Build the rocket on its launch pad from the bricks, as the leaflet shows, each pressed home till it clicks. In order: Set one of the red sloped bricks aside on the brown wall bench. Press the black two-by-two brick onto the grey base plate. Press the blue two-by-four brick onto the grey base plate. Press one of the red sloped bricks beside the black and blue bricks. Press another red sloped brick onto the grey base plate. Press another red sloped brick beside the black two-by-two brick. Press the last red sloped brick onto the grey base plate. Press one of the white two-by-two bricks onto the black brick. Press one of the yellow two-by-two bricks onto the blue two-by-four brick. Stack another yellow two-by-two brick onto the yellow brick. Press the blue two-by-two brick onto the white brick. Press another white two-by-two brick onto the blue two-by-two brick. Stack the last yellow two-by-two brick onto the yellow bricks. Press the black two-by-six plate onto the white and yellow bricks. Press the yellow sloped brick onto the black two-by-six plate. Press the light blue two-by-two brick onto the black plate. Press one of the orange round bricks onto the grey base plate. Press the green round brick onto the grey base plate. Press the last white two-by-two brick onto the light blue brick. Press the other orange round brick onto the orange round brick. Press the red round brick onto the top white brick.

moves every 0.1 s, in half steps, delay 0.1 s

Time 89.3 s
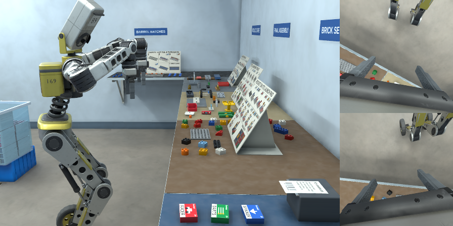C514 R453576627500600500471500596110e416548572 L458574714500600500470500596110e421526776

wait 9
Re502496501
R501500503
Re502498501
hold
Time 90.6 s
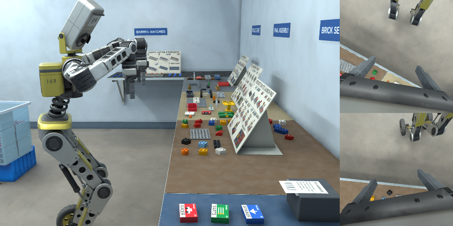C514 R453576628500600500471500596110e416548572 L458574714500600500470500596110e421526776

R500498500498498499500
Re498496499
R500500500500500500500
hold
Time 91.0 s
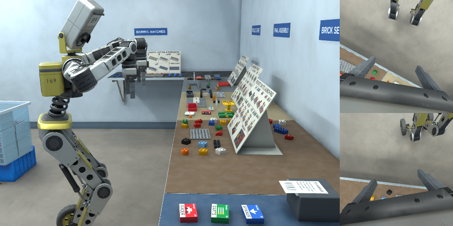C514 R454575628500600499470501595110e416548573 L458574714500600500470500596110e421525776

hold
hold
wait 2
R501500498
hold
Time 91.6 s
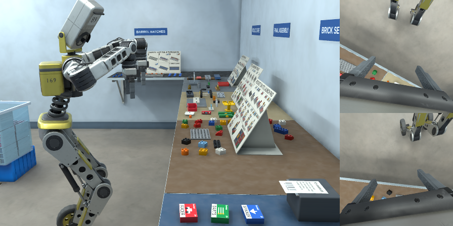C514 R454576628500600500470501595110e416547572 L458574714500600500470500596110e421525776

hold
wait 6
R498500499
hold
hold
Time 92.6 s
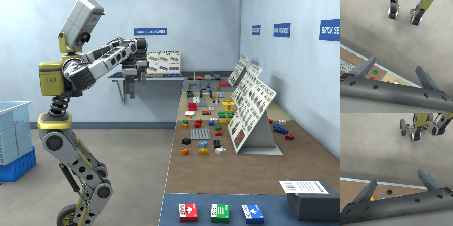C514 R453576627500600500470501595110e415546572 L458574714500600500470500596110e421525776

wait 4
R500506500e498504499 L500504500
R500518500e498516499 L500518500e500518500
R500534500e498530499 L500534500e500534500
R500546500e497536498 L500546500e500542500
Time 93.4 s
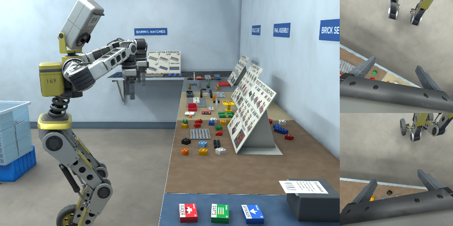C514 R453577627500600500470500595110e415547572 L458575714500600500470500596110e421527776

R500550500e494536499 L500550500e500544500
R500544500e497538498 L500546500e500544500
R500532500e503544502 L500532500e498538499
R500516500e508536502 L500514500e498522499
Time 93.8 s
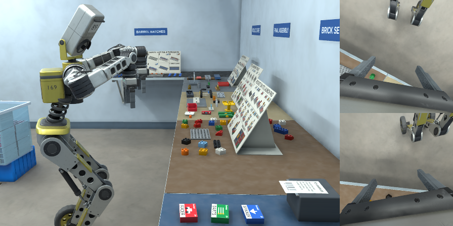C514 R453587627500600500470500595110e414555572 L458586714500600500470500596110e421536776

hold
hold
hold
hold
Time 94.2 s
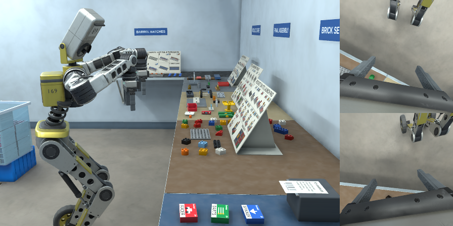C514 R453589627500600500470500595110e415560572 L458588714500600500470500595110e421539776

hold
B500500497
B500500491
B500500484
B501500476
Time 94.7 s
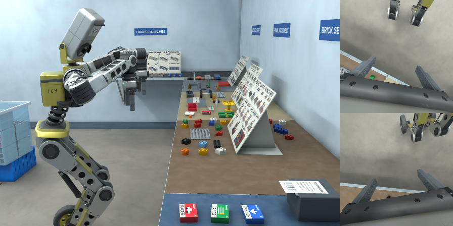C514 R453589626500600499471501596110e413560571 L458588713500600500471500596110e422539775

R500500500502502501500 B501500469
B501500463
R499500497 B501500457
L501500498 B501500451
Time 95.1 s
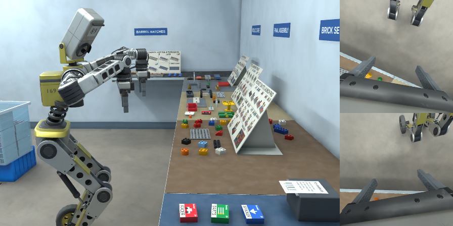C514 R447589619500600500481500598110e403560567 L460588704500600500480500598110e429539769

B501500445
B502500439
B502500434
R500500500 B502500430
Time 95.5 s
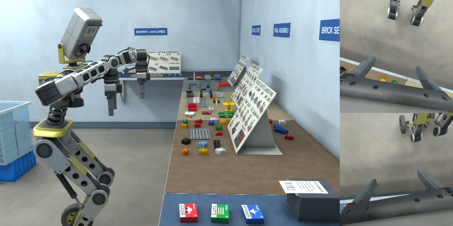C514 R434589605500600500497500600110e382559562 L462588688500600500496500600110e442539757

B502500427
L498500499 B502500423
B502500420
R498500499 B502499418
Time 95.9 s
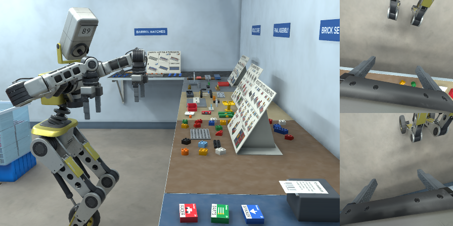C514 R418589593500600500516500599110e354559560 L460588669500600500515500599110e455539738

B502499417
B502500416
B502500415
B502500415
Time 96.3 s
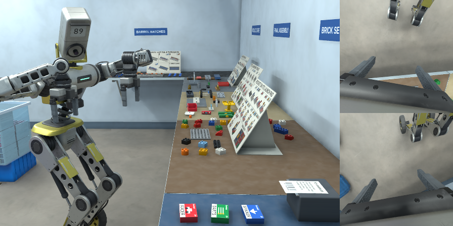C514 R389589581500600500542500591110e322559566 L451588642500600500542500591110e464539713

B502500415
B502500417
B502500419
B502500422
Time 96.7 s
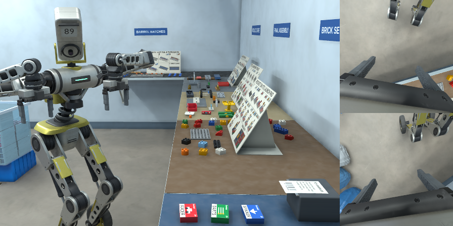C514 R361589577500600500564500577110e293558580 L436588621500600500563500577110e467539686

B502500425
B502500429
B502500433
B501500437
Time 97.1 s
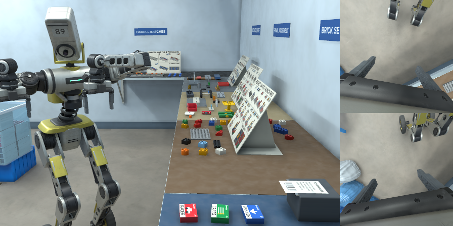C514 R336589580500600500580500561110e270558598 L419588606500600500579500561110e464539662

B501499442
R500500500 B501499448
B501500454
R503500499 B501501460
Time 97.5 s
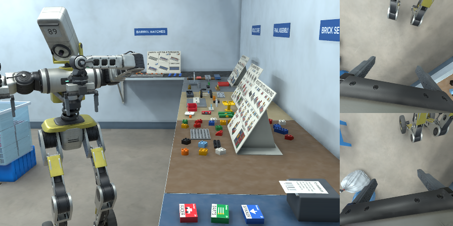C514 R317589586500600500589500546110e256559615 L404588597500600500589500546110e458539644

L502500501 B501500467
B501500474
B501500481
L502500501 B500500488
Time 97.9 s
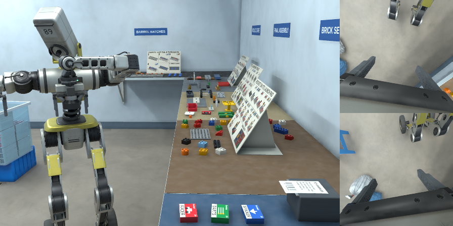C514 R307589591500600500593500536110e249559626 L394588593500600500593500537110e453539634

R503500499 B500500494
B503500499
B508500500
B514500500
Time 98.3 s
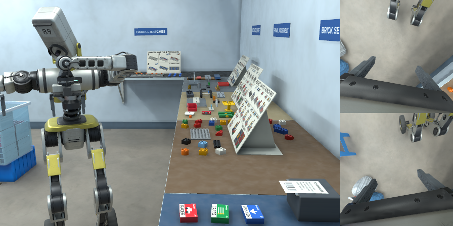C514 R306589592500600500594500534110e248560628 L392588592500600500594500535110e452539632

B520500500
B525500500
B531500499
B537500499
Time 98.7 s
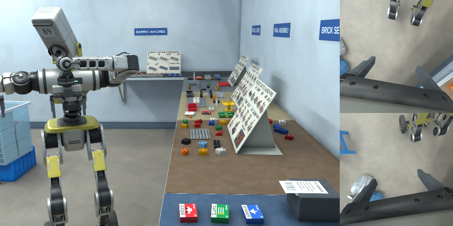C514 R309589584500600500594500534110e251560620 L395588584500600500594500535110e455539625

B542500500
B546500500
B551500499
B555500499
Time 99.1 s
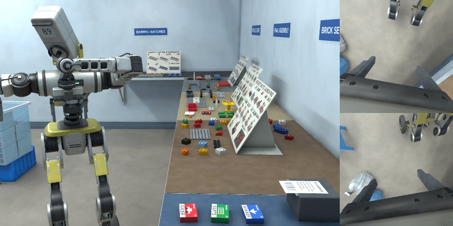C514 R314589568500600500594500534110e257560604 L401588568500600500594500534110e461539608

B559500499
B562500500
B566500500
B568500499
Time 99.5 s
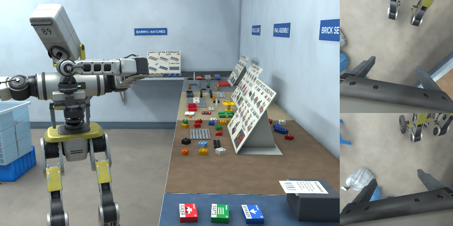C514 R323589545500600500594500534110e266560580 L409588544500600500594500534110e469539584

B571500499
B572500499
B573500499
B574500499
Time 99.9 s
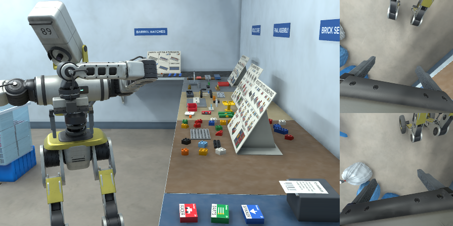C514 R333589516500600500594500533110e276560552 L420588515500600500594500534110e479539555

B575500499
B574500499
B573500500
B572500500
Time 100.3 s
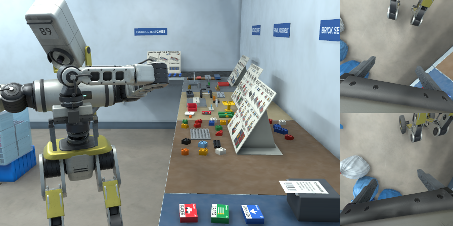C514 R343589486500600500594500533110e286560522 L430588485500600500594500534110e490539525

B571500499
B569500499
B566500499
B563500499
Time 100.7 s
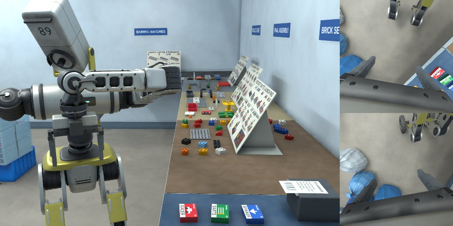C514 R354589457500600500594500533110e297560493 L440588456500600500594500534110e500539496

B559500499
B556500500
B551500500
B547500500
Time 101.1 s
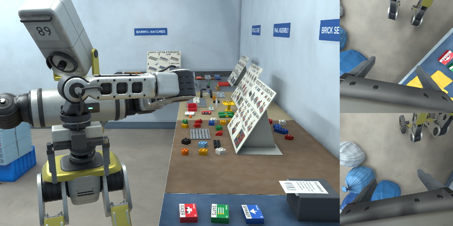C514 R362589433500600500594500533110e305560469 L449588431500600500594500533110e509539471

B542500499
B537499499
B532499500
B526500500
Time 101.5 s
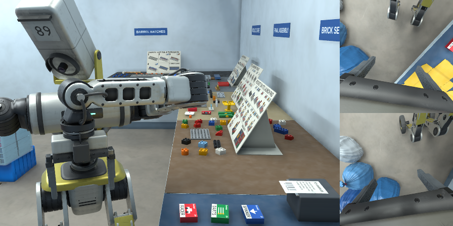C514 R368589415500600500595500533110e311560452 L455588414500600500594500533110e515539453

B520501500
B514500500
B509500500
hold
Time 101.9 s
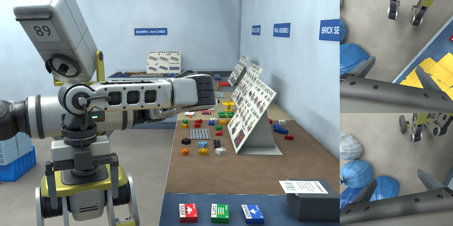C514 R371589406500600500595500533110e314560443 L458588405500600500594500533110e518539445

B500500503
B499500507
B500500512
B501500517
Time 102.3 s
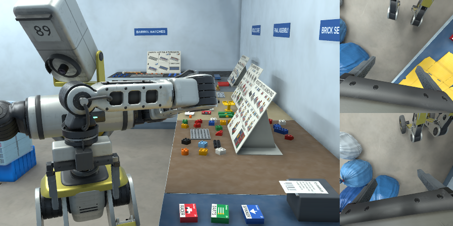C514 R372589405500600500594500534110e315560441 L459588405500600500594500534110e519539445

R500500500 B501500521
R500500500 L502500501 B501500525
B501500530
R501500498500498500500 B501500535
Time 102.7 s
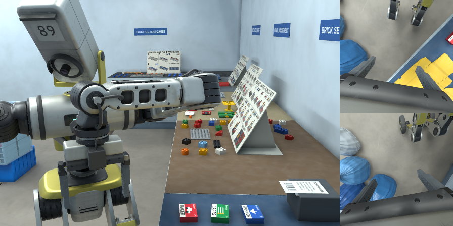C514 R377589402500600500592500538110e319560434 L464588406500600500592500539110e522539450

B501500539
B501500543
B501500546
R502500501 B502500550
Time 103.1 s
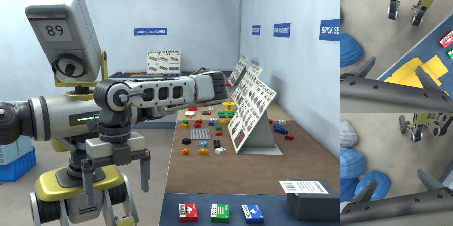C514 R390589396500600500586500550110e328560421 L476588411500600500587500550110e528539461

B502500554
L503500499 B501500558
B501500562
B502500565
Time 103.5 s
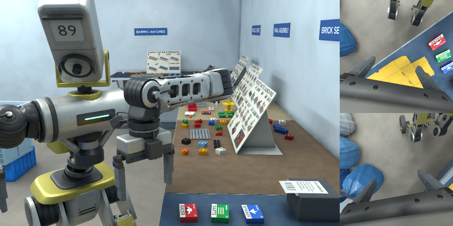C514 R408590390500600500577500563110e343560405 L490588418500600500577500563110e533539476

B502500567
B502500570
B502500573
B502500576
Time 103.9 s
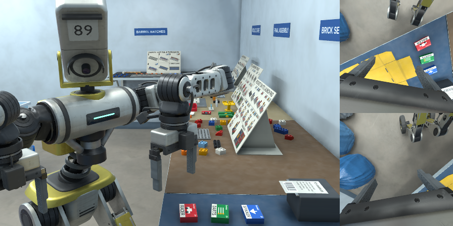C514 R431589387500600500563500578110e364560388 L506588431500600500563500578110e537539496

B502500578
B502501580
B502501582
R502500501 B502500583
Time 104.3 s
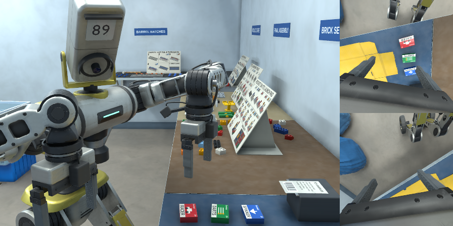C514 R458590389500600500543500590110e393560375 L521588450500600500543500590110e536539520

B502500585
B502500586
B502500587
B502500587
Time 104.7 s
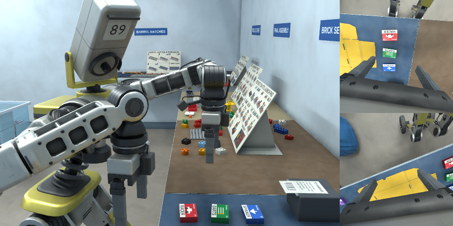C514 R483590397500600500522500597110e427561368 L531588470500600500522500597110e528539545

B502500588
B502500588
B502500588
B503500587
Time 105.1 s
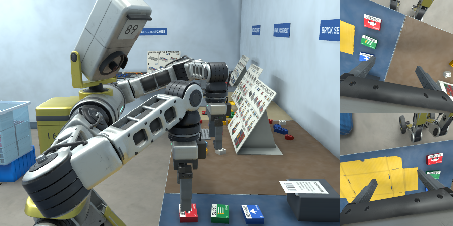C514 R509590414500600500496500600110e462561371 L536588496500600500496500600110e513539568

B503500587
B502501586
B502501585
B502500583
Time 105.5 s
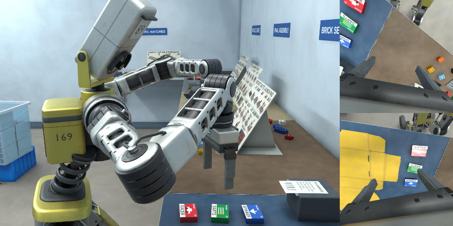C514 R532590439499600500467500594110e496561383 L534588526500600500467500594110e494539586

L500500500 B502500582
B502500581
B502500579
B502500576
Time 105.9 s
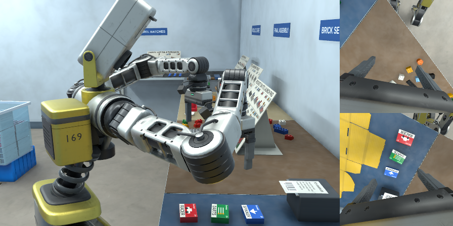C514 R544590465500600500445500583110e523561401 L525588550500600500445500584110e472539598

B502500573
B502500571
B502500569
B501500565
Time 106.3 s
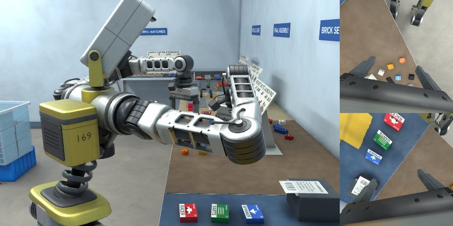C514 R550590487500600500430500571110e544561424 L514588566500600500430500571110e449539604

B501500562
B501500559
B502500555
R501500498 B502500551
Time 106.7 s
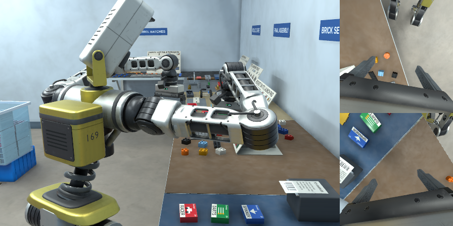C514 R550590512500600500416500554110e557561445 L498588582500600500416500554110e430539605

L501500498 B501500548
B501500544
B501500539
B501500535
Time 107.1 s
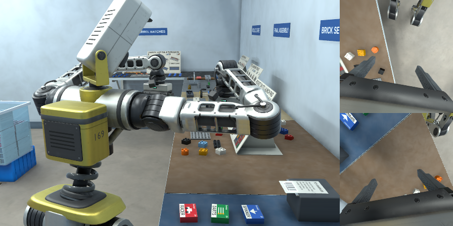C514 R548589529500600500409500541110e564560463 L486588590500600500409500542110e415539603

B501500531
B501500527
B501500522
B500500518
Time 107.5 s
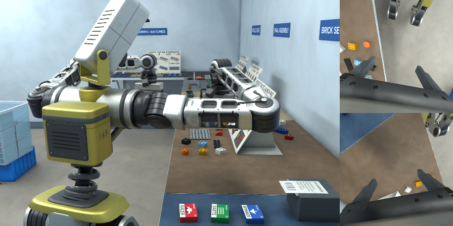C514 R545590540500600500405500532110e567560476 L478588595500600500405500533110e406539601

R501500498 L503500499 B500500513
B500500508
B501500504
B507500501
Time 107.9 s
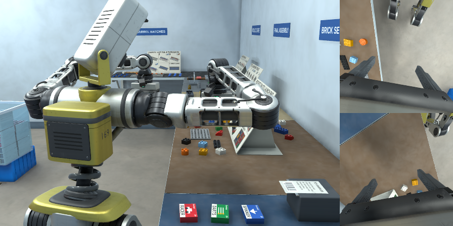C514 R543589544500600500404500529110e568560481 L474588596500600500404500529110e402539600

B520500500
B536500500
B548500500
B554500500
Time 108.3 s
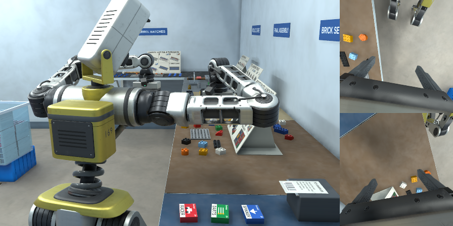C514 R545589549500600500404500528110e570560488 L475588601500600500404500529110e404539607

R500500500 B551500500
B542501501
B528501501
B512500500
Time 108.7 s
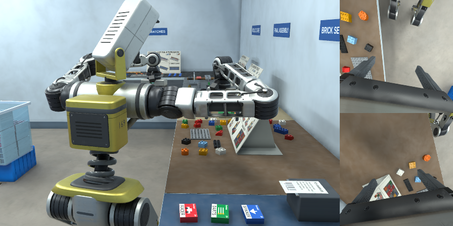C514 R552590573500600500404500528110e576560509 L482588625500600500404500528110e410539628

R499498497
hold
hold
hold
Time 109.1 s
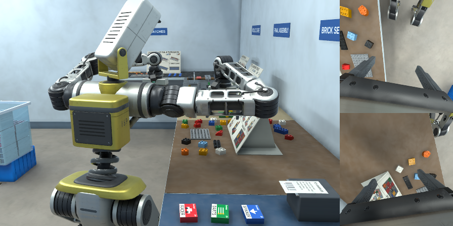C514 R553589575500600500404500528110e577560512 L483588627500600500404500528110e411539631

hold
hold
B504500500
B515500500
B526500500
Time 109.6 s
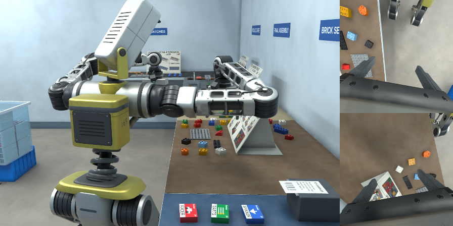C514 R552589575500600500404500528110e577560512 L483588627500600500404500528110e411539631

B528500500
B518500500
hold
hold
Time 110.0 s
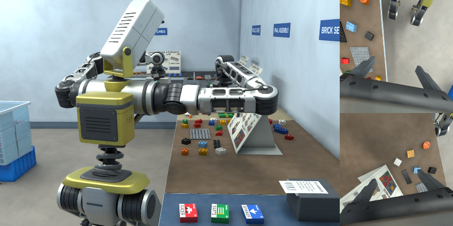C514 R555590585500600500404500528110e580560522 L486588637500600500404500528110e414539640

hold
hold
hold
R517500482497518501460
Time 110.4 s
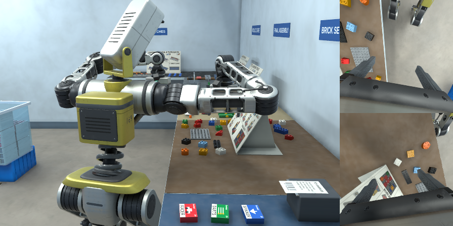C514 R555589585500600500404500528110e580560522 L486588637500600500404500528110e414539640

R534500464496538503460
R550498448496558503460
R559498439494568503482
R564498435493572505500
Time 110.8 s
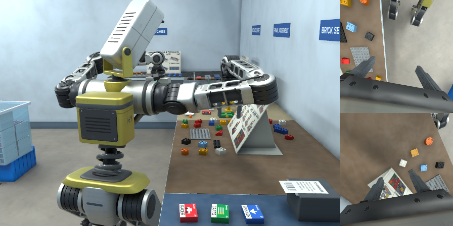C514 R560590580498600498411499546070e574546509 L486588637500600500404500528110e414539640

R565500438494574506500
R566500440493574508500
R565502445494572510500
R568504453496572511500
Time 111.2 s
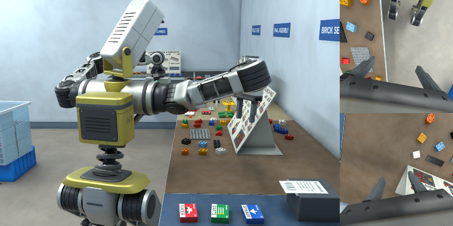C514 R576589565491599496454499589062e563536497 L486588637500600500404500528110e414539640

R568506460498572512500
R568510469497572517500
R570512477501572519500
R570512489504570521500
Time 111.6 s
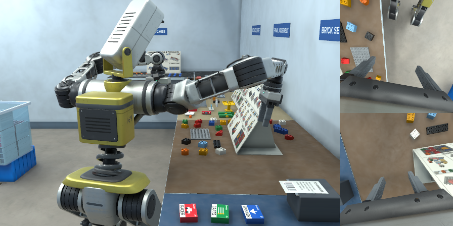C514 R590591556479598502507499600062e561533495 L486588637500600500404500528110e414539640

R572514499507568520500
R573518513511568522500
R573518525515568522500
R575520538522566522500
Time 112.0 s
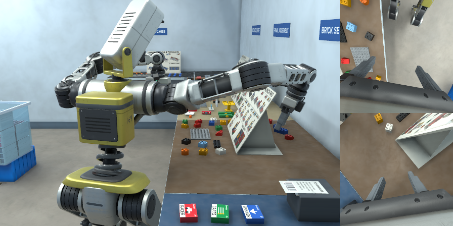C514 R606594555469593521556500583062e566538499 L486588637500600500404500528110e414539640

R577522548526566519500
R578522562529566518500
R577522571532564516500
R574526581535560511500
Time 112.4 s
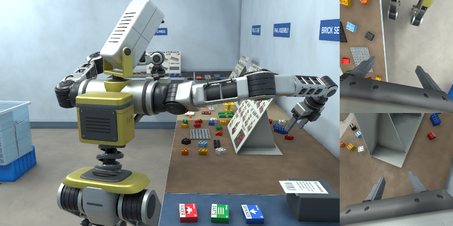C514 R622598565473581552589500546062e572546505 L486588637500600500404500528110e414539640

R570526587536558506500
R562528594533552502500
R551528597530546501500
R537530601526538499500
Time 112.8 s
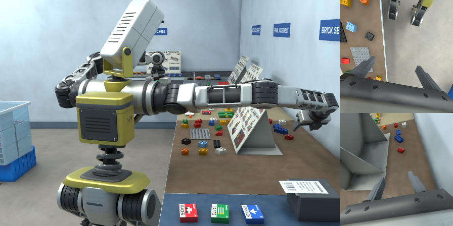C514 R637604583496563577600500505062e576554510 L486588637500600500404500528110e414539640

R523532602520530497500
R509532603515522497500
R502530599512516495500
R496524580509510496500
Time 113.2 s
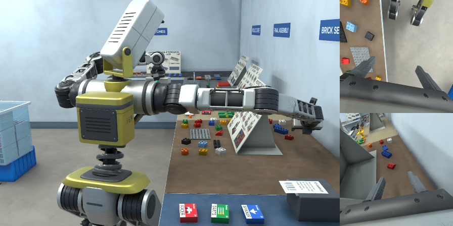C514 R643611604515551585598501482062e579561518 L486588637500600500404500528110e414539640

R496516557
R495506529501502498500
R496500511501502498500
hold
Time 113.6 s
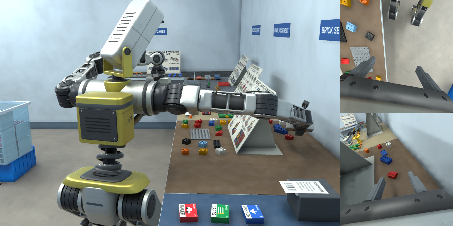C514 R643615617520547586597500477062e580566524 L486588637500600500404500528110e414539640

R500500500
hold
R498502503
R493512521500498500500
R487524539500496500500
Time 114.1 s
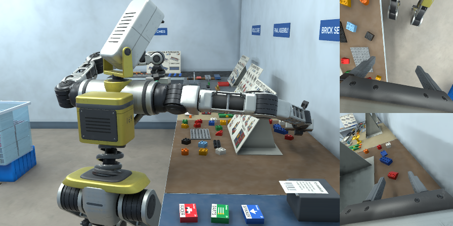C514 R643615617521547586597500476062e580566524 L486588637500600500404500528110e414539640

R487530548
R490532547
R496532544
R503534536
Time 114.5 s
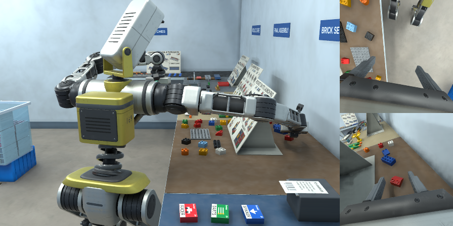C514 R640621626519547586598500478062e581571531 L486588637500600500404500528110e414539640

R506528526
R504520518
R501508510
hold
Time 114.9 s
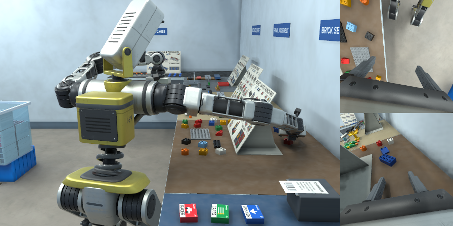C514 R641627632519547586598500478062e580576539 L486588637500600500404500528110e414539640

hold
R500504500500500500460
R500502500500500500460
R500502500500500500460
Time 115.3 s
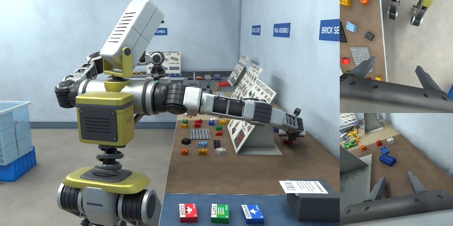C514 R641627633519547586598500478045e580576540 L486588637500600500404500528110e414539640

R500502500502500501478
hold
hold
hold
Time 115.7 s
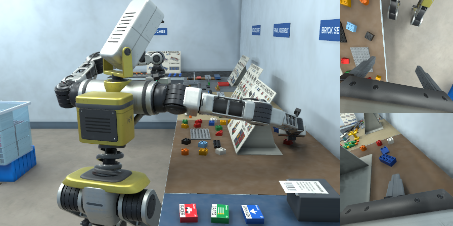C514 R641627633519547586598500478000e580576540 L486588637500600500404500528110e414539640

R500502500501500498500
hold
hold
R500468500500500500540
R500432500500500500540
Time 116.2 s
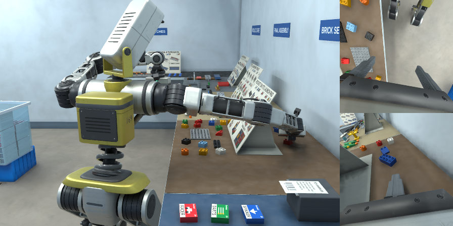C514 R641627633519547586598500478000e580576540 L486588637500600500404500528110e414539640

R503410499502500501540
R500412500500500500540
R500414500500500500540
R498420499500500500540
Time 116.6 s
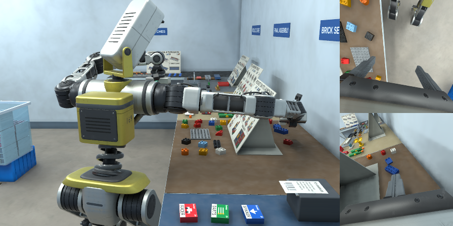C514 R641608633519547586598500478016e581568535 L486588637500600500404500528110e414539640

R500452500500500500519
R500482500
hold
R500500500
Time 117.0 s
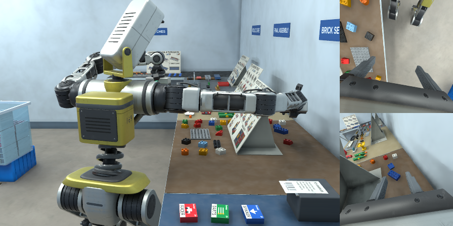C514 R641599632519547586598500478050e581565533 L486588637500600500404500528110e414539640

hold
hold
R502502476495498502506
R502504448489496503500
R503506421482494504500
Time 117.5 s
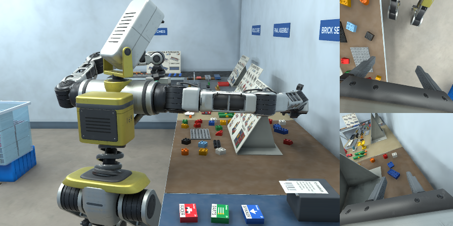C514 R641600629518550585598500479056e581565532 L486588637500600500404500528110e414539640

R502508407477490503500
R501508400477490503500
R498510398477490503500
R495512399477490503500
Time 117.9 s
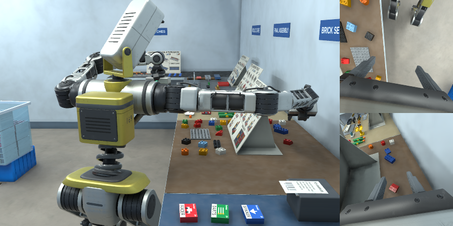C514 R642601612513561578599500484056e580562522 L486588637500600500404500528110e414539640

R492512404477488503500
R493508423483490502500e491500472 Le500500500
R495506447487494502500
R499504474
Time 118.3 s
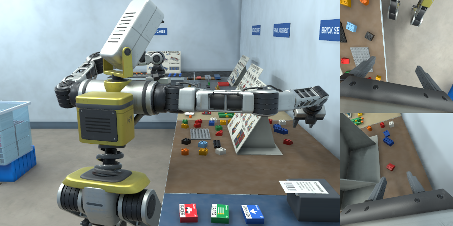C514 R640603590505573568600500492056e577560513 L486588637500600500404500528110e414539640

hold
hold
hold
R494512519503508499512
R489526540504514497500
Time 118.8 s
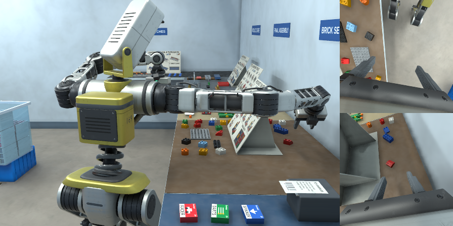C514 R640604588505574567600500493056e577560512 L486588637500600500404500528110e414539640

R484538553505518498500
R483546559507520499500
R485550560504516500500
R486552558503510499500
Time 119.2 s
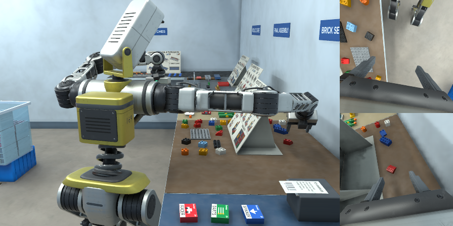C514 R637611599514572569598500480068e577560513 L486588637500600500404500528110e414539640

R488548550
R491542541
R498538533
R500534528
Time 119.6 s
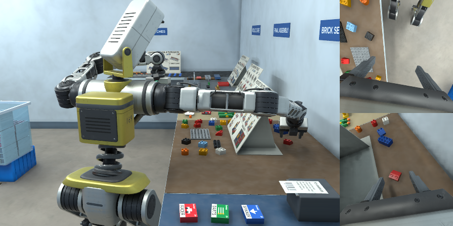C514 R635622610517571569597500476068e579563520 L486588637500600500404500528110e414539640

R503526520
R502518513
hold
hold
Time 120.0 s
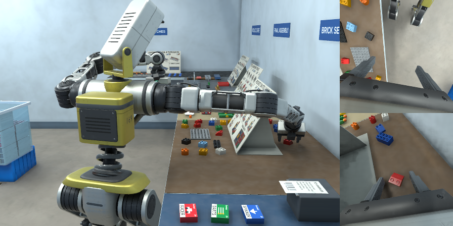C514 R635627614517571569597500476068e581565525 L486588637500600500404500528110e414539640

hold
R500500500500500500460
R500500500500500500460
R500500500500500500460
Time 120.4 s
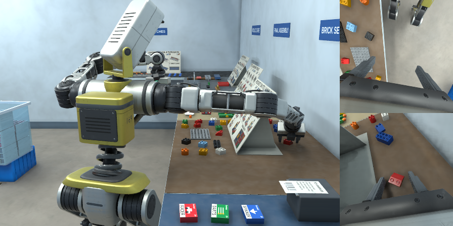C514 R635628615517571569597500476047e581565526 L486588637500600500404500528110e414539640

R500502500500500500490
R502502501500500500490
R500502500500500500490
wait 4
R502486492
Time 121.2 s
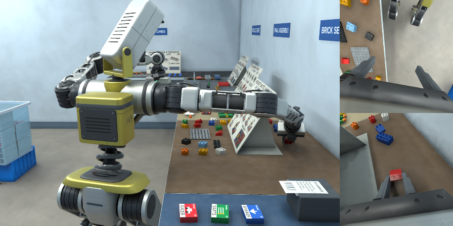C514 R635628615517570569597499476031e581565525 L486588637500600500404500528110e414539640

R506468478
R512440454499500502500
R514424430496498503500
R513428407490496501500
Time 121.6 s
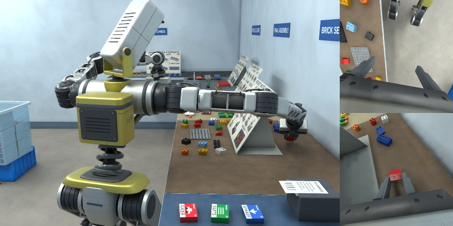C514 R636621609517571568597500476031e580563521 L486588637500600500404500528110e414539640

R506444396485496503500
R496458388479496504500
R482466385475496507500e473488441
R465472386474498506500
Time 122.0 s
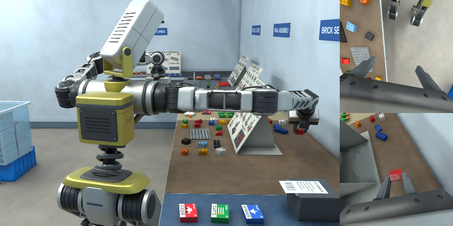C514 R637608588514578561598499478031e575558507 L486588637500600500404500528110e414539640

R449476391474500506500
R430480399473502508500
R416480412473504508500
R402482429473504508500
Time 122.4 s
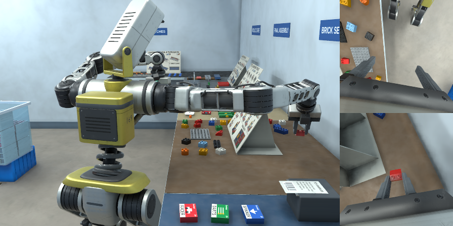C514 R627602564510589545598500478031e566553493 L486588637500600500404500528110e414539640

R392484447475506507500e444466453
R384488469475506507500e450470463
R380488490477508508500
R380490509480508507500
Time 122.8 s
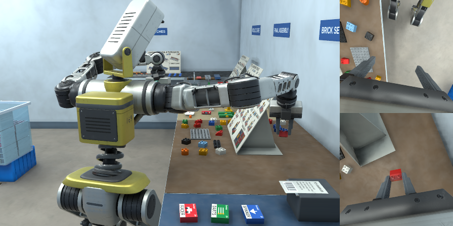C514 R604599552508596527597499474031e553545482 L486588637500600500404500528110e414539640

R381492525482508508500
R386494544484510507500
R393494559486510508500e540488539
R403494574489510508500e567502560
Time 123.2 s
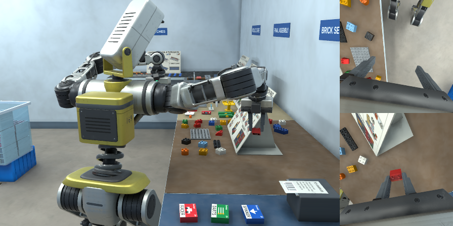C514 R583597555506599515595499468031e551538482 L486588637500600500404500528110e414539640

R416492584490512506500
R431492587493512505500
R445494586493510505500
R456494579495508504500
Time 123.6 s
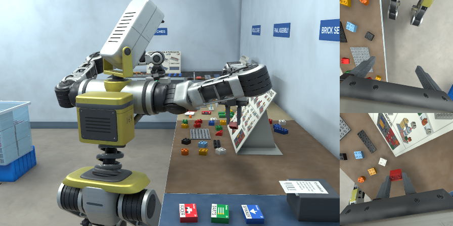C514 R563595571504600505592499460031e567541499 L486588637500600500404500528110e414539640

R466496568498508503500
R473496561498508503500e537626626
R476496560496508503500e518596623
R476494560496506500500e507542602
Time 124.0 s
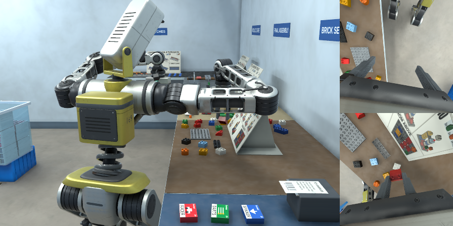C514 R554593589500600502589501454031e581564526 L486588637500600500404500528110e414539640

R478494556498506499500e500504578
R484496537e499494543
R494500515e499496513
R499500502500500500500
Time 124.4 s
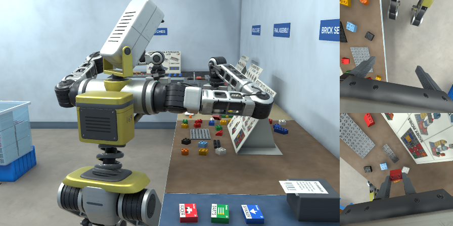C514 R550592599500600500587499450031e581568543 L486588637500600500404500528110e414539640

hold
hold
hold
B500500507
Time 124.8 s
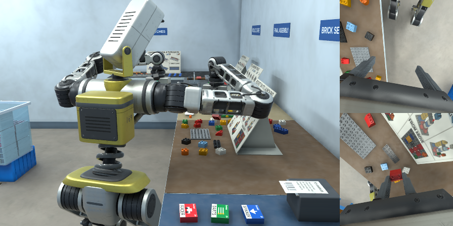C514 R550592600501600500587499450031e581568543 L486588637500600500404500528110e414539640

B500500522
R499500502 B500500540
L497500501 B500500554
R499500502 L497500501 B500500562
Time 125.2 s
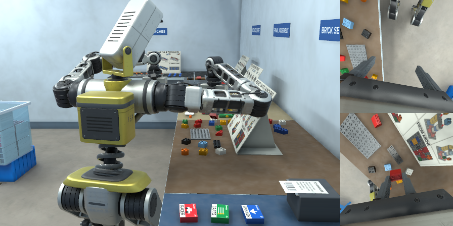C514 R547592604500600500589500454031e581568551 L482588638500600500403500524110e408539638

B500500564
B500500560
B500500550
B500500535
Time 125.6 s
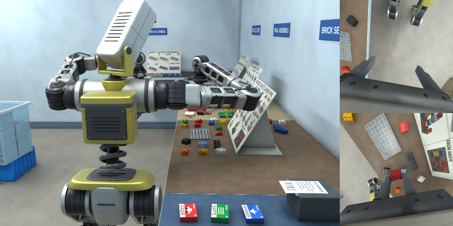C514 R533592623501600500596499473031e577569576 L461588643500600500400500504110e391539628

B500500516
R501500498 L503500499 B502500503
B508500498
B516500499
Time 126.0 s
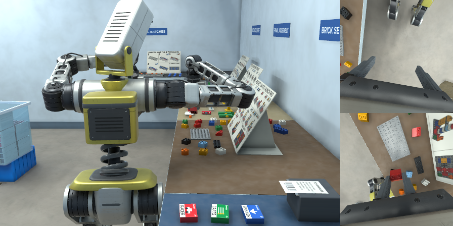C514 R527592628501600500598499479031e574568584 L455588643500600500400500498110e385539624

B524500500
B530500500
B536500500
B542500499
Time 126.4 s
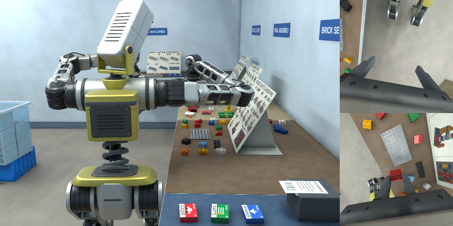C514 R527592635501600500598499479031e574568593 L455588651500600500400500498110e386539634

B548500499
B554500499
B558500500
B562500499
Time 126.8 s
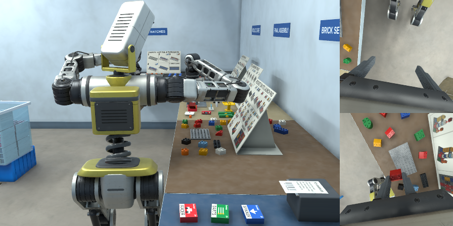C514 R527592657501600500598499479031e574568613 L455588673500600500400500498110e385539654

B565500499
B569500499
B571500499
B572500499
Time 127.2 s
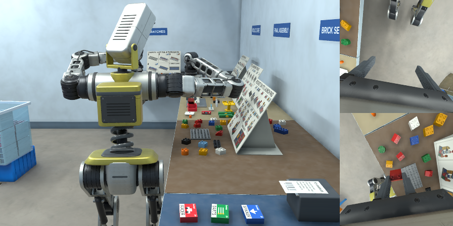C514 R527592685501600500598499478031e574568641 L455588701500600500400500498110e385539682

B573500499
B573500499
B572500499
B571500499
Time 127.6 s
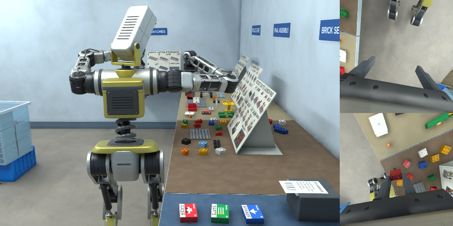C514 R527592717501600500598499478031e573568672 L455588732500600500400500499110e385539714

R501500498 B569500499
B566500499
B563500499
B559499499
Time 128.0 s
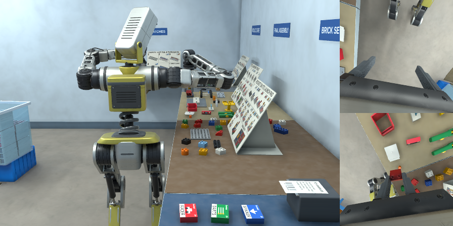C514 R527592746501600500598499478031e573568701 L455588762500600500400500499110e385539744

B554499499
B549500499
B543500499
B537500499
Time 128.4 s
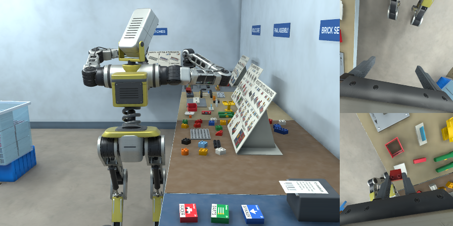C514 R527592767500600500597499478031e573568724 L455588784500600500400500499110e385539768

B531500499
B525500500
B518500500
B510500500
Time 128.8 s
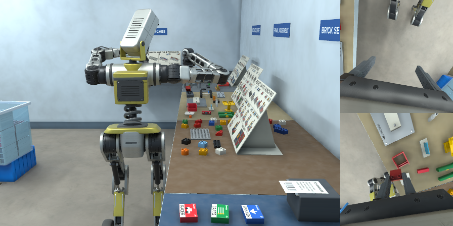C514 R527592782501600500597499477031e573568738 L455588799500600500400500499110e385539782

hold
B500500496
B500500491
B500500485
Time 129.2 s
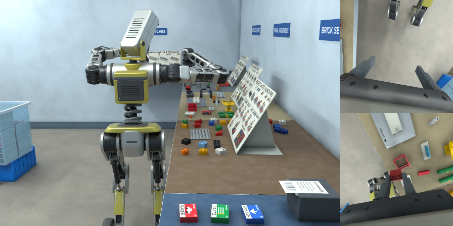C514 R527592786501600500597499477031e574568740 L455588803500600500400500500110e386539785

B500500480
B500500474
L502500501 B501500469
B501500463
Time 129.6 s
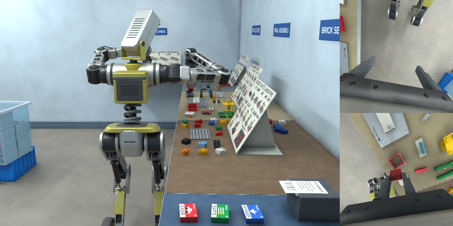C514 R531592782501600500596499472031e576568733 L460588802500600500400500505110e391539789

B500500458
R501500498 B500500453
B500500449
B500500444
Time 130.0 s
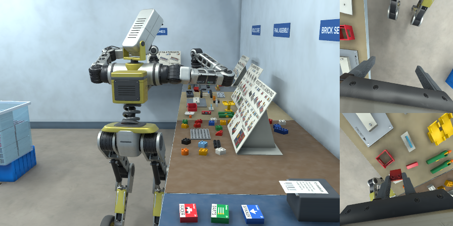C514 R541592770501600500592499460031e579568717 L474588800500600500402500518110e402539795

L501500498 B500500440
B500500436
B500500433
R501500498 B500500429
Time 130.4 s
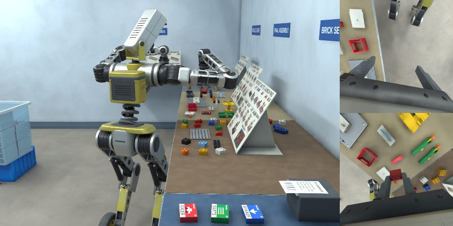C514 R552592753500600500583500444031e579568693 L491588794500600500406500535110e419539802

B500500425
B500500423
B500500421
B500500418
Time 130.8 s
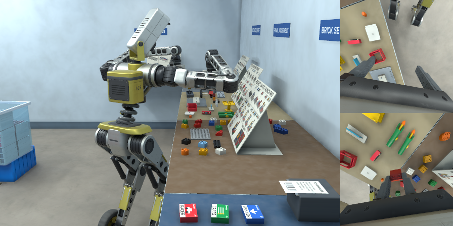C514 R560592731500600500571500429031e574568665 L508588784500600500415500552110e442539806

B500500416
B500500415
B500500414
B500500414
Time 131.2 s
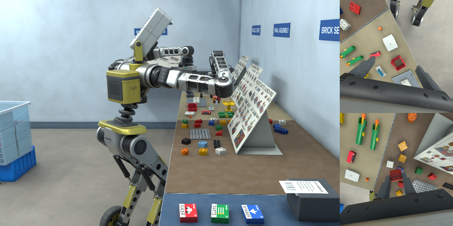C514 R564592700500600500548500412031e561568635 L528588764500600500433500574110e468539804

B500500414
B500500413
B500500413
L501500498 B500500415
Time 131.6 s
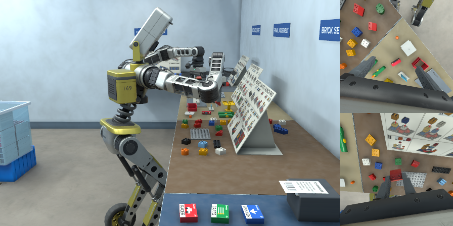C514 R559592670500600500524500403031e540568608 L541588742500600500454500589110e494539796

B500500416
L500500500 B500500418
B500500419
B500500422
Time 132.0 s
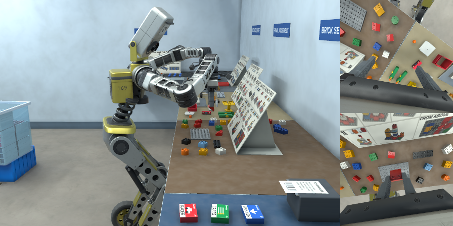C514 R547592643500600500499500400031e513568588 L548588717500600500478500598110e516539781

B500500424
B500500428
B500500431
B500500434
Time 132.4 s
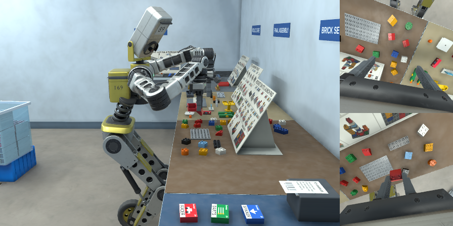C514 R531592622500600500476500403031e485568576 L549588694500600500501500600110e532539764

B500500438
B500500442
R502500501 L501500503 B500500447
B500500451
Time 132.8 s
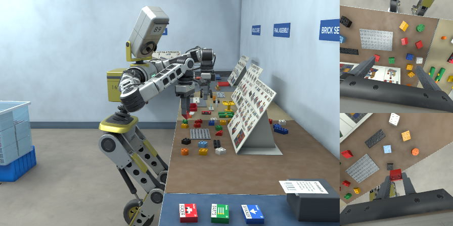C514 R515592608500600500458500409031e461568572 L546588675500600500519500598110e542539747

B500500456
B500500461
B500500467
B500500472
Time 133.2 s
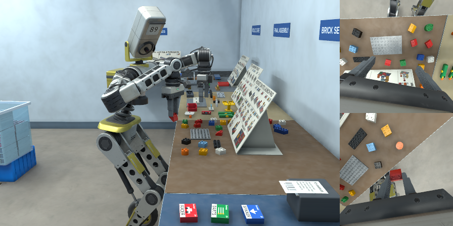C514 R502592600500600500446500416031e444568571 L541588662500600500533500595110e548539734

B500500477
B500500483
R502500501 L502500501 B500500489
B500500494
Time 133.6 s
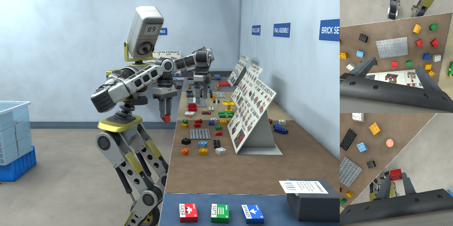C514 R494592596500600500441500420031e434568572 L538588656500600500539500592110e550539727

hold
hold
hold
B505500500
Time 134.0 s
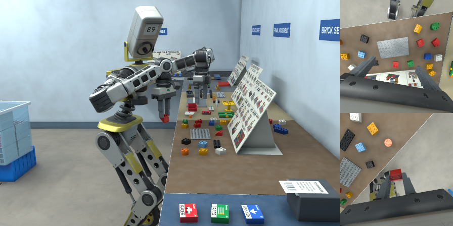C514 R494592596500600500440499420031e433568572 L538588655500600500540500592110e550539726

B518500500
B533500499
B542500499
B539500500
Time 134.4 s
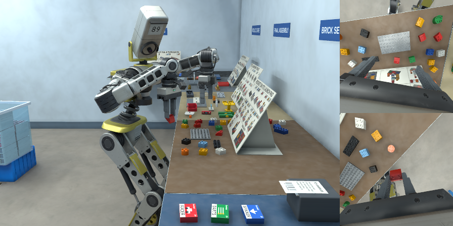C514 R502592592500600499440499420031e439568569 L546588651500600500540500592110e557539723

B526500500
hold
hold
hold
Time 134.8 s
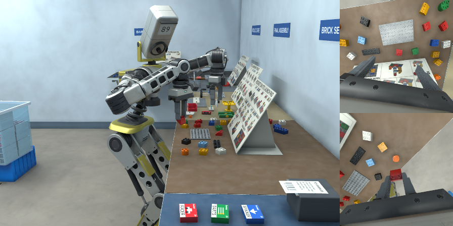C514 R511592588499600500440499420031e451568564 L555588647500600500540500592110e568539718

hold
hold
hold
R515506490495498493500
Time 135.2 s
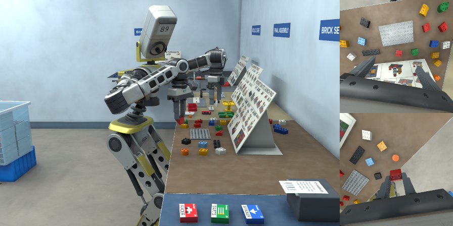C514 R510592589500600500440499420031e450568565 L555588647500600500540500592110e567539718

R533516477490496485500e491492500
R556530462483496477500e493498501
R571540451478494469500e490506501
R571544451478492469500
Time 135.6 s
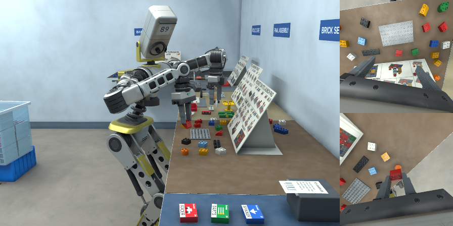C514 R519597583512599491442500419031e449568565 L555588647500600500540500592110e567539718

R560536458482494471500
R548528467486496476500
R541524472487496481500
R548530467485494478500
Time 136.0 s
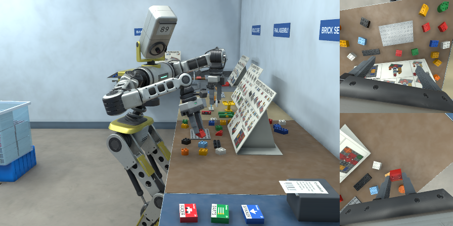C514 R530604575529594480445500417031e447570565 L555588647500600500540500592110e567539718

R561538461482494471500
R572550453480494466500
R576558451479492463500
R561562461483492470500
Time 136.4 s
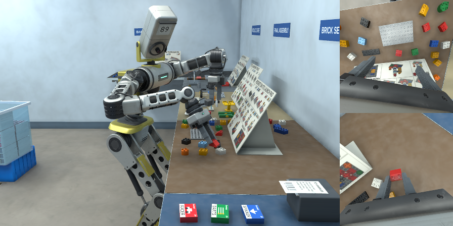C514 R545614565550581470449499414031e447574566 L555588647500600500540500592110e567539718

R540556474488494477500
R521544487494498485500
R507532495
R502524501
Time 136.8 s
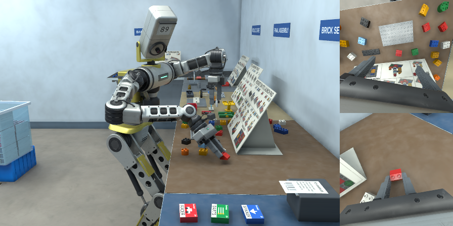C514 R552624560562571466452500412031e447579567 L555588647500600500540500592110e567539718

R500518500
R500512500
R500508500
hold
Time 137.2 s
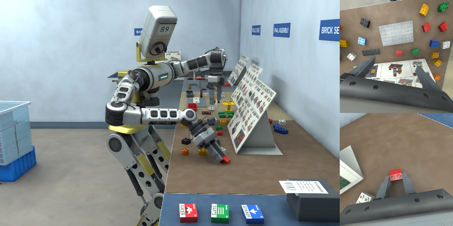C514 R552628560562570466452500412031e447581567 L555588647500600500540500592110e567539718

hold
R498502499500500500514
R498502499500500500510
R500502500
hold
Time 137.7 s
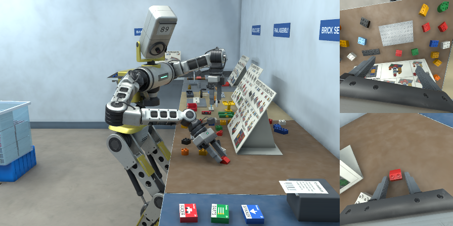C514 R552628560562570466452500412045e447581567 L555588647500600500540500592110e567539718

R500486500 L509496509500494500460
R500462500 L522490526500480500460
R496450507501500503500 L542490551500464500464
R488456521502502508500 L563498576500446500500
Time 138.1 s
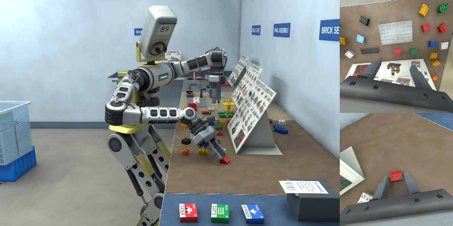C514 R552624560562570466452500412041e447580567 L557587650500600500534500594070e568538721

R475468545509504517500 L574506592501436503500e514502597
R458482575516506525500 L577510600500434504500
R448494588517506530510 L571508602499436506500
R451500583516506529500 L565508605499438511500
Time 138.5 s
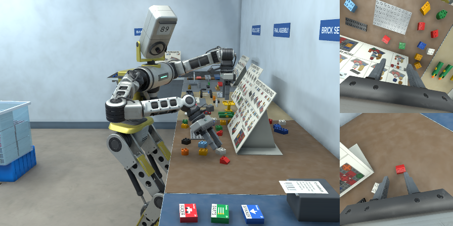C514 R547617570553579469449500414041e448578566 L572588668499600499491500600057e571539740

R461502570514506524500 L563504604496438516500
R469504556513506519500 L566502599490438522500e481520595
R474504547511504518500 L579504576484438525500
R473502549511504518500 L598508541476438526500
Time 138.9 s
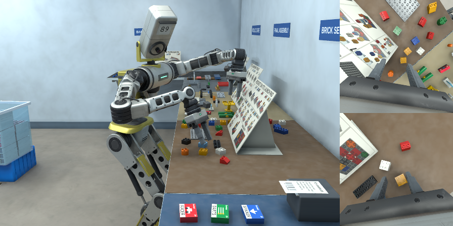C514 R538617585537590476446500416051e454579566 L586589690488599492447500585057e569544762

R469504551511504518500 L612516501473438524500
R468504553513504519500 L616522469472440521500
R461504565516506520500 L612528444473442515500
R453504584519508527500 L604536425474442510500e518528435
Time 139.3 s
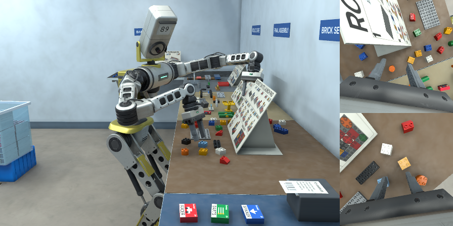C514 R531618596524595483444499417051e459581567 L609592693480592466414500552057e570551762

R450504589521506528500e544500507 L593544412473442508500e516532435
R453504579518506526500e535482499 L584552403473442503500e511540440
R464506560514504519500e527484501 L570556399473444499500e507542447
R478510538509502512500e517498503 L558558400476448498500
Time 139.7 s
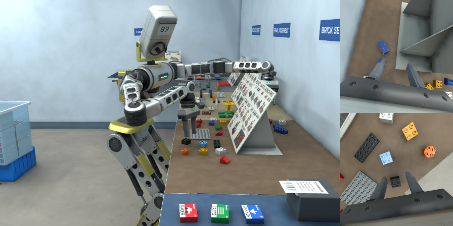C514 R523619611508599494440500420051e467581568 L627599679490583445401499516057e573558748

R489508519506502506500 L547556412480454495500
R496504507 L533554429484464496500
L518544451490476497500
L508534470495488497500
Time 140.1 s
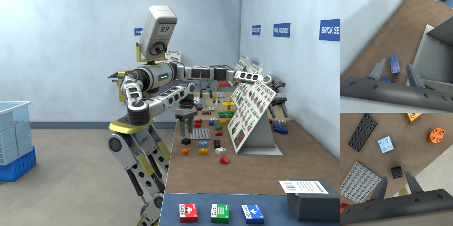C514 R518620619500600500438500421051e469581569 L640613659515572433403499477057e574566738

L502522485
L501510494
hold
hold
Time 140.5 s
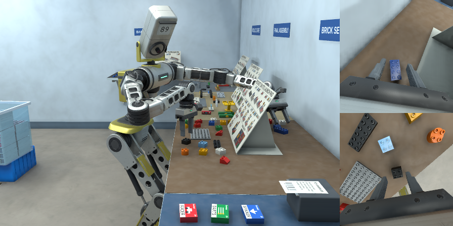C514 R518620619500600500438500421051e469581569 L641618655520571432404500472057e573570735

L498500499
R498508499
R497522498
R497534498
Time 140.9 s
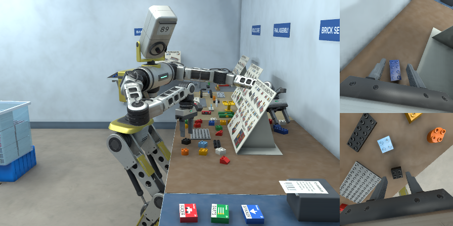C514 R518621619500600500438500421051e469582569 L641618655520571432404500472057e573570735

R498538499
R499532502
R500520500
R500510500
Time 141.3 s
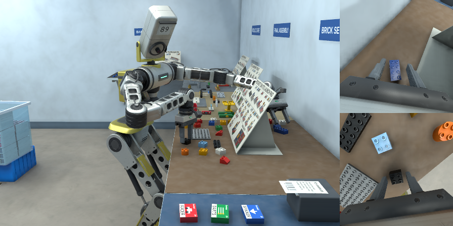C514 R518628619500600500438500421051e467584569 L641618655520571432404500472057e573570735

hold
hold
R500500500500500500460
R500500500500500500460
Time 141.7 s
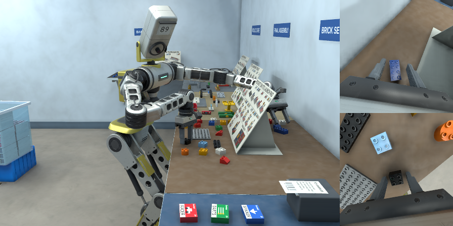C514 R518629619500600500438500421051e466585569 L641618655520571432404500472057e573570735

R500500500500500500460
R500500500500500500490
R500500500500500500490
R500500500500500500490
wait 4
R504474509500496500500
R511450522500488500500
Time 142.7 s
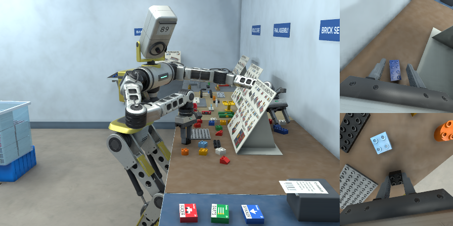C514 R518629619500600500439500421031e466585569 L641618655520571432404500472057e573570735

R525450549500476500500e572474511
R538464572502466501500e597460520
R538480572499466502500e595456526
R531492559500472500500e570472526
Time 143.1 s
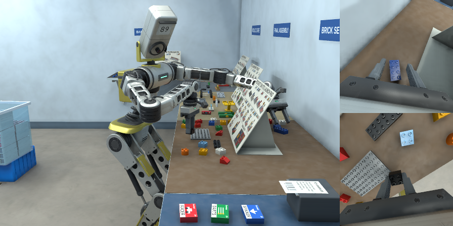C514 R523620628500600500452500412031e480579571 L641618655520571432404500472057e573570735

R525498546501476498500
R521500544502478501500
R531502559500472500500
R539504574501466498500
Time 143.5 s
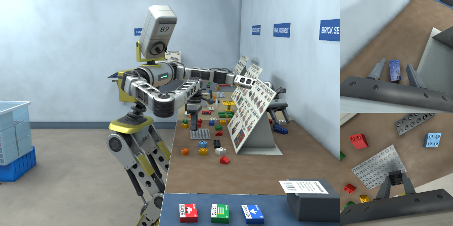C514 R529619641499600500472500404031e494576577 L641618655520571432404500472057e573570735

R537510573501466498500
R529516558501472498500
R517524535500484500500
R507526513500494500500
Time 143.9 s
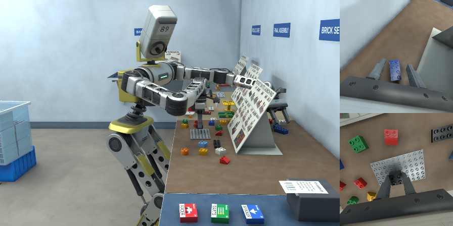C514 R537622655500600500495500400031e507578589 L641618655520571432404500472057e573570735

R501516503
hold
hold
R498506499 L496516500500498500500
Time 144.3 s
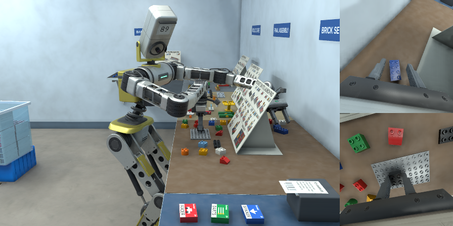C514 R537625656500600500496500400031e508579590 L641618655520571432404500472057e573570735

R497510498 L493532501500496500500
R498512499 L495540502
R499510502 L499536502
R500510500 L500528500
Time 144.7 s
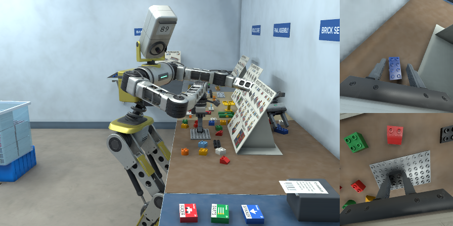C514 R537627655500600500496500400031e507580590 L640625655521571432404500470057e573572736

R500512500 L501514498500500500460
R500518500 L501506498500500500460
R500524500 L500502500500500500460
R500522500 L500502500500500500490
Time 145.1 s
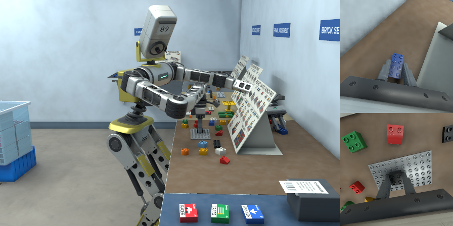C514 R537628656500600500496500400031e507581590 L640627655521571432404500470031e572574735

R500520500 L502502501500500500490
R500512500 L503502499500500500490
R500504500
R500502500
L500502500
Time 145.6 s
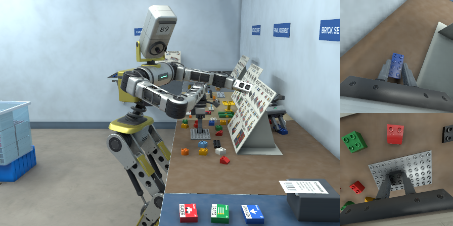C514 R537628656500600500496500400031e507581590 L640627655521571432405500470031e572574735

hold
hold
R500502500500500500514
R500502500500500500510
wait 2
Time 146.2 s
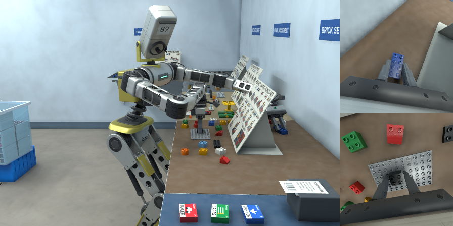C514 R537628656500600500496500400041e507581590 L640627655521571432404500470031e572574735

R500488500 L498490503
R500466500 L496470507500502500500
R503456483500502500500 L484450525498514499500
R507462451500506500500 L461448558497532501500
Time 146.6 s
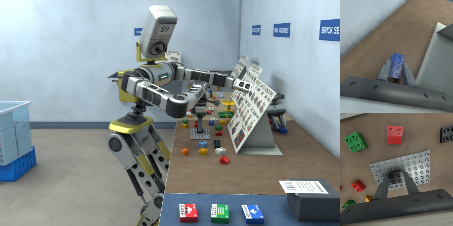C514 R537625655500600500496500400041e508579590 L640625655521571432404500471031e573573737

R514476423500512500500 L443452585496544500500e494484597
R517486404500514500500 L430460596495552502500e486488595
R516492406500514500510 L417468598495558502500
R512498422500512500500 L409474596495560502500
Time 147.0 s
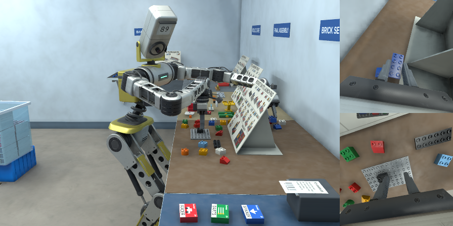C514 R539619641500600500489500401041e500575581 L629615671501569428400500499031e572569756

R511500435499510502500 L400478588496560503500
R511500440499508502500 L390478578496560503500
R513500424500510500500 L379480556496558503500e478490552
R517500397500514500500 L373482530498554503500
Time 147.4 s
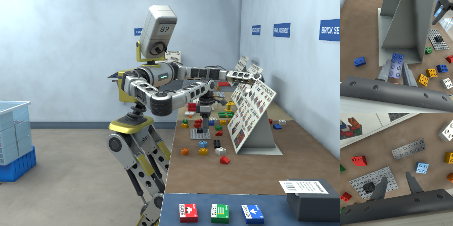C514 R541618625499600500481500402051e491574575 L608609690470567432409501541031e567570771

R519500380500518500500 L369486500498546503500
R518500382500518500500 L374488475499538502500
R517500397498514499500 L380490456499530502500
R514500414498512499500 L386492441498526503500
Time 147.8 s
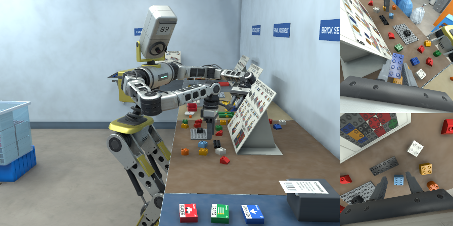C514 R545618602499600501469501405051e481572570 L581606692449565445427500568031e563568778

R513500432498510499500 L391494432497522505500e517500470
R510500441498508499500e493490496 L395494430497522505500
R512500433500510500500 L406498427496530507500
R515500412500514500500 L423510420496544507500
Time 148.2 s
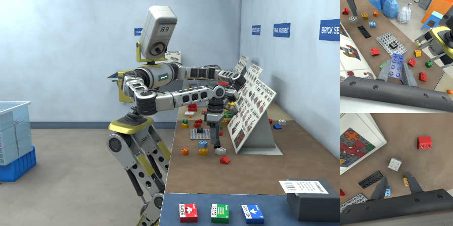C514 R547618587500600500463500407051e478571569 L561605680439564453438500579031e567568771

R515504403500514500500 L441526414498552503500
R514502409498512499500 L450534405500552496500
R510504432498510499500 L455538404502548488500
R508508457 L459540406502544485500
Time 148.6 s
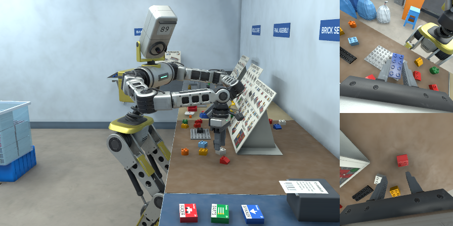C514 R550619567500600501453500412051e479570569 L544609660424561478472500596031e573573743

R506510478 L466540417502538485500
L473540434500530488500
R500502500500502500500 L483536456498518492500
L493532480498508495500
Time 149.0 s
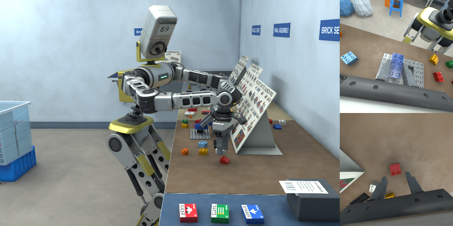C514 R552620560500600500451500413051e480570569 L536618642427569501501500600031e567575713

L498522495
hold
L500502500
hold
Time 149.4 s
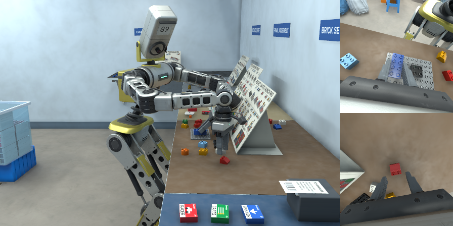C514 R552620561500600501451500413051e480570569 L535622640429570503505500600031e565576709

hold
R509512496 L503506499e500496500
R517526491 L503510499500498500500
R515538494 L503512499
R504540497 L503510499
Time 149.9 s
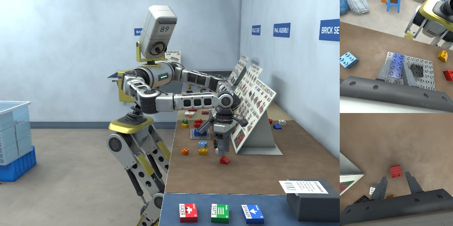C514 R553623560500600501451500413051e482571570 L535624639429570503504500600031e565576709

R500532500 L500510500
R500516500498500499460 L500512500
R500506500498500499460 L500520500
R500502500500500500467 L499524502
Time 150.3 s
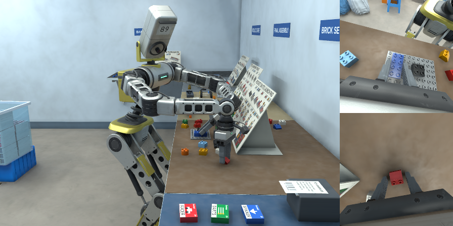C514 R554629559500600500451500413048e483573571 L535625639429570502504501600031e565577709

R501502498 L499524502
L499520502
L499512502
L499504502
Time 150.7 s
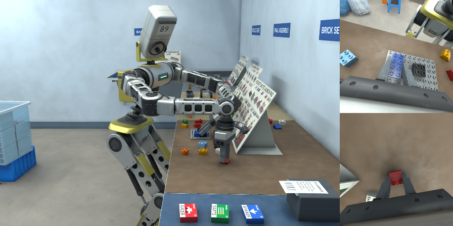C514 R554629560500600500451500413031e483573571 L535626639428570502503501600031e565578709

L499502502
hold
hold
L500502500503500499514
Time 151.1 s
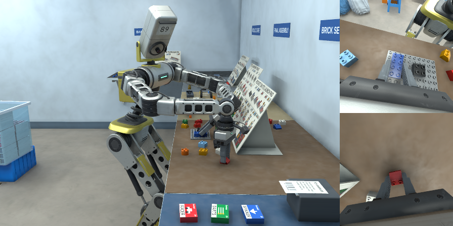C514 R554629559500600500451500413031e483573571 L535626639429570502503501600031e565578709

L500502500503500499510
hold
hold
R498490503500502500500 L500488500
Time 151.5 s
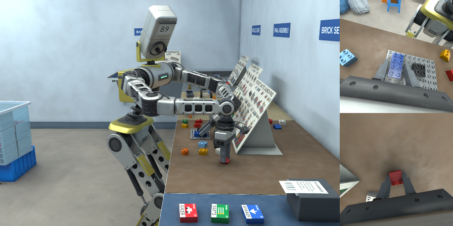C514 R554629559500600500451500413031e483573571 L535626639429570503503500600041e565578709

R498466508500504500500 L500468500
R495450534500512500500 L500458516497508496500
R488452571500526500500 L501464547499520490500
R480466592499534502500 L505476576498530483500e524464543
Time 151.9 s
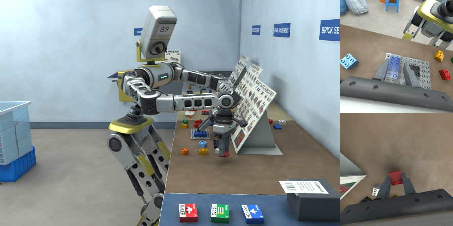C514 R553622565500600500445500417031e482571570 L535620642431572505508500600041e566575710

R480480592502534501500 L504488599496538479500e526464556
R483490580502530501500 L505496601496540479510e522470563
R487496564502522501500 L505498585495536484500
R488498558502520501500 L504500566496530486500
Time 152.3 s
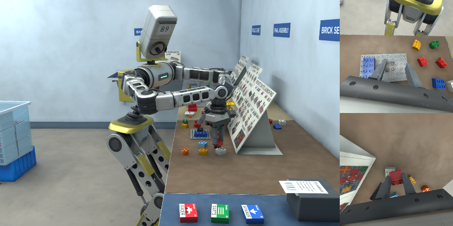C514 R549618583500600500427500432031e479571569 L536617662445582519534500594051e571568722

R487498564500524500500 L504502558495524488500
R484496582500530500500 L503500557495522488500
R481496604500536500500 L503500557494524490500
R479498607500538500500 L504502558494526490500
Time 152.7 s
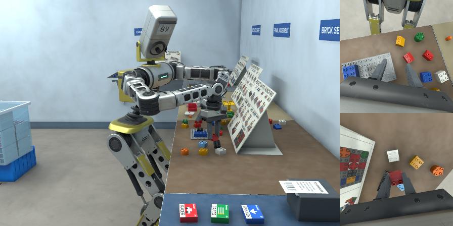C514 R547617596500600500417500445031e480572570 L537617673456586524549500587051e573565731

R479498594502534501500 L505502560494524490500
R484498578502528501500 L504500571491530488500
R489498560502522501500 L506500588486538483500e498480581
R488498558499520502500 L505502592485540485500
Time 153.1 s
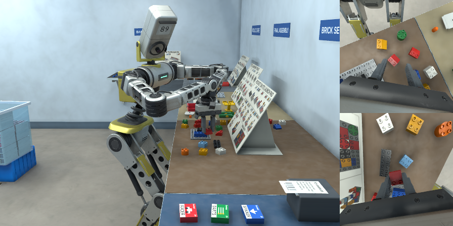C514 R542617618500600500405500469031e486574573 L538617689471592526568501573051e574563742

R485498567499524502500 L503504584486536488500
R485498581500530500500e544488524 L502506563489528491500
R482500593500534500500e551478528 L502508538494516494500
R482506589502532501500 L501508519497508496500
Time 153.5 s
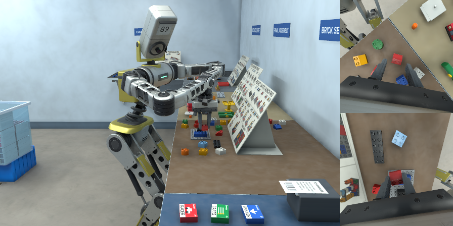C514 R539616634500600499401500488031e494574577 L539618705485596522583500555051e571561760

R485512572502526501500 L501504507500504500500
R490516547500518500500
R496522523500510500500
R498520508
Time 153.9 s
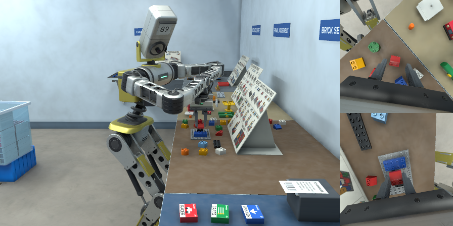C514 R537619647499600499400499505031e503574584 L539619706486597522585500553051e570561762

hold
R501502498
hold
hold
R499504497 L497518501
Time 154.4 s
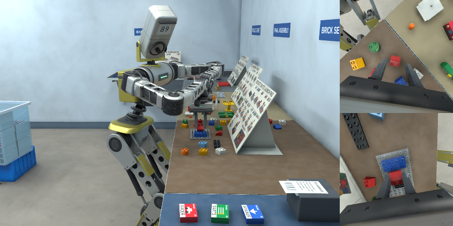C514 R537621647499600500400499505031e503576585 L539619706486596522585500553051e571561762

R498508495 L495536502498502499500
R498510495 L495542502
R499510497 L497538501500502500500
R500508500 L500528500
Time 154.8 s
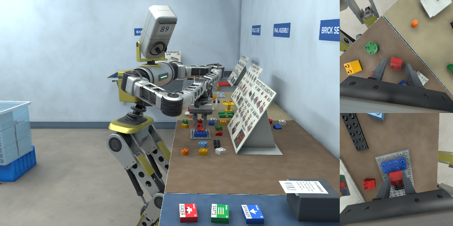C514 R536623647499600500400499505031e502577584 L538626707487597522585500552051e570565762

R501506503 L502516501500500500460
R501506503501500498500 L500506500500500500460
R500506504 L501500498500500500460
R500506504 L501500498500500500490
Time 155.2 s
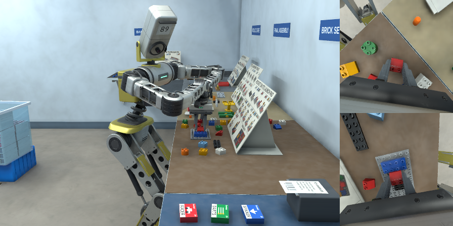C514 R536623647499600499400499505031e503577584 L538629707486597522585500552031e570567762

L502500501500500500490
R500506504 L500500500500500500490
R500506504
R500510504
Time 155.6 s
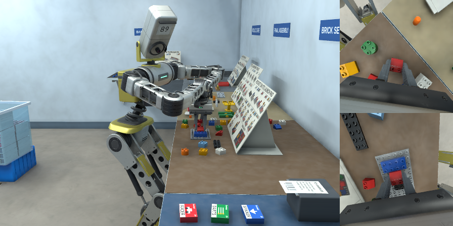C514 R537623647500600499400500505031e503577584 L538629707486597522585500552031e570567762

R499512502
R500512500
L502500501
hold
hold
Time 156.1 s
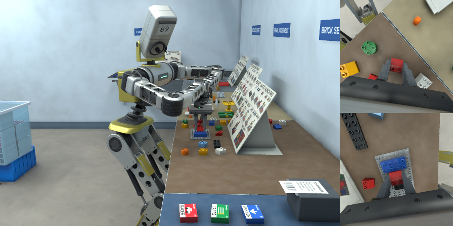C514 R536623647500600499400500505031e503577585 L538629707486597522585500552031e570567762

R501502503
R500496504
R498498503
R500504500
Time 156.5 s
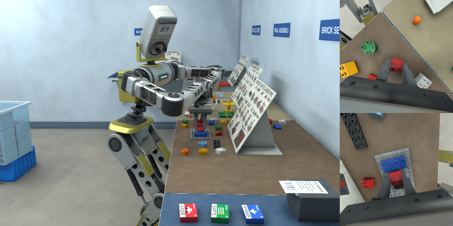C514 R536622648500600500400500505031e503577585 L538629707486597522585500552031e570567762

R501506498
R501504498
R500504496
hold
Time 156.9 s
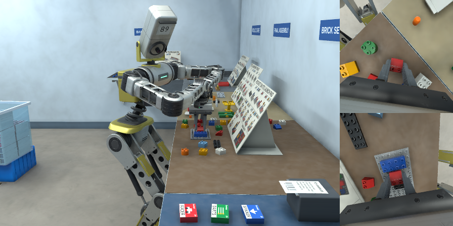C514 R536623648500600500400500505031e503577584 L538629707486597522585500552031e570567762

R500504496
R500502496
R500500496
hold
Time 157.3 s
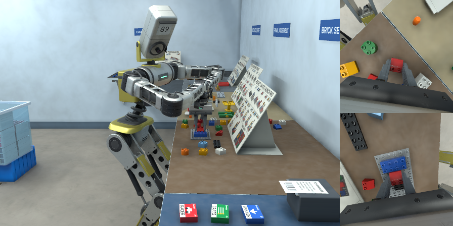C514 R536623647500600500400500505031e502577584 L538629707486597522585500552031e570567762

R500504500
R499506502
R499506502
hold
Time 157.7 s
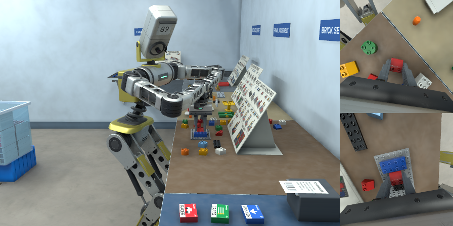C514 R536624647500600500400500505031e502578584 L538629707486597522585500552031e570567762

hold
hold
R501504498
R501510498
R501512498
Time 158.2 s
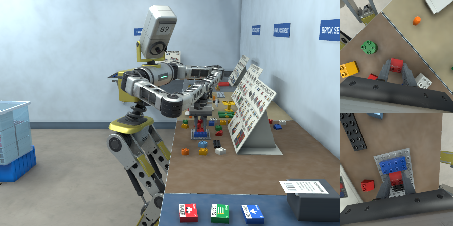C514 R536625647500600500400500505031e502578584 L538629707486597522585500552031e570567762

R501512498
R500512500
R498512499
R500518500
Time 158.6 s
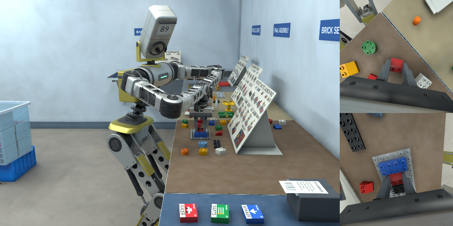C514 R536627647500600500400500505031e501579584 L538629707486597522585500552031e570567762

R498526499
R498522499
R498520499
R498512499
R498504499
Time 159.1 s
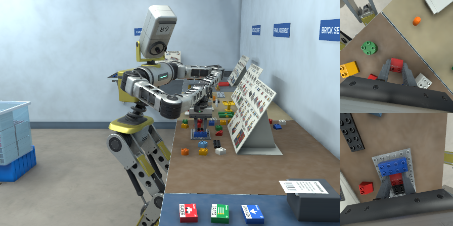C514 R536628647500600500400500505031e501579584 L538629707486597522585500552031e570567762

R498502499
hold
hold
R500502500499500502515
R500502500499500502510
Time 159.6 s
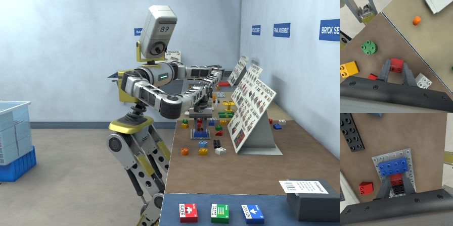C514 R536628646500600500400500505031e501580584 L538629707486597522585500552031e570567762

R500502500500500500500
R500500500
R500488500 L499486497500502500500
R500466500 L500462491500504500500
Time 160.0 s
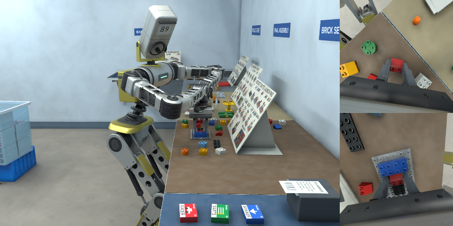C514 R536628646500600500400500505041e501580584 L538629707486597522586500552031e570567762

R495450493 L499450469500514500500
R485448478 L498454435500526500500e520472419
R470452456 L498466418500532500500e518476398
R454456431 L498480421500532500500
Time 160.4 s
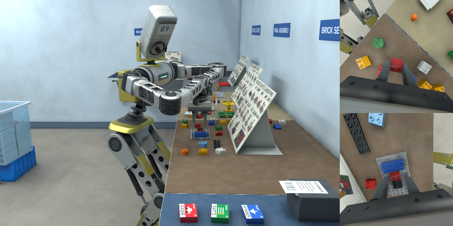C514 R534618643500600500400500505041e500575582 L538619697490597524592500540031e573562753

R445460419500500500510 L498490437500526500500
R442464419 L499496449500520500500
R449472428 L500498447500520500500
R458478440 L499498433498526499500
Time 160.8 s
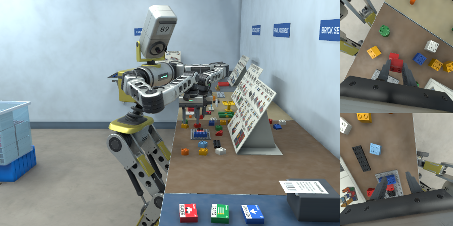C514 R524610629500600500400500505051e483570571 L538617685494596526597500524031e574560736

R468484455 L498500421498530499500
R478488469 L498504418500532500500
R489494482 L499516436500526500500
L499532461498516499500
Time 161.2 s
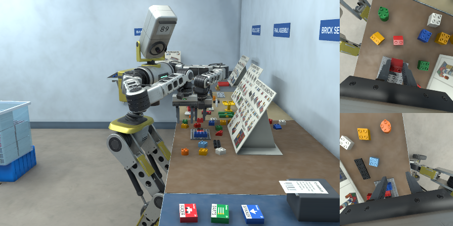C514 R516606618500600500400500505051e469567566 L537617667500596527600500500031e571560719

L501538482498508499500
R500500500 L501534494
L501524498
hold
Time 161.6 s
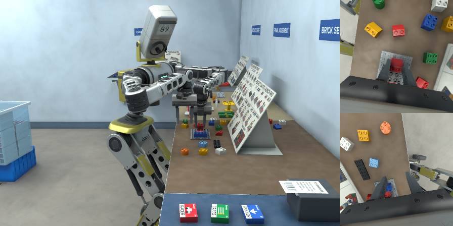C514 R516606618500600500400500505051e469567566 L537624664502596526600500495031e569564714

hold
hold
L498502495
L498504492
L498506495
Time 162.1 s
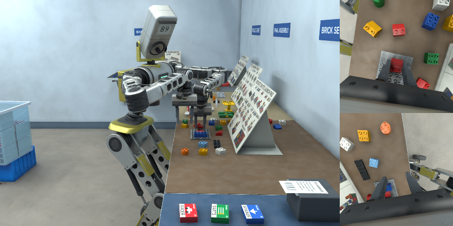C514 R516606618500600500400500505051e468567566 L537625663502597526600500495031e569565713

L499508497
L500510500
L500512500
L500518500
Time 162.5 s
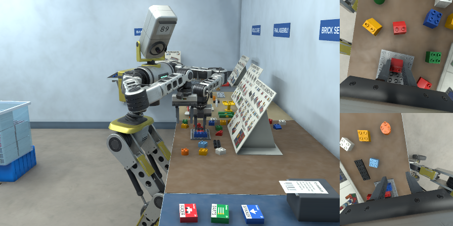C514 R516606618500600500400500505051e468567566 L537627663502597526600500495031e568566712

L500524500
L500520500
L500518500
L500512500e499498497
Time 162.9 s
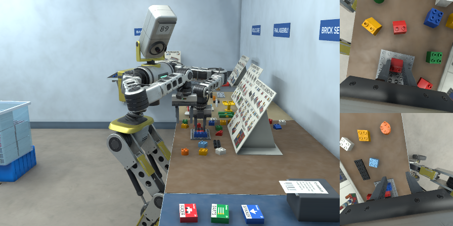C514 R516606618500600500400500505051e468567566 L537627663502597526600500495031e568566712

L500504500
L500502500
hold
hold
L500502500500500500514
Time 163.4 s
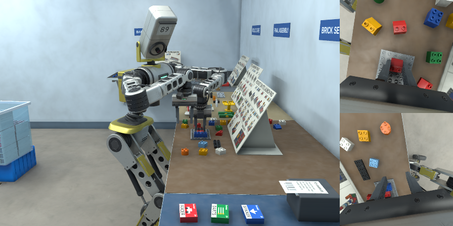C514 R516606618500600500400500505051e468567566 L537627663502597526600500495031e568565712

L500502500500500500510
hold
hold
L500496500
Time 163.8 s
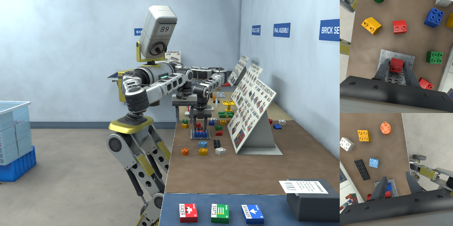C514 R516606617500600500400500505051e468567566 L537628663502596526600500495041e568565712

L500476500
L503454504
L516450516497500501500
R502500501500498500500 L536458534495500502500
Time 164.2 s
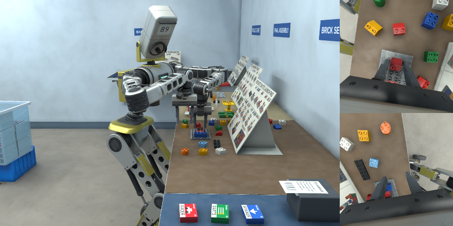C514 R516606618500600500400500505051e469567566 L537624663502597526600500495041e569563713

R515500511500488500500 L557468555493500501500
R531504522500476500500e541498509 L568476568493500501510
R554512539500458500500 L564484561493498501500
R572518552500442500500 L554490551496500500500
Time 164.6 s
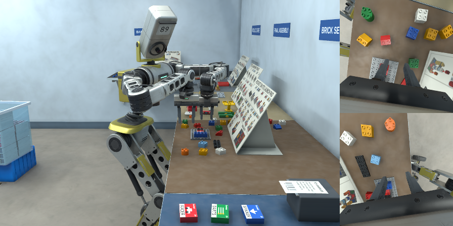C514 R519606620500600500400500496051e473567567 L548615673501598521600500495051e573559729

R574520553500440500500 L543494542496500500500
R563518547500448500500 L542494540496500500500
R548514536500458500500 L555490554496500500500
R541514530501466498500 L571488570493500501500e486492598
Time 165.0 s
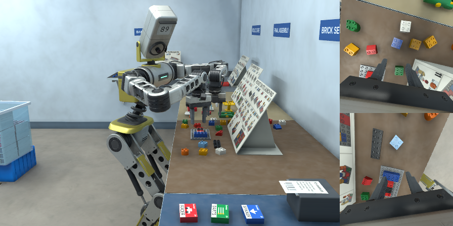C514 R534610630499600500410499457051e491570574 L559613683501599517600500495051e574559744

R544514532501464498500 L579486576490500501500e478490600
R553516537501458498500 L577488575491500500500
R566520546500448500500 L565490564494500499500
R574520553500440500500 L552490550496500500500
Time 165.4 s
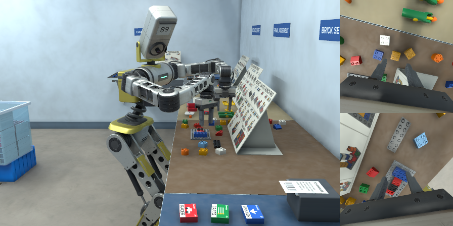C514 R544613637499600500426500433051e501572581 L575611699500599511600500495051e570558765

R567522549501444498500 L544494541496500500500
R555520540501456498500 L542494540496500500500
R537518528501470498500 L552490550494500499500
R522516514499482497500 L565488564493500501500
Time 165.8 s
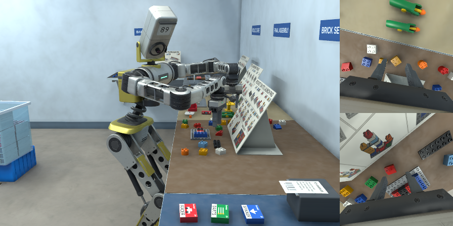C514 R558618647499600500458500409051e512572593 L585609708500600507600500495051e566558774

R509510505 L565490564493500501500
R502504501500498500500 L555492554494500499500
R500500500 L540492539496500500500e488494516
L525494525
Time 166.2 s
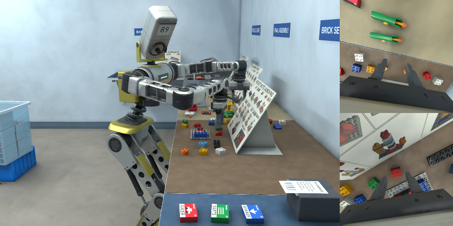C514 R561620649500600500465500406051e514573595 L598607721500600501600500495051e561559782

L512498511
hold
L502500501
hold
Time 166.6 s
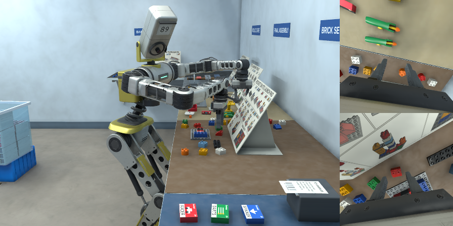C514 R561620649499600500465500406051e514573596 L602606725500600500600500495051e560558783

R500502500
R497516501
R496532503
R496538503
R499538502
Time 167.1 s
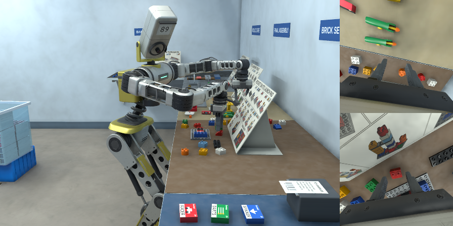C514 R560624650499600500465500406051e514574596 L602606725500600500600500495051e560558783

R500526500
R500516500
hold
hold
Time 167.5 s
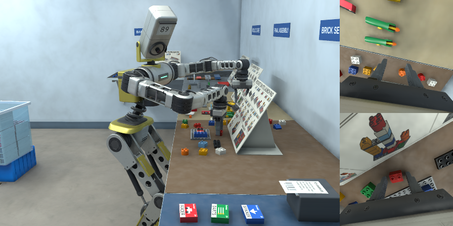C514 R560629650499600500465500406051e513577596 L602606725500600500600500495051e560558783

R500500500501500498460
R500500500501500498460
R500500500500500500469
hold
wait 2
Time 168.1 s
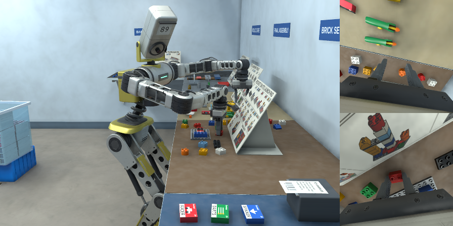C514 R560630650500600500465500406031e513577596 L602606725500600500600500495051e560558783

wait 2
R493472501500496500500
R480446503500492500500
R455446507500486500500
R433460508500482500500
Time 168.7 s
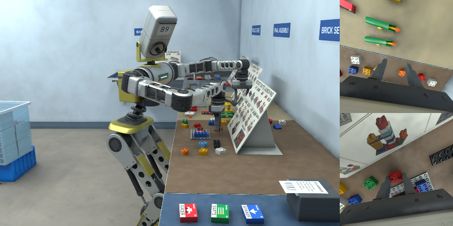C514 R557622650500600500469500405031e513575595 L602606725500600500600500495051e560558783

R433476508500484500500
R443488507501486503500
R450496507501488503500
R449498506499488502500
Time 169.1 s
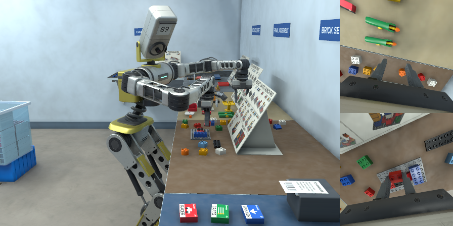C514 R545618652500600500479500402031e509573590 L602606725500600500600500495051e560558783

R436502508500484500500
R428508510500482500500
R443522507500484500500
R468534505
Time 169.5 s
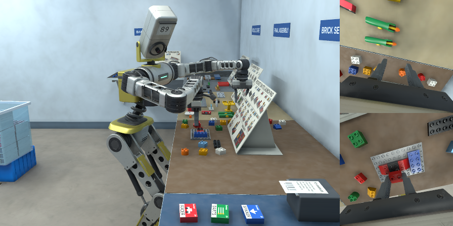C514 R530619654501600500492500400031e506574587 L602606725500600500600500495051e560558783

R487538502501496503500
R497532501
R500518500
hold
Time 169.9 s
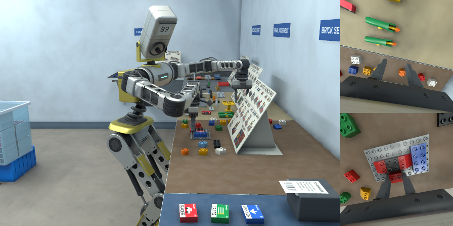C514 R528626654499600500495500400031e505578586 L602606725500600500600500495051e560558783

hold
R506500501
R510502503
R508504502
R502506501
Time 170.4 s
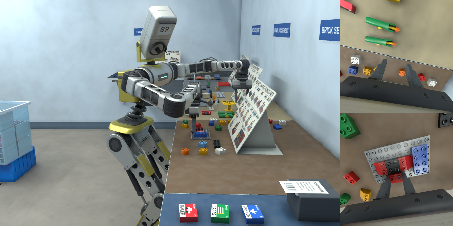C514 R529626655499600500495500400031e505579587 L602606725500600500600500495051e560558783

R500510500
R500512500
R500518500
R500524500
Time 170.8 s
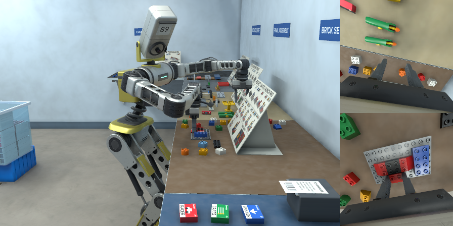C514 R529627655500600500495500400031e505579587 L602606725500600500600500495051e560558783

R500520500
L501502498
R500512500
R500504500
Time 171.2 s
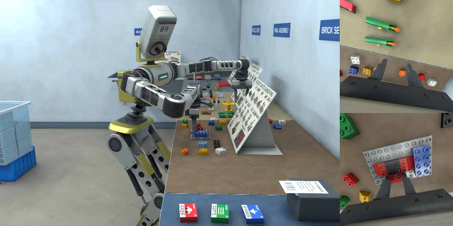C514 R529628655500600500495500400031e505580587 L602606725500600500600500495051e560558783

R500502500
hold
hold
hold
R500500500500500500514
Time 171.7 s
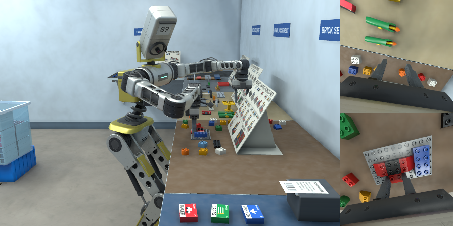C514 R529628655500600500495500400031e505580587 L602606725500600500600500495051e560558783

R500500500500500500510
hold
hold
R500498500
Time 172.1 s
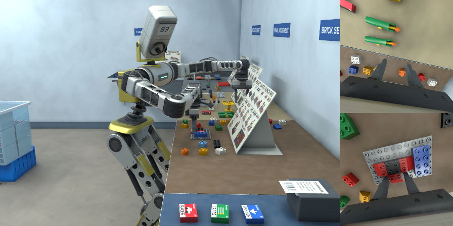C514 R529628655500600500495500400041e505579587 L602606724500600500600500495051e560558783

R500478500
R499456502500498500500
R501456510500484500500
R504468518500468500500
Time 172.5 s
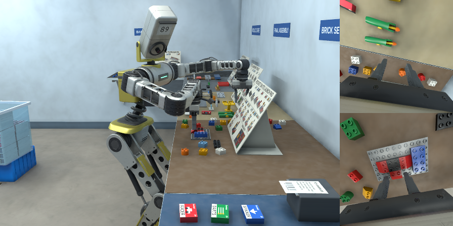C514 R529623655500600500496500400041e506577587 L602606724500600500600500495051e560558783

R507480529499448502500
R508486539499432502510
R510492544500426500500
R510496544501428498500
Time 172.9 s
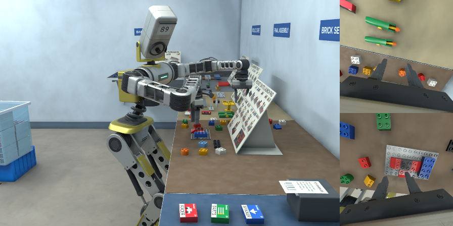C514 R531618662500600500538500408051e511574592 L602606725500600500600500495051e560558783

R507500541500432500500
R506500538500438500500
R507500536502442501500
R508500534502442501500
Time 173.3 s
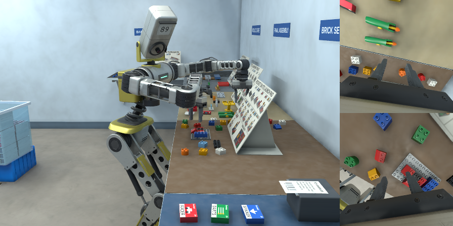C514 R532618671500600500577500436051e517572600 L602606724500600500600500495051e560558783

R506502538500436500500
R508502543501430498500
R508502543501428498500
R507502541500432500500
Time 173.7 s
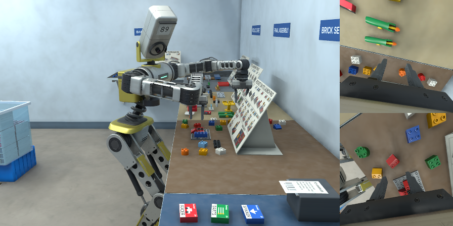C514 R534618679500600500598500480051e521571608 L602606724500600500600500495051e560558783

R508504534500442500500
R507504529500454500500
R504506518502470501500
R501508510502482501500
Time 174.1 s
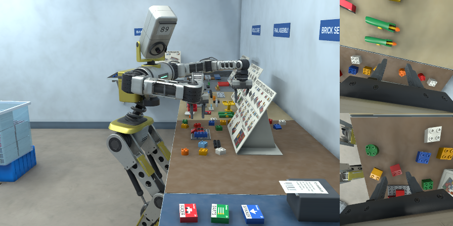C514 R535619686500600500598500520051e524570615 L602606724500600500600500495051e560558783

R500508504
hold
hold
hold
R498516499500496500500
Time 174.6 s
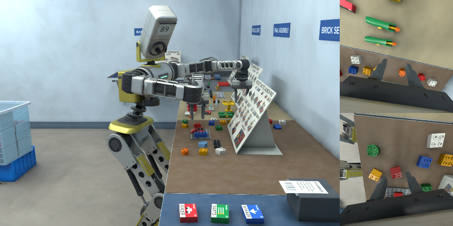C514 R536620687499600500597501525051e525571616 L602606724500600500600500495051e560558783

R497532498500494500500
R498540499
R500538500
R500526500
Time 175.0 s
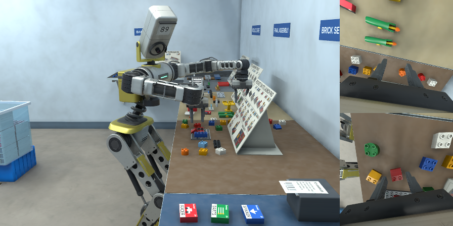C514 R535624687499600500596501528051e524573616 L602606724500600500600500495051e560558783

R500514500
R500506500
hold
hold
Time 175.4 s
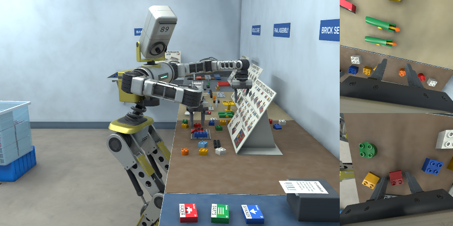C514 R535629687499600500596501528051e524575616 L602606724500600500600500495051e560558783

R500500500500500500460
R500500500500500500460
R500500500500500500467
hold
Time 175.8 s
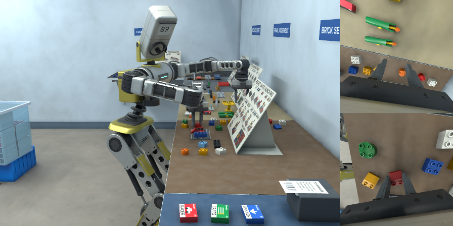C514 R535629687499600500596501528031e524575616 L602606724500600500600500495051e560558783

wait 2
R500476496500510500500 L512500495503510499500
R503452490500522500500 L526500487505522498500
R508452477500544500500 L546506475511542497500
R512464463500564500500 L562514468515556497500
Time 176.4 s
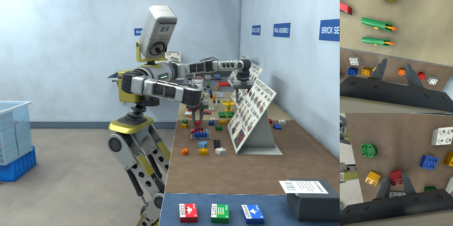C514 R535624686500600500598500520031e524573615 L604606723500600502599500487051e562558780

R516476454500574500500 L571516464516562495500
R517484452500576500500 L571516464514562492500
R516490456500572500500 L561514470512554491500e518492448
R514494459500566500500 L550510473509544491500e512494458
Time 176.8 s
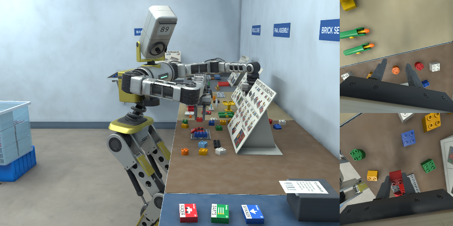C514 R538618677500600501595500469031e521571607 L618609716507599511584501446051e569558766

R512496463499560502500 L543506476508538491500
R511496465499556502500 L540508479507534492500
R513498461498562499500 L539508480505532491500
R515500458498568499500 L542510478505536491500
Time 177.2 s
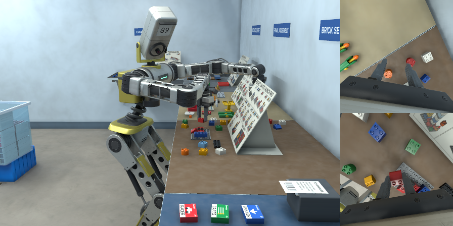C514 R541617669499600501571501430031e518572601 L628611711516598514565501424051e572558757

R516500454500572500500 L556512470507548488500
R516502454500572500500 L568516460506558485500
R514506459500566500500 L573516456504562484500
R511510467500554500500 L569516459503560483500
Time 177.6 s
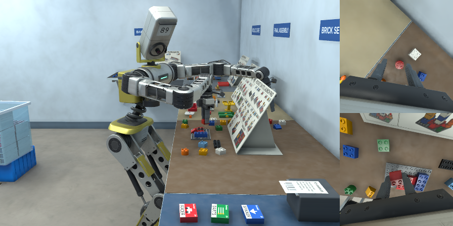C514 R544617659500600501526500403031e513572594 L640614704528595511535500406051e573560749

R507522479500538500500 L559516464502552485500e502508467
R504532489500522500500 L549514470501540487500
R501534494500510500500 L532512479499528490500
R501532498 L519512487498516495500
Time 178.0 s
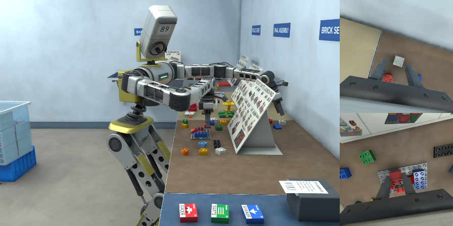C514 R546622654500600501496501400031e510574591 L652617696540592500498501400051e574562741

R500518500 L509508496499506497500
hold
hold
hold
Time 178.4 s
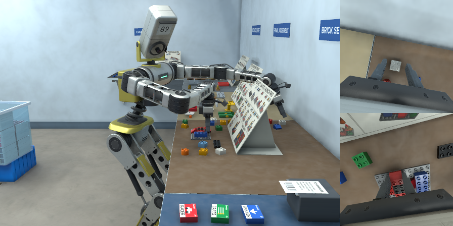C514 R546626654500600501495501400031e510576591 L655619695542591496490500400051e574564739

R497500501 L497516498
R492500502 L493532496500502500500
R493504501 L492540498
R497508501 L497538501
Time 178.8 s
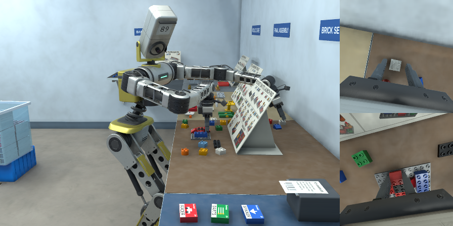C514 R545626654500600501495501400031e509576591 L654623694542591496489500401051e574565740

R500510500 L500528500
R500512500 L501516498500500500460
R500518500 L500504500500500500460
R500524500 L500502500500500500460
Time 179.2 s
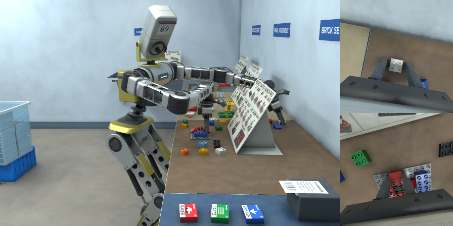C514 R545627654500600501495501400031e509577591 L654628694542591496490500401036e573568739

R500520500 L500500500500500500490
L500502500500500500490
R500512500 L502502501500500500490
R500504500
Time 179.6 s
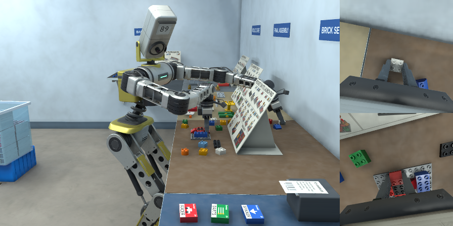C514 R545628654500600501495501400031e509577591 L653628694542591496490500401031e573568739

R500502500
hold
hold
R500502500500500500514
R500502500500500500510
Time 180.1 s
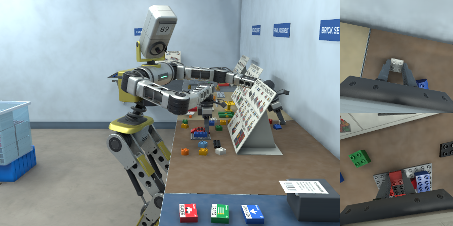C514 R545628654500600501495501400031e509577591 L654628694542591496490500401031e573568740

hold
hold
R500488500 L498486499
R500468500 L496458500
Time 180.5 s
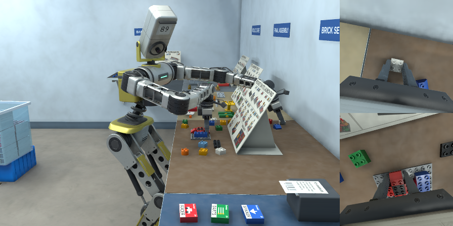C514 R545628654500600501495501400041e509577591 L654628694542591496490500401031e573568740

R500458488500502500500 L477440508
R495464468500504500500 L447440516
R494476446500506500500 L424450521499498502500
R491484422500508500500 L413466525
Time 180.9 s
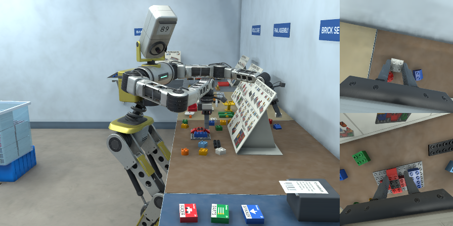C514 R545621651500600501493501400041e508574589 L648618696543590496489500401031e573563749

R487490408500510500510 L414482523
R488494415500508500500 L427494519
R491498431499506502500e468496480 L440500517500498500500e486486541
R493500443499506502500 L445502517
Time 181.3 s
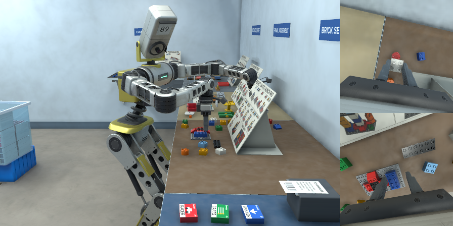C514 R542618632501600501487501401051e496572578 L630613701543590496490500400031e570560764

R493500448500506500500 L446500515
R491500438500506500500 L448500515
R491500431500508500500 L448502515
R492500436500508500500 L440502512
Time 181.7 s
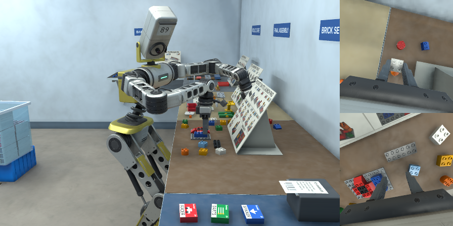C514 R540618619500600501482501402051e487572573 L618613705543590496491500400031e567559772

R494500446498506499500 L427500512501498503500
R493500443497506501500 L405500511
R492500433499506502500 L386500503
R490500416500508500500 L379500487500498500500e499496502
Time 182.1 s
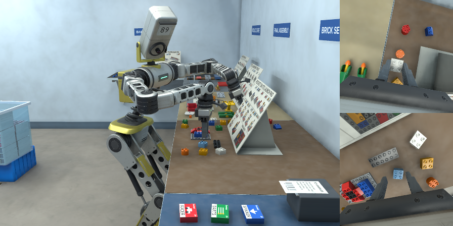C514 R539618608500600500478500403051e478571569 L603613707542591496492500400031e563559779

R487502408500510500500 L381502470e516492472
R488502415500510500500 L387504453e532490440
R492506433 L398502441e541498415
R497508457498504499500 L414500433502498501500e543498398
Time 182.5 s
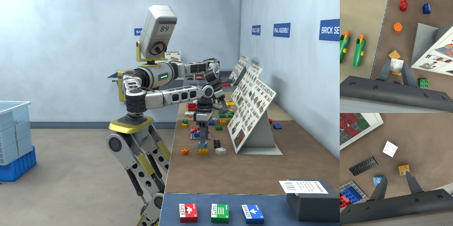C514 R536618590500600501471501404051e468569566 L578613701543590496493499400031e566558774

R498510476 L431502436
L451502448
L463500456
L465500455
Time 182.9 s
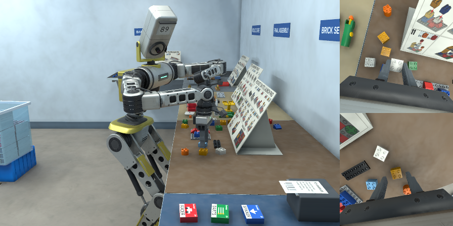C514 R535620583500600500470500405051e465569565 L562613687543590498494500400031e573558754

R500500500 L467500452
L468500455
L469500457e496480434
L464500450e493470427
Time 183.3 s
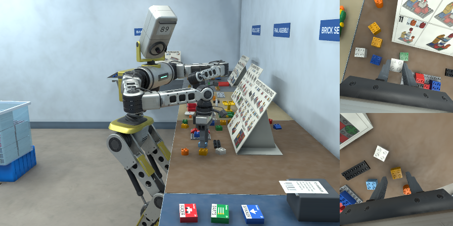C514 R535620583500600500470500405051e465569565 L555613678543590498494500400031e574558739

L456502439499498502500e488486415
L445506426e475482397
L441510421e465482391
L450518430e466498410
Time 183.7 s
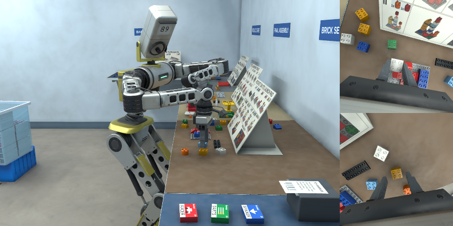C514 R535620583500600500470500405051e465569565 L546613666542591498495500400031e571553720

L464524450e472510436
L481528473e485516466
L493524492498500499500
L500514500
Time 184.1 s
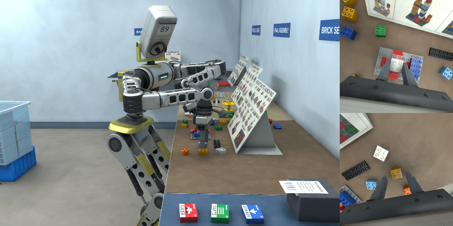C514 R535620583500600500470500405051e465569565 L538619655542591498495500400031e565554706

hold
hold
R497516501 L500502500
R495532502502502501500 L499502497
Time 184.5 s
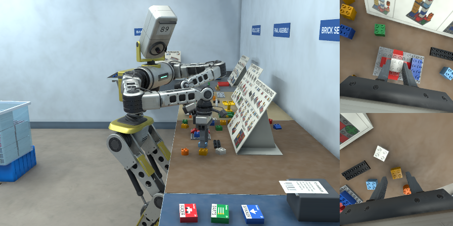C514 R535620583500600500470500405051e465569565 L538620655543590498495500400031e565555705

R496540503 L499506497
R500538500500500500500 L500508500
R500528500 L500510500
R500516500500500500460 L500512500
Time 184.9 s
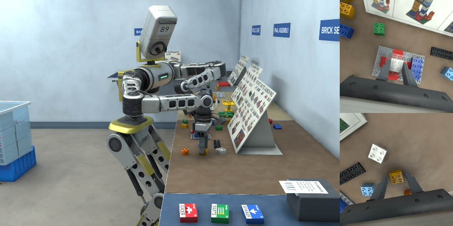C514 R535628584500600500469500405051e465571566 L538621654543590498495500400031e565556705

R500506500500500500460 L500518500
R500502500500500500460 L500522500
R500500500500500500490 L500520500
R501500498500500500490 L500518500
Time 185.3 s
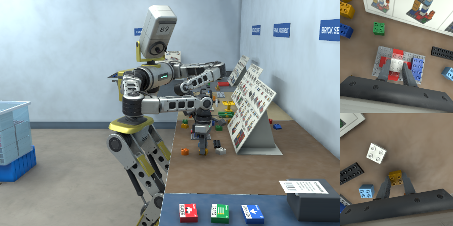C514 R535629584500600500469500405031e465572566 L538622654543590498495500400031e564556704

R503500499500500500490 L500512500
L500504500
L500502500
R500500500
hold
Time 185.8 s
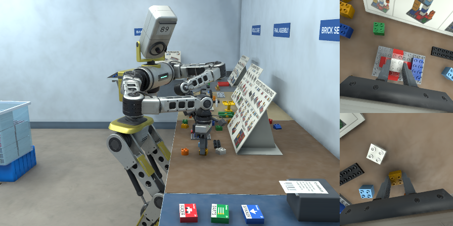C514 R535629584500600500469500405031e465572566 L538622654543590498495500400031e564556705

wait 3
L500502500501500503515
L500502500501500503510
L500502500500500500500
L500500500
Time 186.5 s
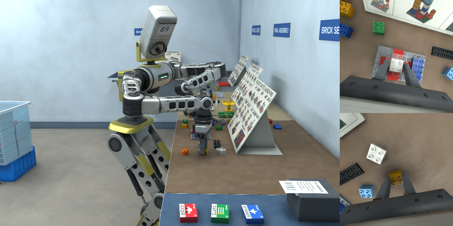C514 R535629584500600500469500405031e465572566 L538622654542591498495500400041e565556705

R500488504 L500488500
R501464510500498500500 L500466500
R501448535500494500500 L507456516500494504500
R501452576500490500500 L520464541500484509500
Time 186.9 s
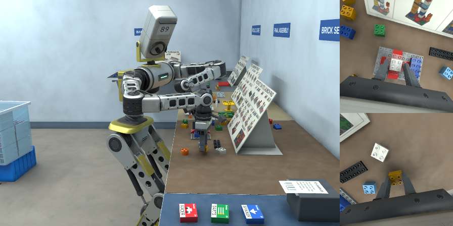C514 R535624585500600500470500405031e465571566 L538617655542591498495500400041e565555705

R503464598500486500500 L530480561500476512500
R502478595499486502500 L532492566500476512500
R501490581502490501500 L527500559499478511510
R500496562502492501500 L522504547500482509500
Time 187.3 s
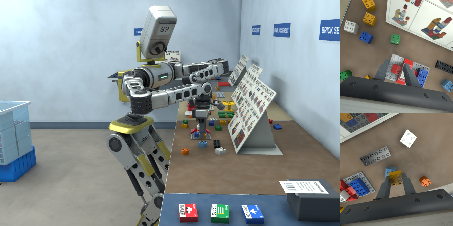C514 R535617605500600500479500402031e473570567 L544614667534594504511500401042e570553718

R501498556502492501500e534498512 L523506545500482509500
R502496563500490500500e539494513 L532506557499478511500
R502496579500488500500e551500519 L549508571497470514500
R502498595500488500500 L565508580495464518500
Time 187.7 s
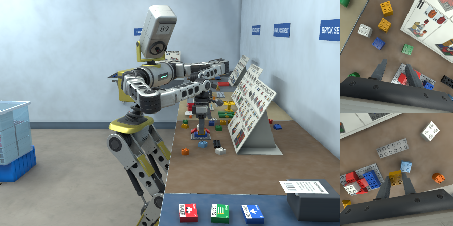C514 R536617618500600500486500401031e481570570 L550615678526596507527500404051e573555733

R502504595500488500500 L573506575493464517500
R501510581500488500500 L570506560492468514500
R500516553503492499500 L560506540494474510500
R500522525 L545504525495482509500e487498543
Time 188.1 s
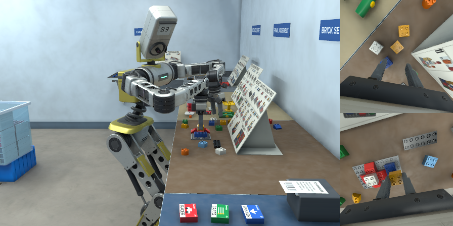C514 R536617635500600500494500400031e494572577 L563616692514599507548500412051e572558758

R501520507 L541504521496484507500
R500510500500500500500 L551504524496480507500
L560506529493476508500
R500500500 L563508531491476509500
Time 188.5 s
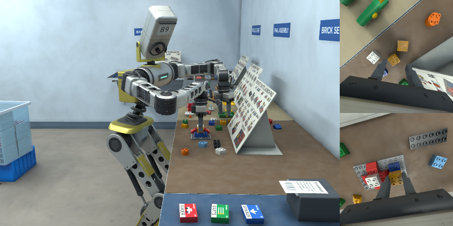C514 R536621638500600501495501400031e496574578 L574617697506600505560500420051e569559766

L553510525493480508500
L534512517495486504500
L518510508496492503500
hold
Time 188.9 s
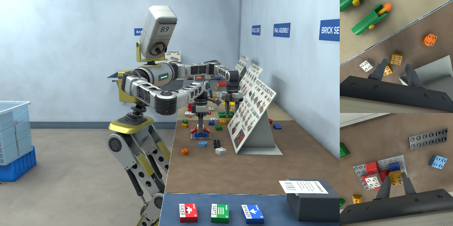C514 R536621638500600501495501400031e496574578 L585619703500600500572500430051e567561772

hold
hold
hold
R502500501
R502502501
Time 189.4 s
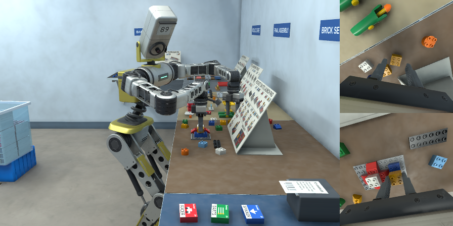C514 R536621638500600501495501400031e496574578 L586620703500600500572500431051e566561773

R502504501
R500508500
R500510500
R500514500
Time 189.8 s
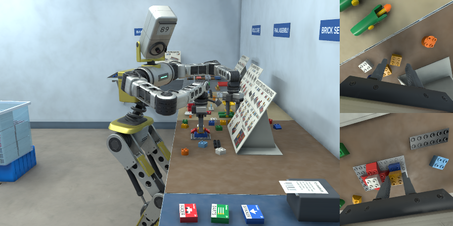C514 R536622638500600501495501400031e496574579 L586620703500600500572500431051e567561772

R500520500
R500526500
hold
hold
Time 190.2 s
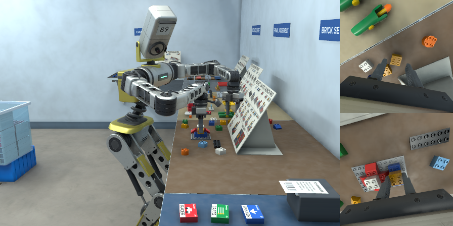C514 R536623638500600500495500400031e496575579 L585620703500600500572500431051e567561772

R500512500
R500504500
R499502502
hold
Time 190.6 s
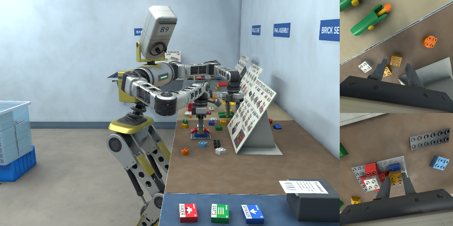C514 R536623638500600500495500400031e496575579 L586620703500600500572500431051e567561772

hold
hold
R500502500500500500515
R500502500500500500510
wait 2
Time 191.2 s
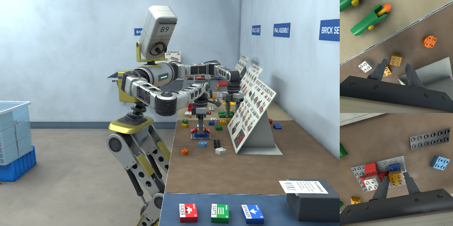C514 R536623638500600500495500400042e496575579 L586620703500600500572500431051e567561772

R500496500
R500476500 L499496497492500507500
R499456497 L496490495485500515500
R496452482 L496490495479500521500
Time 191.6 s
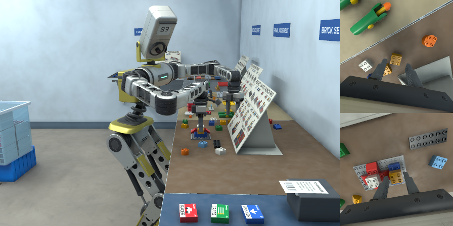C514 R536620638500600500495500400041e496574579 L585619702496600496572500431051e566561773

R489460459 L496496495477500521500
R479468426 L497502496482500515500
R473474400500500500510 L497508498490500510500
R471478385
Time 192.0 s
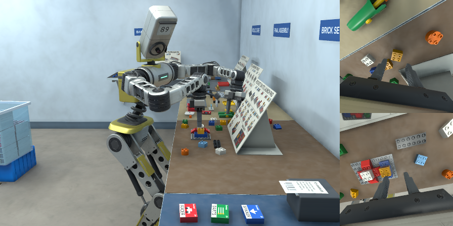C514 R534612630500600500495500400041e489570574 L585618702484597483572500431051e564563777

R469482384
R469486388499500502500
R471488397
R475490413
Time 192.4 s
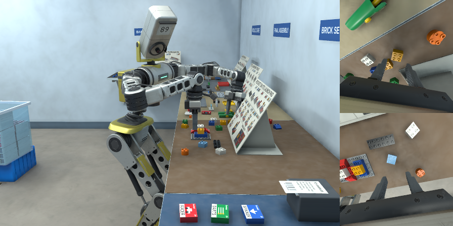C514 R526608602500600501495501400051e468567566 L584619702482597481572500431051e564564777

R480492429
R486494451
R491496467
R495498484
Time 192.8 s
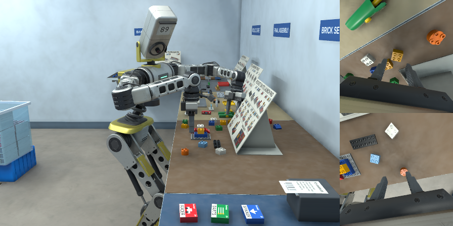C514 R522606589500600500495500400051e456565564 L584619702482597481572500431051e564564777

hold
hold
hold
L500516500
L500534500
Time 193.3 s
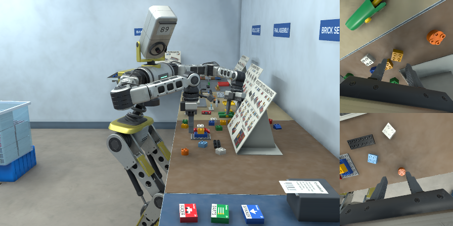C514 R522606588500600500495500400051e455565564 L584619702482597482572500431051e564564777

L500542500
L500538500
L500526500
L500514500e500498500
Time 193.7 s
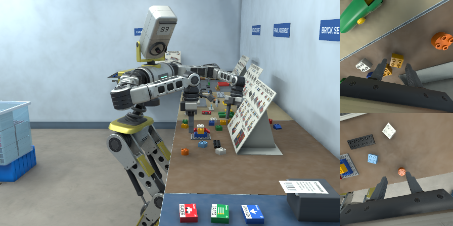C514 R522606588500600500495500400051e455565564 L584627702482597482572500431051e564567777

L502506501
hold
hold
L498500499500500500460
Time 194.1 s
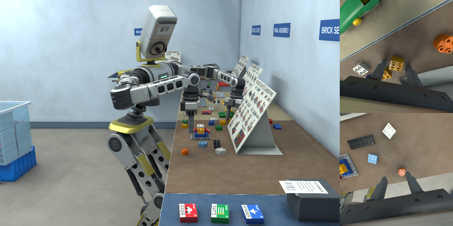C514 R522606588500600500495500400051e455565564 L585629702482597482572500431051e564567777

L498500499500500500460
L500500500500500500460
L500500500500500500490
L500500500500498500490
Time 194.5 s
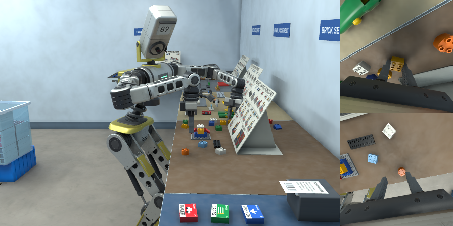C514 R522606588500600500495500400051e455565564 L584629702482597482572500431031e564567777

L500500500500498500490
hold
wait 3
L500474500
L498448499
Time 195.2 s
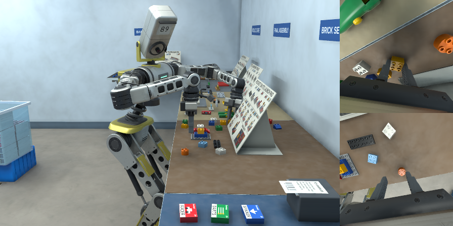C514 R522606588500600500495500400051e455565564 L584629702482597481573500432031e564567777

L485442487500496500500
L466454474500490500500
L447468459500484500500
L436480450500480500500
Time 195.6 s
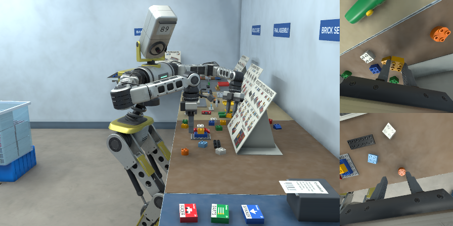C514 R522606588500600500495500400051e455565564 L581618699483597481575500434031e564564777

L440490455499482502500e511490481
L452494464499486502500
L457494467499486502500
L454494460500484500500
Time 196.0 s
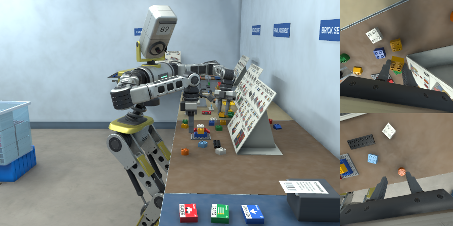C514 R522606588500600500495500400051e455565564 L570615691486597479583500444031e566562773

L440492439500480500500
L426490419500474500500
L426490408500472500500e529486404
L437490407499472502500
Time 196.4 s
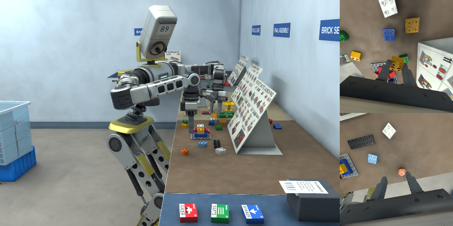C514 R522606588500600500495500400051e455565564 L556614677489597477591500458031e571561762

L454492419499476502500
L467494436500482500500
L478496449500486500500
L481496453497486501500
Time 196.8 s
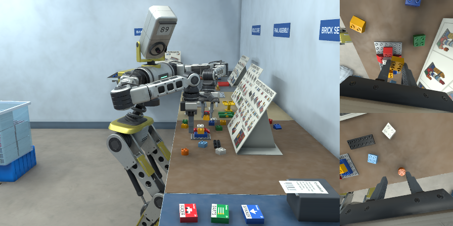C514 R522606588500600500495500400051e455565564 L545612660493597476597500474031e574559741

L477496439497484501500
L471498424500480500500
L470504423500480500500
L475512438500484500500e481496427
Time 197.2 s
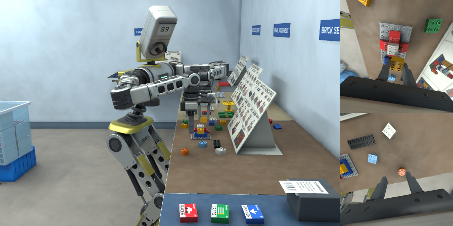C514 R522606588500600500495500400051e455565564 L540611647496597475599501486031e572558726

L486520464500490500500
L494522485
L499516497
hold
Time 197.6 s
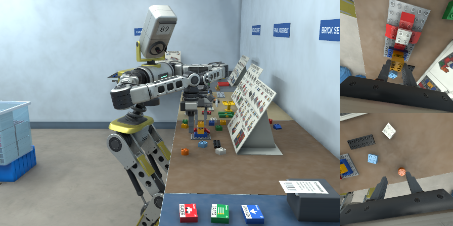C514 R522606588500600500495500400051e455565564 L536615638498597475600500494031e570559716

hold
L502502501
L501504498
L501506498
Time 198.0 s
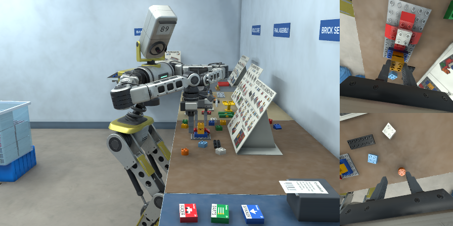C514 R522606588500600500495500400051e455565564 L536616638498597475600500494031e570559716

L500506500
L500510500
L500512500
L500518500
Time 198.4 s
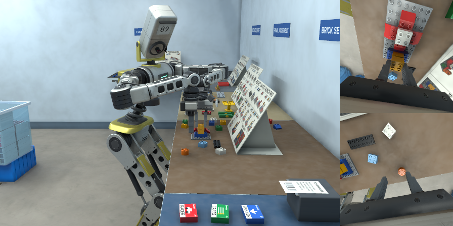C514 R522606588500600500495500400051e455565564 L536617638498597474600500494031e570560716

L500524500
L500520500
hold
L499512502
L499504502
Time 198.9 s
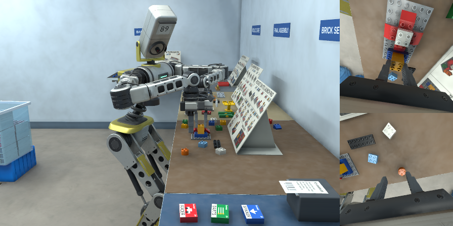C514 R522606588500600500495500400051e455565564 L536618638498597474600500494031e570561716

L499502502
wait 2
L500502500
L500502500500500500514
L500502500500498500510
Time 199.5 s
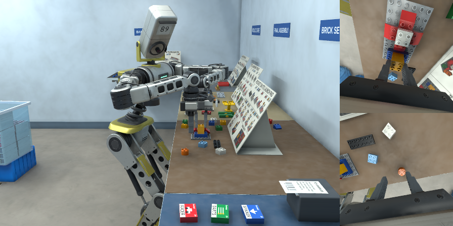C514 R522606588500600500495500400051e455565564 L536618638498597474600500494031e570561716

hold
hold
L500496500
L500478500
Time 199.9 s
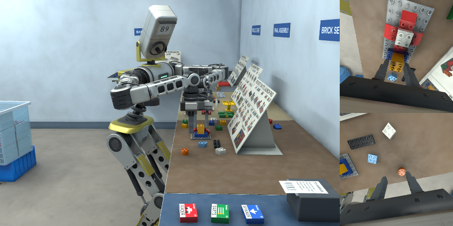C514 R522606588500600500495500400051e455565564 L536618638499597474600500495041e570561716

L502460505500502500500
L510462531504504500500
L520478559509504500500
L528496585512504500500e514486565
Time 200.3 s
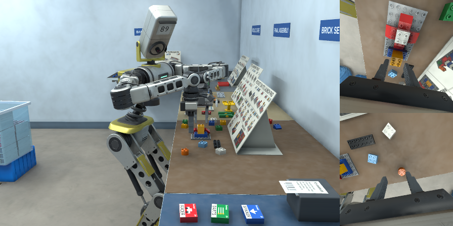C514 R522606588500600500495500400051e455565564 L537612640498597475600500494041e570558719

L531506596513506498510
L527510586512506500500
L523510570510504499500
L517510555507504499500
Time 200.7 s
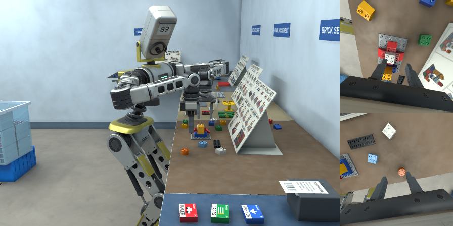C514 R522606588500600500495500400051e455565564 L543612659498599483599500490051e573556734

L516508550507504499500
L517510551507504499500
L520510555507504499500
L526514576510504499500
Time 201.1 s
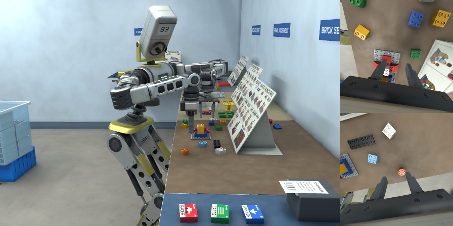C514 R522606588500600500495500400051e455565564 L547613669498599488599500488051e574557744

L531516596513506498500e485494583
L531516593513506498500e482498577
L526516576511504497500e482502561
L519516552508502498500
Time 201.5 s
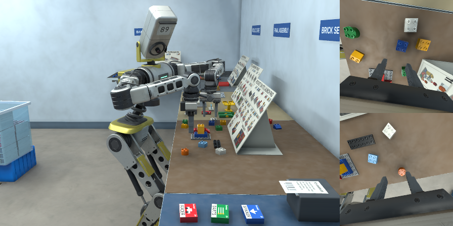C514 R522606588500600500495500400051e455565564 L553617688499600496599500483051e571557760

L510514531504502500500
L504510514
hold
hold
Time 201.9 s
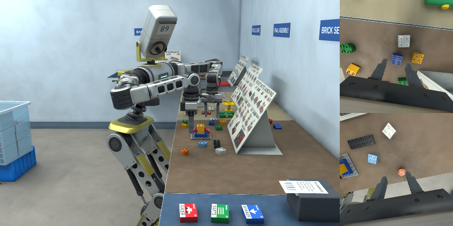C514 R522606588500600500495500400051e455565564 L556620696500600499598500482051e569558767

hold
L501516498
L502532497
L501540498
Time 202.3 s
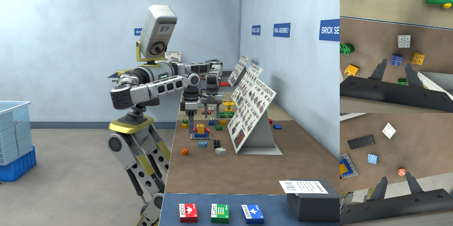C514 R522606588500600500495500400051e455564564 L556622696500600500598500482051e569559767

L500536500
L500526500
L500514500
L500506500
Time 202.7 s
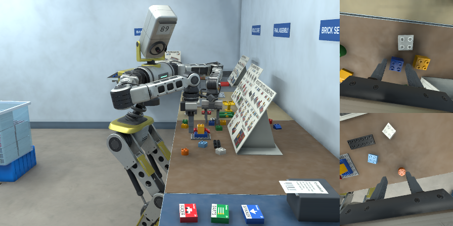C514 R522606588500600500495500400051e455564564 L556629696500600500598500482051e569563766

hold
hold
L500500500500500500460
L500500500500500500460
L500500500500500500460
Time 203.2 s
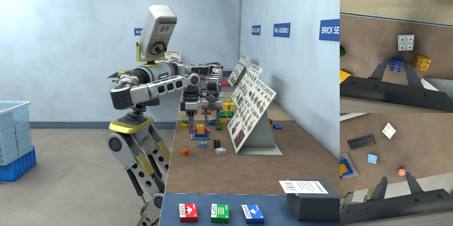C514 R522606588500600500495500400051e455564564 L556629696500600500598500482051e569563766

L500500500500500500490
L500500500500500500490
L500500500500500500490
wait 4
R519504499500490500500 L498476495
R539510496500480500500 L494452485
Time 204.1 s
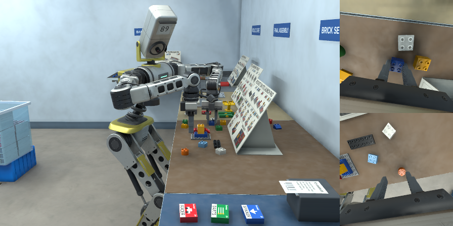C514 R522606588500600500496500400051e455564564 L556629696500600500598500482031e569563766

R558520496500470500500 L481444460500496500500
R563524494500466500500 L469448432500494500500e521468422
R556522495500470500500e551504508 L467462424502494501500
R543518497500476500500 L470476431500494500500
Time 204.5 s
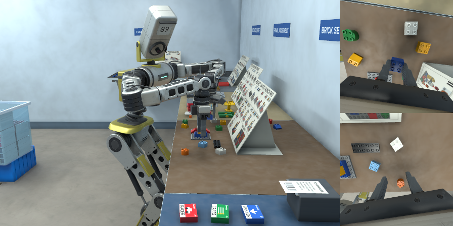C514 R534610587499600500517501402051e465567565 L552618685500600500599500485031e572558757

R547518499499476497500 L475484447500494500500
R555524496499472497500 L481490457500496500500
R560528495500468500500 L482492455500496500500
R560528495500468500500 L477492448497494501500
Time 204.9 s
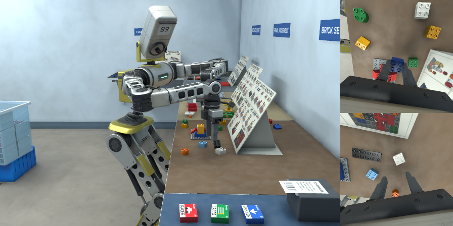C514 R545615586500600500537500407051e474568567 L546614674500600501599500488031e574555742

R543526497500476500500 L469490432497494501500
R524520498498486499500 L465492423500494500500
R510512499 L467498431500494500500
L477506448
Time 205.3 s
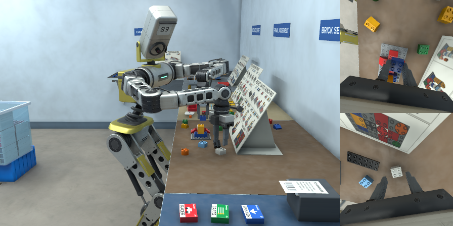C514 R553620585499600500551500414051e483570570 L540613659500600500600500493031e572554726

R502500501 L488516473498498499500
L496522491
L500514500
hold
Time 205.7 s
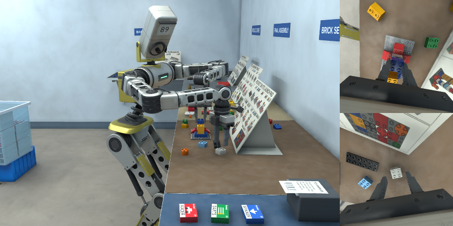C514 R553620585500600500550500414051e483570571 L537616654500600500600500494031e570556718

hold
hold
R498516499 L500502500
R497532501 L500504500
R500540500 L499506497
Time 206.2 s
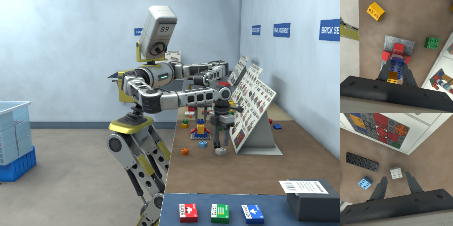C514 R553621585500600500550500414051e483571571 L537616654500600500600500494031e570556719

R500536500 L500508500
R500528500 L500510500
R500514500501498498460 L500512500500498500500
R500506500501498498460 L500520500
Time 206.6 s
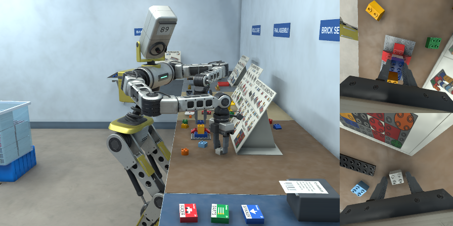C514 R553628585499600500550500414051e483574571 L537617654500600500600500494031e570557718

R500502500500500500460 L500524500
R500502500500500500490 L500522500
R503502499500500500490 L500520500
R501502498500500500490 L500512500
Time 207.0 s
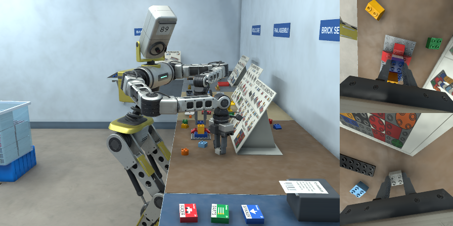C514 R553629585500600500551500414031e482574571 L537618654500600500600500495031e570558718

L500504500
L500502500
hold
hold
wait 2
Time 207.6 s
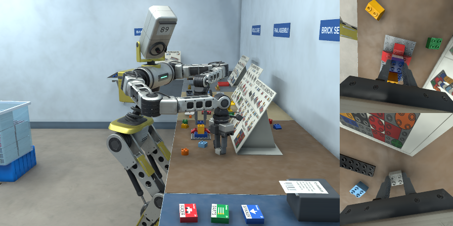C514 R553629585500600500551500414031e482574571 L537618654500600500600500495031e570558718

L500502500500500500515
L500502500500500500510
hold
hold
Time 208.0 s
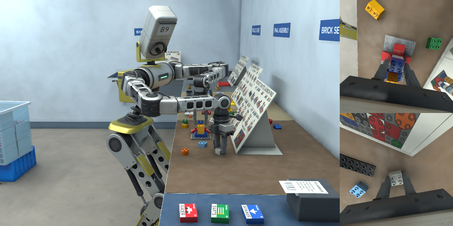C514 R553629585500600500551500414031e482574571 L537618654500600500600500495041e570558718

R501486503500502500500 L500490500
R502460508 L500470500e499476502
R504442530500508500500 L509462509
R504444562500516500500 L520468525500502500500
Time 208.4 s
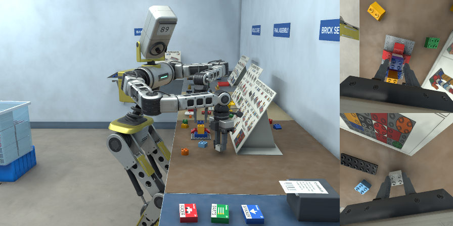C514 R553626586500600500550500413031e483572571 L537616654500600500600500495041e570556718

R505458576500518500500 L537484548
R507474570500516500500 L554498567500502500500
R504486558502512501500 L557506573502504501510
R503492548502510501500 L551510565
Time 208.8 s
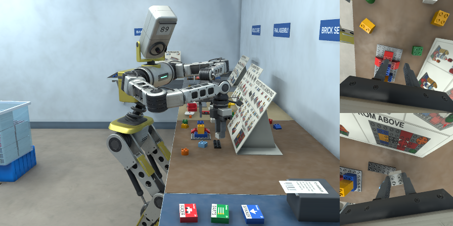C514 R555616601500600500539500408031e488570573 L546612666500600499600500494041e573554730

R500490557500512500500 L541510553500502500500
R497486583500518500500 L532508541
R489480602500522500500 L531508538500502500500
R477480606500524500500 L536510546e493500549
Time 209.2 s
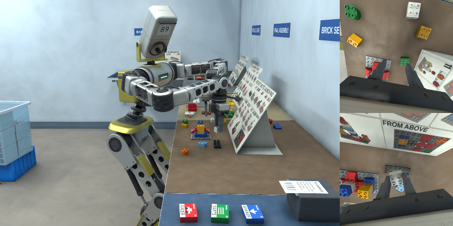C514 R554613616500600500528500404031e494570576 L555613676500600499600500492051e573556745

R471482596502524501500 L546512558503502499500e490498563
R470486577502520501500e528482520 L555514570501504498500
R472490558502514501500e520470513 L557516571
R476490544500512500500 L548516561500502500500
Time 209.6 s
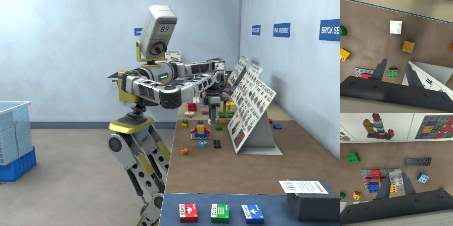C514 R549610635500600500513500401031e501568581 L565616690500600500599500489051e571556759

R473492544500512500500 L536516543
R466490557500516500500 L522514526
R463494566500516500500 L510510515
R465502563502516501500
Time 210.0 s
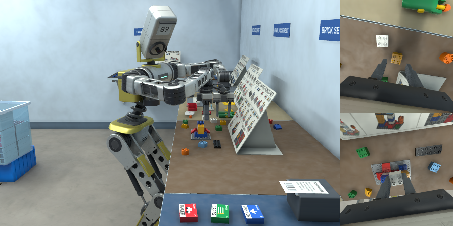C514 R543608644501600500504500400031e505565584 L572619697500600500599500489051e568559769

R473512544502512501500 L500502500
R486520522
R496520507500502500500
R500512500
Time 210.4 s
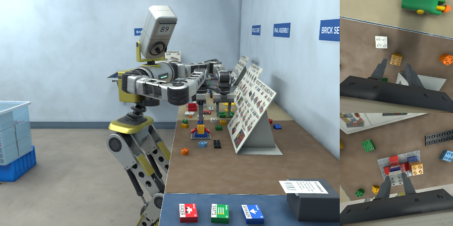C514 R537610654500600500495500400031e509567589 L572620698500600500599500489051e568559770

hold
hold
hold
R500500500 L501516498
L499532497
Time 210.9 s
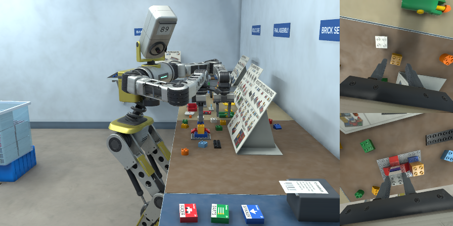C514 R537611654501600500495500400031e509567589 L572620698500600500599500489051e568559770

R499504502 L498540499
R499508502 L500538500
R500510500 L500526500
R501512498 L500514500500500500460
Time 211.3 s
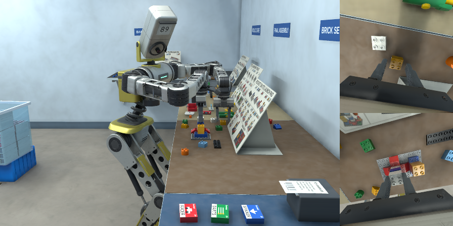C514 R537612654501600500495500400031e509568589 L572627698500600500599500489051e568562769

R500518500 L500506500500500500460
R500524500 L500502500500500500460
R500520500 L500502500500500500490
L500502500500500500490
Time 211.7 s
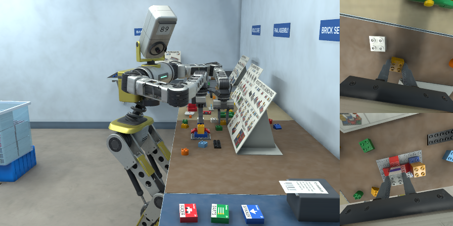C514 R537613654501600500495500400031e509568589 L572629698500600500599500489031e568563769

R500512500 L503502499500500500490
R500504500
R500502500
hold
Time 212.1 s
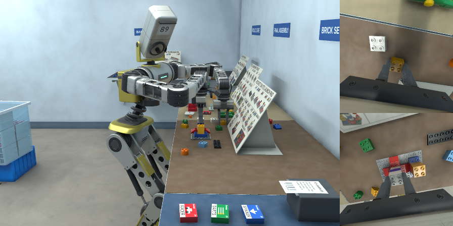C514 R537613654501600500495500400031e509568589 L572629698500600500599500489031e568563769

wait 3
R500502500500500500515
R500502500500500500510
hold
hold
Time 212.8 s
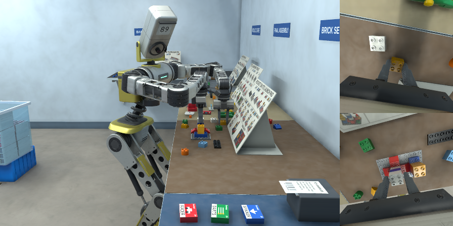C514 R537613655501600500495500400041e509569589 L572629698500600500599500489031e568563769

R501486498 L500486500
R501464498 L500460496
R495452488e494460490 L502436476
R484458468e475454470 L505428446500498500500
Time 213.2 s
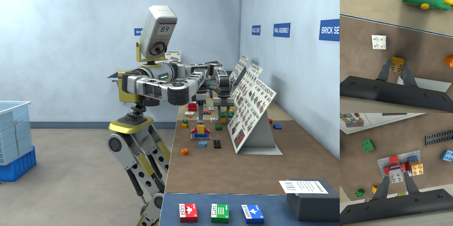C514 R537609654501600500495500400041e509567589 L572624697501600500599499489031e568562769

R467474436e447470447 L507438426
R452486406e415490427 L506460421
R441496389499500502510e387504419 L504480431
R437502384e371506428 L504492447500498500500
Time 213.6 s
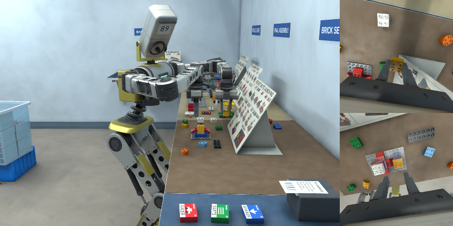C514 R531603642501600500495500400041e498560578 L573613684500600500599500490031e572556756

R437504387e361502441 L502494451
R441504389 L501492441
R447504399 L490492423e502490428
R454504415 L473490405498498499500e496488408
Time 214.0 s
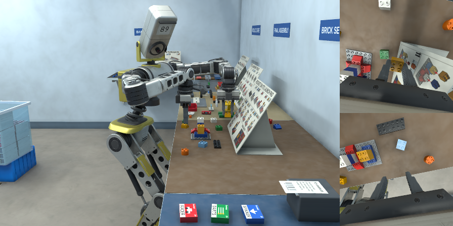C514 R516604614500600500495500400051e468561566 L574611670500600501600500491031e574555743

R465502435 L455488404e490490403
R479502456 L440488418500498500500e486490419
R489500475 L438492442500498500500
R494500490 L445494462
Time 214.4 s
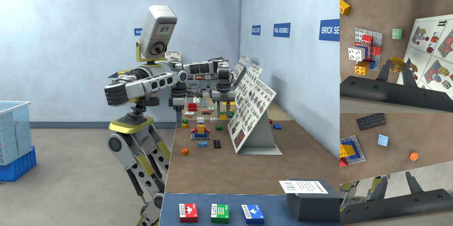C514 R510605603500600500495500400051e450561564 L565609652500600501600500492031e572553724

L452494475
L455496482
L446496477500498500500
L430496470
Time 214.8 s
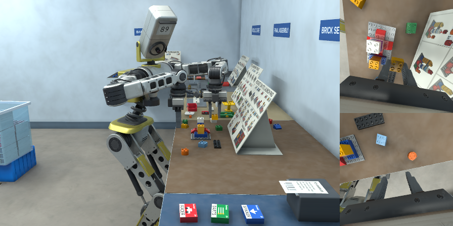C514 R509604601500600500495500400051e448561564 L554607646500600500600500493031e569552716

L425500467500498500500
L433508472
L453516481
L477522492
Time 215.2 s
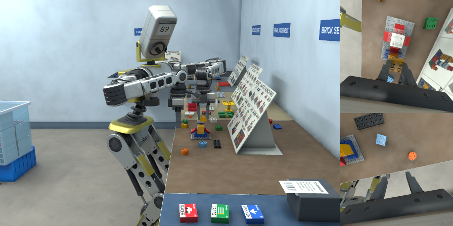C514 R509605601500600500495500400051e448561564 L538608639501600501600499494031e565552707

L495520497
hold
hold
hold
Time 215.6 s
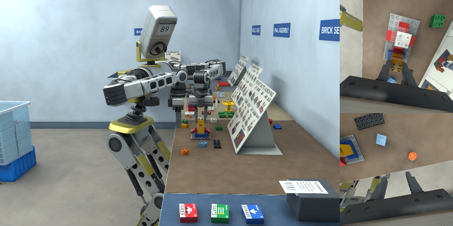C514 R509605601500600500495500400051e448561564 L536611638500600500600500494031e564554705

L500502500
L501502498
L501506498
L500508500
L500510500
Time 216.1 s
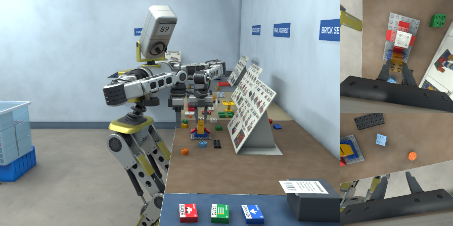C514 R509605601500600500495500400051e448561564 L536612638500600500600500494031e564554704

L500512500
L500520500
L500524500
L500522500
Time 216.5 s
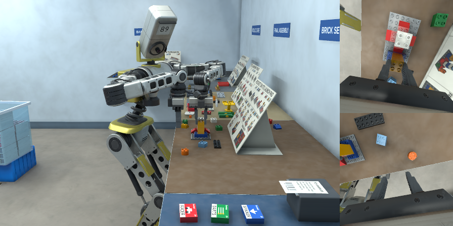C514 R509604602500600500495500400051e448561564 L536613638500600500600500494031e564555704

L500520500
L500512500e501496503
L500504500
L500502500
hold
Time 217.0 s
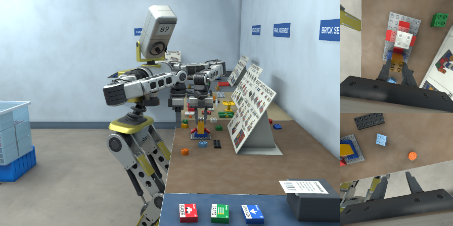C514 R509605602500600500495500400051e448561564 L536613638500600500600500494031e564554704

hold
hold
L500502500500500500515
L500502500500500500510
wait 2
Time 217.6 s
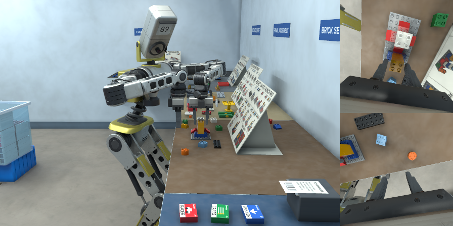C514 R509605601500600500495500400051e448561564 L536613638500600500600500494042e564554704

R502500501502498501500 L500496500
R511502504502490501500 L500476500
R524504507500476500500 L502456505
R543510510500458500500 L507454525
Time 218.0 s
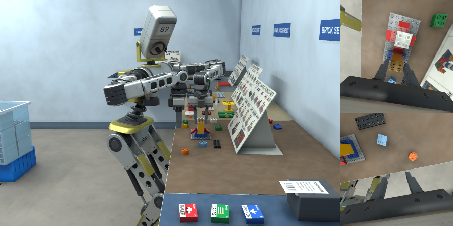C514 R509605602500600500496500400051e449561564 L536613638500600500600500494041e564553705

R559518513500442500500 L516466550
R567522515500436500500 L525480583
R565520516499438497500 L532490610500500500510
R554518514499446497500 L535496625e529496624
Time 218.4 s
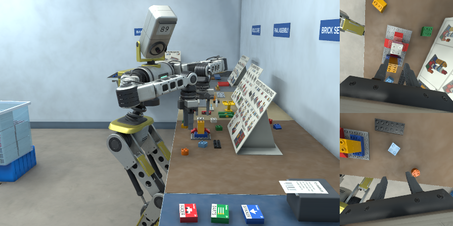C514 R521608604499600500536501407051e462563565 L539604649501600500600499494041e568550715

R547514510500454500500 L534502627
R541514509500458500500 L534504627
R541514509500460500500 L534504627
R549518511501452498500 L534504624
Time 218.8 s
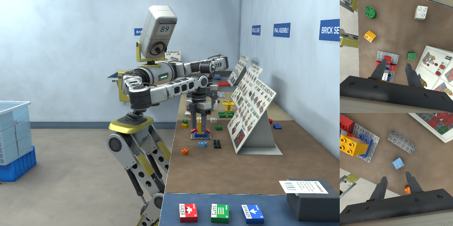C514 R532611607499600500567500426051e473566567 L547604675501600499600499494051e573550743

R561522514501440498500 L533504617
R565526516500436500500e556504522 L528504601e460508617
R563526515498438499500 L523504582502500501500
R553524511499446497500 L516502557
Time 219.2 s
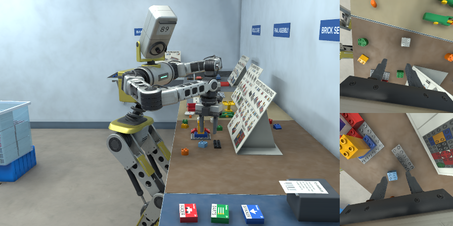C514 R544616610499600500591501459051e484567571 L554604700501600499600499494051e567553771

R541524509501458498500 L511502538
R527522506500472500500 L505500519
R513520505500484500500
R503512502
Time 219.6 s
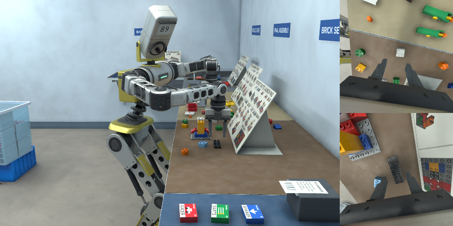C514 R553621612499600500600501490051e491569575 L556605709500600500600500494051e561555781

hold
hold
hold
R497510501
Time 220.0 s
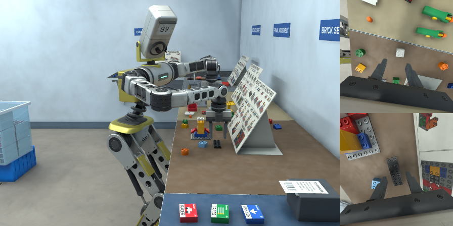C514 R554623612500600500600500493051e492570575 L557605709500600500600500494051e562555781

R494522503
R495530502
R497532501
R500526500
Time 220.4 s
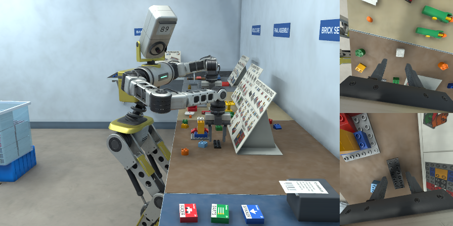C514 R553627612500600500600500493051e491571575 L557604709500600500600500494051e562555781

R500516500
hold
R500504500
R500502500500500500460
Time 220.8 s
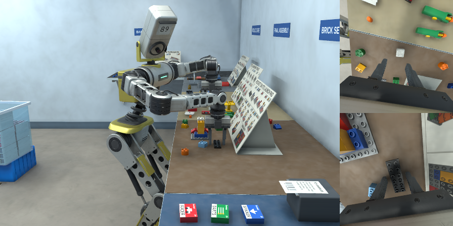C514 R553630612500600500600500493051e491573575 L557604709500600500600500494051e562555781

R500502500500500500460
R500500500500500500460
R500500500500500500490
R500500500500500500490
R500500500500500500490
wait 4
R499472502
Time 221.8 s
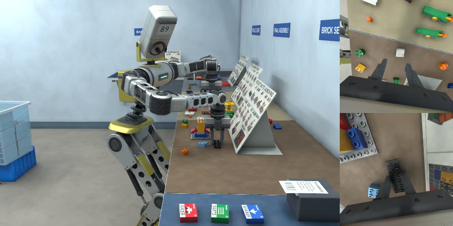C514 R553631612500600500600500493031e491573575 L557605709500600500600500494051e562555781

R499444506
R492418518
R483408534
R477418549
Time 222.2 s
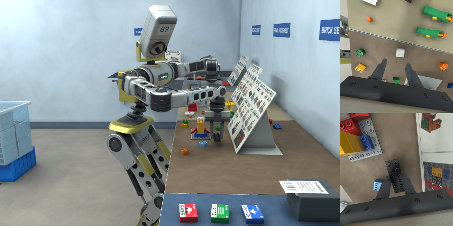C514 R552623613500600500600500493031e491569575 L557605709500600500600500494051e562555781

R471442560500498500500
R473466556
R478480547
R482490540
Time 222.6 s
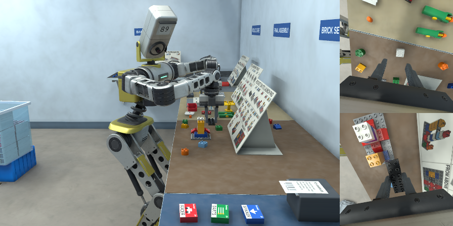C514 R547607625501600500600499494031e495564576 L557605709500600500600500494051e562555781

R482492540
R475492553
R468492565501498503500
R469500563
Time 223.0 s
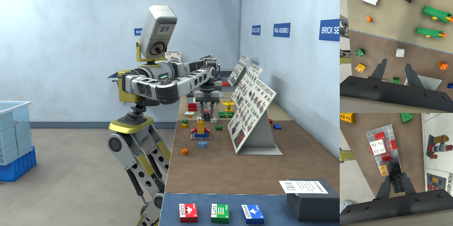C514 R543605633500600500600500494031e499563579 L557605709500600500600500494051e562555781

R476508551
R485518531
R496522511
R501516503
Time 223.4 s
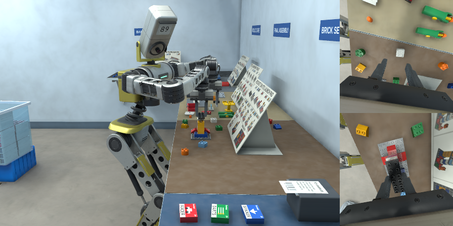C514 R537606646499600500600501495031e504564583 L557605709500600500600500494051e562555781

R500506500
hold
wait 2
R497502501
R497504501
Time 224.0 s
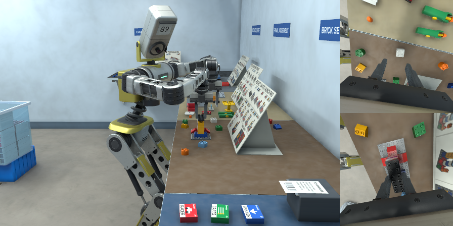C514 R537608646499600500600501495031e504565583 L557605709500600500600500494051e562555781

R500508500
R500510500
R500514500
R500522500e498504499
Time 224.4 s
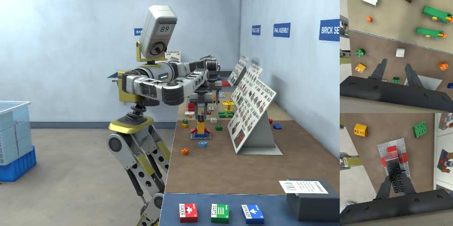C514 R537609646499600500600501495031e504565583 L557604709500600500600500494051e562555781

R500530500500500500500
R500530500
R500524500
R500514500
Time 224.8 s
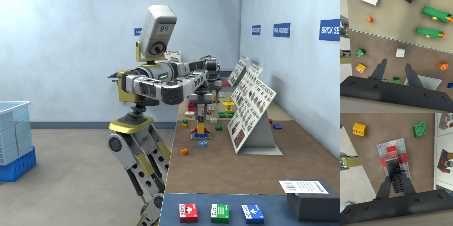C514 R537610646500600500600500494031e503565583 L556604709500600500600500494051e562554781

R500504500
R500502500
hold
L500500500
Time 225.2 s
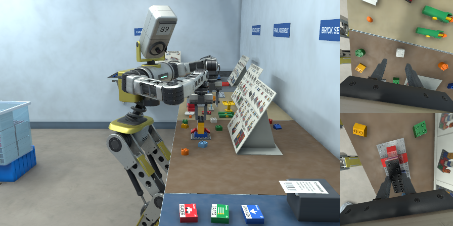C514 R537610646500600500600500494031e503565583 L557605709500600500600500494051e562555781

hold
R500502500500500500514
R500502500500500500509
hold
hold
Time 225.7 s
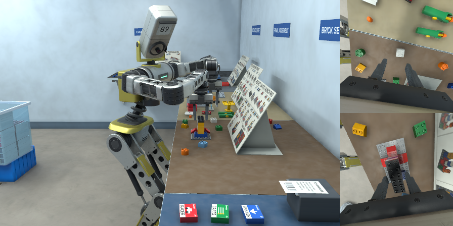C514 R537610646500600500600500494045e503565583 L557605709500600500600500494051e562555781

R500496500 L503500504
R499478502 L509500521
R501462507500502500500 L518500542
R502464529500508500500 L524502559
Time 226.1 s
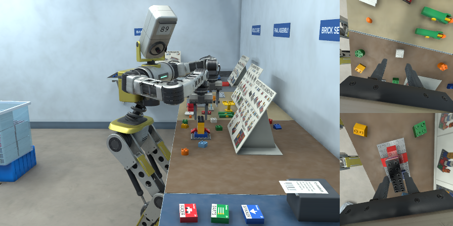C514 R537608646500600500600500494040e504564583 L557605711500600500600500494051e560555783

R502478549500514500500 L528506564
R502492554500516500500 L523508552
R501500547500514500510 L515506534
R502504542500512500500 L507502516
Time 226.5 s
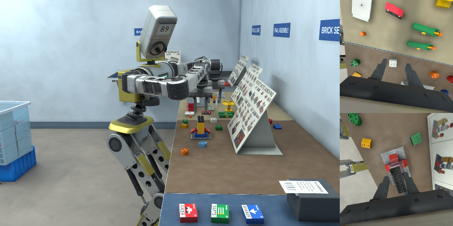C514 R537603655500600500599500486040e510561589 L563606723500600500600500494051e551557794

R498506545500512500500
R487508559500518500500
R474510570500522500500 L500500500
R466510566500522500500
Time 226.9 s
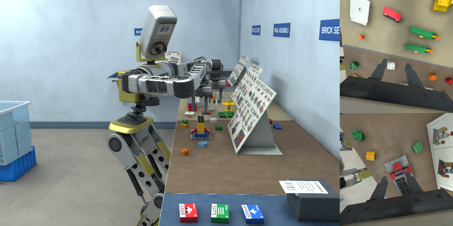C514 R536604665500600500597500475050e516561597 L564606725500600500600500494051e549558795

R464508548500518500500
R466506532500512500500
R470506525500510500500
R461518529502514501500
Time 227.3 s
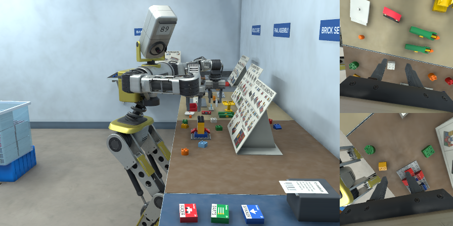C514 R529606677500600500593500463050e521561606 L564606725500600500600500494051e549558795

R454532534502518501500
R459546528500516500500
R473554519500510500500
R488546509500506500500
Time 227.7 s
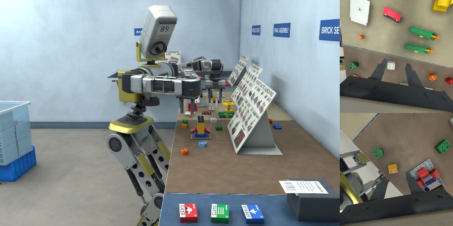C514 R520612683500600500588500452050e523564611 L564606725500600500600500494051e549558795

R496532503
R500516500
hold
hold
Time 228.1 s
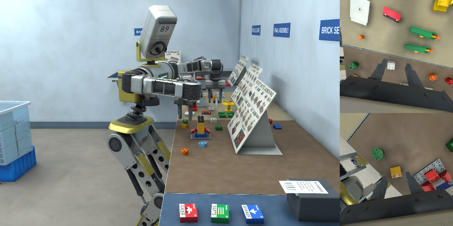C514 R519620684500600500586500450050e524568612 L564606725500600500600500494051e549558795

R499516502
R499534502500498500500
R499540502
R500536500
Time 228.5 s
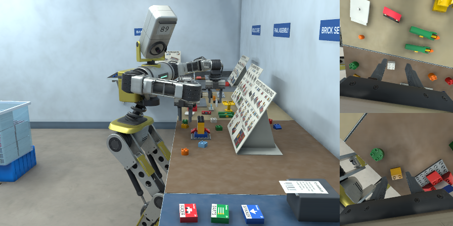C514 R519623684500600500587500450050e523569612 L564606725500600500600500494051e549558795

R500526500
R501514498
R501506498
R500502500
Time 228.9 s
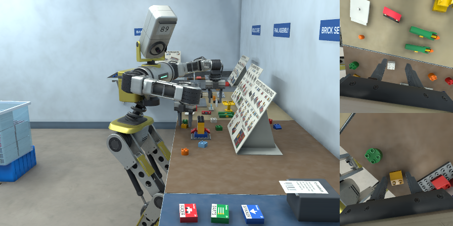C514 R519629684500600500587500451050e523572612 L564606725500600500600500494051e549558795

hold
R500500500500498500460
R500500500500498500460
R500500500500500500465
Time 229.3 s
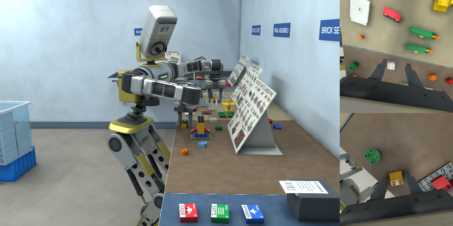C514 R519629684500600500587500451035e523572612 L564606725500600500600500494051e549558795

hold
hold
hold
R500470500500508500500
R500436496500520500500
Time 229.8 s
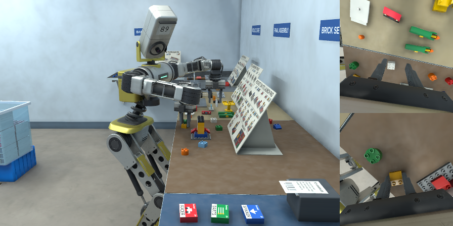C514 R519629684500600500587500450031e523572612 L564606725500600500600500494051e549558795

R498414483500542500500
R497410469500562500500
R497428460500572500500
R496452454499572502500
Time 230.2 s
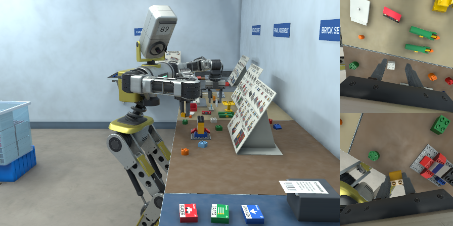C514 R518611680500600501564500423031e522565609 L564606725500600500600500494051e549558795

R497474457499564502500
R499486461500554500500
R500492463500550500500
R499494461500552500500
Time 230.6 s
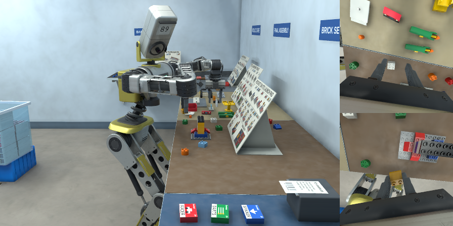C514 R518605671500600501524501403031e518561600 L564606725500600500600500494051e549558795

R502494455497562501500
R508492449499572502500
R514490446500578500500
R519490446500578500500
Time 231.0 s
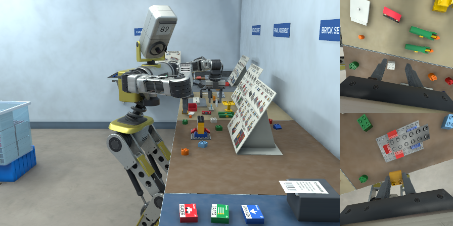C514 R519604661500600501475500403031e511559591 L564606725500600500600500494051e549558795

R525492452500574500500
R529492457500570500500
R527494465498562499500
R526494471498552499500
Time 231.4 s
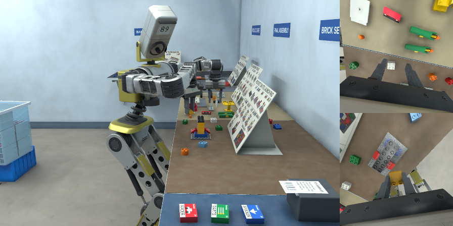C514 R524602650500600501429501430031e503558583 L564606725500600500600500494051e549558795

R526494473500550500500
R529496473500554500500
R531498469500562500500
R535498467500564500500
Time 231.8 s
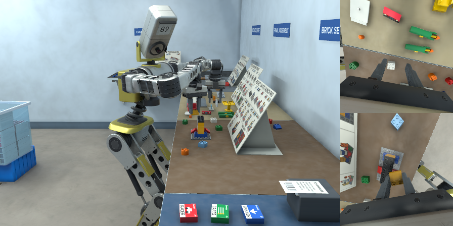C514 R530601645500600500407500464031e500557580 L564606725500600500600500494051e549558795

R531504469500558500500
R524510477500546500500e493496496
R514518487500528500500
R505522496498512499500
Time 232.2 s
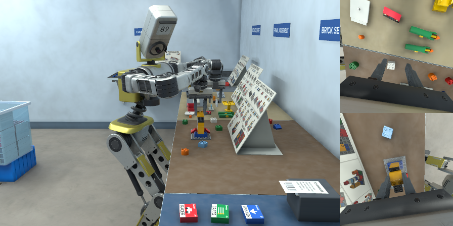C514 R536602639500600500400500502031e498557578 L564606725500600500600500494051e549558795

R500516500
hold
hold
R500502500
hold
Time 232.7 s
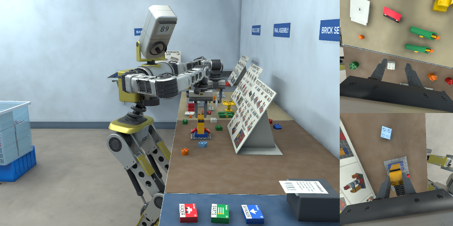C514 R536605638500600500400500505031e497558578 L564606725500600500600500494051e549558795

R503504499
R503508499
R500510500
R500512500
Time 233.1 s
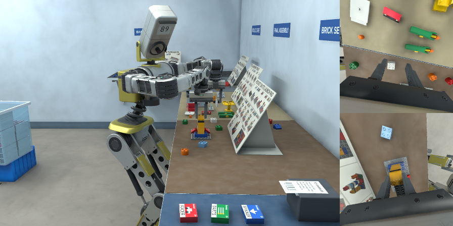C514 R536606638500600500400500505031e498558578 L564606725500600500600500494051e549558795

R500520500
R500524500
R500522500
R500520500
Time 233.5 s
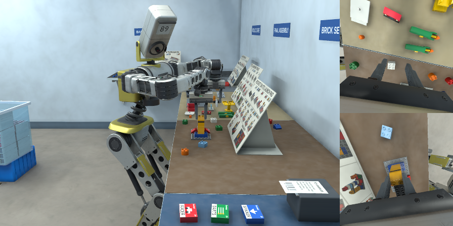C514 R536607638501600500400501505031e497559578 L563606725500600500600500494051e549558795

R498512499
R498504499
R500502500
hold
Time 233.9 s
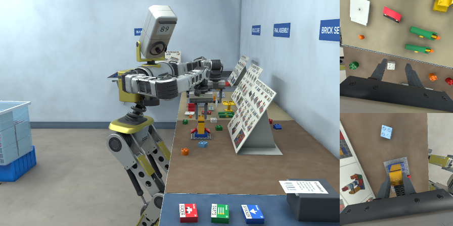C514 R536607638500600500400500505031e497559578 L564606725500600500600500494051e549558795

hold
hold
R500502500500500500514
R500502500500500500510
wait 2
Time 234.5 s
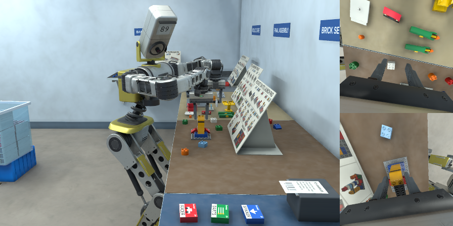C514 R536607638500600500400500505043e497559578 L564606725500600500600500494051e549558795

R498488499
R500468500
R499464493500492500500
R501478478500478500500
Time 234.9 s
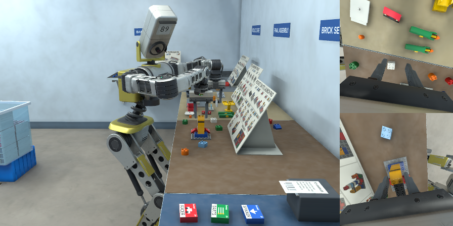C514 R536604638500600500400500505041e497557578 L564606725500600500600500494051e549558795

R500500459500462500500
R501520445500448500500
R501530445500446500510
R500528452500454500500
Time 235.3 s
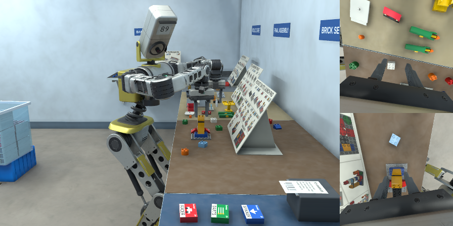C514 R536602632500600500401500484041e492558574 L564606725500600500600500494051e549558795

R500524459500460500500
R502522464500464500500
R502526460500460500500
R501536450500450500500
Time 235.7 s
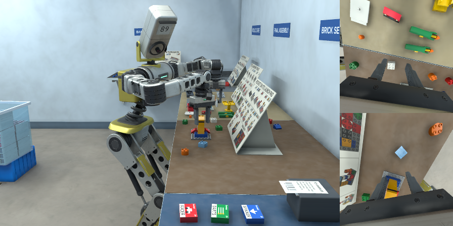C514 R537609621500600501414500449051e485562571 L564606725500600500600500494051e549558795

R499540444498446499500
R501536450498450499500
R501528462500460500500
R499524477500474500500
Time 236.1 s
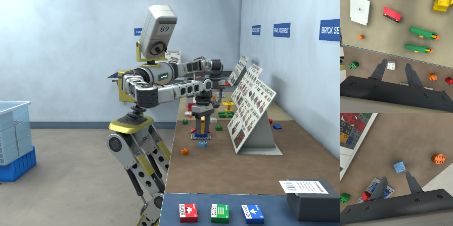C514 R537616610500600500438500422051e478565568 L564606725500600500600500494051e549558795

R500516488498488499500
hold
hold
R500500500500500500500
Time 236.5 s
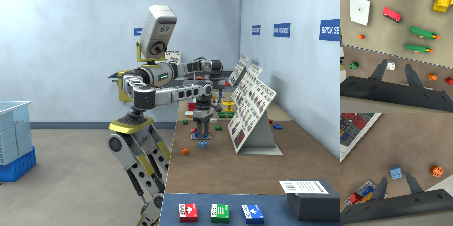C514 R536620607500600500448500415051e476566568 L564606725500600500600500494051e549558795

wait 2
R500516500
R499532502
R499540502
R500538500500498500500
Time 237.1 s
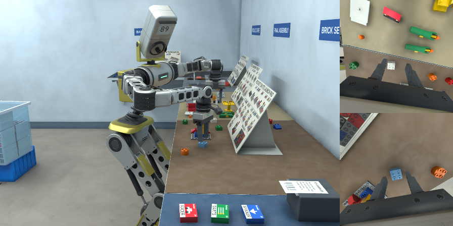C514 R536623607500600500448500415051e476568568 L564606725500600500600500494051e549558795

R500528500e502504501
R500514500
R502504501
hold
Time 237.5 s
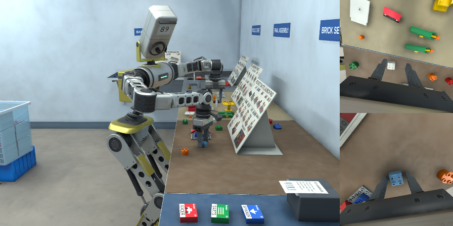C514 R536629607500600500449500414051e476569568 L564606725500600500600500494051e549558795

hold
R500500500500500500460
R500500500500500500460
R500500500500500500460
R500500500500500500490
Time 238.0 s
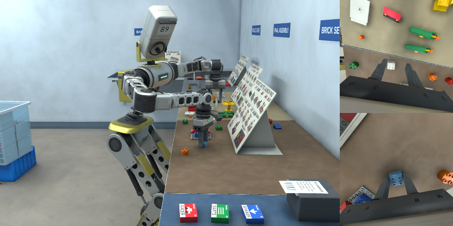C514 R536629607500600500449500414031e476569568 L564606725500600500600500494051e549558795

R500500500500500500490
R500500500500500500490
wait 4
R503474506500498500500 L516502493497500501500
R511450518500496500500 L535504483495498502500
R528442543500488500500 L561510472490498501500
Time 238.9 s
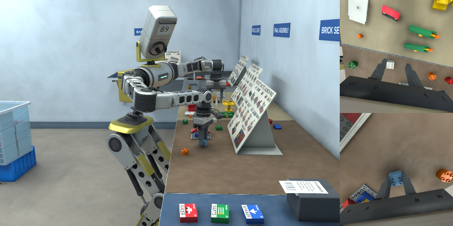C514 R537626608500600500450500414031e477569568 L566606724500600499600500494051e550558795

R543446566500482500500 L580518464488498500500e526500473
R546460569500482500500 L580520464488498500500e527502472
R541474562500484500500 L570516468489498499500e523504476
R532484550500488500500 L556514474492498498500e517504482
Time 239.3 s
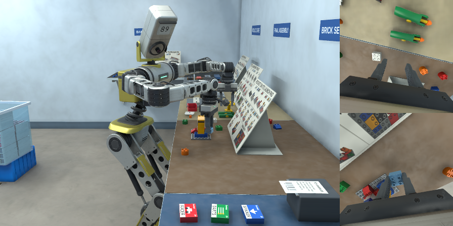C514 R546616621500600500460500408031e489565573 L581610717499600491600501496051e555558790

R526488540500490500500 L546512480492500498500e515504481
R527490542501488498500 L547512478491500500500e515506481
R530486556501486498500 L556514474491498500500e519504474
R530478574500484500500 L571520467489498499500
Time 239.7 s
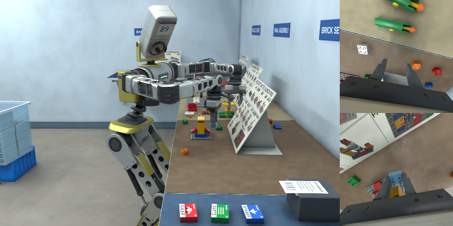C514 R552613631500600500469500405031e499563579 L592612712499599485600500497051e559559785

R524470584500482500500 L581522463487498499500
R502468574500482500500 L574520466488498500500
R478470556500484500500 L561518472491498500500
R468478533501488498500 L541516480492498498500
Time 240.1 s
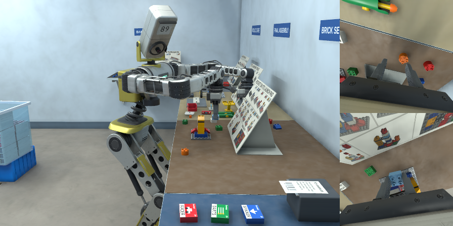C514 R554607647500600499481500402031e510560590 L608617704499597477600501498051e565562776

R467484518502492501500 L522514489
R460484514502492501500 L509508496
R450484516500490500500
R446490515500488500500 L500500500
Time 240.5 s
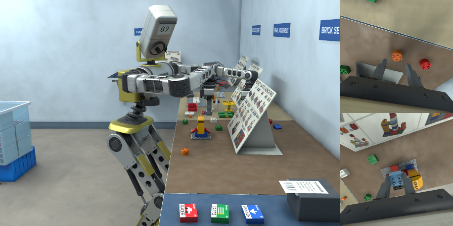C514 R546603652501600500488500401031e510559590 L613619702499597474600500499051e567564772

R448500515500488500500
R469512510
R489520503
R500516500
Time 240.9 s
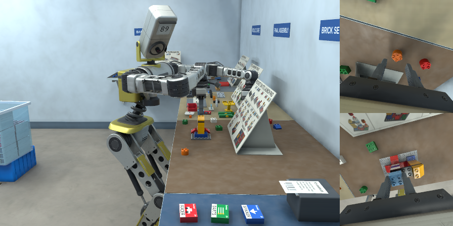C514 R538604654501600500495500400031e509559588 L612619702500597474600500499051e567564772

R500506500499498502500
hold
R500500500500500500500
L500502500
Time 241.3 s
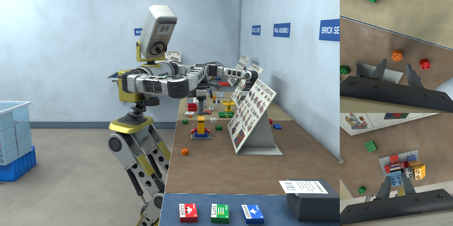C514 R538605654500600500495500400031e509560589 L612619702500597474600500499051e567564772

L500516500
R500502500 L501532503500502500500
R500506500 L502540501
R498508499 L500538500
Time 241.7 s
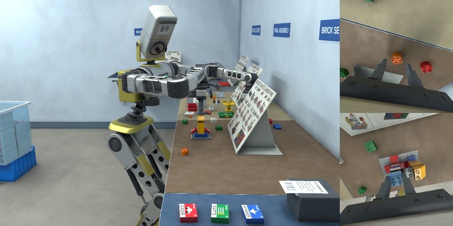C514 R538605654501600500495500400031e509560588 L613624703499597474600500498051e567565772

R500510500 L500526500
R500512500 L500514500500500500460e500498500
R500520500 L501506498500500500460
R500528500 L501502498500500500461
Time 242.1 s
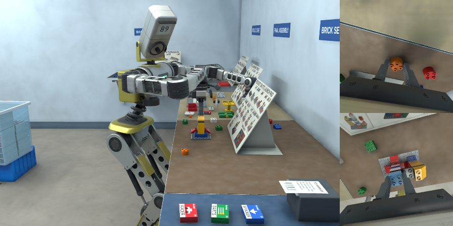C514 R538606654501600500495500400031e509560588 L612629702500597474600500498031e567567772

R500530500
R500528500
R500520500
R500512500
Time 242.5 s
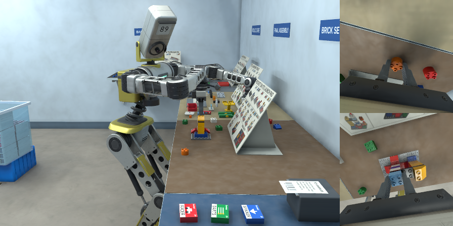C514 R538606654501600501495501400031e509561588 L612629702500597474600500498031e567567771

R500502500
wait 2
R500502500500500500514
R500502500500500500510
hold
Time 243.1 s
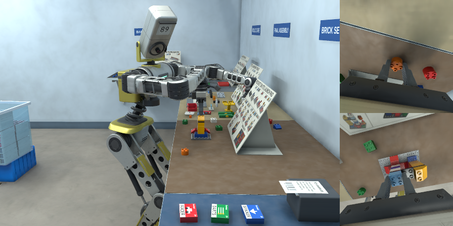C514 R538607654501600500495500400031e509561588 L612629702499597474600500498031e567567771

hold
R500488500 L497488501500498500500
R500466500 L491464500500496500500
R492450489 L467448493500492500500
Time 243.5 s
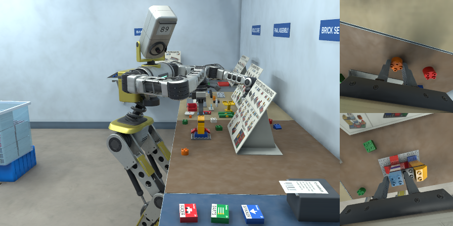C514 R537607654501600500495500400041e509561588 L612628702499597474600500498031e567566772

R476446468 L432452487500484500500
R463448447e449456456 L415468484500480500500
R455456433e428452444 L417484485499480502500
R455466433501500503510e429470451 L431494489499484502500
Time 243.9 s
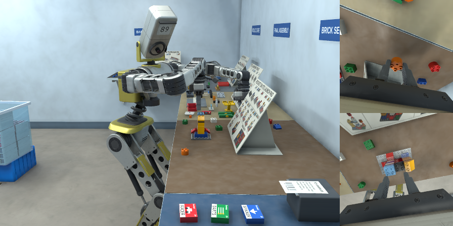C514 R533595648501600500495500400041e503554583 L600618700503597474600499509031e564563778

R462474442 L446498490499488502500
R472480457 L447498489500488500500
R478488469 L433498485502484501500
R486494483 L412498476502480501500
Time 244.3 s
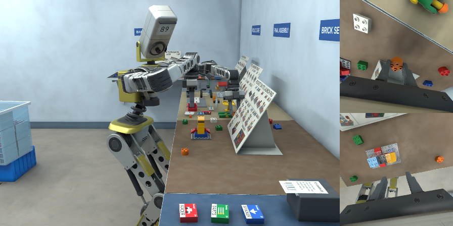C514 R525589636500600501495501400051e490550574 L587617698505596474598500520031e562562781

R495498493 L394498464499476502500e513492480
L389498456499472502500
L395496450500472500500
L410498452500476500500
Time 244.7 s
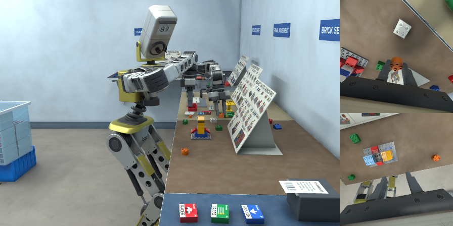C514 R523588633500600500495500400051e487550573 L566617691510597476593500536031e565561776

L430498456499480502500
L447498463499484502500
L458498469499488502500
L455500466499488502500
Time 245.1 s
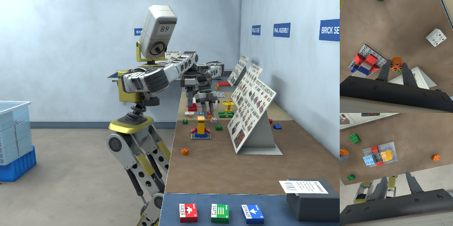C514 R523588633500600500495500400051e487550573 L550616682513597478587500550031e571561760

L440502455500484500500e516496401
R500500500 L433504448500480500500e509496381
L433506448500480500500
L447516459499484502500
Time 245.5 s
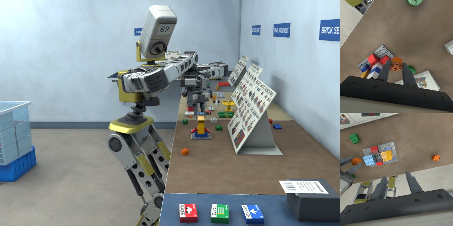C514 R523588633500600500495500400051e487550573 L539616674515597479581500558031e574561741

L466530474499490502500
L484536488
L493534496500498500500
L500524500
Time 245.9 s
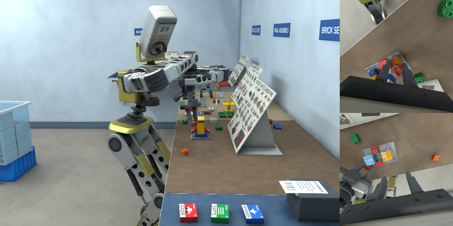C514 R523588633500600500495500400051e487550573 L530621667517597481575500566031e572565727

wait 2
L500500500
hold
L503502499
L508502498
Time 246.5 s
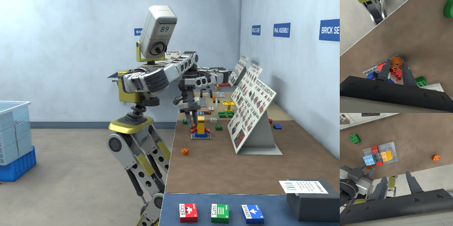C514 R523588633500600500495500400051e487550573 L529625667517597481575500567031e572567726

L508502498
L505506498
L501508498
L500510500
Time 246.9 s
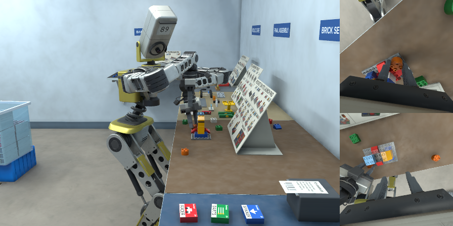C514 R523588633500600500495500400051e487550573 L530626666517597481575500567031e572567727

L500516500
L500522500
L500522500
L500522500
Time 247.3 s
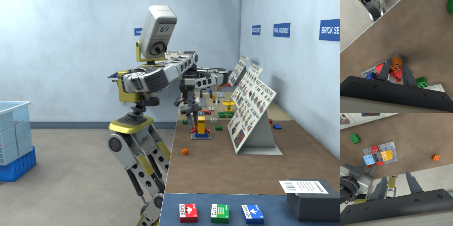C514 R523588634500600500495500400051e487550573 L531627666518596480575500566031e572568727

L500516500
L500508500
L500504500
L500502500
hold
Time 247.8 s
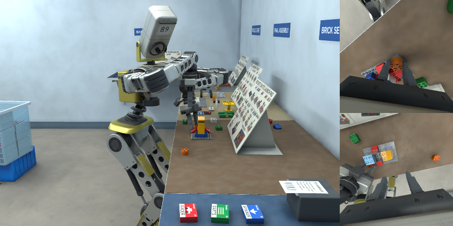C514 R523588633500600500495500400051e487550573 L531627666518596480575500567031e572568727

hold
L500502500502500501514
L500502500502500501509
hold
hold
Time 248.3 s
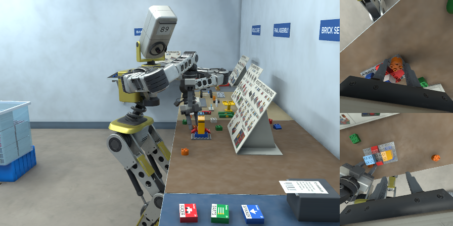C514 R523588633500600500495500400051e487550573 L531627666517597481575500567040e572568727

L498488499
L500464500
L507450513e506462517
L518452533503500502500
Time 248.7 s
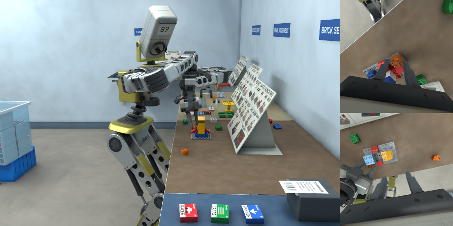C514 R523588633500600500495500400051e487550573 L531622666517597481575500566040e572566727

R501502510498494499500 L532460557506500506500
R499506527499482497500 L546468581508500507500
R497518554501466494500 L548478586508500507510
R498532581502448492500 L540484573508500507500
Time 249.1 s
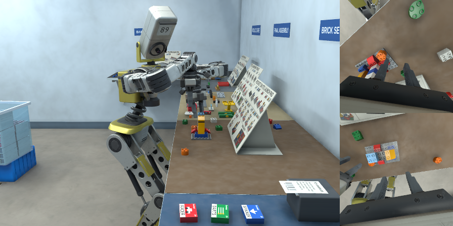C514 R523589637501600500504500400051e489550574 L538614680513598485575500567040e574560743

R496538589502442492500 L531490559506500506500
R496534580503448490500 L529492551504500505500
R498528565504458493500 L529492551507500504500
R497522554503466495500 L530490553507500504500e474490570
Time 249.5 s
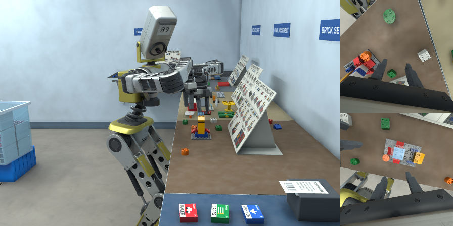C514 R522597655507600503542500409051e502553582 L545612693509599489575501566050e570559763

R498524556503464495500 L530490553506500506500
R497530571506454494500 L526492551
R496532576506452494500 L534490558507500504500
R496530569506458494500 L544486577509500505500
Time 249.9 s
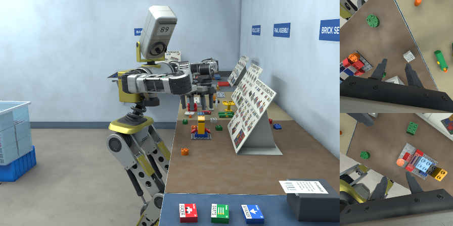C514 R522603669509599509568500426051e511556591 L552610704506600492575501566050e564558777

R496526560507464495500 L547484584508500507500
R496524555506466497500e523516536 L541486578508500507500
R495528566506458497500e526516547 L533490560506500506500
R493536586509446496500 L523494540505500503500
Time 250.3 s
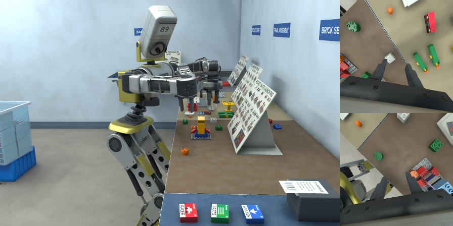C514 R521608682509598515586500448051e518560601 L561606721501600498575501566050e553559792

R492540592509442496500 L514496524
R493536581508448498500
R495530559508462498500
R496524537505476498500
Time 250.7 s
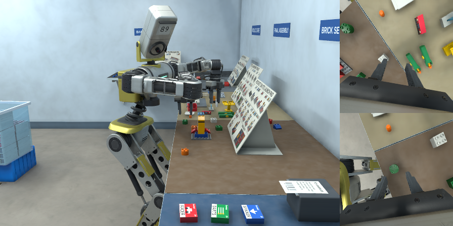C514 R520616700503597524599500485051e524566614 L564606725500600499575500566050e549559796

R499516518503488499500
R501508507502496501500
hold
hold
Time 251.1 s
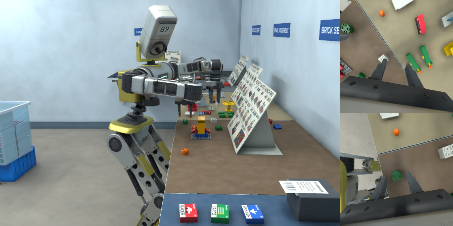C514 R520619704502597526600500494051e525569618 L563606725500600500575500566050e549559796

hold
R498516499
R497532501500498500500
R497538501
R500536500
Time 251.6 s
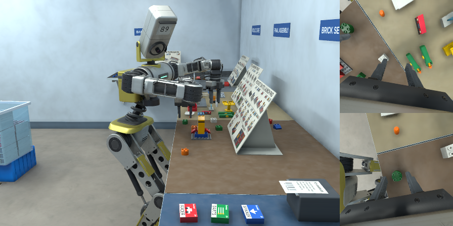C514 R519623704501597526600500494051e525571618 L563606725500600500575500566050e549559796

R501526498
R500514500
R500506500
hold
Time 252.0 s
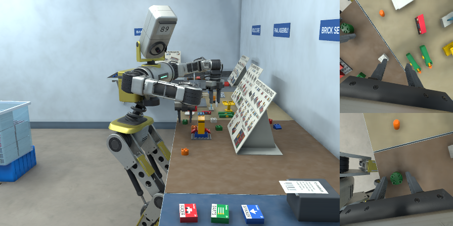C514 R519628704501597526600500494051e524574618 L563606725500600500575500566050e549559796

hold
R500500500500500500460
R500500500500500500460
R500500500500500500460
R500500500500500500490
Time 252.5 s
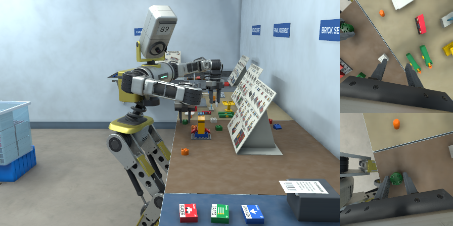C514 R519629704501597526600500494031e525574618 L563606725500600500575500566050e549559796

R500500500500500500490
R500500500500500500490
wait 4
R502476497500494500500
R506454490500484500500
R520452472500464500500
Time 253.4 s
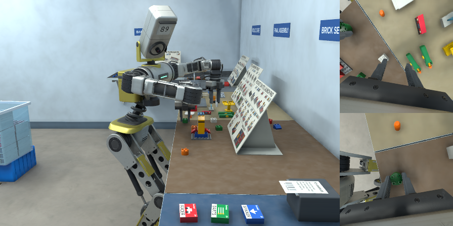C514 R520625703501597526600500498030e525573617 L563606725500600500575500566050e549559796

R533464454500444500500
R540474445500434500500
R540484445500432500500
R536490452500438500500
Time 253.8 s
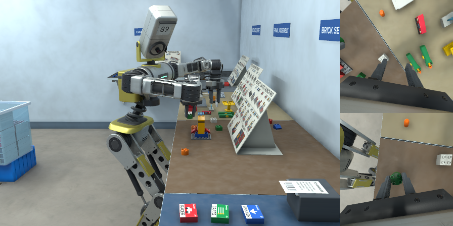C514 R526618693490597524593500538030e522568610 L563606725500600500575500566050e549559796

R531496458500448500500
R528498463500456500500
R527498465500458500500
R530498459498452499500
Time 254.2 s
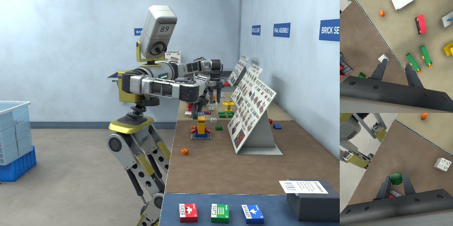C514 R533617684482596519572500569030e521568606 L563606725500600500575500566050e549559796

R536498452498442499500
R540500445500436500500
R541502443500434500500
R537506450500442500500
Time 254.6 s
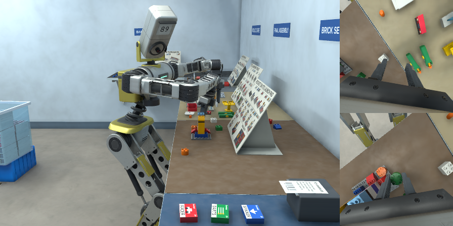C514 R541617674475596510537500593030e520567605 L563606725500600500575500566050e549559796

R531512460498452499500
R519524474498468499500
R511532485500482500500
R505534496500492500500
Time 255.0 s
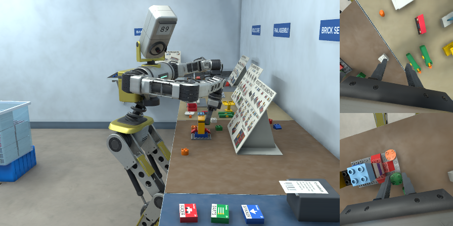C514 R546619666474596502509500600030e521567605 L563606725500600500575500566050e549559796

R501528498
R500516500
hold
hold
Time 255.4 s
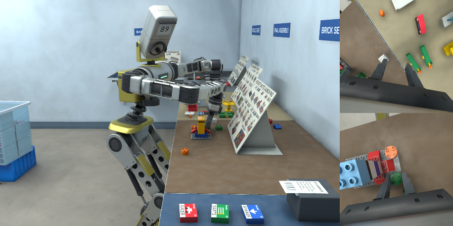C514 R547625666474596501505500600030e520570606 L563606725500600500575500566050e549559796

hold
R496502500
R493502501
R493504501
R497506501
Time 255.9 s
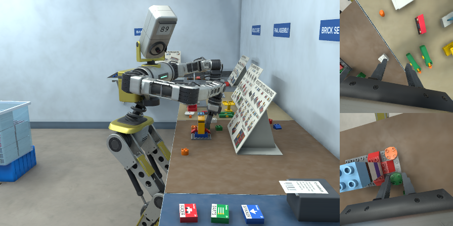C514 R546625666474596501505500600030e520570605 L563606725500600500575500566050e549559796

R500510500
R500512500
R500518500
R500524500
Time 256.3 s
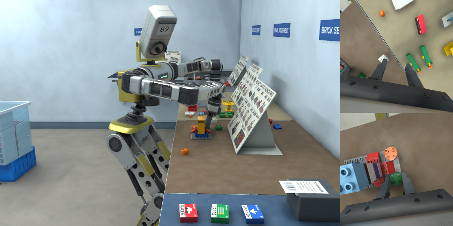C514 R546627666474596501505500600030e520571605 L563606725500600500575500566050e549559796

R500520500
hold
R500512500
R500504500
R500502500
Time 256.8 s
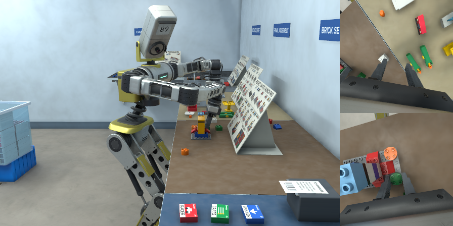C514 R546627666474596501505500600030e520571605 L563606725500600500575500566050e549559796

hold
hold
hold
R500502500500500500515
R500502500500500500510
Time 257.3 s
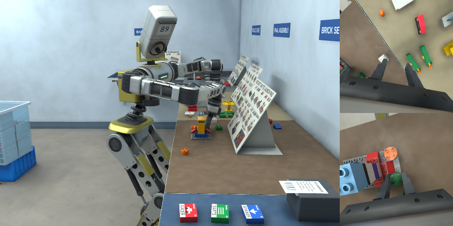C514 R546627666474596501505500600030e520571605 L563606725500600500575500566050e549559796

hold
hold
R500484500 L500502496502506501500
R500456500 L498508487502516501500
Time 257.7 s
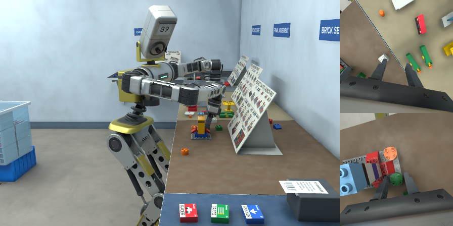C514 R545627666473596501505500600040e520571605 L563606725500600500575500566050e549559796

R500428500 L496514479500526500500
R500408500 L493522471498536499500
R500406500e500428500 L493524471500536500500
R500422500e498432499 L495520476500530500500
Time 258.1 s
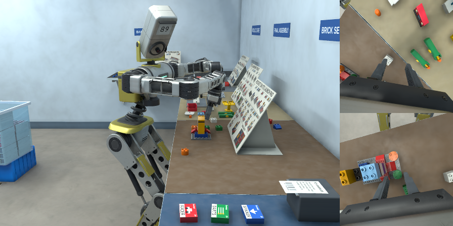C514 R546611666474597501505500600040e520564605 L562609720500600500588500548050e553559792

R503444486499506497510 L497520477500528500500
R507468458499516493500 L494524474500534500500
R513490432499528490500 L493528471500536500500
R517504413498534487500 L493528471500536500500e521504475
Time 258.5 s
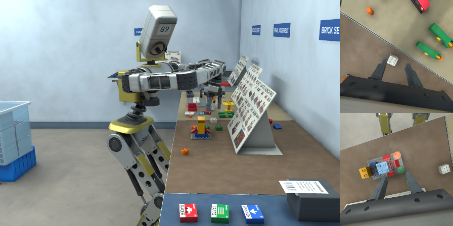C514 R547600660478597503513500599050e518554601 L561614715500600500597500526050e557561787

R516512415498532487500 L497526477500530500500
R512512429497528489500 L497520485500520500500
R511512444496522491500 L499514493500510500500
R510510450498518492500
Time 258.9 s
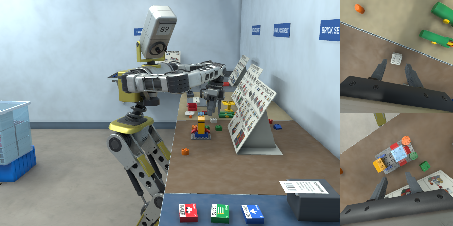C514 R550602643487599505535500594050e509555588 L560619710500600500600500507050e561562782

R507512438496524491500 L500502500
R502518414492534489500
R490524396492540486500
R475526385490544485500
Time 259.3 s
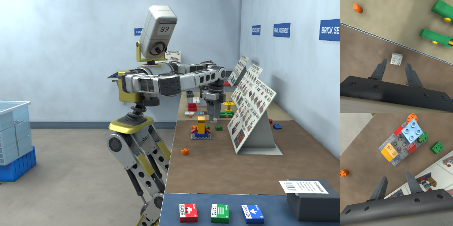C514 R551606627495600503554500584050e500556580 L560620710500600500600500506050e561562782

R459526392487544486500e408500448
R448524409488542489500e412498460
R448518429489534491500e422508468
R454512447491526492500e437508481
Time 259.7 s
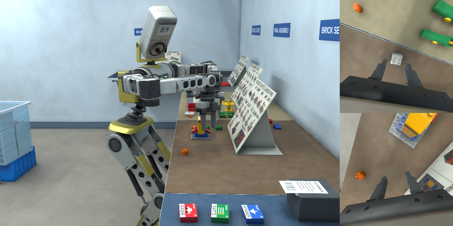C514 R543611608504600495576500566050e481557569 L560620710500600500600500507050e561563782

R461510460491522495500
R463510468495520497500
R454508460493522496500
R436518446489530496500
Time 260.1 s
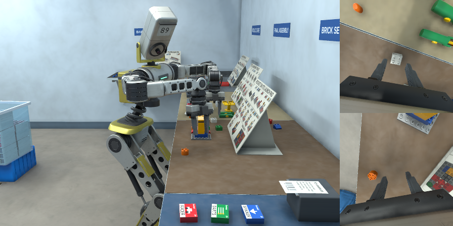C514 R534613598507599489586500551050e469558566 L561620710500600500600500507050e561563782

R430520440487534495500
R436518446487532495500
R450516458490524497500
R468516475494516499500
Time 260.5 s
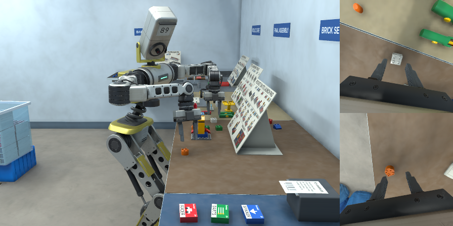C514 R520617587507597478595499530050e452561564 L560620710500600500600500507050e561563782

R484512488497508501500
R496506495
hold
hold
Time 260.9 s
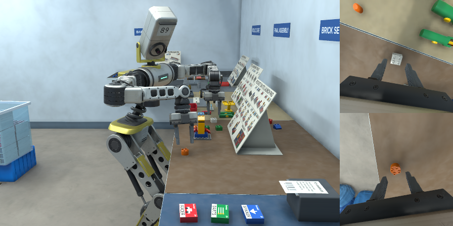C514 R515619583506597475597500523050e448562564 L560620710500600500600500507050e561563782

hold
L500516500
L500534500500498500500
L502542501
L500538500
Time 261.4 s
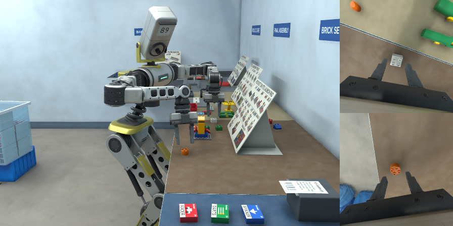C514 R515619583506597475597500523050e448562564 L560623710500600500600500507050e561564782

L501526498
L500514500
hold
hold
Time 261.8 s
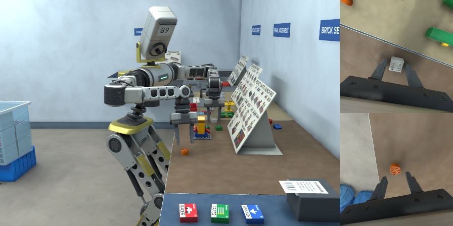C514 R515619583506597475597500523050e448562564 L561629710500600500600500507050e561567782

L500500500498500499460
L500500500500500500460
L500500500500500500460
L500500500500500500490
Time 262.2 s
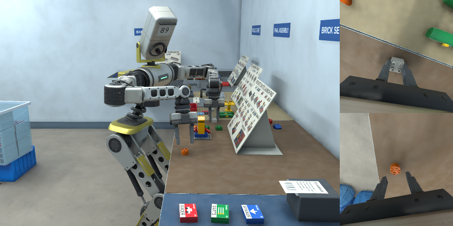C514 R515619583506597475597500523050e448562564 L561629710500600500600500507031e561567782

L500500500500500500490
L500500500500500500490
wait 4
L497474496
L490446490500502500500
L473434471
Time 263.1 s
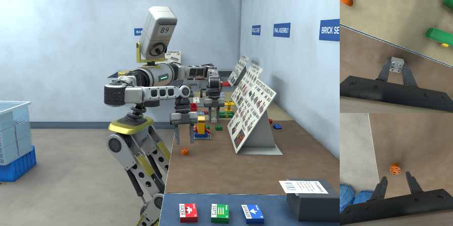C514 R515619583506597475597500523050e448562564 L560627710500600500600500508031e561566782

L459440454500504500500
L457456453
L462472461500504500500e525480447
L470480467
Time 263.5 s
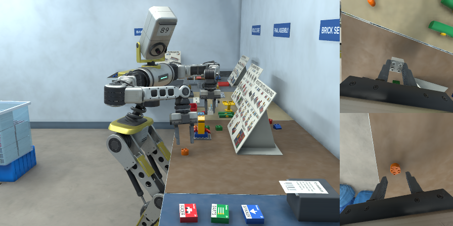C514 R515619583506597475597500523050e448562564 L553615702501600500600499505031e566562773

L473484466499502502500
L466478451499504502500
R500500500 L457468430500506500500
L457464416500506500500
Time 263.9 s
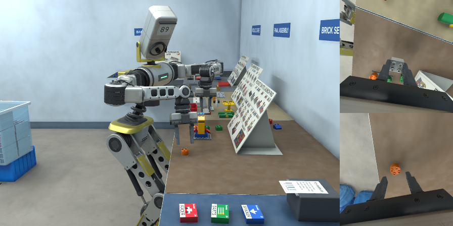C514 R515619583506597475597500523050e448561564 L546611694500600500600500503031e571559762

L466464414500504500500e510468393
L479468424499504502500
L490474437
L495480451500502500500
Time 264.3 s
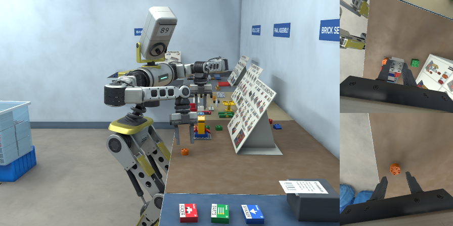C514 R515619583506597475597500523050e448562564 L539603676500600501600500499031e573553739

L496486459500504500500
L499484449498504499500
L499480436498504499500
L498486435
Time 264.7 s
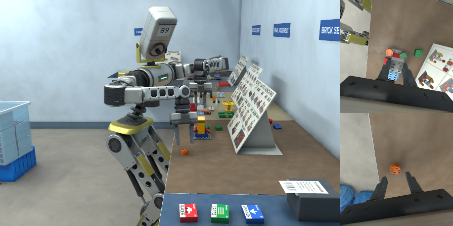C514 R515619583506597475597500523050e448562564 L538599666500600500600500497031e572551729

L497498443500502500500
L501512466
L500520488498502499500
L501514498
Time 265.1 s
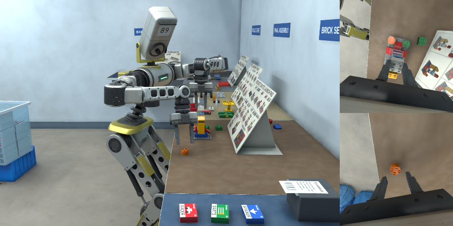C514 R515619583506597475597500523050e448562564 L537598654500600501600500495031e569550718

hold
hold
hold
R498516499500502500500 L499502502
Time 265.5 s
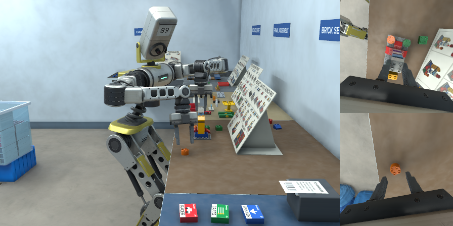C514 R515619583506597475597500523050e448562564 L537600654501600500600499494031e570551718

R497534501500504500500 L500504500
R497540501 L502506501
R500536500 L502506501
R500526500 L500510500
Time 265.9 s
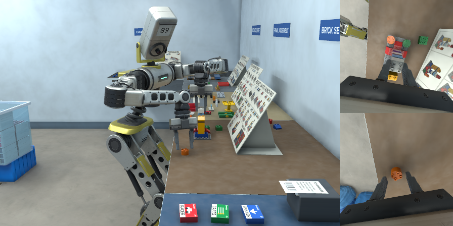C514 R515626583505597475598500521050e448563564 L538601654501600500600499494031e570552718

R500516500500500500460 L498512499
R503506499500500500460 L500520500
R501502498500500500462 L500528500
L500530500
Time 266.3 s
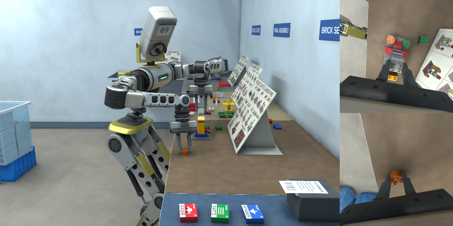C514 R515629583505597475598500521031e449564564 L538601654501600499600499495031e570552719

L500528500
L500520500
L500512500
L500510500
hold
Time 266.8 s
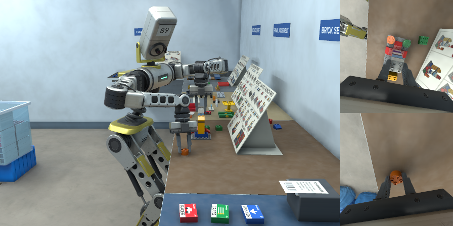C514 R515629583505597475598500521031e448564564 L538601654500600499600499495031e570552719

hold
L499506497
L497504496
L500504496
L503502499
L503502502
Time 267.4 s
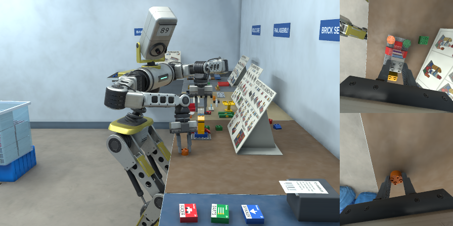C514 R515629583505597475598500521031e448564564 L537601654501600500600499494031e570552718

L503502504
hold
L498502503
hold
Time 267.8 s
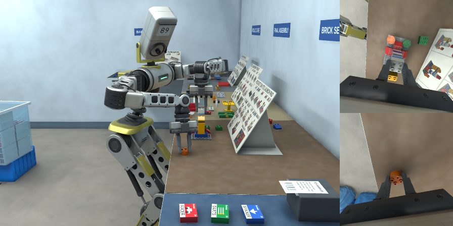C514 R515629583505597475598500521031e448564564 L538601654501600500600499494031e570552718

L497502501
L497502498
hold
L497502496
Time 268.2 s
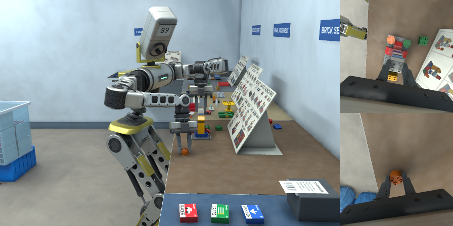C514 R515629583505597475598500521031e448564564 L538601654501600500600499494031e570552718

L500502496
L501502498
L502502501
L502506501
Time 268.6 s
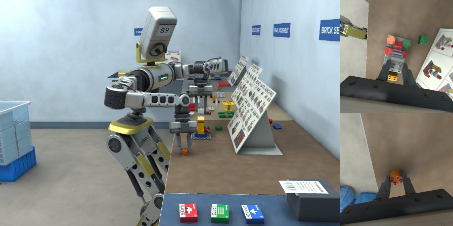C514 R515629583505597475598500521031e448564564 L537601654501600500600499494031e570552718

L502510501
L502518501
L502524501e500502500
L502520501e500502500
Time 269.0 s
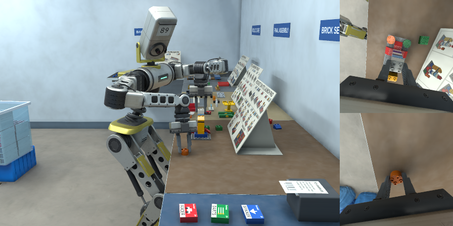C514 R515629583505597475598500521031e448564564 L537602654501600500600499494031e570553718

hold
L502512501
L502504501
L502502501
hold
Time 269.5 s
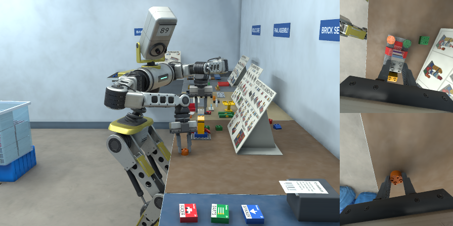C514 R515629583505597475598500521031e448564564 L537602654500600500600500494031e570552718

hold
L500502500500500500514
L500502500500500500510
L500500500
hold
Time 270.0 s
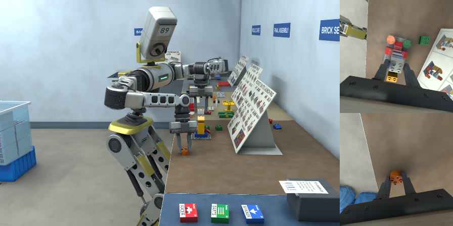C514 R515629583505597475598500521031e448564564 L538602654500600500600500494041e570552718

R500488504500502500500 L500488500
R500466509500504500500 L500468500
R496452532500512500500 L510460510500498500500
R487456568500524500500 L533468528498494499500
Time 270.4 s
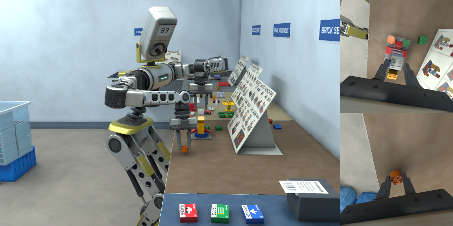C514 R515624585505597475598500519031e449564564 L538598654500600500600500494041e570551718

R485468592500528500500 L555484545496490500500
R485482592499528502500e577492502 L571498561495488502500
R486492582501524503500e575492505 L571506561495490502510
R489498565502518501500e561496509 L560508552496490500500
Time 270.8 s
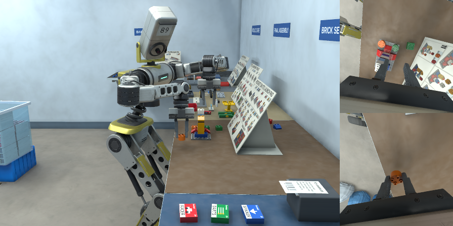C514 R512618603500597474600500499031e460562564 L550595665500600497600500502041e572550732

R489500556500514500500e553496511 L548508541497492498500
R489500556500512500500e560502515 L542506535497492498500
R491498557500512500500e558502514 L548508541496492500500
R493498553502512501500 L563510551496490500500
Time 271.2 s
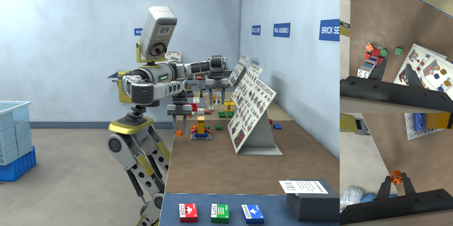C514 R510618616497597474599500489031e474561567 L561597673501600493600500508051e573553746

R492498555502512501500e560492524 L567512556496490500500
R492500564500510500500e571478533 L559510549496490500500e488510558
R492498580500512500500e592480552 L550508542497492498500
R493496602502514501500e610488573 L546506537497492498500
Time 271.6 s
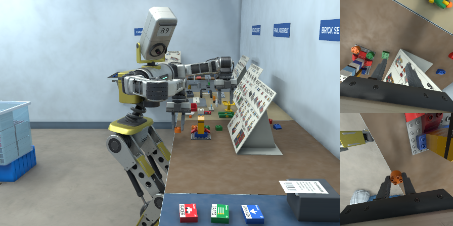C514 R508617629495597474598500480031e488559572 L574599684501599490599500515051e571556760

R498498614502514501500e614474596 L553512544496490500500
R510498613501514498500e602472605 L570512555496488500500
R522496600501510498500e576486593 L586516564494486499500
R535494577502506501500 L598518566493486496500
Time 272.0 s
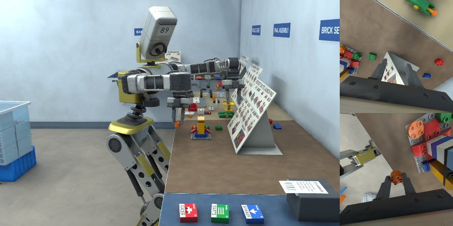C514 R508617649493597475596500471031e511555592 L585601693502599487598500521051e568558769

R539496549502504501500 L604522563493486496500
R537498528 L607524555492484498500
R541498516501502498500 L601526541495486497500
R551498515 L589526520495488497500
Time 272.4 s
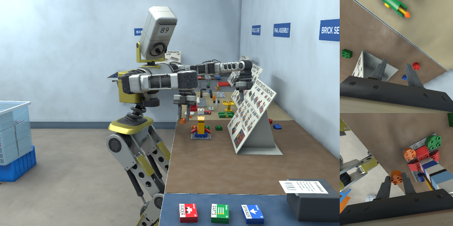C514 R517616662491597476595501468031e519554603 L610606708506598481594501534051e565561776

R557504516 L572524502495490497500
R557512516 L553520491497492496500
R545520514 L543516481497494496500
R522524506 L542518473497494498500e519500458
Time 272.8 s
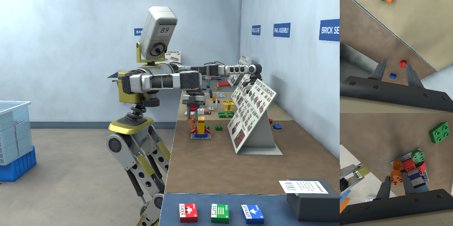C514 R527617665491597476595500467031e521555607 L623611709508597479592500539051e567564771

R506520501 L547524469497492498500
R500510500 L554526466497492496500
L547528469497494498500
L530524480498496499500
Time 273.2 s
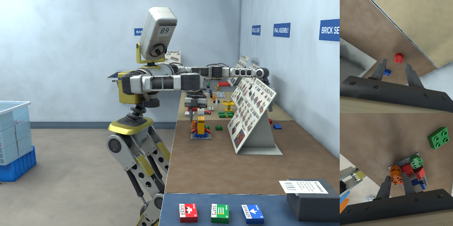C514 R530620666492597476595500468031e522558609 L635616702511597477590500544051e571565760

L515516490
hold
hold
L500500500
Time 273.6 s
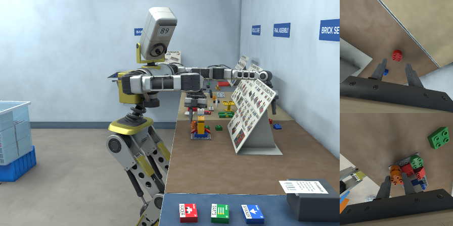C514 R530620666492597476595500468031e522558609 L637619700511597477589500545051e572567754

hold
L500510500500498500500
R499500502 L500524500500496500500
R499502502 L500536500
R499506502 L500540500
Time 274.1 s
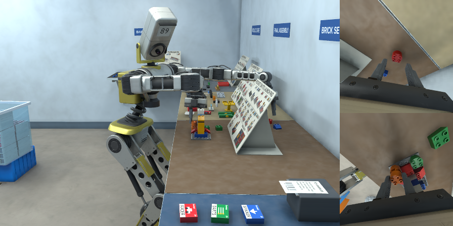C514 R530620666492597476595500468031e522558609 L638621700512597477588500547051e572568754

R500510500 L500532500
R500512500 L500520500
R500514500 L500510500498500499460
R500522500 L500504500498500499460
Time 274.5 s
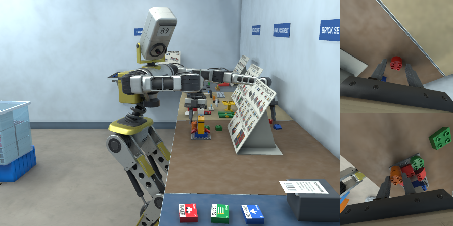C514 R530622666492597476595500467031e522558609 L638628700512597477588500547051e572571754

R500522500 L500502500500500500464
R500520500
R500516500
R500506500
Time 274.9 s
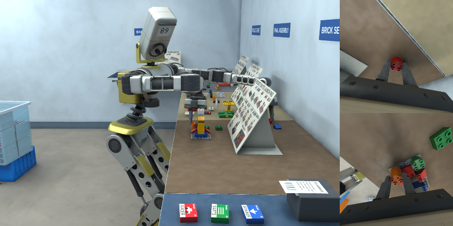C514 R530622666492597476595500467031e523559609 L637629700512596477588500547030e572571754

R500502500
hold
hold
R500502500500500500514
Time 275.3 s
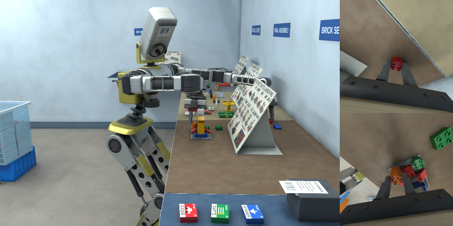C514 R530622666492597476595500467031e522559609 L637629700512597477588500547030e572571754

R500502500500500500510
hold
hold
R500484500 L496486500
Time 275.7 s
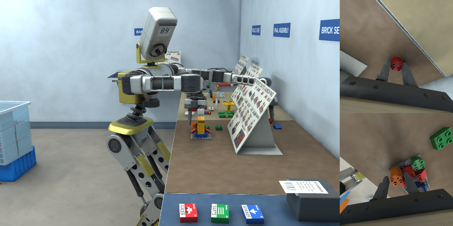C514 R530623666492597476595500467041e522559609 L637629700512597477588500547030e572571754

R500458500 L490462501500502500500
R489436499 L466442499500506500500e495468534
R471422498e489438491 L428438498500510500500
R455432498e484428491 L404448499500512500500
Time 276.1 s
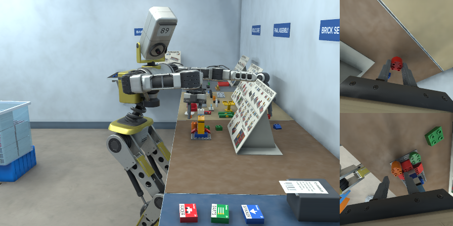C514 R528613666492597476595500468041e522554608 L632620699512597477590500544030e572568758

R445458496e486452492 L403464501499512502500
R447482496502500501510e490480490 L418474500499512502500
R459496495 L435484498501510503500
R459500486 L448488498501508503500
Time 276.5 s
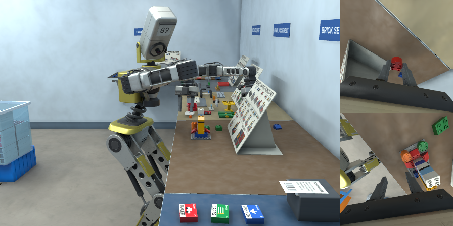C514 R518604665492597477595500468051e519544607 L613612700510596476593499537030e567564771

R449500472 L453488499500506500500
R449500444503500499500 L442484497500508500500
R460500411505500498500 L423482494500510500500
R475502397507500499500 L406478484499512502500
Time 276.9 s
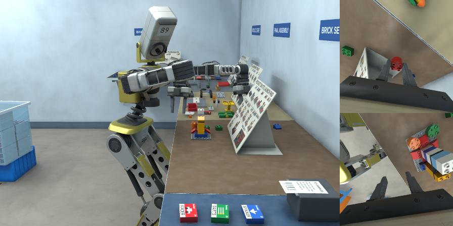C514 R508604656493597478595500468051e515544599 L601609699509596475595500531030e565563776

R488502404507502499500 L391472473499516502500
R499500419505500498500 L385468461502518501500
R503500437504500497500 L387468448502516501500
R504500447504500497500 L399470439499516502500e525478452
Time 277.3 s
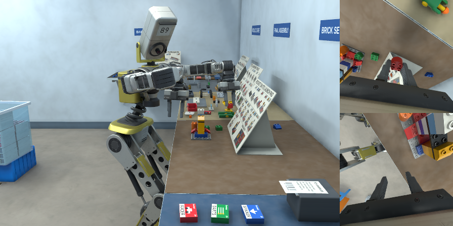C514 R505605637494598483595500467051e494548577 L578603693506597475598499520030e564562778

R506500453503500499500 L413472438499514502500
R505500450505500498500 L430476440501512503500
R505502446505500498500 L449482451500510500500
R508502433508500498500 L462488458500508500500
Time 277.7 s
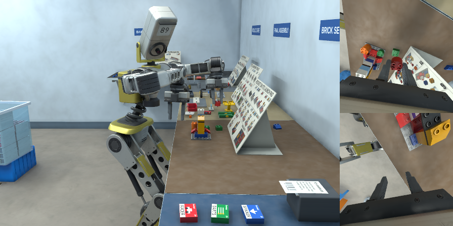C514 R506605626495599487594500467051e479552569 L561597680503597474599500511030e569557766

R510500416512500495500 L468490464499506502500
R509502411512500495500 L465486460499508502500
R507504422510500494500 L458484449500510500500
R507504442509500496500 L448484437500512500500e508474420
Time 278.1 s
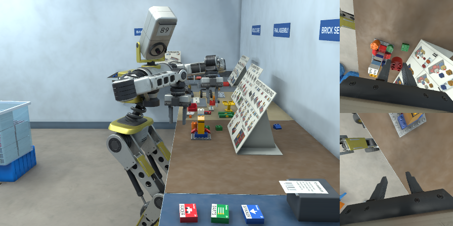C514 R508605611498600495594500467051e457557564 L554595673501597474600500506030e572555756

R505504459506500497500 L438482426500512500500e504476406
R501502478503500499500 L440486432498512499500e499480412
R502502492 L451496445498510499500
R501500498500500500500 L468506464499506502500
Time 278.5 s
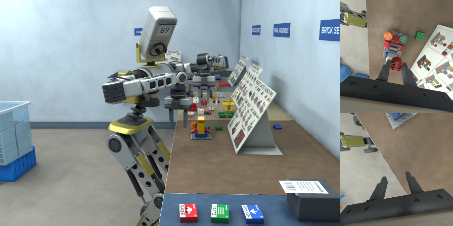C514 R509606602500600500594500467051e447559565 L542592658499597474600500497030e573551737

R500500500 L485518482
L496518495
L500510500
hold
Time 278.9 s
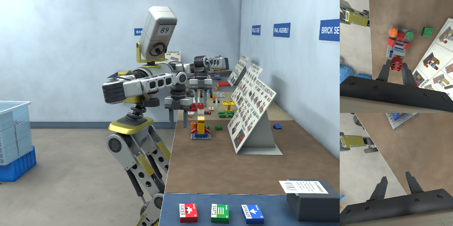C514 R509606601500600500594500467051e447559565 L537595654498597474600501495030e572551731

hold
L500500500
hold
L502502497
L502504497
L501506498500502500500
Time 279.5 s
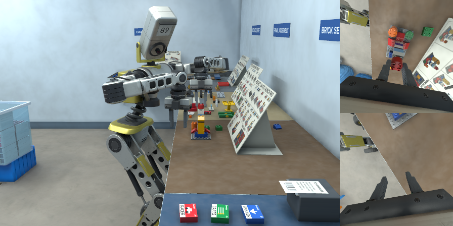C514 R509606601500600500594500467051e447559565 L537595653498597474600501495030e572552730

L500508500
L500510500
L500514500
L500522500
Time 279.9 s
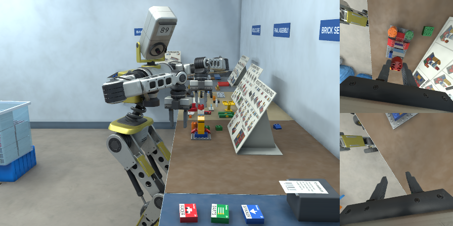C514 R509606602500600500594500467051e447559565 L537596653498596474600500494030e572552730

L500522500
L500522500
L500516500
L500508500
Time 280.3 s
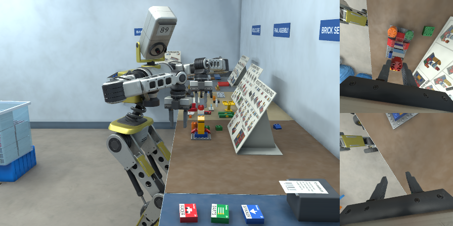C514 R509606602500600500594500467051e447559565 L537597653498596473600500494030e573553731

L500502500
hold
hold
L500502500501500498515
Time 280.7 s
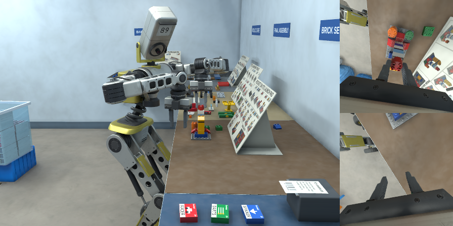C514 R509606601500600500594500467051e447559565 L537597653498596474600500494030e573553730

L500502500501500498510
hold
hold
L500496500
L500476500
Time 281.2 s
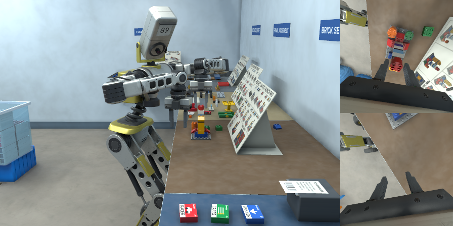C514 R509606601500600500594500467051e447559565 L537597653499597474600500494040e573553730

L502456505
L509454525504500500500
L516464550511500501500
L520480571513500501500
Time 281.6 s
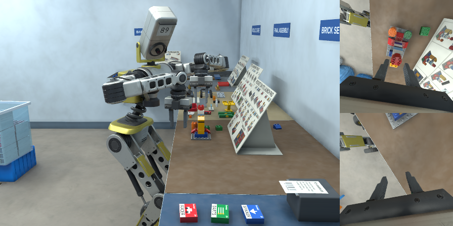C514 R509606601500600500594500467051e447559565 L538591654499597474600500494040e572549732

L522494579514500499510
L519500568513500498500e498494552
L515502554512500500500e497494542
L517504555512500500500
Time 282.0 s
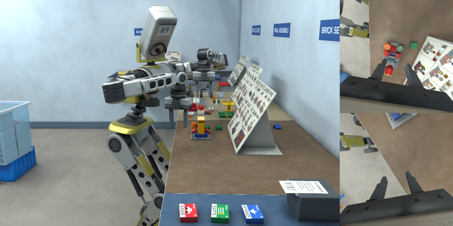C514 R509606601500600500594500467051e447559565 L542587669499599484600500494050e572548743

L520504566514500499500
L521504574514500499500
L521504574514500499500
L516504557512500500500
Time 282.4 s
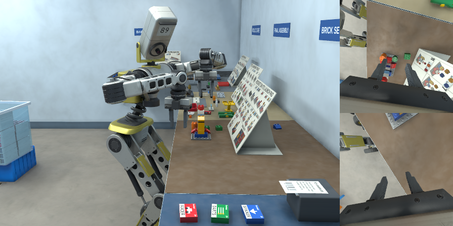C514 R509606601500600500594500467051e447559565 L547588684500600494600500494050e571548754

L511502538509500500500
L505502519
hold
hold
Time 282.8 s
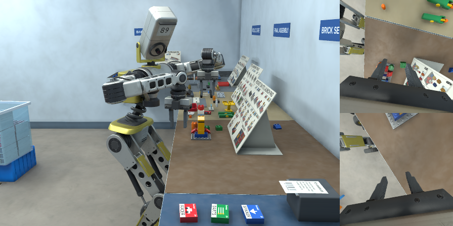C514 R509606601500600500594500467051e447559565 L549588693500600500600500494050e570549760

hold
hold
hold
hold
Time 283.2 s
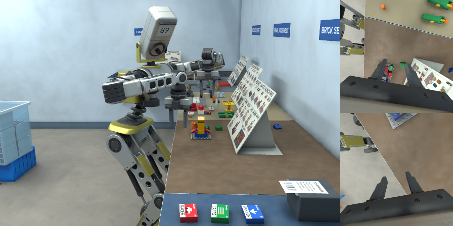C514 R509606601500600500594500467051e447559565 L549588693500600500600500494050e570549760

hold
hold
hold
hold
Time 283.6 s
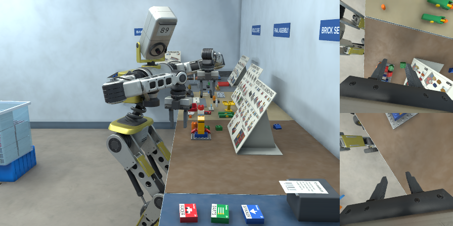C514 R509606601500600500594500467051e447559565 L549588693500600500600500494050e570549760

done
